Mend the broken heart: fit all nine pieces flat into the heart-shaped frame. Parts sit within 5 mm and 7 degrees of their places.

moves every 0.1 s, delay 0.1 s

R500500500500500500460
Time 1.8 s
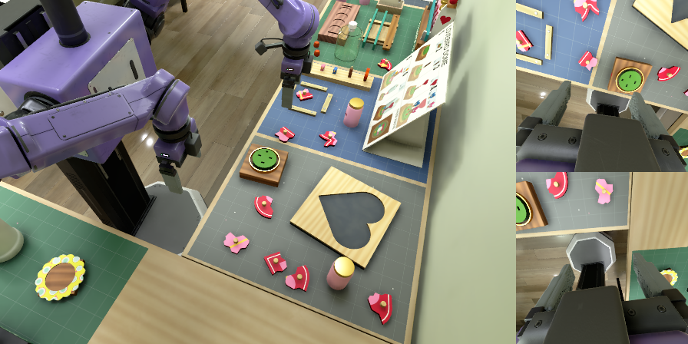C554 R459656360500600500473500404094e395590307 L523662433500600500473500404094e457574474

R502491501500500500460
R506478503500500500460
R512457506500500500476
R517439509e504477522
R518434510e505477524
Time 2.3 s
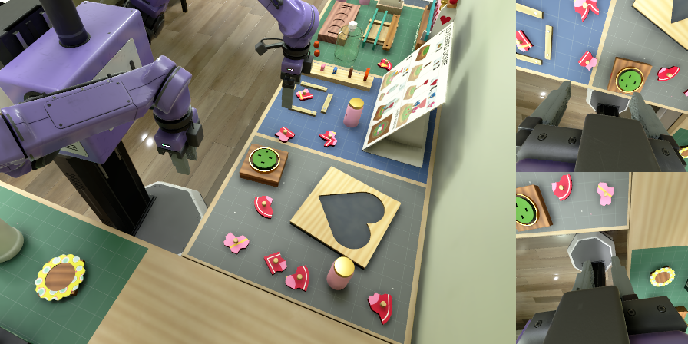C554 R462647361500600500473500404030e395587309 L523662433500600500473500404094e457574474

R516442509e506480522
R511461506
R506479502
hold
R500498500
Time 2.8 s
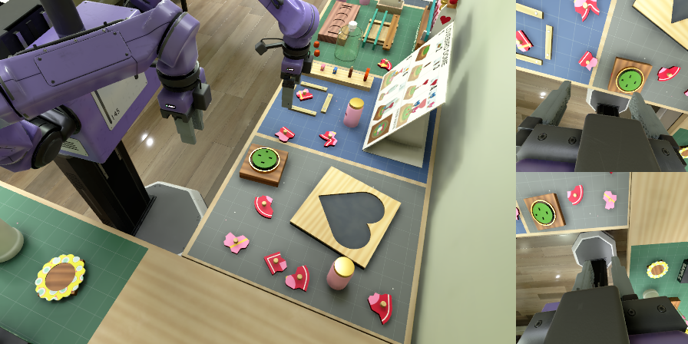C554 R467629363500600500473500404030e397579317 L523662433500600500473500404094e457574474

hold
hold
B501500499
B504500490
B510500475
R500501498 B517499459
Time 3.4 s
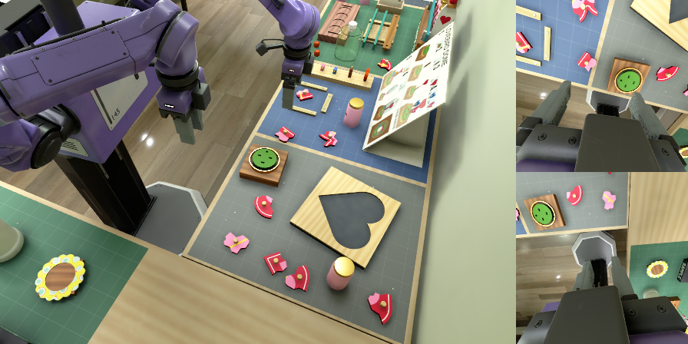C554 R467628362500600500471500404030e397579317 L524662430500600500471500404094e458574473

L501501497 B523499446
L501501496 B527498437
B529498431
R499500499 B530498430
B528498434
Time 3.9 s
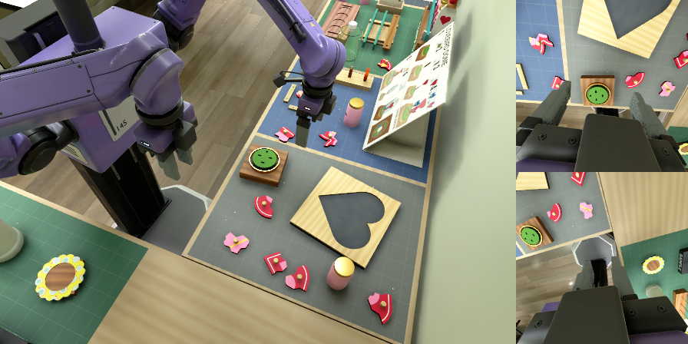C554 R463629339500600500451500413030e385579312 L533662393500600500451500413094e477574452

B525498440
B521499451
B515499466
R500499502 L500499502 B508500481
L500499503
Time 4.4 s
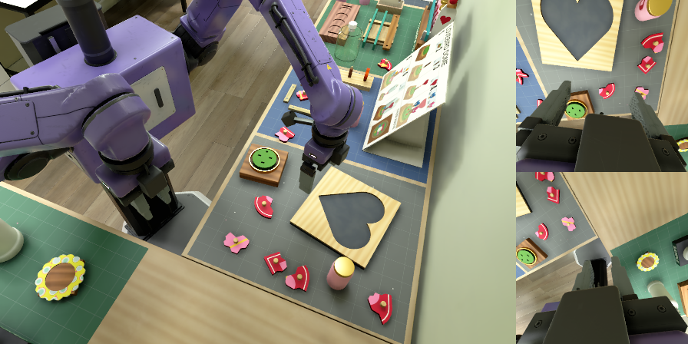C554 R456629321500600500436501423030e373579309 L535662361500600500436500424094e492574427

R500498504 L500499504
hold
R501500500
hold
hold
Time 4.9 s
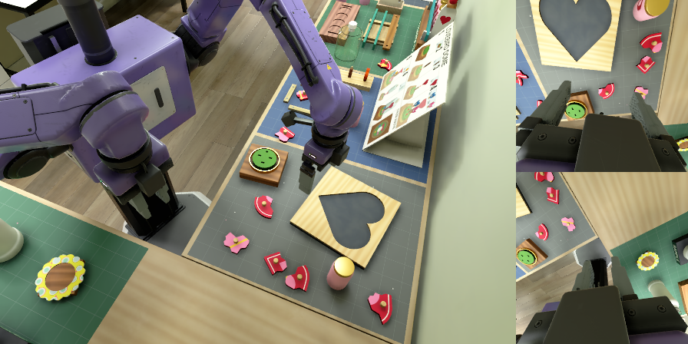C554 R455628322500600500435500424030e373579309 L535662362500600500435500424094e492574426

hold
hold
L495508494500507500460
L490517487500516500460
L483529477500530500460
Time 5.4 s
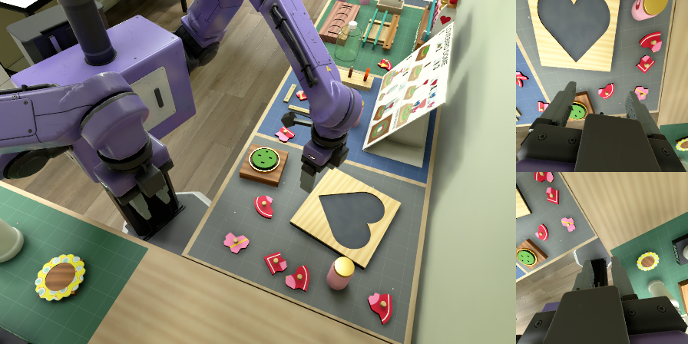C554 R455628322500600500435500424030e373579309 L534663361500600500432500426063e493574426

L479536471500542500476
L476540468500551500500
L475540468500555500500
L476539469499557500500
L476538470499557500500
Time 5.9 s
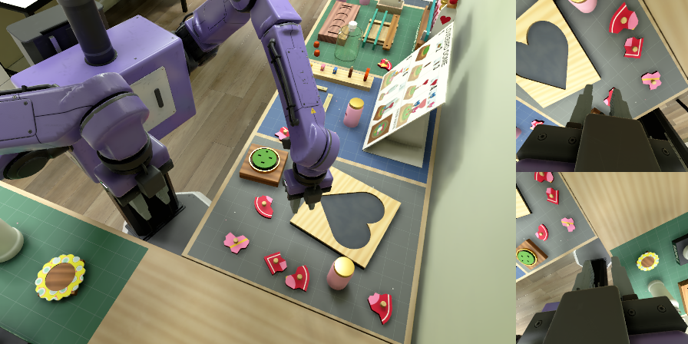C554 R456628321500600500435500424030e373579309 L525678349500600501402500483030e498582418

L477538470499557500500
L477539470499557500500
L477542469499556500500e513541476
L478544471500553500500e511544476
L483541478500543500500e508539480
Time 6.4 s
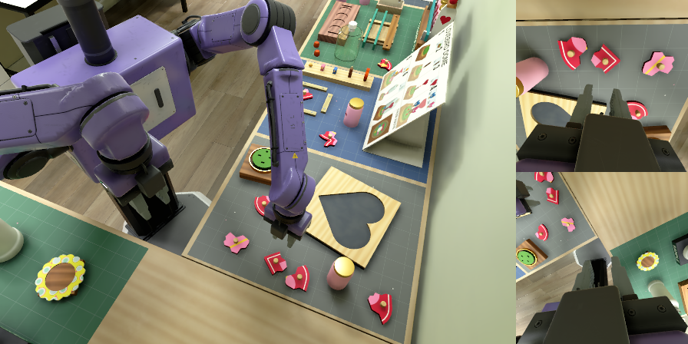C554 R455628321500600500435500424030e373579309 L515695336500600500421500561030e504596409

L489535486499531500500
L495522494499517500500
L498511498499508500500
hold
hold
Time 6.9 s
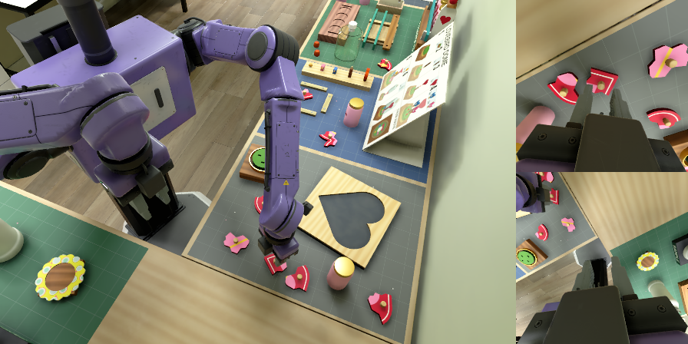C554 R456628321500600500435500424030e373579309 L512707331500600500448500585030e507608403

hold
L501510500
L501519500
L500524500
L500521500
L500514500
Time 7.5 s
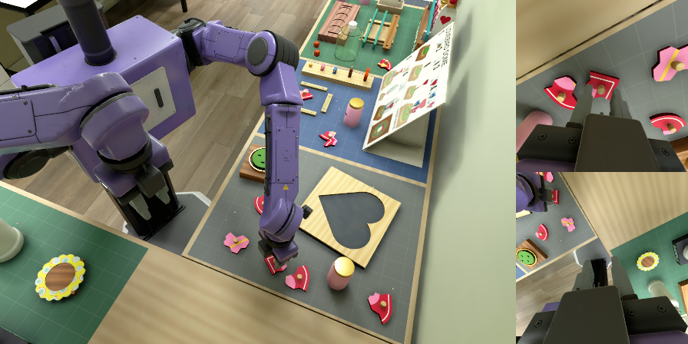C554 R455628321500600500435500424030e373579309 L512711331500600500448500585030e507611402

hold
hold
L500500500
hold
hold
L500500500500500500470
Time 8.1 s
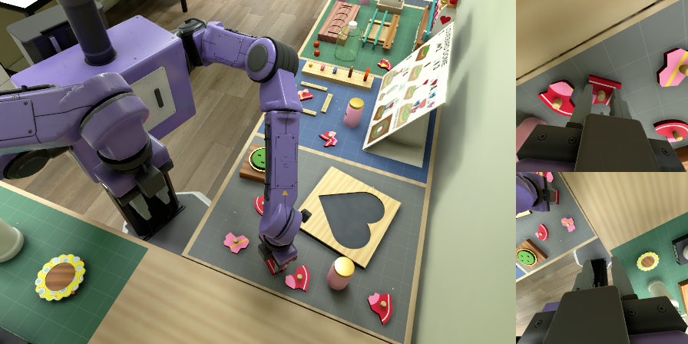C554 R455628321500600500435500424030e373579309 L512715331500600500448500585030e507613401

hold
hold
hold
L500493500
L500480500
L505464505500501500500
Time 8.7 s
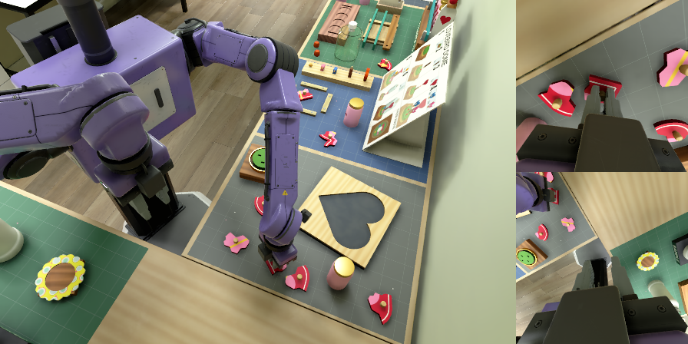C554 R456628321500600500435500424030e373579309 L512715331500600500448500585010e507613401

L513450515500503500500
L525452529500506500500
L538467544501507500500e522477546
L548485555501508500500
L554496561501509500500
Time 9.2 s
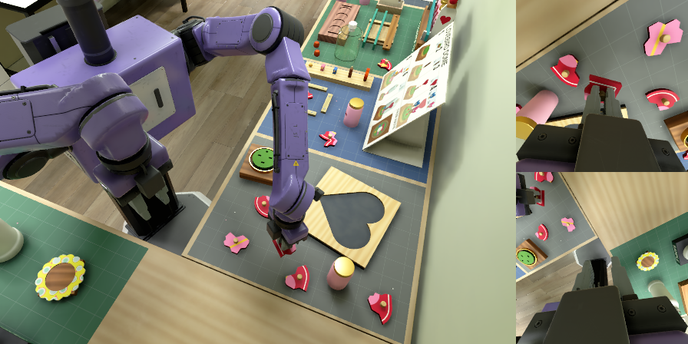C554 R455628321500600500435500424030e373579309 L519698339500600499452501588010e511601412

L555500562501509500500
L554500562500509500500
L551506560501508500500e519508552
L548516556500507500500
L538527545501506500500
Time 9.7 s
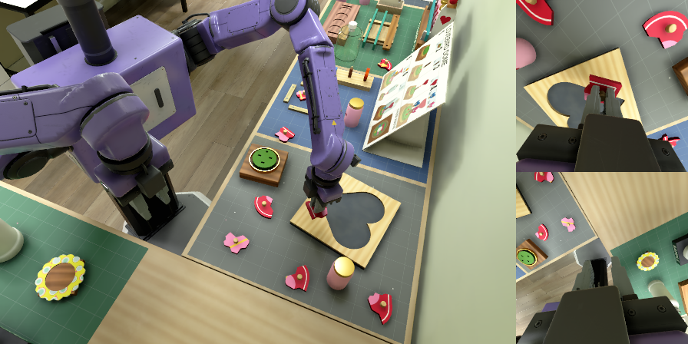C554 R455628321500600500435500424030e373579309 L541697364500600499464501593010e521601435

L524533528
L511528512500503499500
L503518504
hold
L499502500500500500500
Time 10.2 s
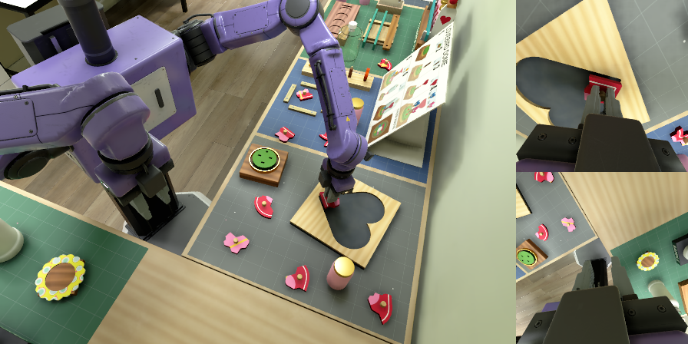C554 R456628321500600500435500424030e373579309 L551708376500600500469500595010e525607442

hold
hold
L500502500
L500505500
L501509501
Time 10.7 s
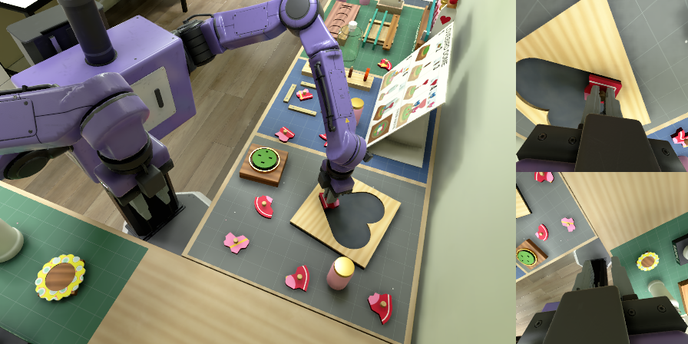C554 R456628321500600500435500424030e373579309 L551709376500600500469500595010e525608441

L501510500
L500508500
L500504500
hold
hold
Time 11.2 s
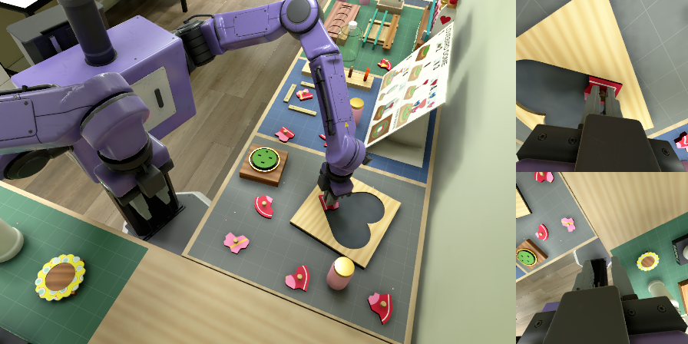C554 R455628321500600500435500424030e373579309 L551712376500600500470500595010e526609440

L500501500500500500519
hold
L500500500
hold
L500493500
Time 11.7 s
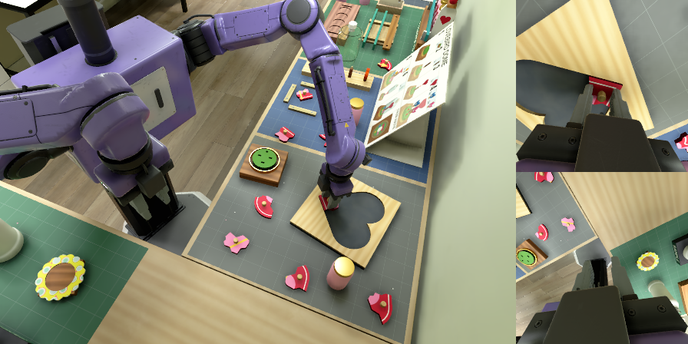C554 R456628321500600500435500424030e373579309 L551712376500600500470500595029e526609440

L500482501500501500500
L501471511500505500500
L504466531500511500500e497486541
L507470551500518500500e497492560
L509482566500523500500e496502572
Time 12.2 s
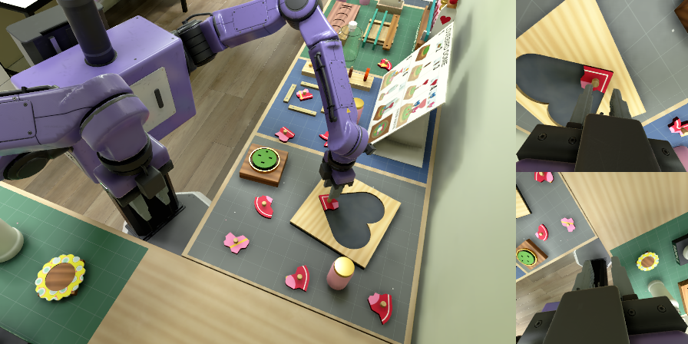C554 R455629321500600500435500424030e373579309 L552703382500600500477500597029e525605446

L510492575500527500500
L510499578501529500500
L510500579501530500500
L510500579501530500500e475545579
L509502575501528501500e471563573
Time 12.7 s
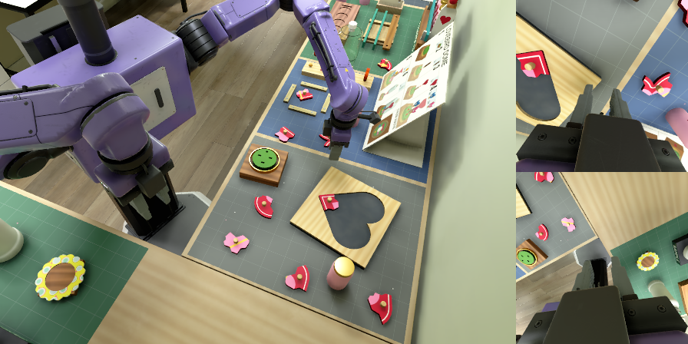C554 R456628321500600500435500424030e373579309 L557699413501600499516500599029e521610478

L507506567501525501500e467586562
L506511558501521501500e466592544
L504517544501516500500e471572526
L503523532502511500500e480542513
L502519519502507500500e490516506
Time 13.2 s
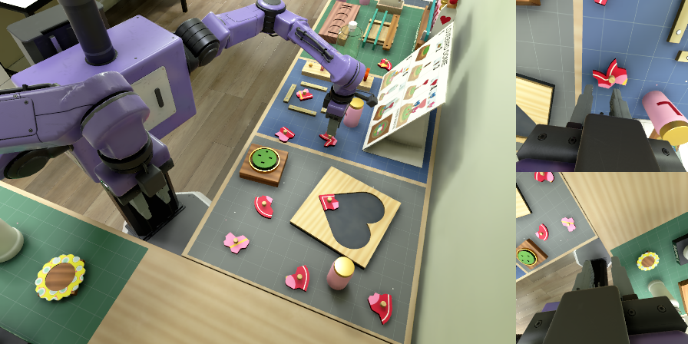C554 R456628322500600500435500424030e373579309 L560703438500600498546501589029e507642503

hold
hold
hold
hold
L500510500
L500519500
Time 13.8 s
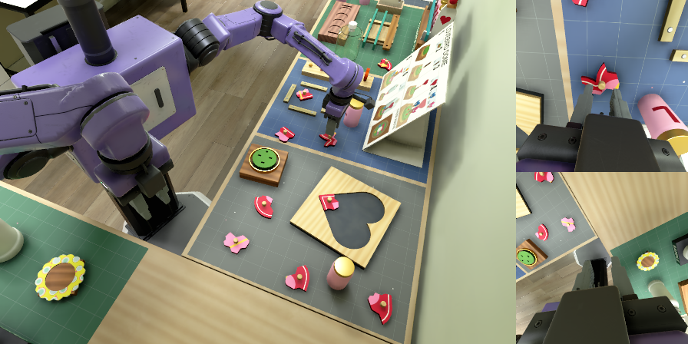C554 R456628321500600500435500424030e373579309 L560707441500600500550500587029e505646504

L500524500e503493499
L500521500e503492499
L500514500e503492499
Le501495500
hold
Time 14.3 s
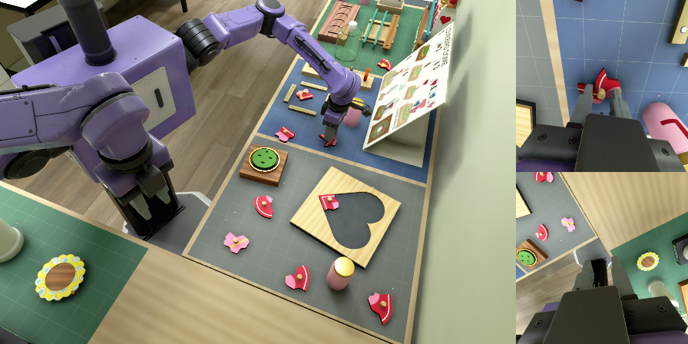C554 R456628321500600500435500424030e373579309 L560714441500600500550500587029e506643503

hold
hold
L500500500500500499470
hold
L499500500500500500500
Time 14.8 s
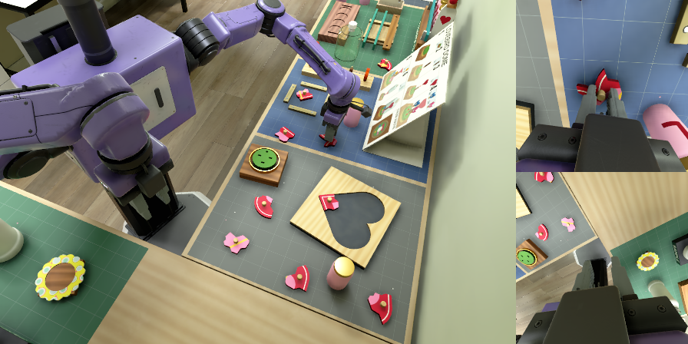C554 R456628321500600500435500424030e373579309 L560715441500600500550500587011e507643503

hold
L500498500
L500486499500498500500
L500471497500493500500
L502455485500481500500
L504448470500467500500
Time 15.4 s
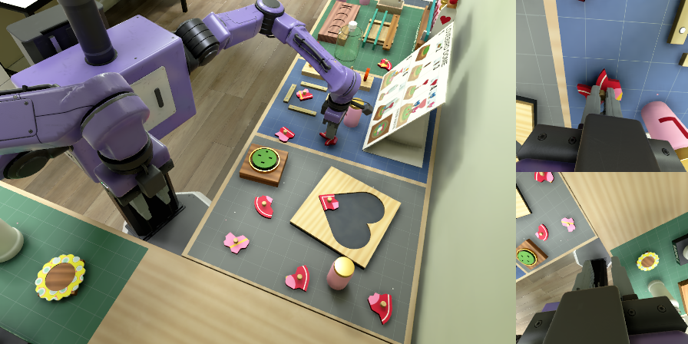C554 R456628321500600500435500424030e373579309 L560711441500600500547500588010e506644504

L508457450500455500500
L510474436500448500500e538417443
L511489427500444500500e536424426
L511497424499442500500e530445419
L511500424499441500500e523462417
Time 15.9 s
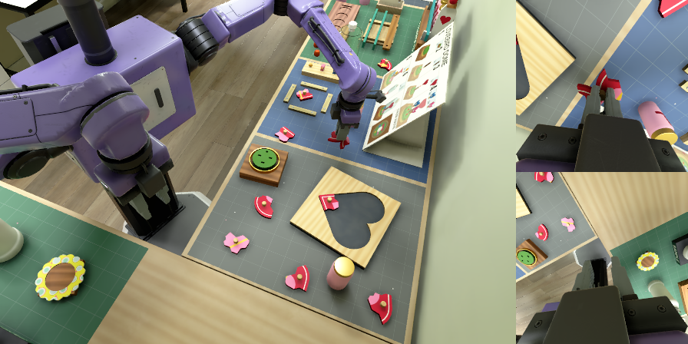C554 R455628321500600500435500424030e373579309 L564696421500600501488499599010e518617487

L511501425499440499500e516475418
L511501425499439499500
L511501425499439499500
L512500424499441499500
L512502424499442499500
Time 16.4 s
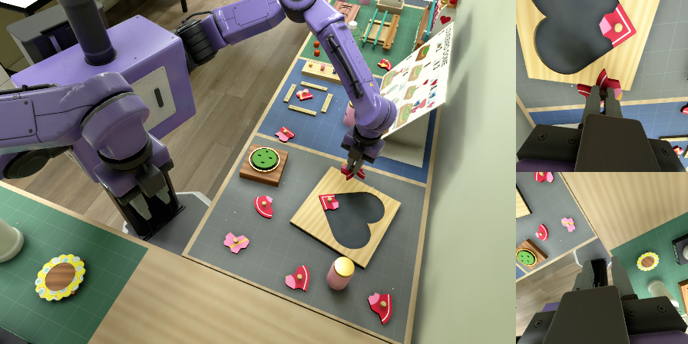C554 R456628321500600500435500424030e373579309 L568696393500600501421499561010e525606452

L512511425499446499500
L511523431499451499500
L507533450499463499500
L504536472499475499500
L503526490499487499500
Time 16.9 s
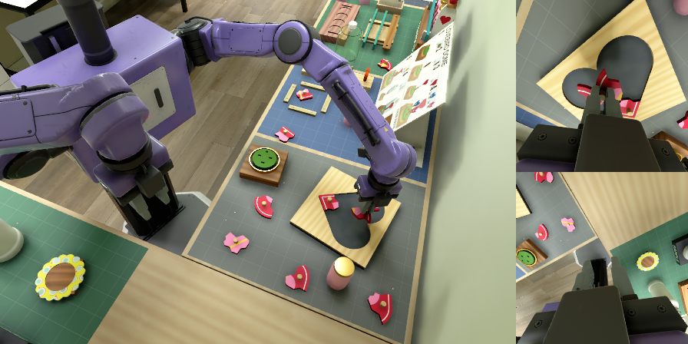C554 R455628321500600500435500424030e373579309 L572702361499600501402499482010e521617419

hold
L502504501
hold
L500500500
hold
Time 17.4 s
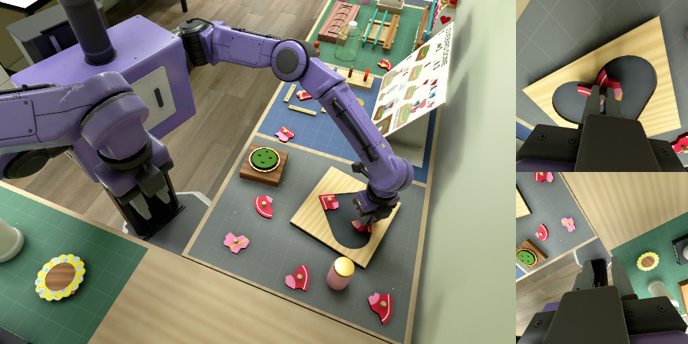C554 R455628321500600500435500424030e373579309 L573709358500600500404500471010e521622416

L500501500
L500504501
L500508501
L500510500
L500509500
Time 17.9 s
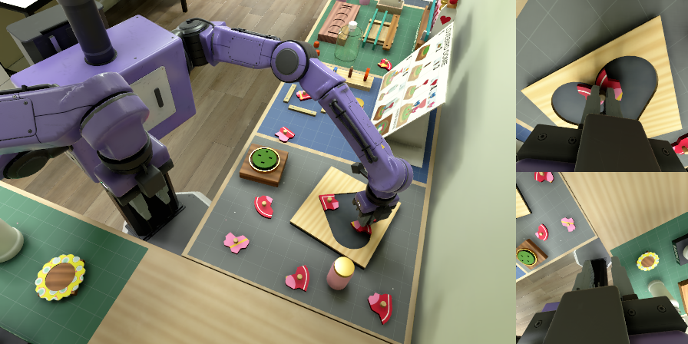C554 R455628321500600500435500424030e373579309 L573710358500600500404500471010e521623416

hold
hold
hold
hold
L500501500500500500519
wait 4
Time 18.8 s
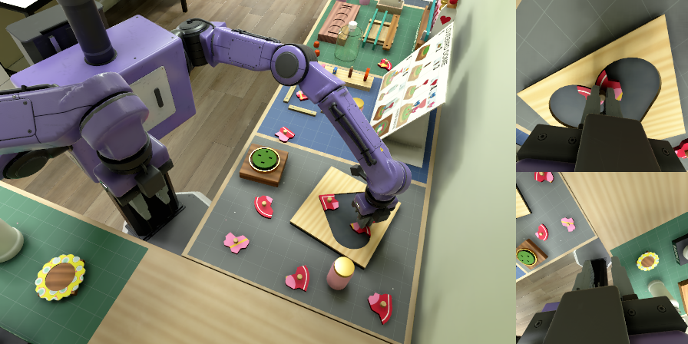C554 R455628321500600500435500424030e373579309 L573712358500600500404500471010e521624415

hold
L500497500
L500486501500498500500
L499473506500495500500e503480512
L495469527500485500500e505459530
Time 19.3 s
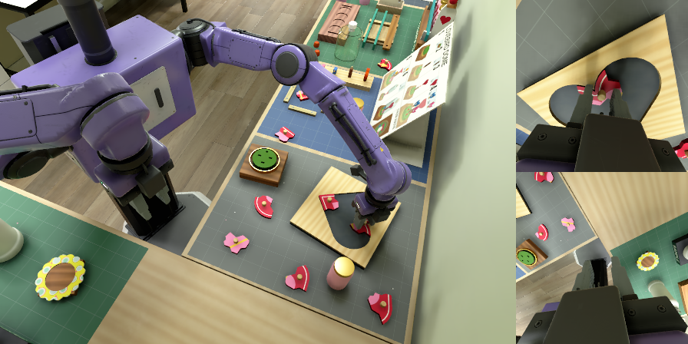C554 R456628321500600500435500424030e373579309 L573711358500600500404500471029e521624415

L489473550500475500500
L485486570500465500500
L482499579500459501500
L481507582500455501500
L481510582500452501500
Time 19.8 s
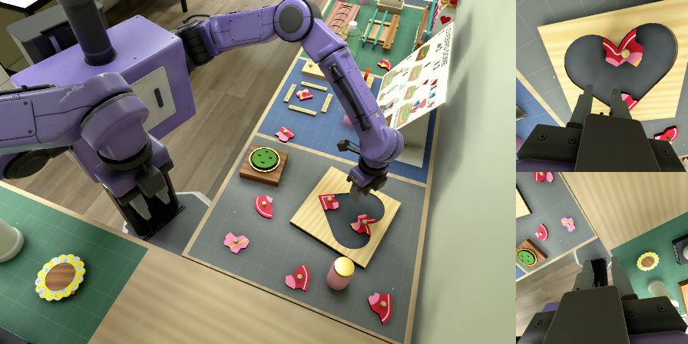C554 R455628322500600500435500424030e373579309 L569702378501600500421500439029e522604432

L481509581500449501500
L482507581500447501500e485472535
L482505581501446501500e483474531
L482503580501445501500e482476528
L482502580501445501500
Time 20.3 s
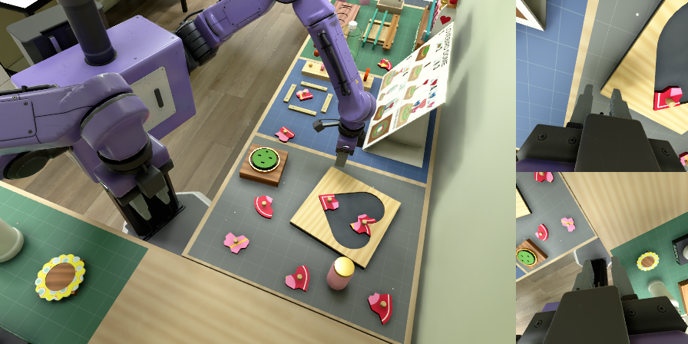C554 R455628321500600500435500424030e373579309 L562706411500600499481499402029e516590449

L482500580501445500500
L482497580501445500500
L482495580501445500500
L483493580501446500500
L483492581501448500500
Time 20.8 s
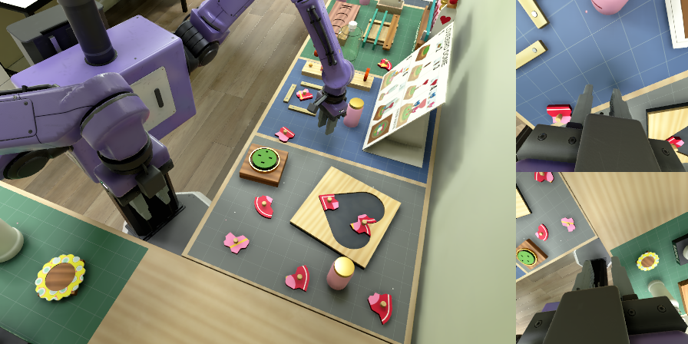C554 R456628321500600500435500424030e373579309 L554705445500600499557499418029e508581458

L483491582501450500500
L482491582501452500500e487493515
L482494582500455501500e495498507
L483499579500460500500e504504502
L487509564501469500500
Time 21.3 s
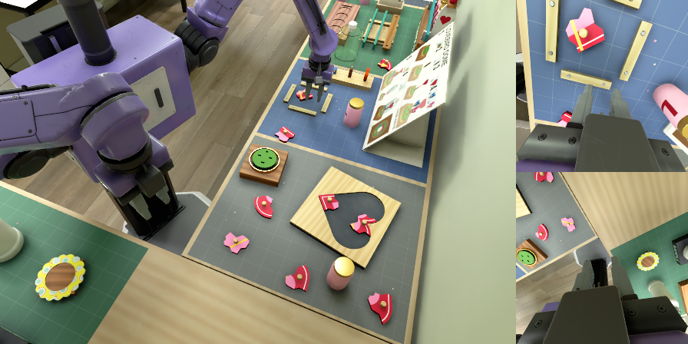C554 R455628321500600500435500424030e373579309 L546702478500600499597500477029e501577466

L492516545502478500500
L495515525501487500500
hold
hold
L500500500501500500500
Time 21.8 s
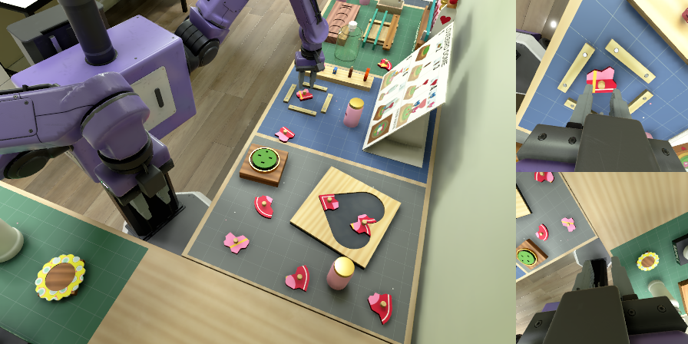C554 R456628322500600500435500424030e373579309 L543707497500600499600500509029e505582469

hold
hold
hold
L500510500
L499519499
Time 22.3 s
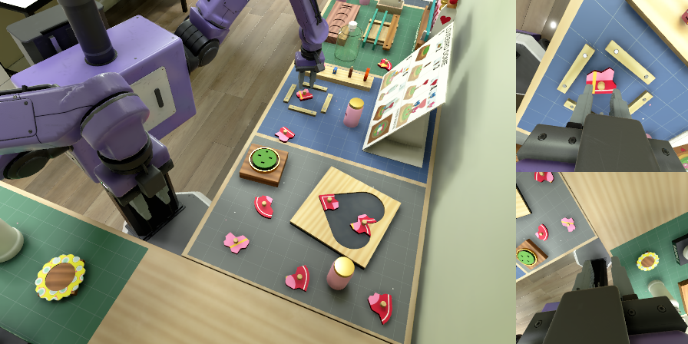C554 R456628321500600500435500424030e373579309 L543707497500600500600500509029e505582469

L499524499
L500521500
L500514500
hold
hold
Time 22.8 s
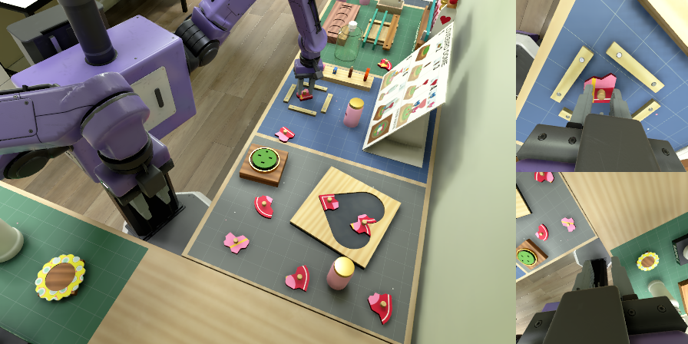C554 R456628322500600500435500424030e373579309 L543715496500600500600500509029e509587472

L500500500
hold
hold
L500500500500500500470
hold
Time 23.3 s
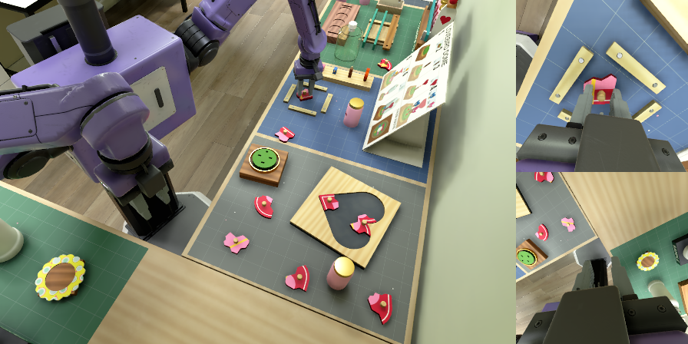C554 R456628321500600500435500424030e373579309 L543715496500600500600500509028e509587472

hold
hold
L500492500500501500500
L500480500500503500500
L502465490500512500500
L504454474500525500500e478470473
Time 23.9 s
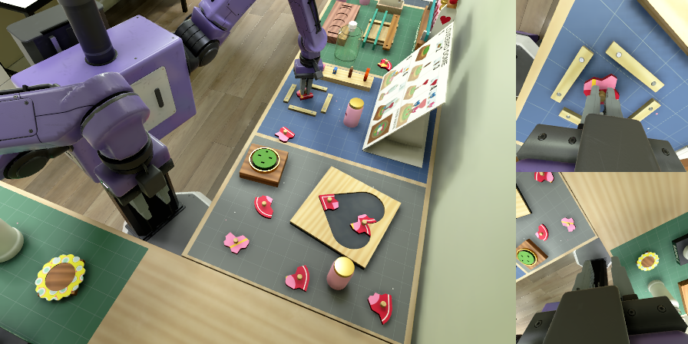C554 R456628322500600500435500424030e373579309 L543713496500600500600500507011e508585471

L508458455500537500500e478472467
L511473439500546500500
L512490430500551501500
L513501427500555501500
L513505428499557501500
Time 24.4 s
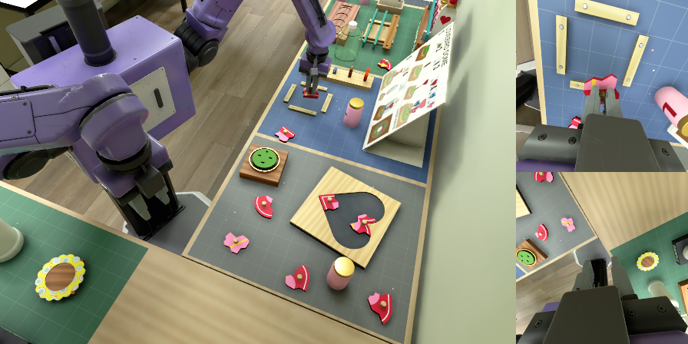C554 R455628321500600500435500424030e373579309 L546699478500600501590500457011e501576459

L513506429499558500500
L513504429499559500500
L513503430499560500500
L513502431499560500500
L513501432499560500500
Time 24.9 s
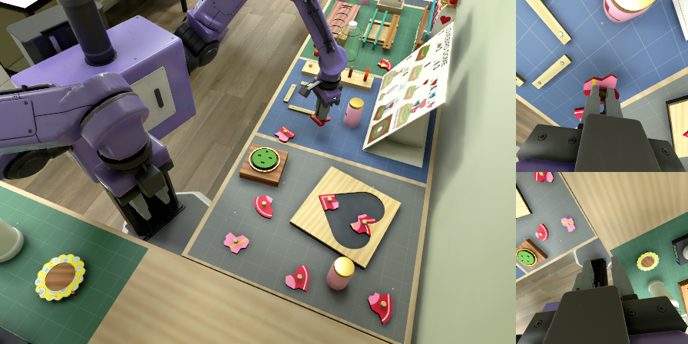C554 R455628321500600500435500424030e373579309 L552701448500600501527501404011e504577452

L513500432499560500500
L513498431499560500500
L512496430499559500500
L511494429499558500500e517519490
L511493428499557500500
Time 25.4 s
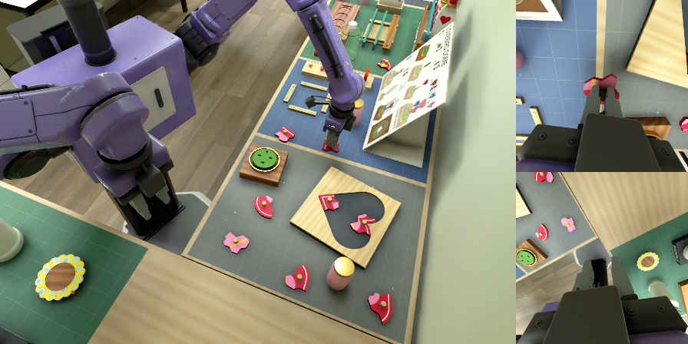C554 R456628321500600500435500424030e373579309 L557701419499600501442500418011e510583447

L511492427499555500500
L512498426499553500500
L511509427499550499500
L509521440499541499500
L505530461499529499500
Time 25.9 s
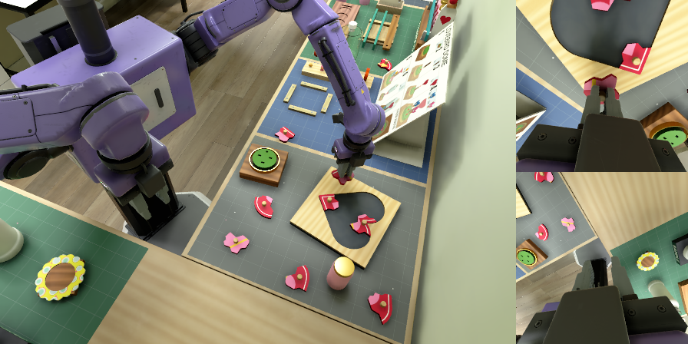C554 R455628321500600500435500424030e373579309 L562699388499600501401499485011e517594438

L502529482499516500500
L500519494
hold
L500502500500501500500
L500500500
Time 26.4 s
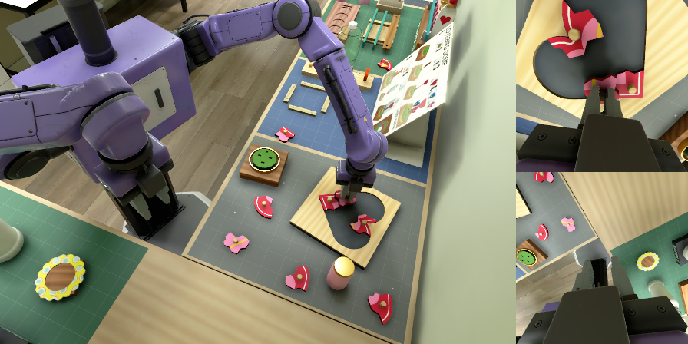C554 R456628321500600500435500424030e373579309 L563709378500600500401500512011e521604431

hold
hold
L500503500
L500506500
L500509500
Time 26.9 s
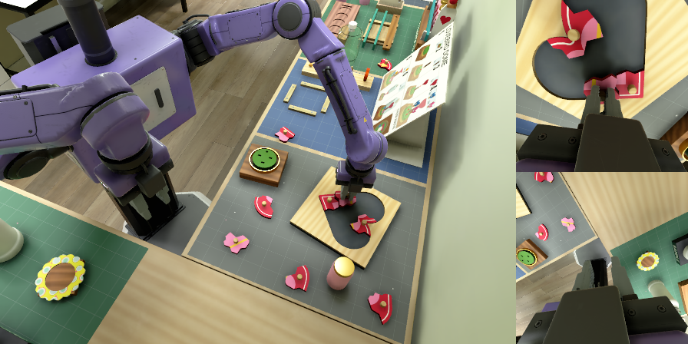C554 R456628321500600500435500424030e373579309 L563709378500600500401500513011e521604431

L500510500
L500508500
hold
hold
hold
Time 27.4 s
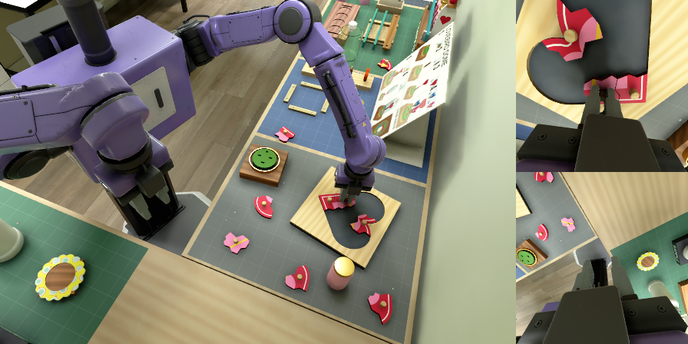C554 R455628321500600500435500424030e373579309 L563712378500600500401500513011e522606429

hold
L500501500500499500519
hold
hold
hold
L500492501500502500500
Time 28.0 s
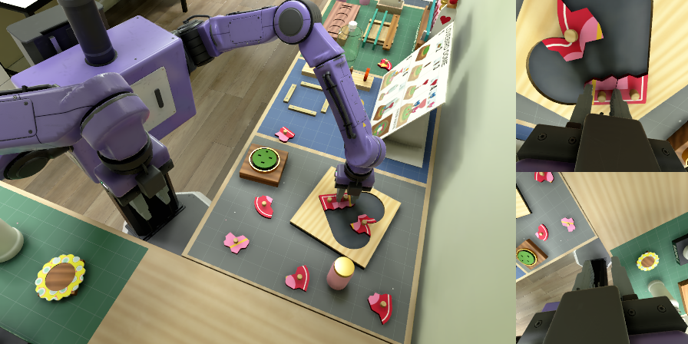C554 R456628321500600500435500424030e373579309 L563712378500600500401500512030e522606429

L499479502500504500500
L491468511500513500500
L477466528500526500500
L462473545500539500500e492466558
L453484554500549500500e492474568
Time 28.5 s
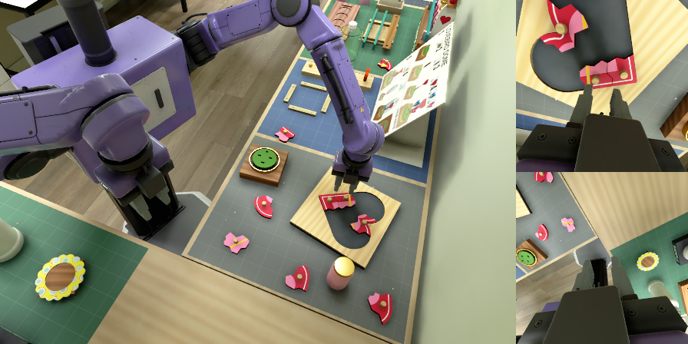C554 R456629321500600500435500424030e373579309 L559703383500600500405500530030e520599435

L447494556500555500500
L445499554500558500500
L448500554500560501500
L453500557501561501500
L462500555501555501500e481515572
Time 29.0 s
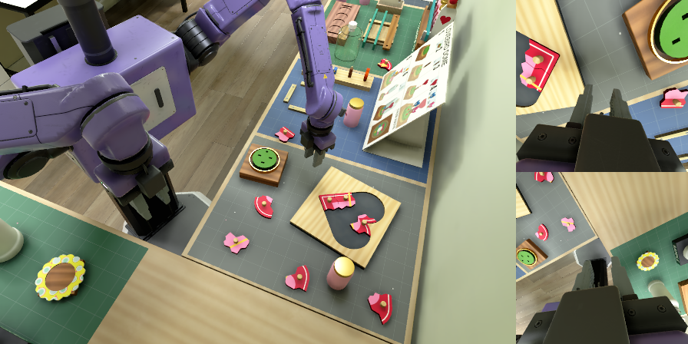C554 R456628321500600500435500424030e373579309 L539700406501600500455501589030e516591464

L473500546501544500500e481516559
L481501537501534501500e478489523
L486501531501527501500e472457483
L489500531501525501500e467440458
L488501538500528500500e464442448
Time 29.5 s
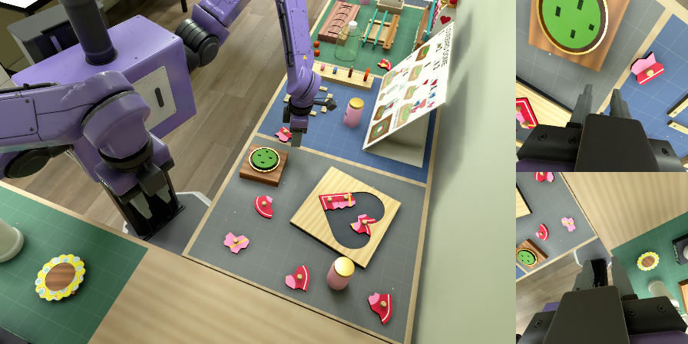C554 R456628322500600500435500424030e373579309 L528700424500600500512500599030e507590482

L487504549500533500500e465454452
L488509554500535499500e475470463
L491516546500531499500e493489479
L493519531500524499500e506502491
L496515516e509505497
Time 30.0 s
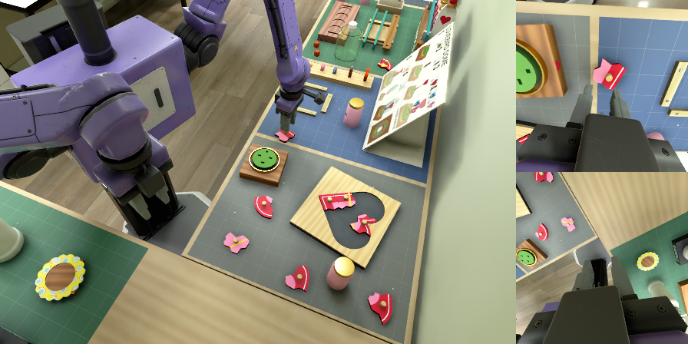C554 R455628322500600500435500424030e373579309 L523704443500600499553500585030e495573465

hold
hold
L499500500
hold
L500501500
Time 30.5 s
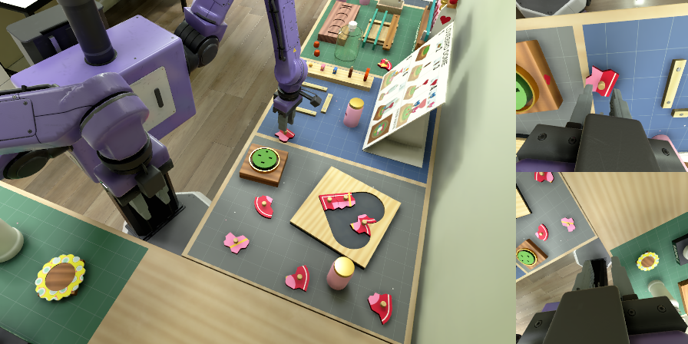C554 R455628321500600500435500424030e373579309 L522707446500600500560500580030e497574465

L500509500
L500518500e518511492
L499523499e522514488
L500522499e521514488
L500515500e514510490
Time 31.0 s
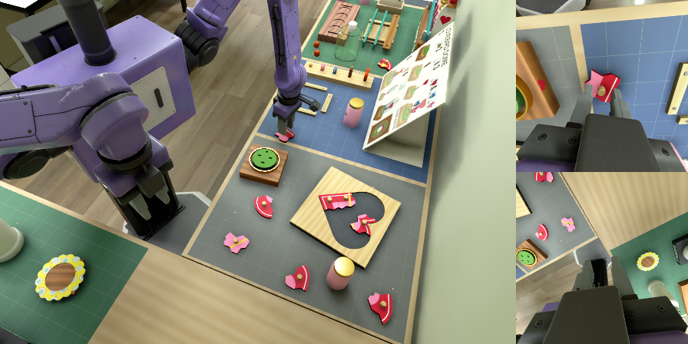C554 R455628321500600500435500424030e373579309 L522711446500600500560500580030e502577462

Le507505495
hold
hold
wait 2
L500500500500500500470
hold
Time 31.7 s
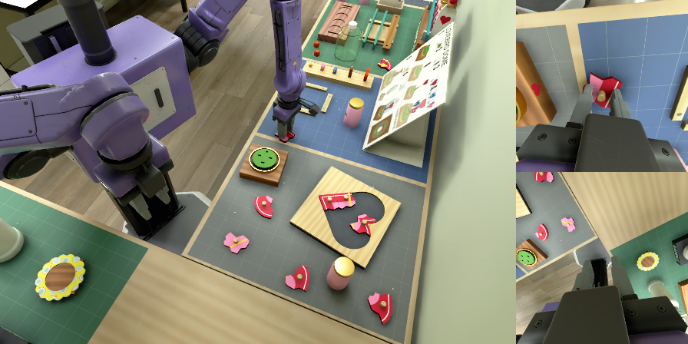C554 R456628321500600500435500424030e373579309 L522715445500600500560500580030e505579460

hold
hold
hold
hold
L500495499
L501484498500498500500
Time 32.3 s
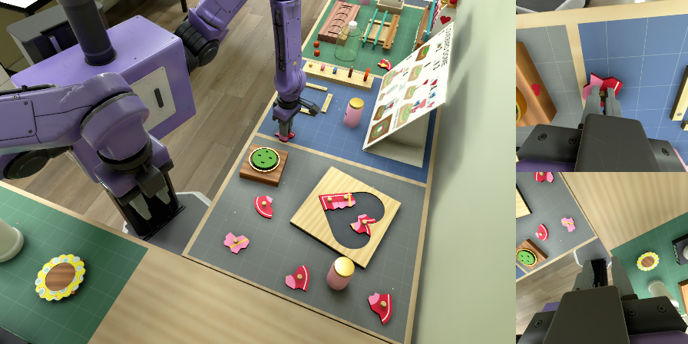C554 R456628321500600500435500424030e373579309 L522715445500600500560500580010e505579460

L505472491500492500500
L514464475500479500500
L523463459501466500500
L530467447500455501500
L533472441500449501500
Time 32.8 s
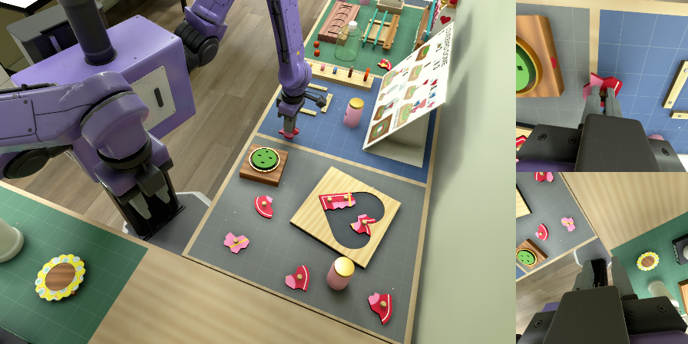C554 R455628322500600500435500424030e373579309 L526704439501600500543500590010e498574463

L533477440499446500500
L531482440499444500500
L529486440499443500500
L528492440499442500500
L526499439500442500500
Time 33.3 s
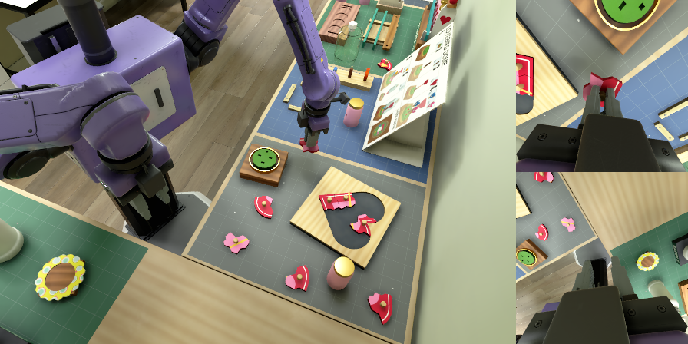C554 R455628321500600500435500424030e373579309 L540695415500600501467499594010e498573444

L523505438500442499500
L520511437500442499500e498527437
L517512435499443499500e496531440
L516507434499444499500e494533445
L514506434499446499500e494535451
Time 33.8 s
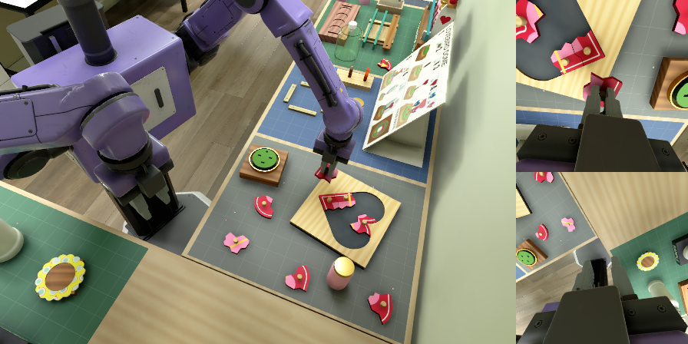C554 R456628321500600500435500424030e373579309 L550696388500600501407499538010e498582418

L512514439499449500500e497539457
L509525450499456500500
L507532470499469500500
L504531486500481499500
L502520498500491499500
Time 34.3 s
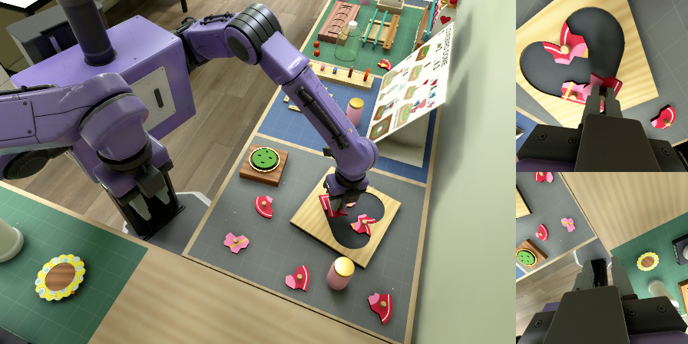C554 R455628321500600500435500424030e373579309 L554704365499600500405499470010e498598400

L501509501
hold
hold
hold
hold
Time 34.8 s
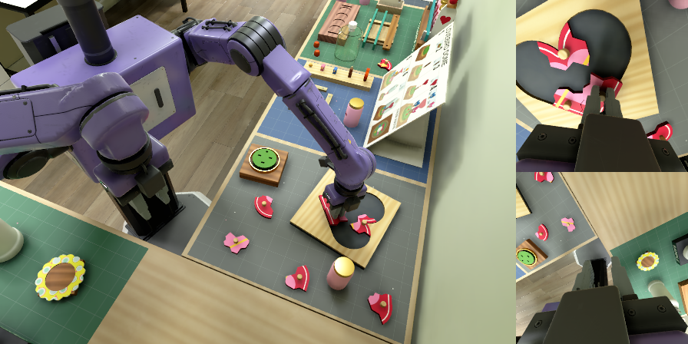C554 R455628321500600500435500424030e373579309 L555709364500600500407500463010e498602399

hold
hold
L500499501
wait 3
L501503500
L501506500
L501509500
L500510500
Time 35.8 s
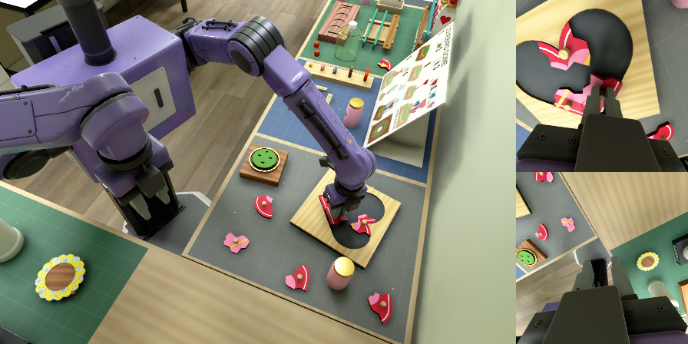C554 R455628321500600500435500424030e373579309 L555709364500600500407500463010e499603399

L500508500
hold
hold
hold
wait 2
L500501500500499500520
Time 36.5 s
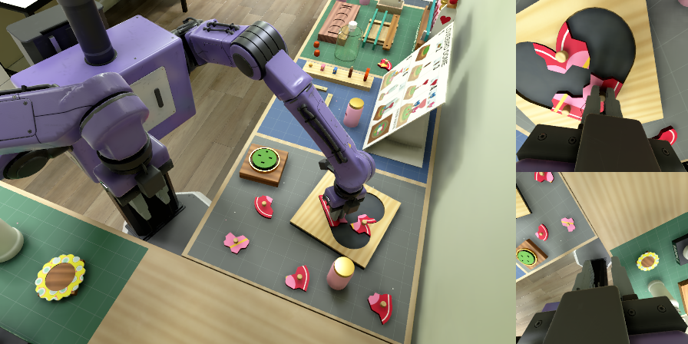C554 R455628321500600500435500424030e373579309 L555712364500600500407500463010e500604398

hold
hold
hold
L500498500
L499490500
L500479500
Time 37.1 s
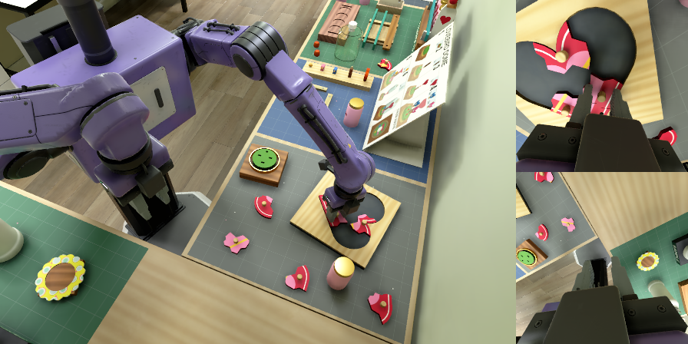C554 R455628321500600500435500424030e373579309 L555712364500600500408500462030e500604398

L500464500
L500453501
L500454501
L499464501
L500479500
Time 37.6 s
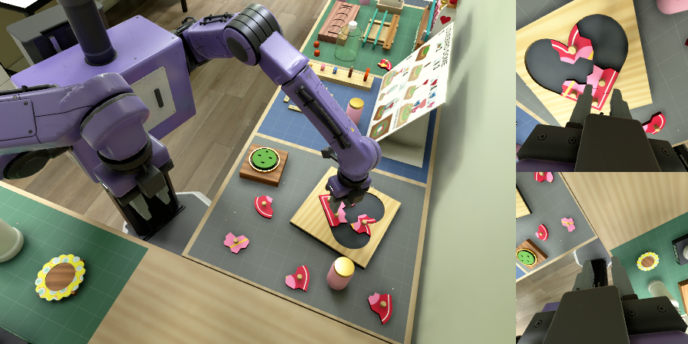C554 R455628321500600500435500424030e373579309 L555698364500600500408500462030e496596401

L500490500
hold
hold
hold
hold
L496503499
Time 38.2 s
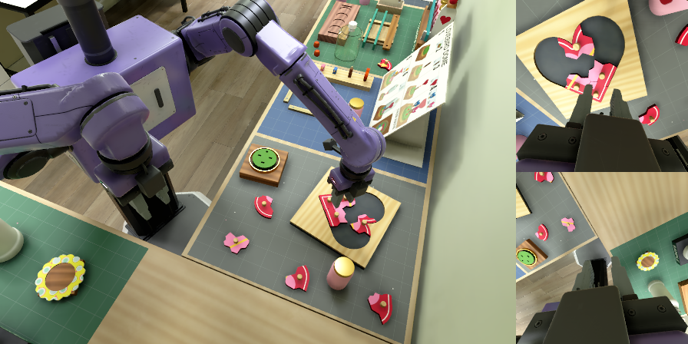C554 R455628321500600500435500424030e373579309 L555693364500600500408500462030e495593402

L486508498502501502500e498500499
L470515496504501503500e498499499
L453521493507502504500e499498501
L437524489508503504500e500496503
L424523485507506504500e500495504
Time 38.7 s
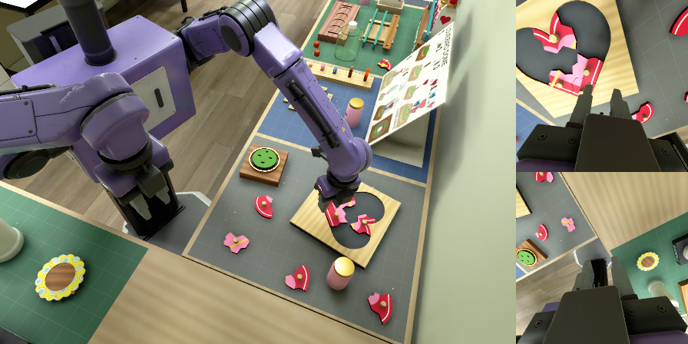C554 R456628321500600500435500424030e373579309 L544698363497600505407499463030e494593402

L415518481505509502500e500494505
L411511476502512501500e499493506
L410503473498513499500e500493506
L415495472495514498500e500493507
L423489473492513497500e500493507
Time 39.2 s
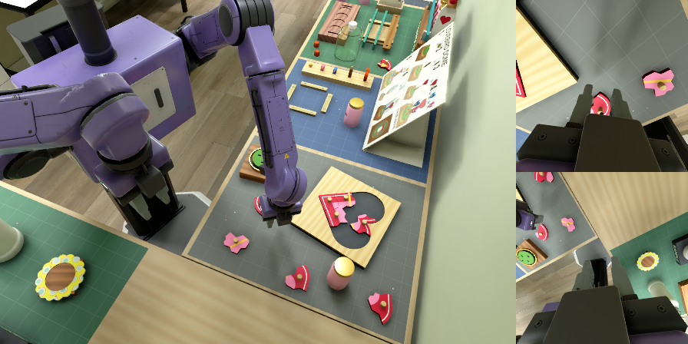C554 R455628321500600500435500424030e373579309 L508704353496599511403499477030e494590404

L436487476491512498500e500494506
L451488482492509499500e501496505
L469491489494506500500e501498503
hold
hold
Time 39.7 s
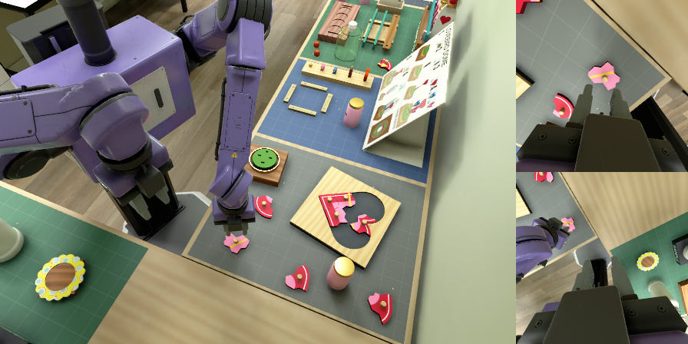C554 R455628321500600500435500424030e373579309 L486699345500600501400501491030e493588406

hold
L500513500
L500525500
L500535500501500500500
L500536500
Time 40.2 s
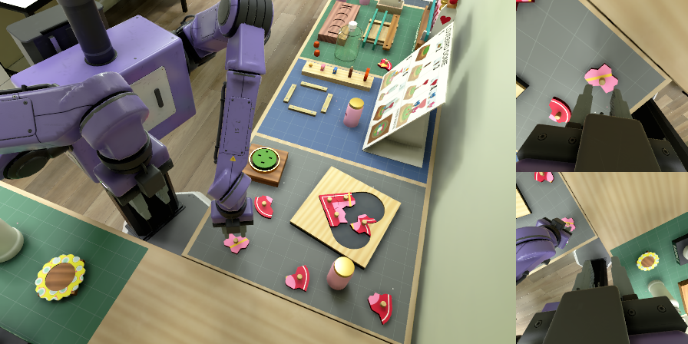C554 R455628321500600500435500424030e373579309 L485704345500600500400500491030e493589405

L500531500
L500524501
L500514500
hold
hold
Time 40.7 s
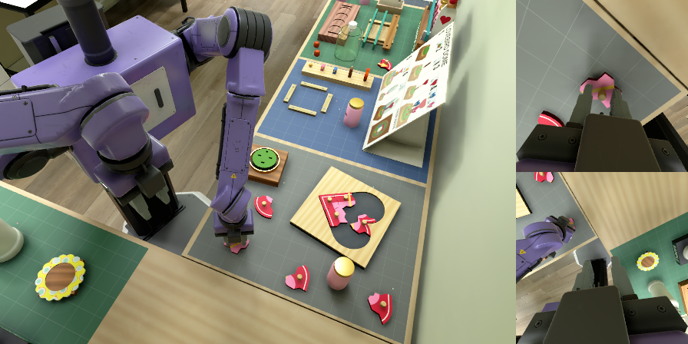C554 R455628321500600500435500424030e373579309 L485715345500600501400500491030e493596399

hold
hold
L500500500500500500469
hold
hold
hold
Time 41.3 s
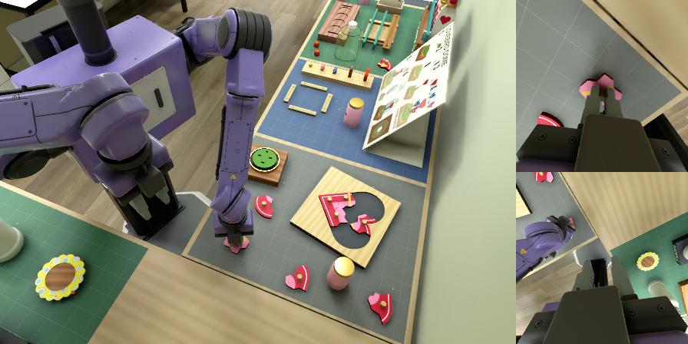C554 R455628321500600500435500424030e373579309 L485715345500600501400500491011e493596399

L500493501500501500500
L500480501500503500500
L508463502500510500500
L521449505500522500500e523480536
L539451510500534500500e537489545
L557465515500543500500
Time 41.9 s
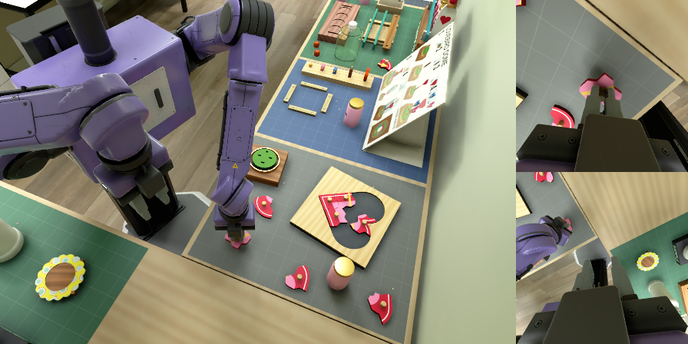C554 R455628321500600500435500424030e373579309 L487705345500600500400500502011e495591405

L569482518500548500500
L575494520500552500500
L575499520500554500500
L575501520500555499500
L575501521500556499500e532536535
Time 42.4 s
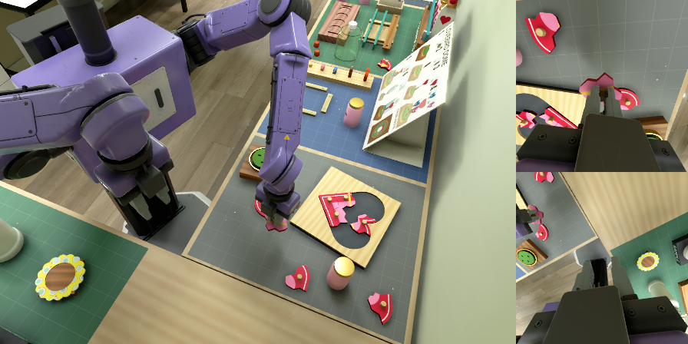C554 R456628321500600500435500424030e373579309 L514696352499600500424500566011e515597424

L575501521500556499500e526535531
L575501521500555499500e521534526
L576501521500553499500e516532520
L574507520500550499500e513534512
L571519519500547499500e511539503
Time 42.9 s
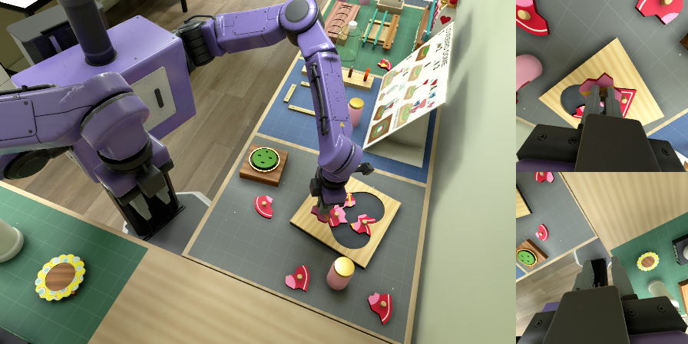C554 R456628321500600500435500424030e373579309 L546696361500600500495500600011e526611437

L557530515500539500500
L536536509500527500500
L516531504500516499500
L504519500
hold
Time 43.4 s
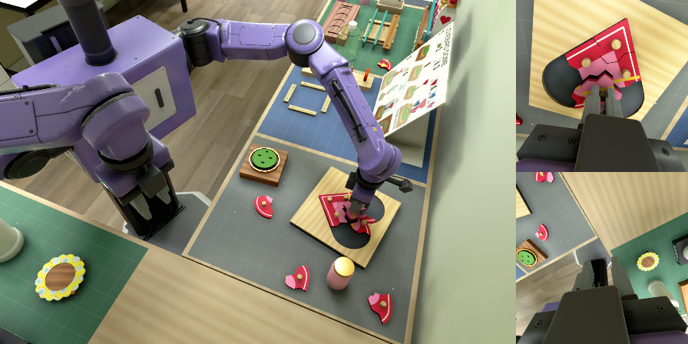C554 R456628321500600500435500424030e373579309 L568707367499600501544500590011e529625436

hold
hold
hold
hold
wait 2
L500499499
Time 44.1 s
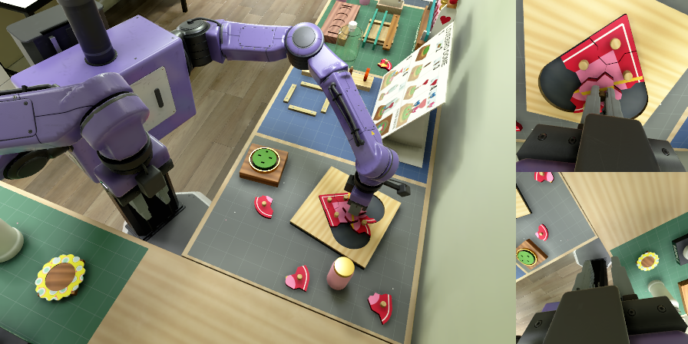C554 R456628321500600500435500424030e373579309 L567709367500600500547500588011e529626436

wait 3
L500503500
L500506500
L500510500
L500510500
L500508501
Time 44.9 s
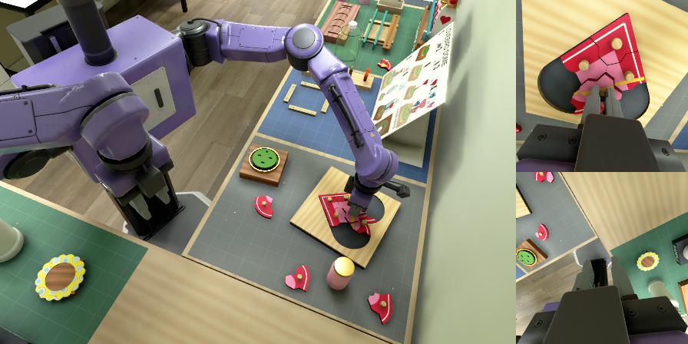C554 R456628321500600500435500424030e373579309 L567710366500600500547500588011e528627435

hold
hold
L500501500500500500519
hold
hold
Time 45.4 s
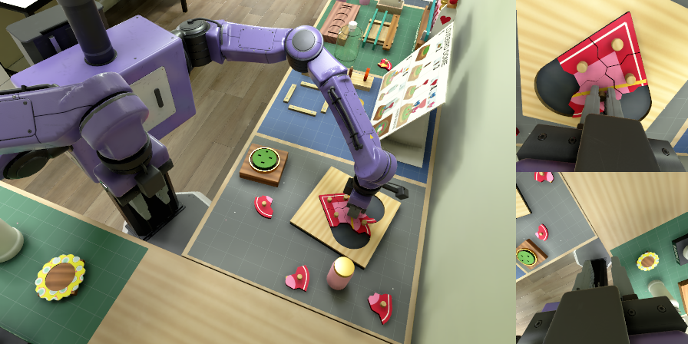C554 R455628321500600500435500424030e373579309 L567712367500600500547500588026e529628435

hold
L499497500
L499486501500499500500
L498472505500497500500
L492462523500492500500
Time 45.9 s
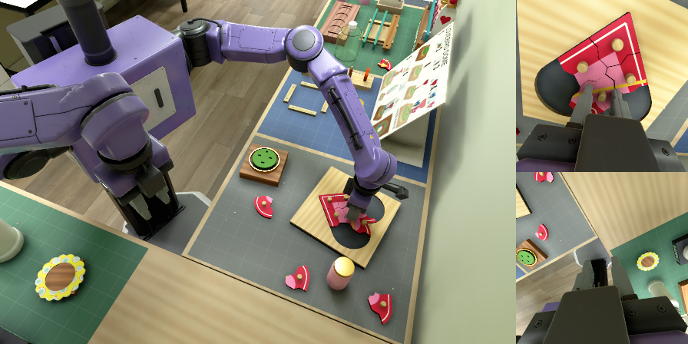C554 R456628321500600500435500424030e373579309 L567711367500600500546500589030e529627435

L484459543500486500500e501470555
L476468563500479500500e498474573
L471479574500475501500e492483583
L469488579500472501500e485494586
L468491580500471501500e478506587
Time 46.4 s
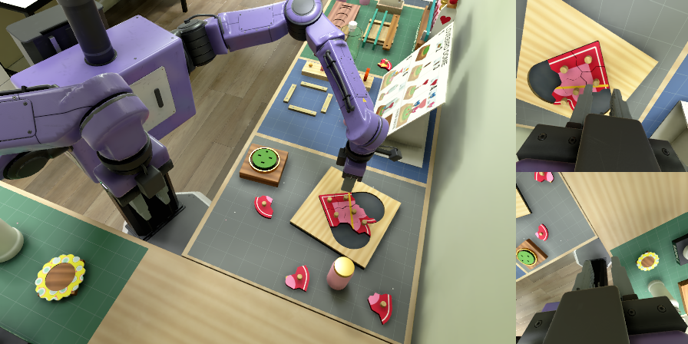C554 R455628321500600500435500424030e373579309 L561697384501600500526500596030e528616458

L467493580501470501500e470521589
L466493580501470501500
L466494580501470501500
L466494579501471501500
L467494577501473501500e431591555
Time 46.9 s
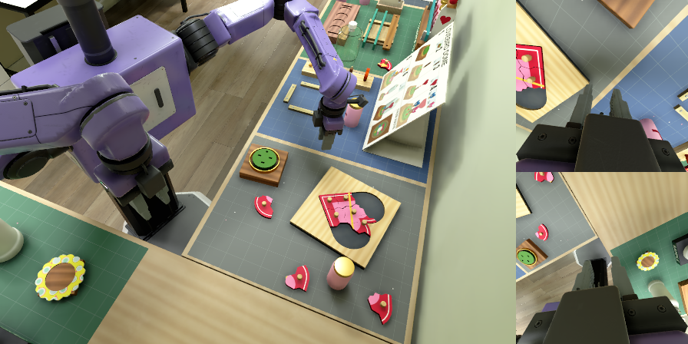C554 R455628321500600500435500424030e373579309 L548693418501600499484501599030e515627495

L469494576501476501500e426574540
L475495567502481501500e434547529
L480495553502486500500e448527518
L488497533
hold
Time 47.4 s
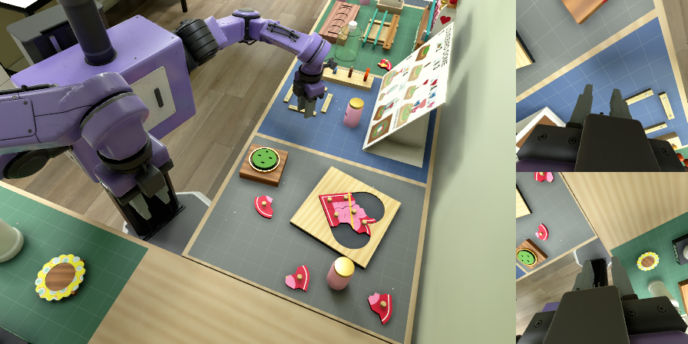C554 R455628321500600500435500424030e373579309 L536691447501600498453502588030e487657513

L499500506502499501500
L500501502
hold
hold
hold
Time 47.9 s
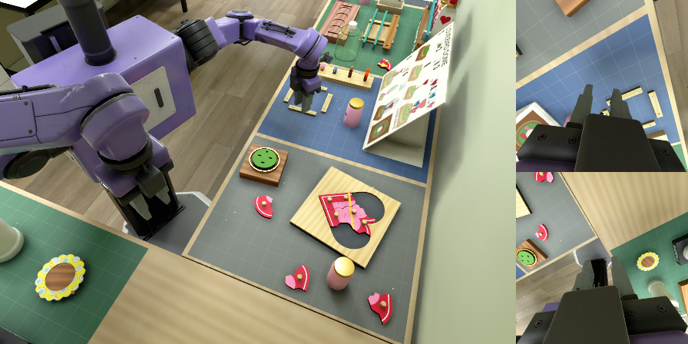C554 R456628321500600500435500424030e373579309 L534691451500600500451500587030e483658514

hold
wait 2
B498500504
B493500514
B486500529
L499500503 B479499544
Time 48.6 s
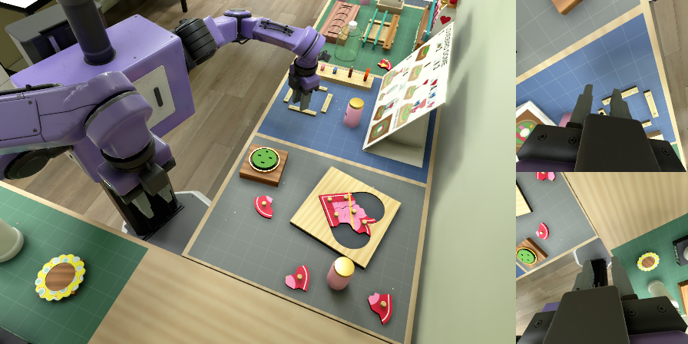C554 R456629322500600500436500423030e373579309 L533691453500600501450499586030e481658516

R499498503 B473499557
R500499503 L498500503 B468498567
B464497573
B463497576
L499499501 B463497574
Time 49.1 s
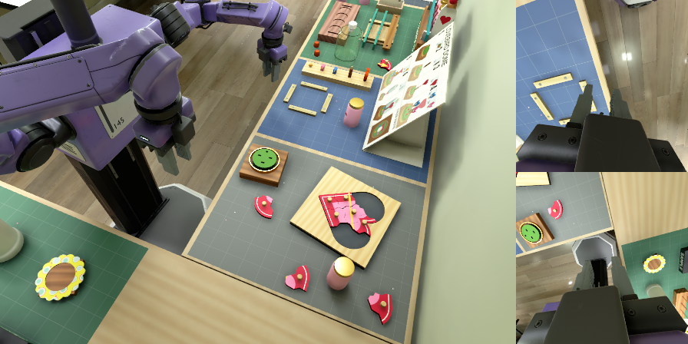C554 R463629348500600500456500410030e384579314 L506691493500600500430500572030e446658538

B465497570
B468498563
B473498552
L501500498 B480499540
R501501498 B487499526
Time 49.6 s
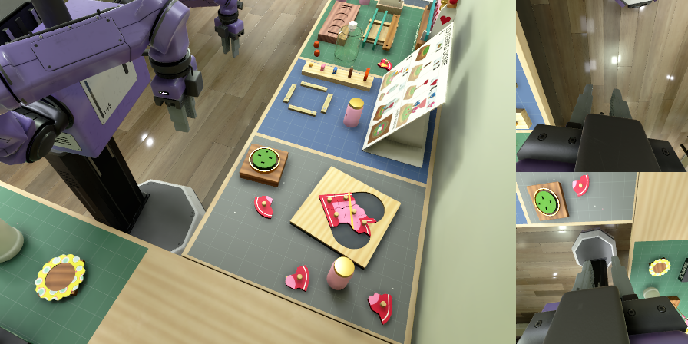C554 R462628373500600500479500402030e395579322 L471691525500600500416500554030e399658554

L503500498 B494499511
R501501497 L503500498 B504499506
B516500511
B527500523
B538501534
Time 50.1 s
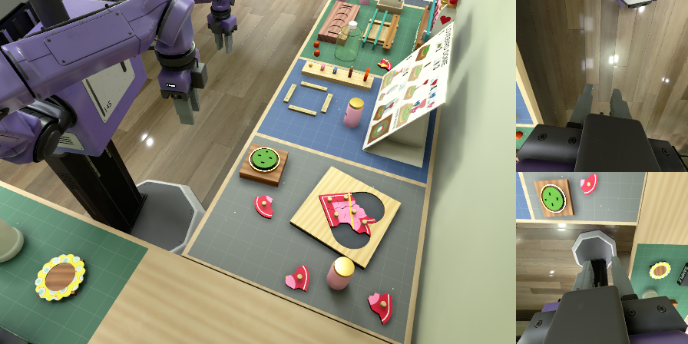C554 R466628376501600500484500401030e400579323 L468690529500600500413500549030e392658556

R504501502 B547501541
L501501501 B555502548
B561503552
B565503556
B567503555
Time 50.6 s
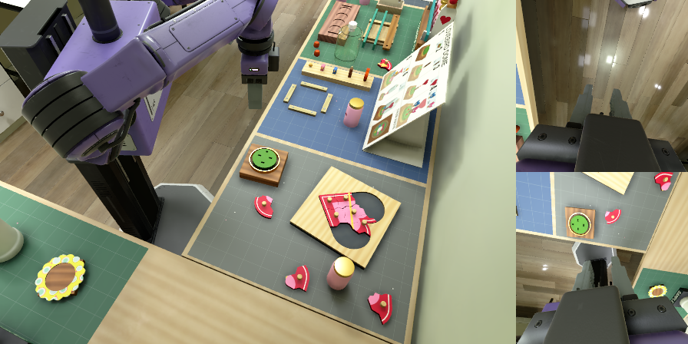C554 R503628390500600500500500400030e442579326 L478691540500600500406500534030e398658554

B566503556
B564503554
B559503550
B552503544
B544502537
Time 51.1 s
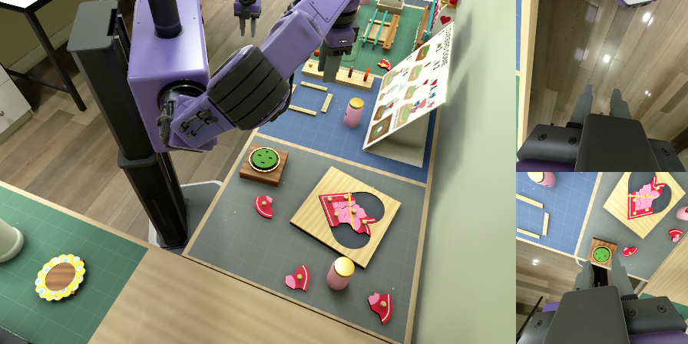C554 R543629413500600500520500402030e496579339 L489691556500600500401500515030e407658554

B534501527
B523501518
B511501509
R497498498 L499499498 B503501498
B501501487
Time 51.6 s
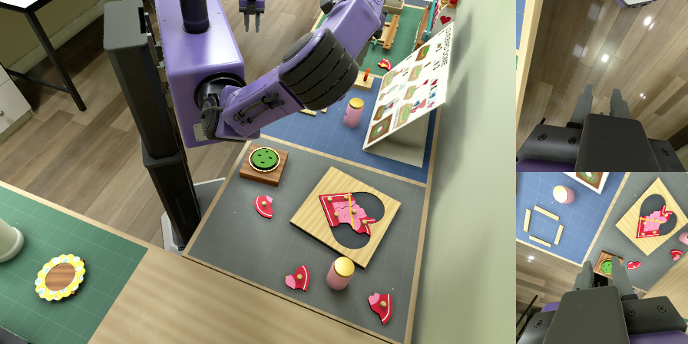C554 R557629425500600500527500404030e520579349 L492691563499600500400499508030e411658554

L500499499 B504501477
R502501499 B506500466
R503502499 B508500456
L502500499 B510500447
B511500440
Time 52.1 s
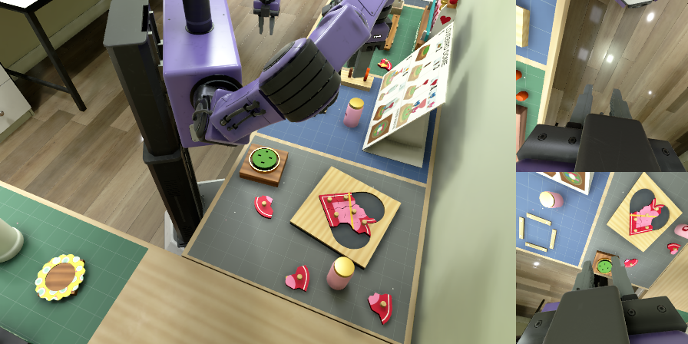C554 R557629413500600500516500401030e514579343 L509691557500600500402500519030e425658558

B512500433
R500500499 B513500427
B515500422
B515499418
B515499416
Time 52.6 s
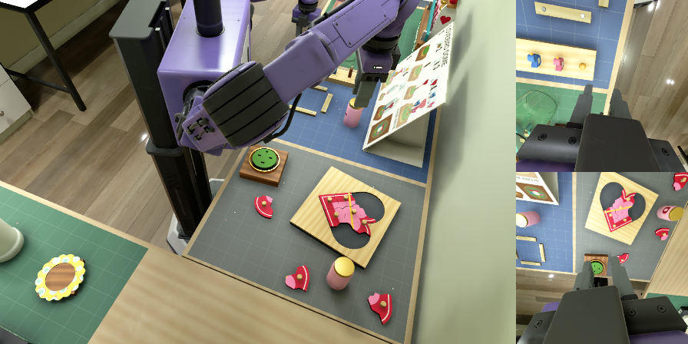C554 R555628387500600500491500400030e496579330 L546691539500600500410500543030e463657561

R499500499 B515499417
B515499419
L500500500 B514499421
B514499425
B513500432
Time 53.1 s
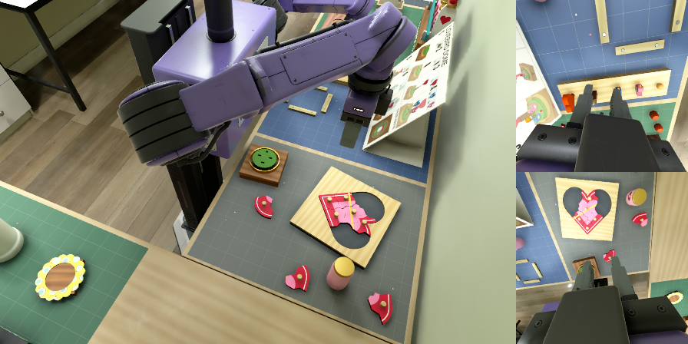C554 R544628359500600500462500408030e471579322 L580691507500600500427500568030e508657552

B511500439
B510500447
B508500456
L499500501 B506500466
R501500501 B504500476
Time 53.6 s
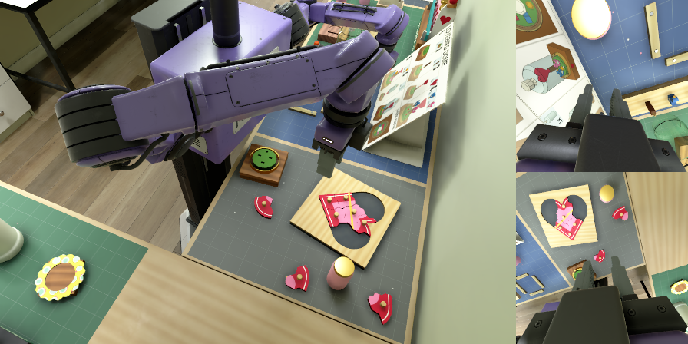C554 R532629342500600500444500417030e452579321 L597691480500600500441500581030e538657538

B503500488
L499500502
L500500502
hold
hold
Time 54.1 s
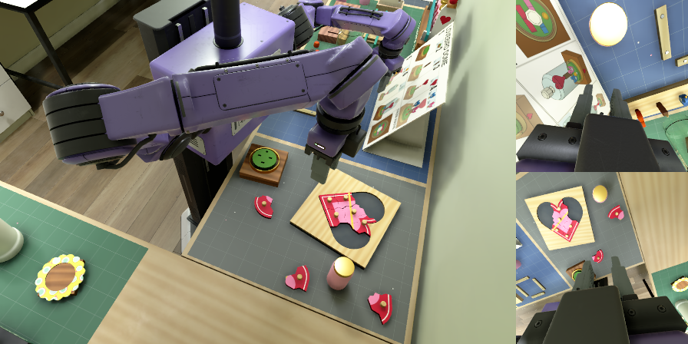C554 R530628340500600500441500419030e449579321 L599691476500600500444500583030e543658534

hold
hold
L505501511500492500500
L510502523500481500500
L517503539500465500500
L522503549500453500500e485500504
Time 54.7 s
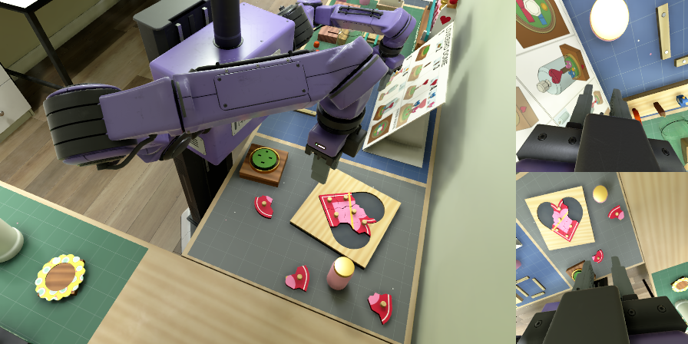C554 R530629340500600500442500419030e449579321 L601691479500600500437500578030e542658535

L524504554500444500500e487498504
L524504554500440500500e491497503
L523505551501438500500e494493504
L522505549501437500500e499491503
L521505547501437500500e500490503
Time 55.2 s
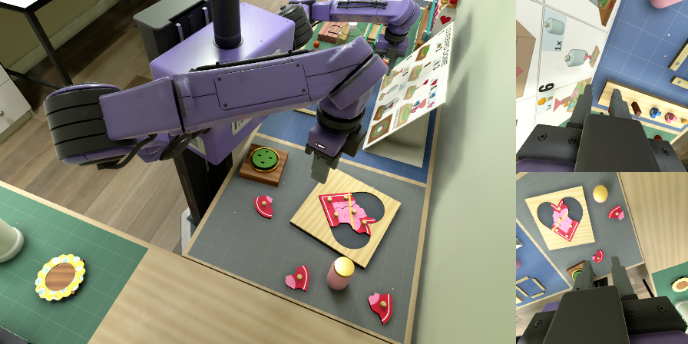C554 R530628340500600500442500419030e449579321 L610693500499600499401500511030e537657536

L521505547501437500500e502490503
L521506547501437500500e504490502
L522506547501438499500e506489502
L522507548501438499500e510488501
L522508550501438500500e511489500
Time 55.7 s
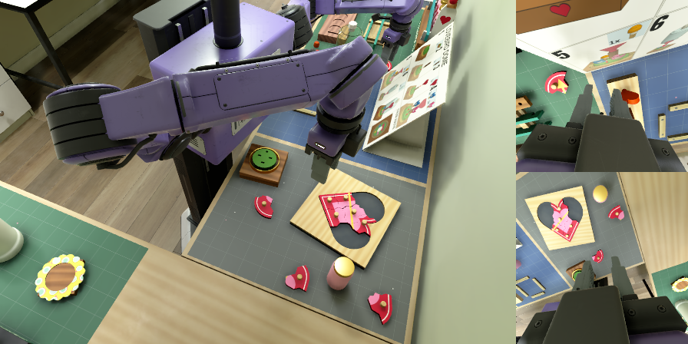C554 R530628340500600500442500419030e449579321 L619695520499600500431499428030e538652537

L523513551500439500500e516491498
L523519550500442500500e518493496
L518525539501452499500
L512527526501465499500
L506520512501480499500
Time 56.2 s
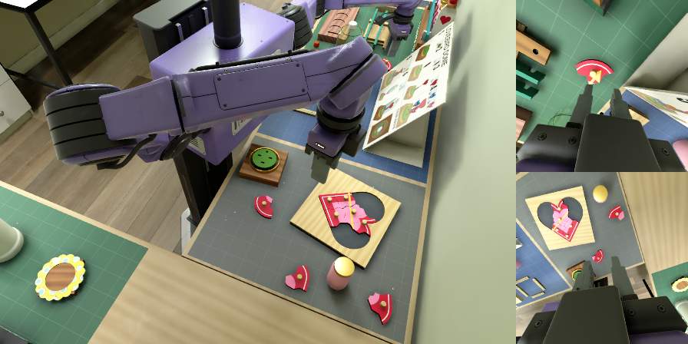C554 R531628340500600500442500419030e449579321 L628702541499600499510499400030e545648537

hold
L500503501
L500500500
L500500500500500500500
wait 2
L500510500
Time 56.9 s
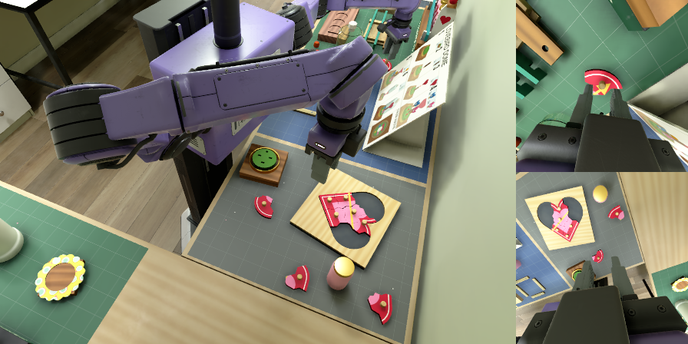C554 R530628340500600500442500419030e449579321 L630707544500600500527500404030e546648536

L500519500
L500524500
L501521500
L501513500
L500506500
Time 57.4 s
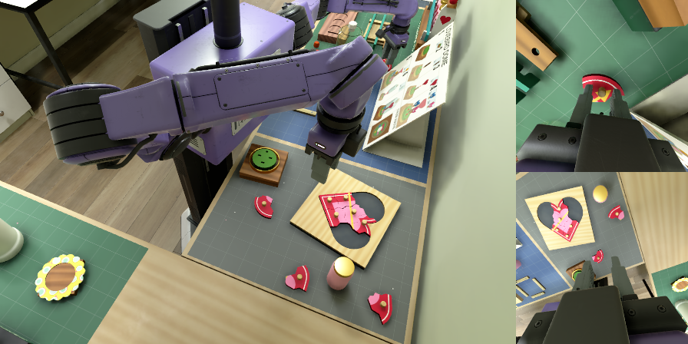C554 R531628340500600500442500419030e449579321 L630713544499600500527500404030e547649536

hold
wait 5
L500499499
hold
hold
L500500499
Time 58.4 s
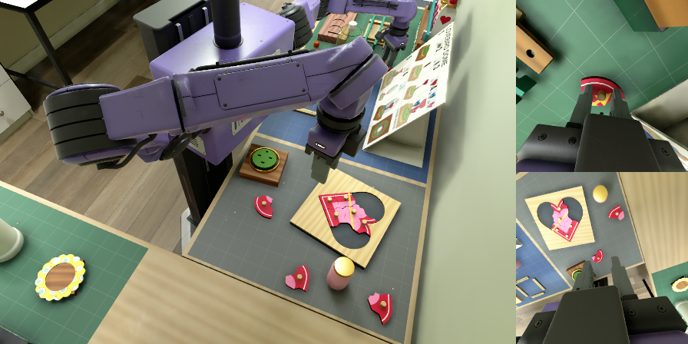C554 R530628340500600500442500419030e449579321 L630715544500600500527500404030e547649536

hold
hold
hold
L500500500500500500470
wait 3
L500493500
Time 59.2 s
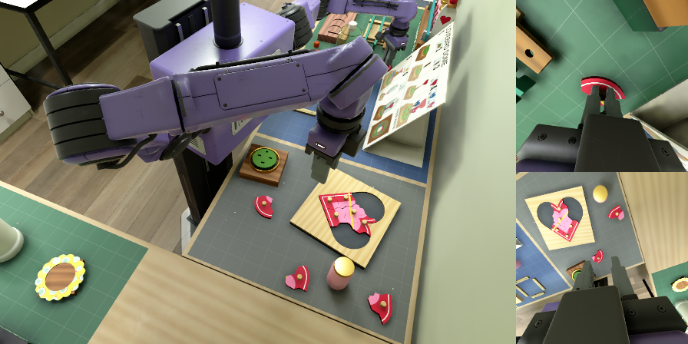C554 R530628340500600500442500419030e449579321 L630715544500600500527500404010e547649536

L500480500e498500501
L497463494500502500500e493500502
L492446485500505500500
L484441471500507500500
L475445457501509500500
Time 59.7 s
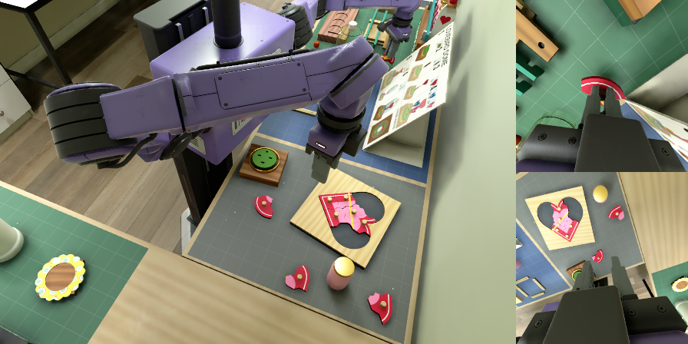C554 R531628340500600500442500419030e449579321 L629702541500600500524499403010e545649536

L469456445500510500500
L464469436500511501500e479496506
L462479431500511501500
L462486428500512501500
L463490426499513501500
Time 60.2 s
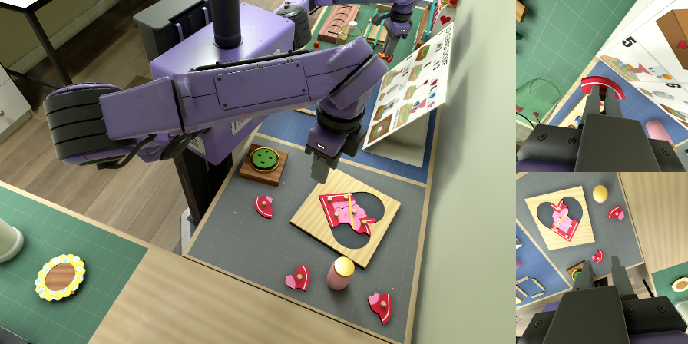C554 R530628340500600500442500419030e449579321 L616687517501600501510501401010e536646539

L465493425499513502500
L468495423499513501500e514493498
L470496421499514501500
L473497420499514501500
L475498420499515501500
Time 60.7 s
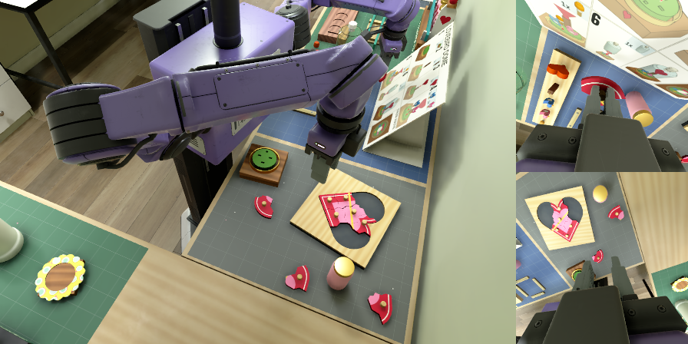C554 R530628340500600500442500419030e449579321 L602684485501600501491501400010e538643539

L477500419499515501500
L479501419499515501500
L481502419499515501500
L481502419499515500500
L481503418499515500500
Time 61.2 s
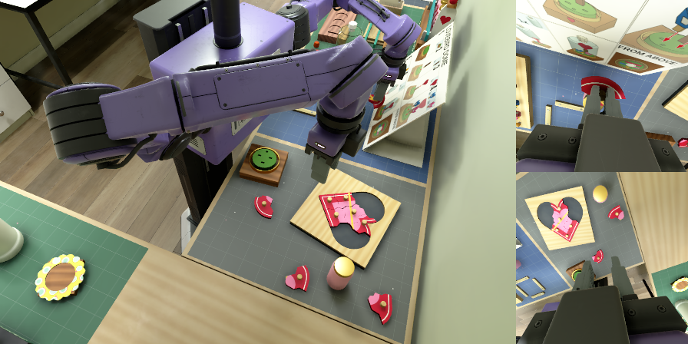C554 R530628340500600500442500419030e449579321 L594684452500600501470501405010e561636531

L481503418499515500500
L480505418499515500500
L480506418499514500500
L480507419499514500500e539487420
L479507419499514500500e531494417
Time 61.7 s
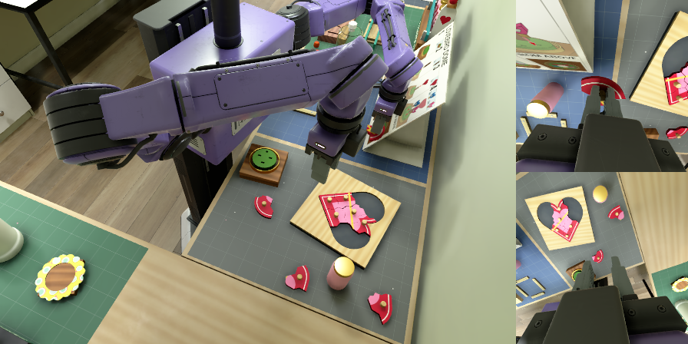C554 R531628340500600500442500419030e449579321 L586685418500600501450501413010e586627505

L479508419499514501500
L478509419498513501500
L478511419498513500500e505503418
L478512419498513500500e497507418
L478514420499512500500e490512420
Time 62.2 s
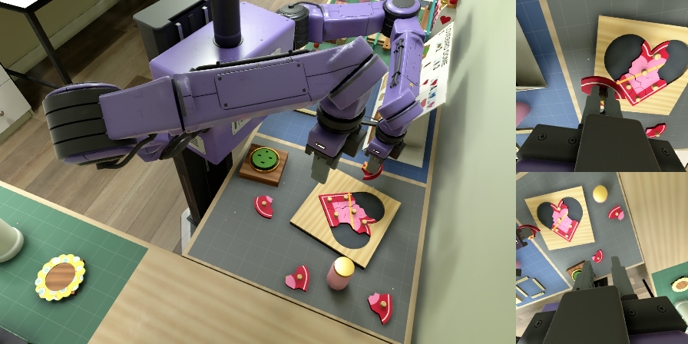C554 R530629340500600500442500419030e449578321 L578689385500600501435501424010e595625469

L478518421499511500500e483514423
L479525424499510500500e477521427
L480533429499510500500e471526432
L484539443498508500500e473528448
L490540463498506499500e479527465
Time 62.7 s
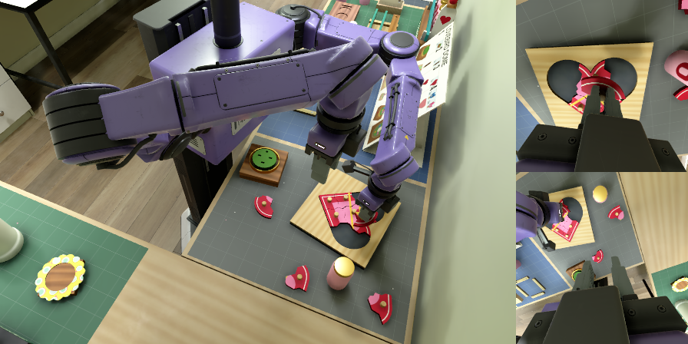C554 R530628340500600500442500419030e449579321 L570697356500600501424500434010e588632437

L495532482
L498520494
hold
hold
hold
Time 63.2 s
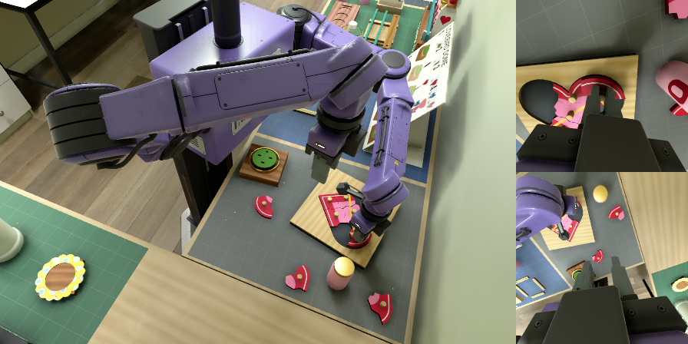C554 R531628340500600500442500419030e449579321 L568709346500600499421500438010e582639428

hold
L500503500
L500505500
L500509500
L499510500
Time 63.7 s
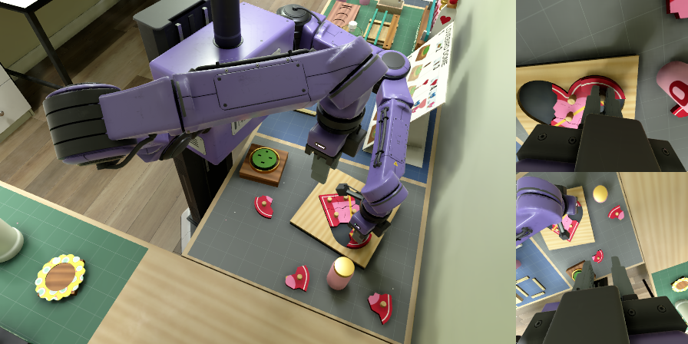C554 R530628340500600500442500419030e449579321 L568710346500600500421500438010e582640428

L499508500
hold
hold
hold
hold
L500501500500500500519
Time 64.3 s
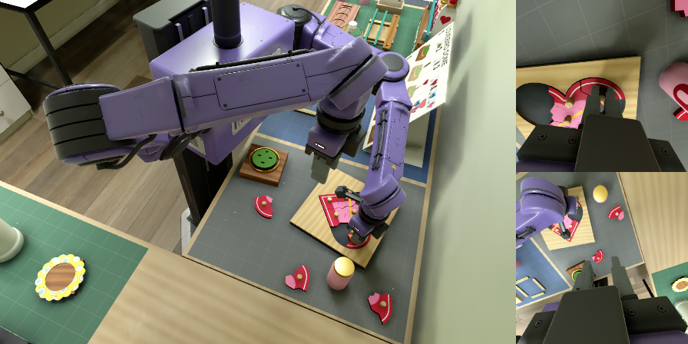C554 R530628340500600500442500419030e449579321 L567712346500600500421500439010e582641427

hold
hold
hold
L500497500
L500486500500501500500
L497474502500503500500e503490502
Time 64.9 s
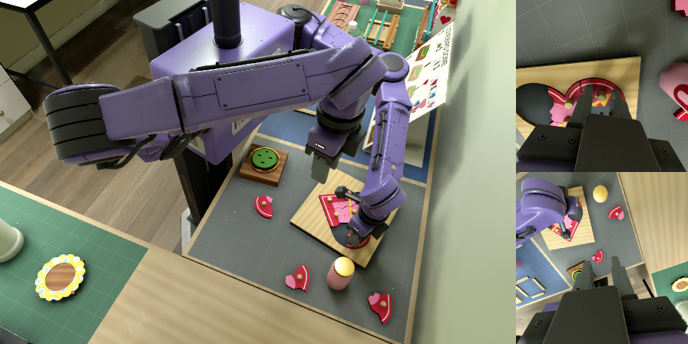C554 R530628340500600500442500419030e449579321 L567712346500600500421500439029e582641427

L480467509500510500500
L459467518500518500500
L441476526500526500500e505486506
L431487531500532500500e502494503
L427496533501535500500e498502497
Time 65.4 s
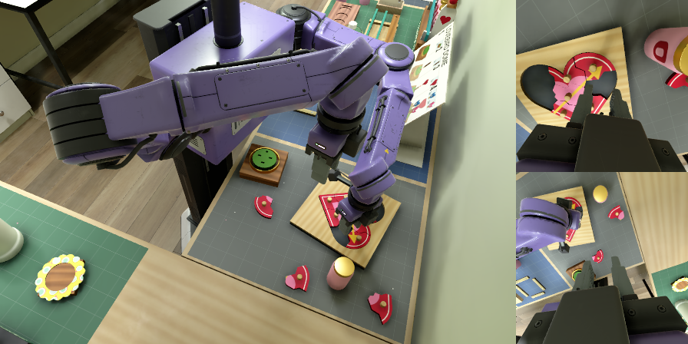C554 R531629340500600500442500419030e449579321 L557701351500600499412500453029e584634430

L425499533501537500500e494503491
L425501533501538501500e491505487
L424501533501537501500e487505482
L425504533501535501500e483507478
L429508532500531500500e478508474
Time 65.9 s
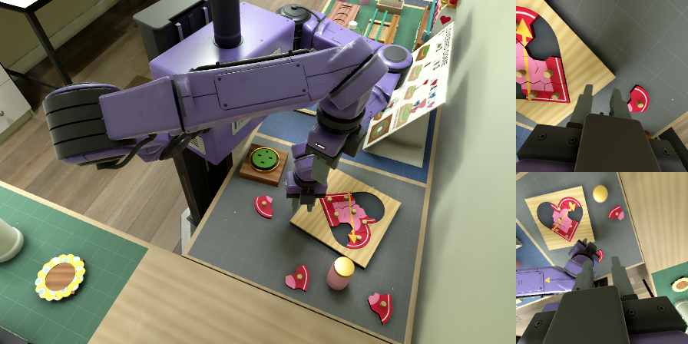C554 R530628340500600500442500419030e449579321 L526700364500600500400500504029e582635426

L446516525500524500500e481512479
L465521516500516500500e486515486
L483518508500509501500
hold
hold
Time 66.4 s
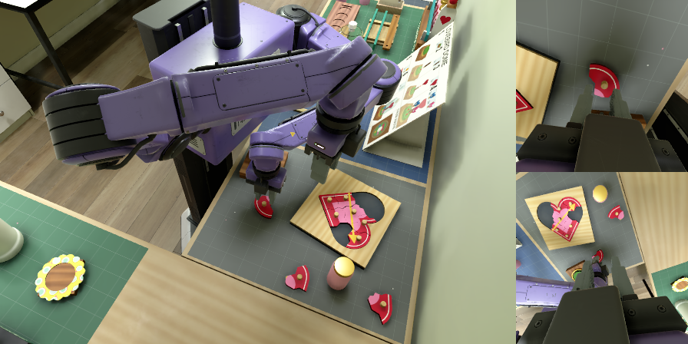C554 R530628340500600500442500419030e449579321 L505706374501600500407501536029e575640419

hold
hold
L500510500
L500519500
L500524500501500500500e497516500
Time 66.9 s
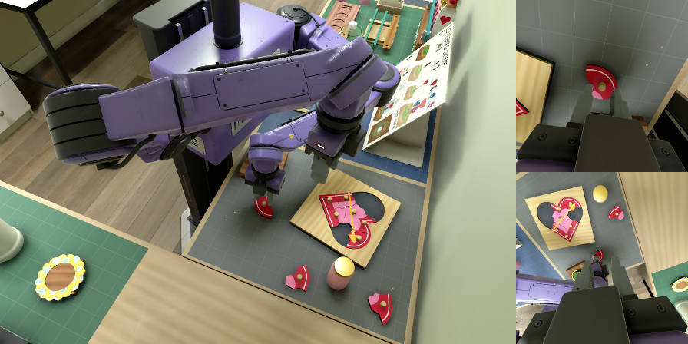C554 R530628340500600500442500419030e449579321 L504708374500600500407500537029e575641419

L500521499e497514500
L500514500e498512501
Le500504501
hold
hold
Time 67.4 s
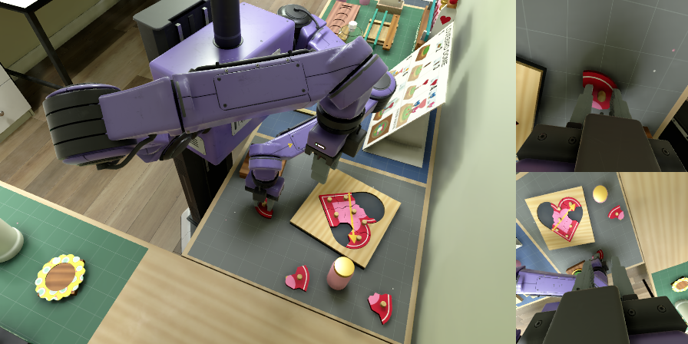C554 R530628340500600500442500419030e449579321 L504715374500600500407500537029e574646419

hold
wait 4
L499500500500500500470
hold
hold
hold
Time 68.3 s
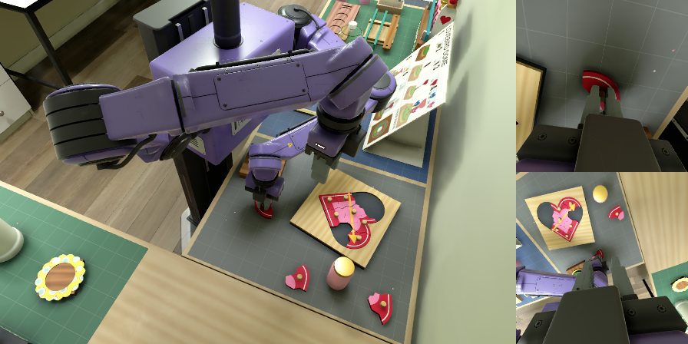C554 R530628340500600500442500419030e449579321 L504715374500600500407500537011e574646419

L500493500500499500500
L501480500500497500500e503488500
L508464500500488500500e507476503
L521450500500475500500e515461511
Re501500500 L538452499500461500500e522457522
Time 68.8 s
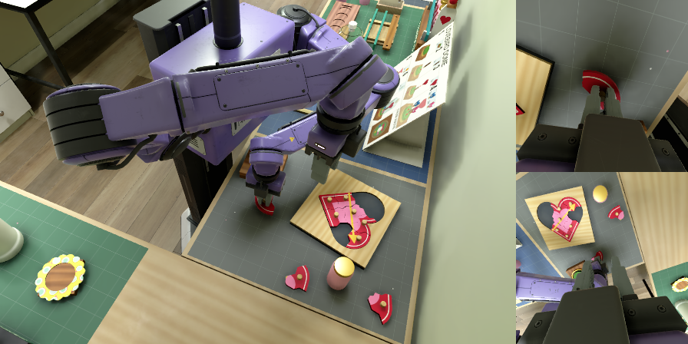C554 R530628340500600500442500419030e449579321 L505708374500600500405500530010e575643419

L555466498500452500500e527463533
L567482497500446500500e528474540
L572493497501443500500e526481542
L572497497501442500500e521485539
L571499497500441500500e516486535
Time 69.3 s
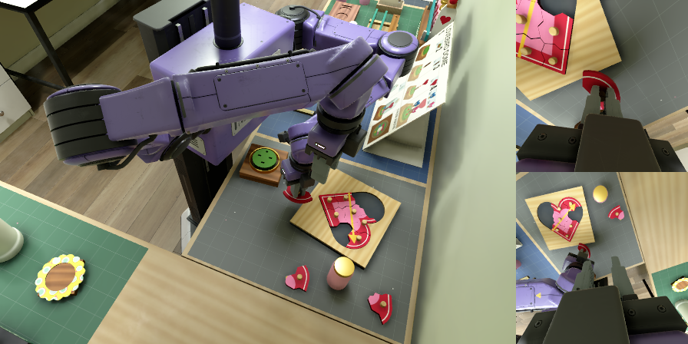C554 R531628340500600500442500419030e449579321 L530696373500600500409500459010e585629432

L571500496500441499500e514487534
L571500496500441499500e510488529
L572500497500441499500e508490526
L573500497500442500500e506491522
L572506497500445500500e505496518
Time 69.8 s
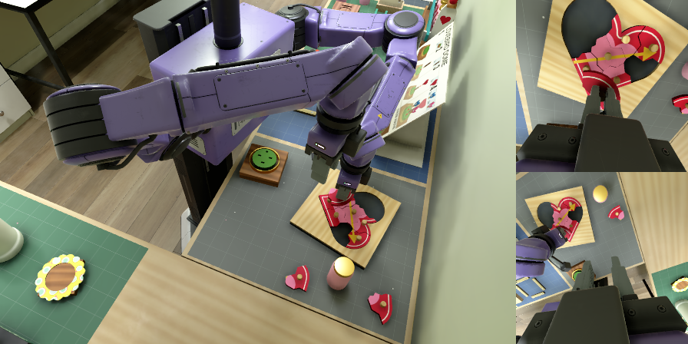C554 R530629340500600500442500419030e449579321 L560696371500600500472500404010e591624446

L570517497500448500500e504505511
L557529498500457499500
L536535499500470499500
L517531499500483499500
hold
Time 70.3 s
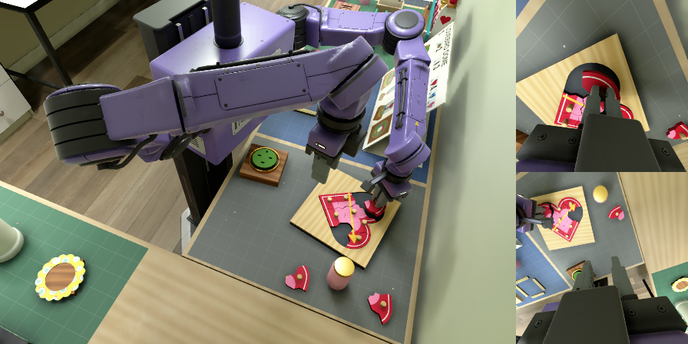C554 R531629340500600500442500419030e449579321 L584705370499600500536501407010e593625450

L500508500
hold
hold
hold
L500503500
L500506499
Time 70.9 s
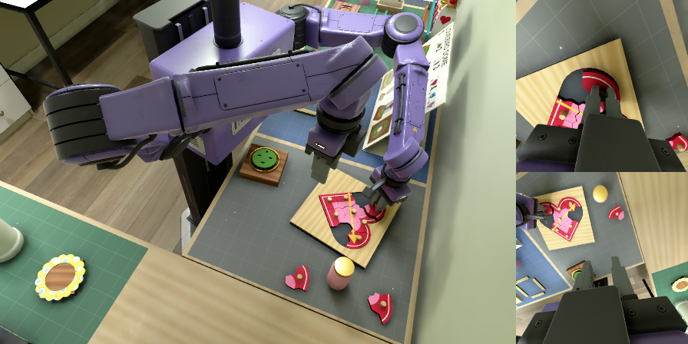C554 R530628340500600500442500419030e449579321 L584709370500600500539500408010e592627449

L500509500
L500510500
L500507500
hold
hold
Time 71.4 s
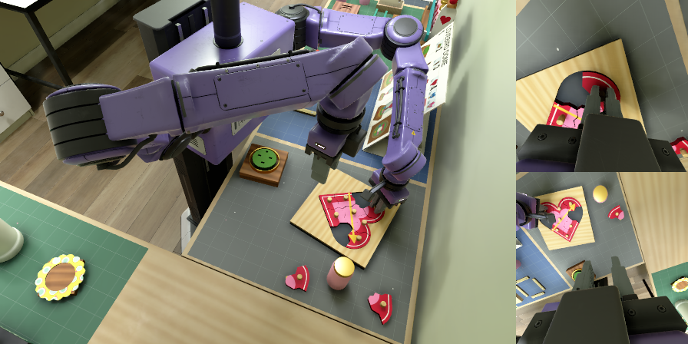C554 R530628340500600500442500419030e449579321 L584712370500600500539500408010e592628448

L500501500500500500519
hold
hold
hold
R500502500500499500500 L499498500
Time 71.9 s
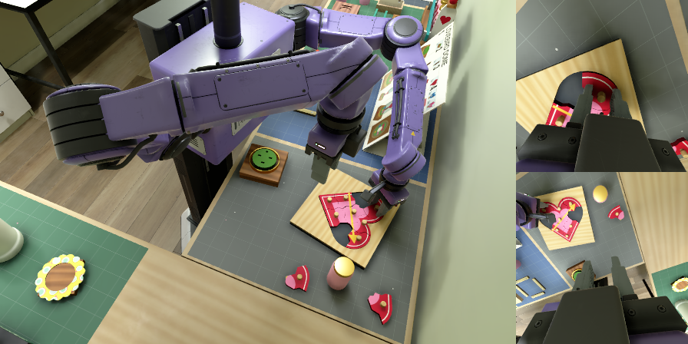C554 R531629340500600500442500419030e449579321 L585712370500600500539500408030e592628448

R499512497500495500500 L499486501e501496505
R499527493500489500500 L499473505e502489511
R497547487500479500500 L499461522e505481529
R496563483500470500500 L497457542
R496574481500462500500 L495462562
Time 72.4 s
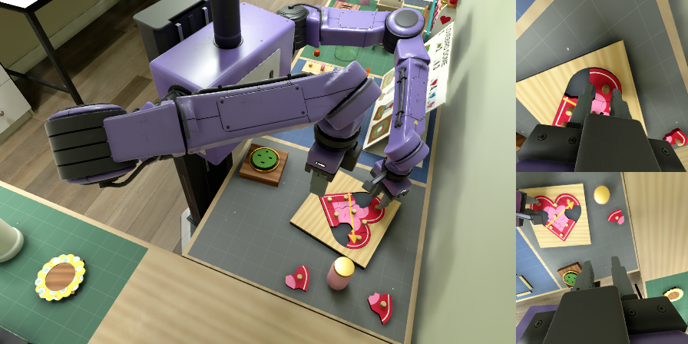C554 R530639337500600500455500411030e449583317 L584703374500600500539500408030e593625452

R496577481500457500500e501549467 L494469574e500483575
R496577481500453500500e501552470 L493476581e495492583
R496577480500451500500 L493478582e487499586
R496577480500451499500 L492478582e479506587
R495577480500453499500 L492479579
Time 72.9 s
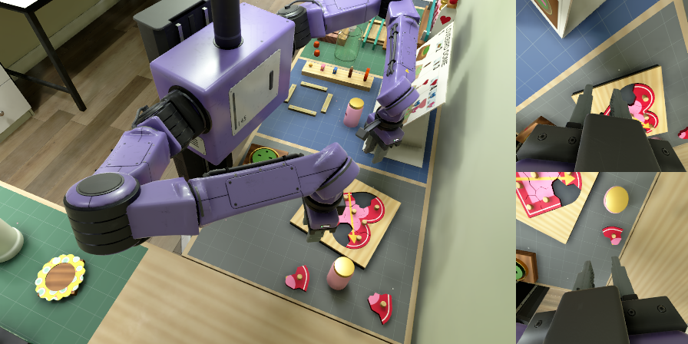C554 R529671329499600501518501402030e450603304 L582691405500600499539499408030e593619483

R495577480500456499500 L493482566
R495575481500460499500 L494487551
R497565484499468500500e503533493 L497493530
R498550489499477500500 L499497515
R499530494
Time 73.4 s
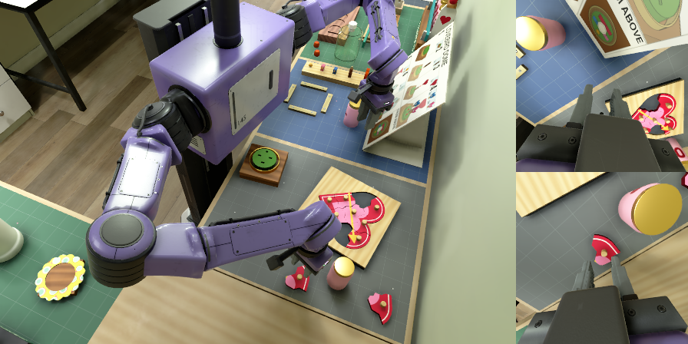C554 R527702321499600501569501428030e451620298 L579684428500600499539499408030e581625511

R500514498500495499500
R500504499
hold
hold
hold
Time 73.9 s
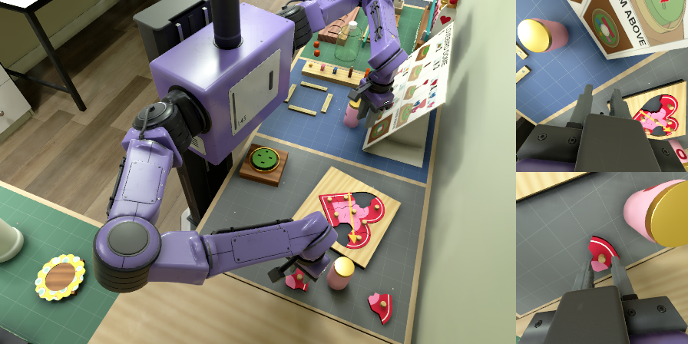C554 R527707320500600501574500433030e451624298 L580684428500600500539500408030e581625512

R500509500
R500518501
R500523501
R500521501
R500513500
hold
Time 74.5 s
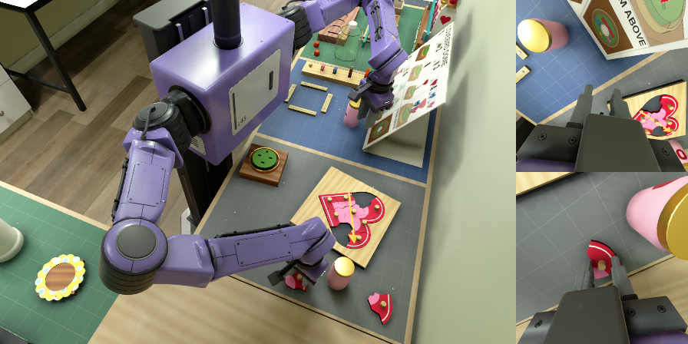C554 R527714321500600501574500433030e453626297 L580684428500600500539500408030e581625512

hold
hold
R500500500500500500470
hold
hold
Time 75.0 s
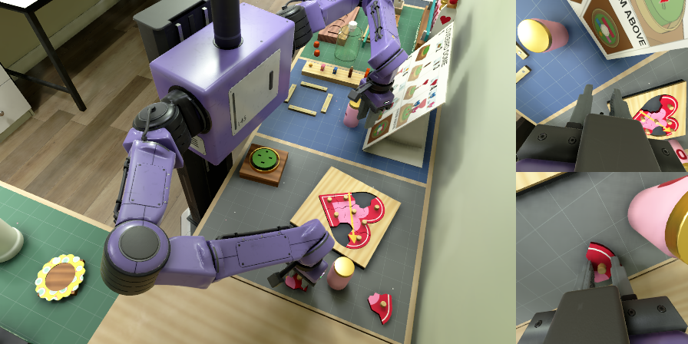C554 R527715321500600500574500433014e454626297 L580684428500600500539500408030e581625512

hold
R500498500
R500489500500502500500
R500476501500507500500
R502463505500523500500e495484502
R505456510500539500500e498480503
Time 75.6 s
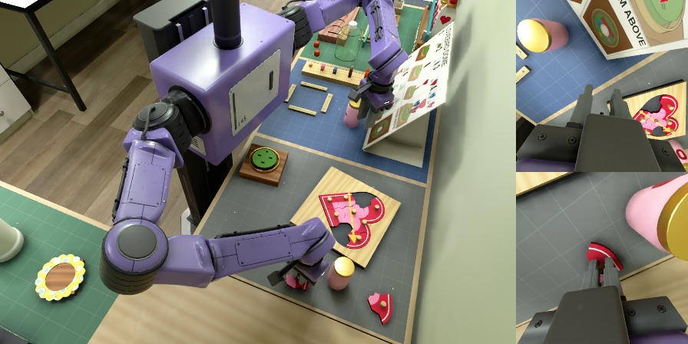C554 R527712321500600500573500431011e453625298 L580684428500600500539500408030e581625512

R510462520500552501500e511476505
R515473529500557501500e524474507
R520486534500560501500e534475509
R523494535500561500500e539476512
R524499533500561500500e541478515
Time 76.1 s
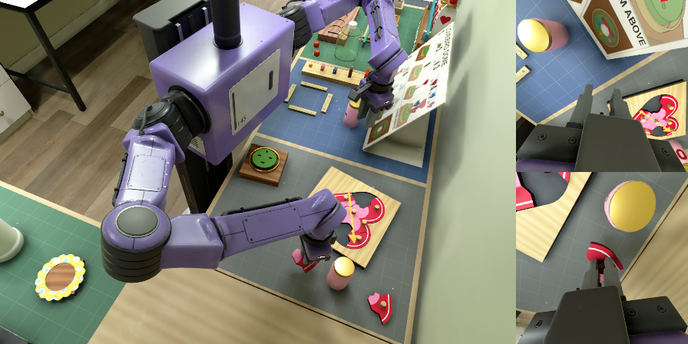C554 R531698329500600500512500401011e458615300 L580684428500600500539500408030e581625512

R526500531500561499500e541478518
R528500529500561499500e541480521
R531499528500561499500e541480524
R534500526500561499500e542482528
R536502524500560499500e542484531
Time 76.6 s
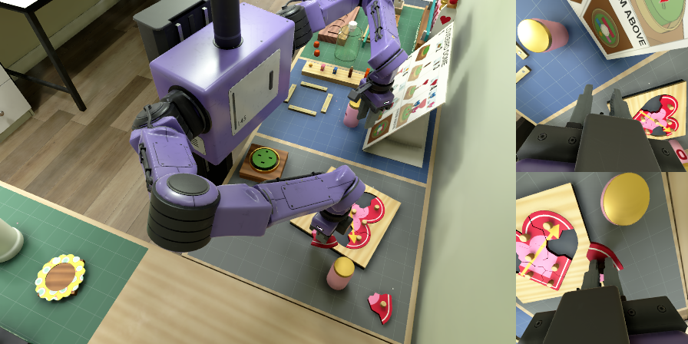C554 R543698342500600500430500428011e476606308 L580684428500600500539500408030e581625512

R537511521500560499500e543491532
R534521518501556499500e541498531
R523529512501544499500e533506523
R512529506500530499500e522509514
R504521502e511507506
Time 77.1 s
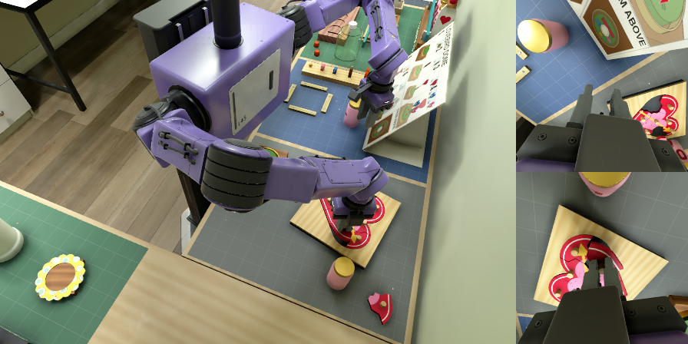C554 R557704351500600500400500503011e494602321 L580684428500600500539500408030e581625512

R500511500500507500500
hold
hold
hold
R500503500
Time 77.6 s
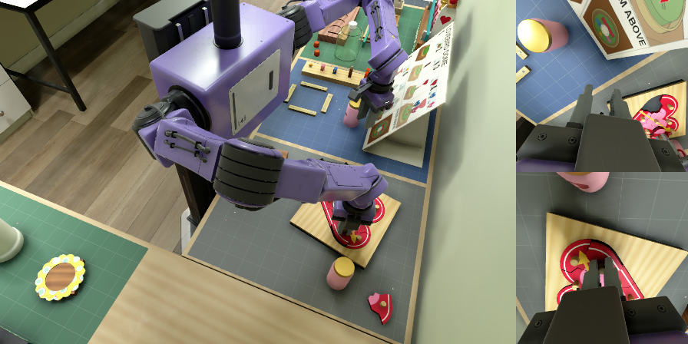C554 R558709351500600500401500517011e497604322 L580684428500600500539500408030e581625512

R499506500
R499509500
R500510500
R500509500
hold
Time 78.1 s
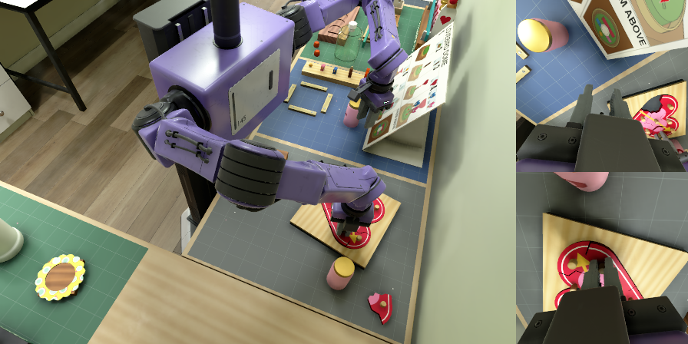C554 R558712351500600500401500517011e497605322 L579684428500600500539500408030e581625512

hold
hold
R499501499500500500519
hold
hold
hold
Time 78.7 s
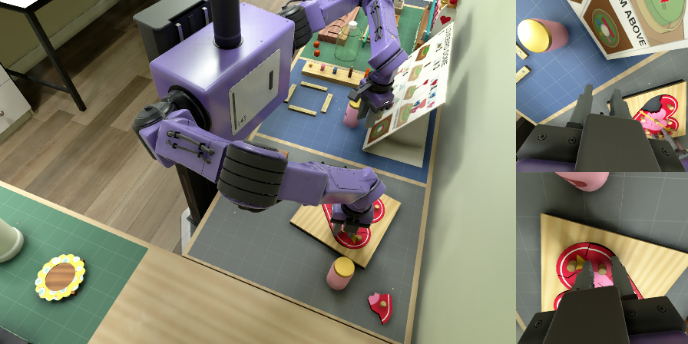C554 R558713351500600500401500517030e498606323 L580685428500600500539500408030e581625512

R500493500
R500483500
R505476490
R513475473e488498490
R524481456e492509487
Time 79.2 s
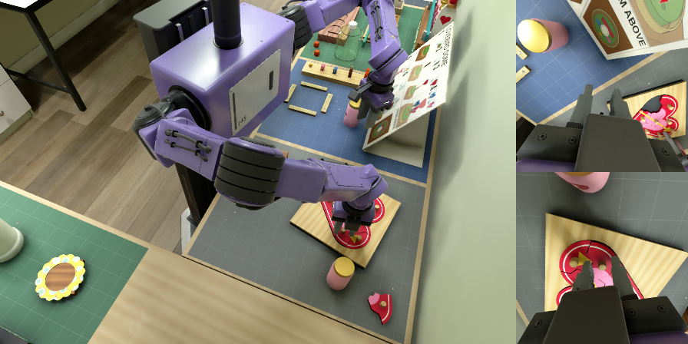C554 R558710351500600500401500517030e496604322 L580684428500600500539500408030e581625512

R533491445e500521488
R536498439e506526492
R534501435e508528495
R527500433e506529494
R519499431 L499500500
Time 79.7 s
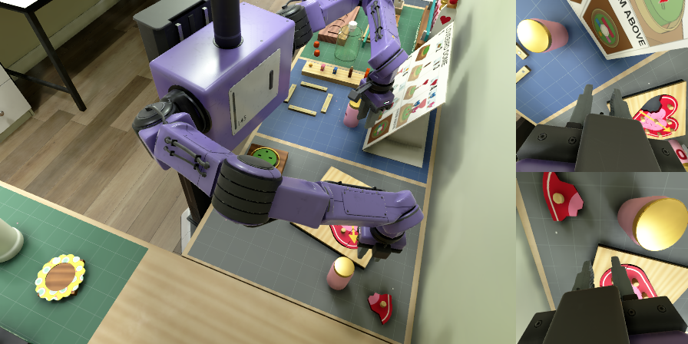C554 R570704329499600500401499517030e496611318 L580685428500600500539500408030e581625512

R511503438
R506510453
R503513472
R502509487
R501504495
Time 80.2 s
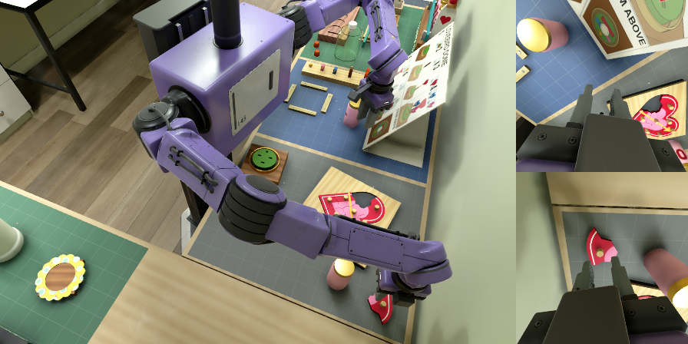C554 R576706306499600501401499517030e498621317 L579685428500600500539500408030e581625512

hold
hold
hold
R500509499
R499518499
R499524500
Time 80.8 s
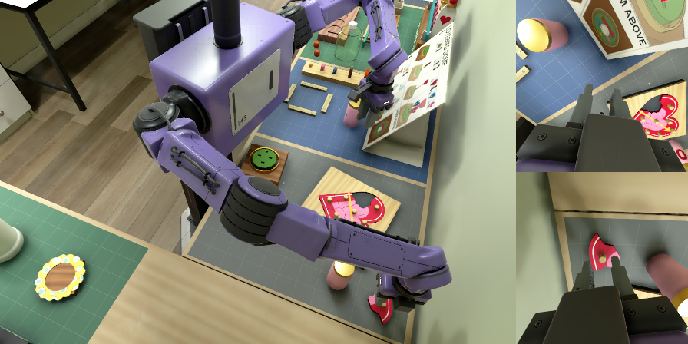C554 R576708304500600500401500517030e499623317 L579685428500600500539500408030e581625512

R500521500
R500514500
hold
hold
hold
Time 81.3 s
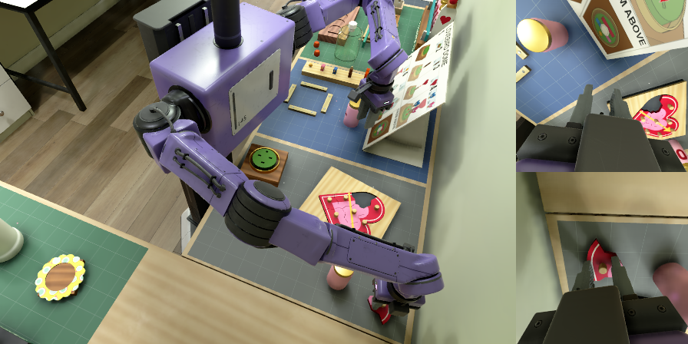C554 R576715304500600500401500517030e500627318 L580685428500600500539500408030e581625512

hold
hold
R500500500500499500470
hold
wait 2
R500493500
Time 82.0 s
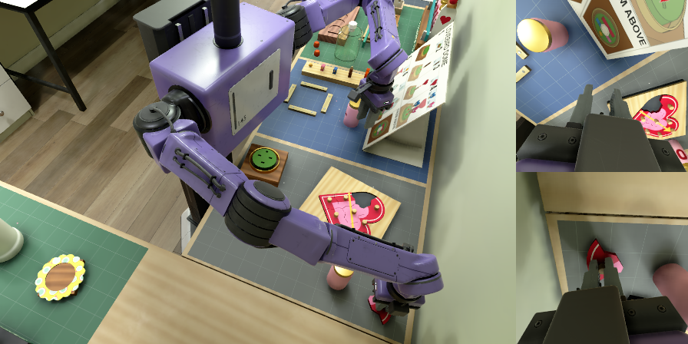C554 R576715304500600500401500516011e500627318 L579685428500600500539500408030e581625512

R500479501500498500500
R500463509500489499500e491478495
R500449523500477500500e489471496
R500451543500465500500e490472498
R501466561500456500500e496477503
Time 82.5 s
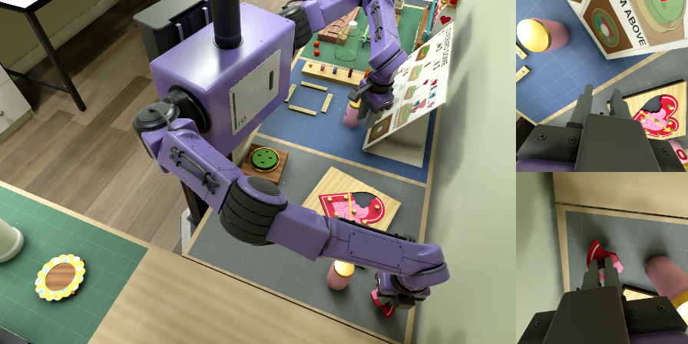C554 R576706307501600500400501505011e498621316 L580685428500600500539500408030e581625512

R501484573501450501500e502489506
R501495579501447501500e509495510
R501499580501445501500e512500512
R501500580500444500500e516503515
R501500580500445500500e519506518
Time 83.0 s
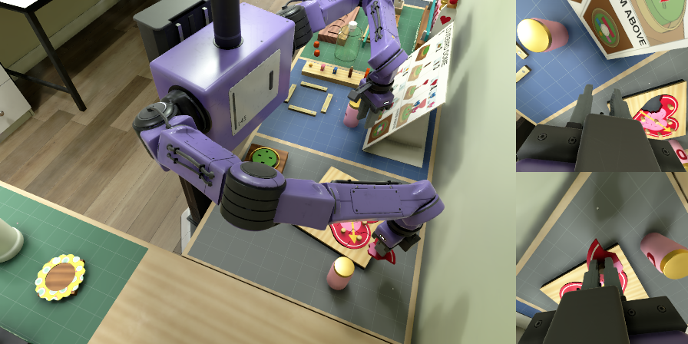C554 R576697336500600500421500439011e499615319 L580685428500600500539500408030e581625512

R501499580500446500500e521506522
R501505579501449500500e524512525
R501516576501452500500e525520527
R501527561501461500500
R500534539501473500500
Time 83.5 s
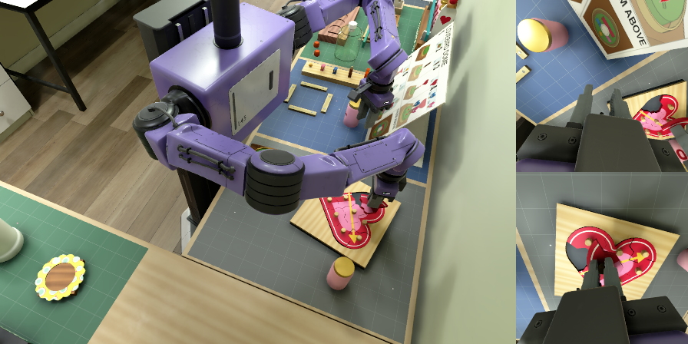C554 R577699369500600500487500401011e508619329 L579685428500600500539500408030e581625512

R500531518500485500500
R500520505500493499500
hold
hold
hold
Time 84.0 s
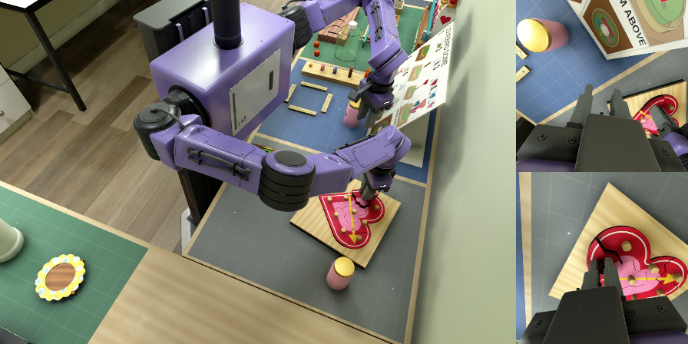C554 R577709379500600500513500401011e513626334 L580685428500600500539500408030e581625512

hold
hold
hold
R499499499
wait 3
R500503500
R501506500
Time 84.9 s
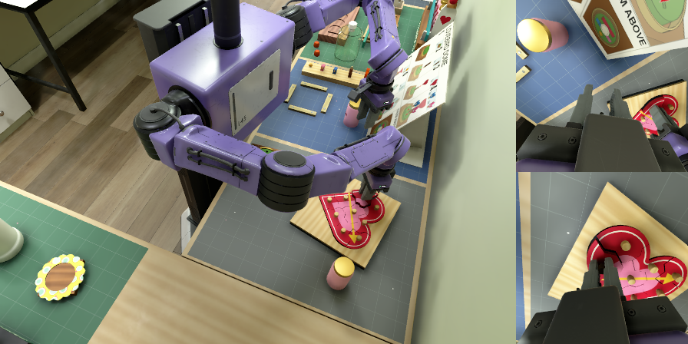C554 R577709379500600500512500401011e512626333 L579685428500600500539500408030e581625512

R500509500500499500500
R500510500
R499508500
hold
R500501500
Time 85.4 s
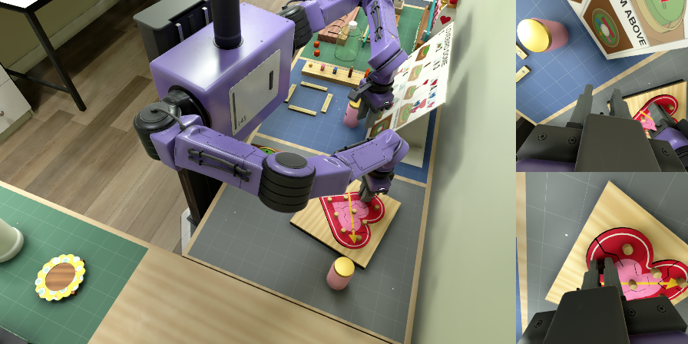C554 R577712379500600500513500401011e513627334 L580685428500600500539500408030e581625512

hold
hold
R500501500500500500519
hold
hold
hold
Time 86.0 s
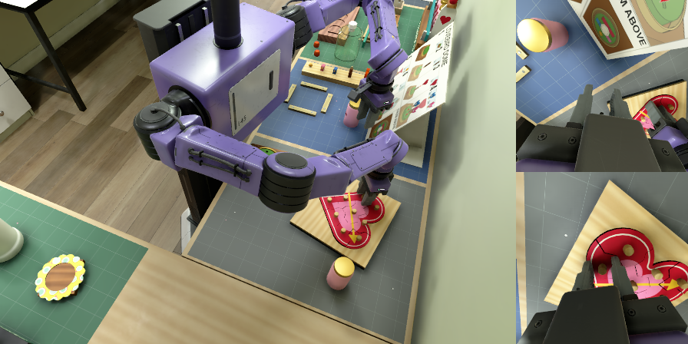C554 R577713379500600500513500401030e513628334 L580685428500600500539500408030e581625512

R500492500
R500479500e497490497
R500460500e495482495
R500441500e492471495
R500434500e491466497
R500441500e493470500
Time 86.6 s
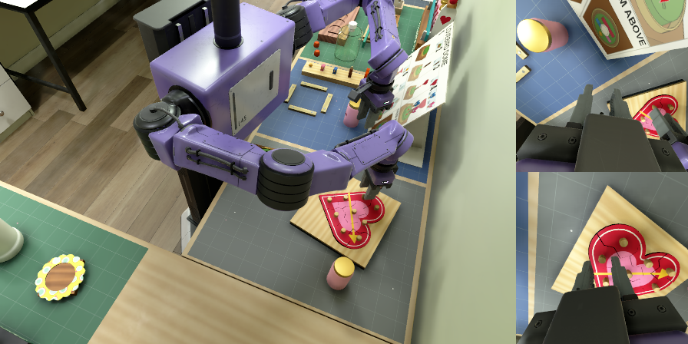C554 R577702379500600500513500401030e511622333 L580685428500600500539500408030e581625512

R499459500
R500478500
hold
hold
hold
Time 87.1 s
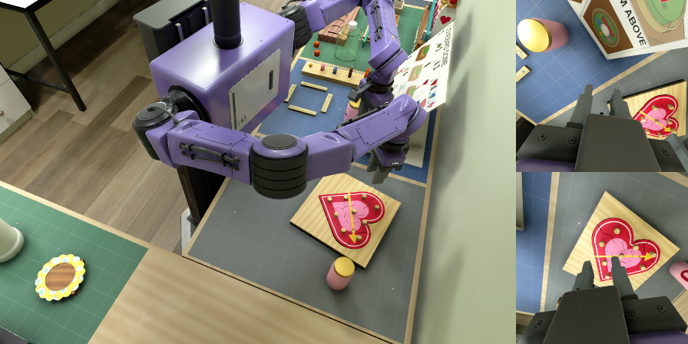C554 R577685379500600500513500401030e509614332 L579685428500600500539500408030e581625512

hold
hold
hold
hold
hold
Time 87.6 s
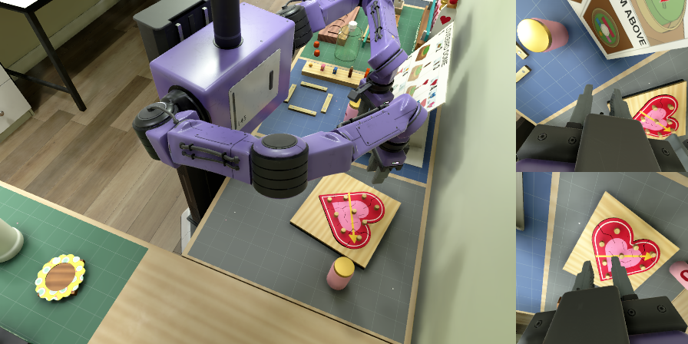C554 R577685379500600500513500401030e509614333 L579685428500600500539500408030e581625512

hold
hold
hold
hold
hold
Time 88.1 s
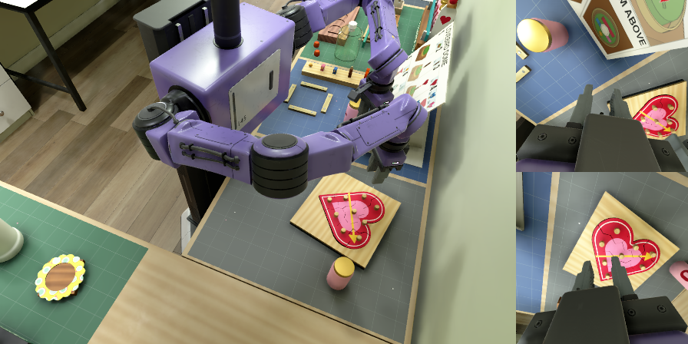C554 R577685379500600500513500401030e509614333 L579685428500600500539500408030e581625512

done
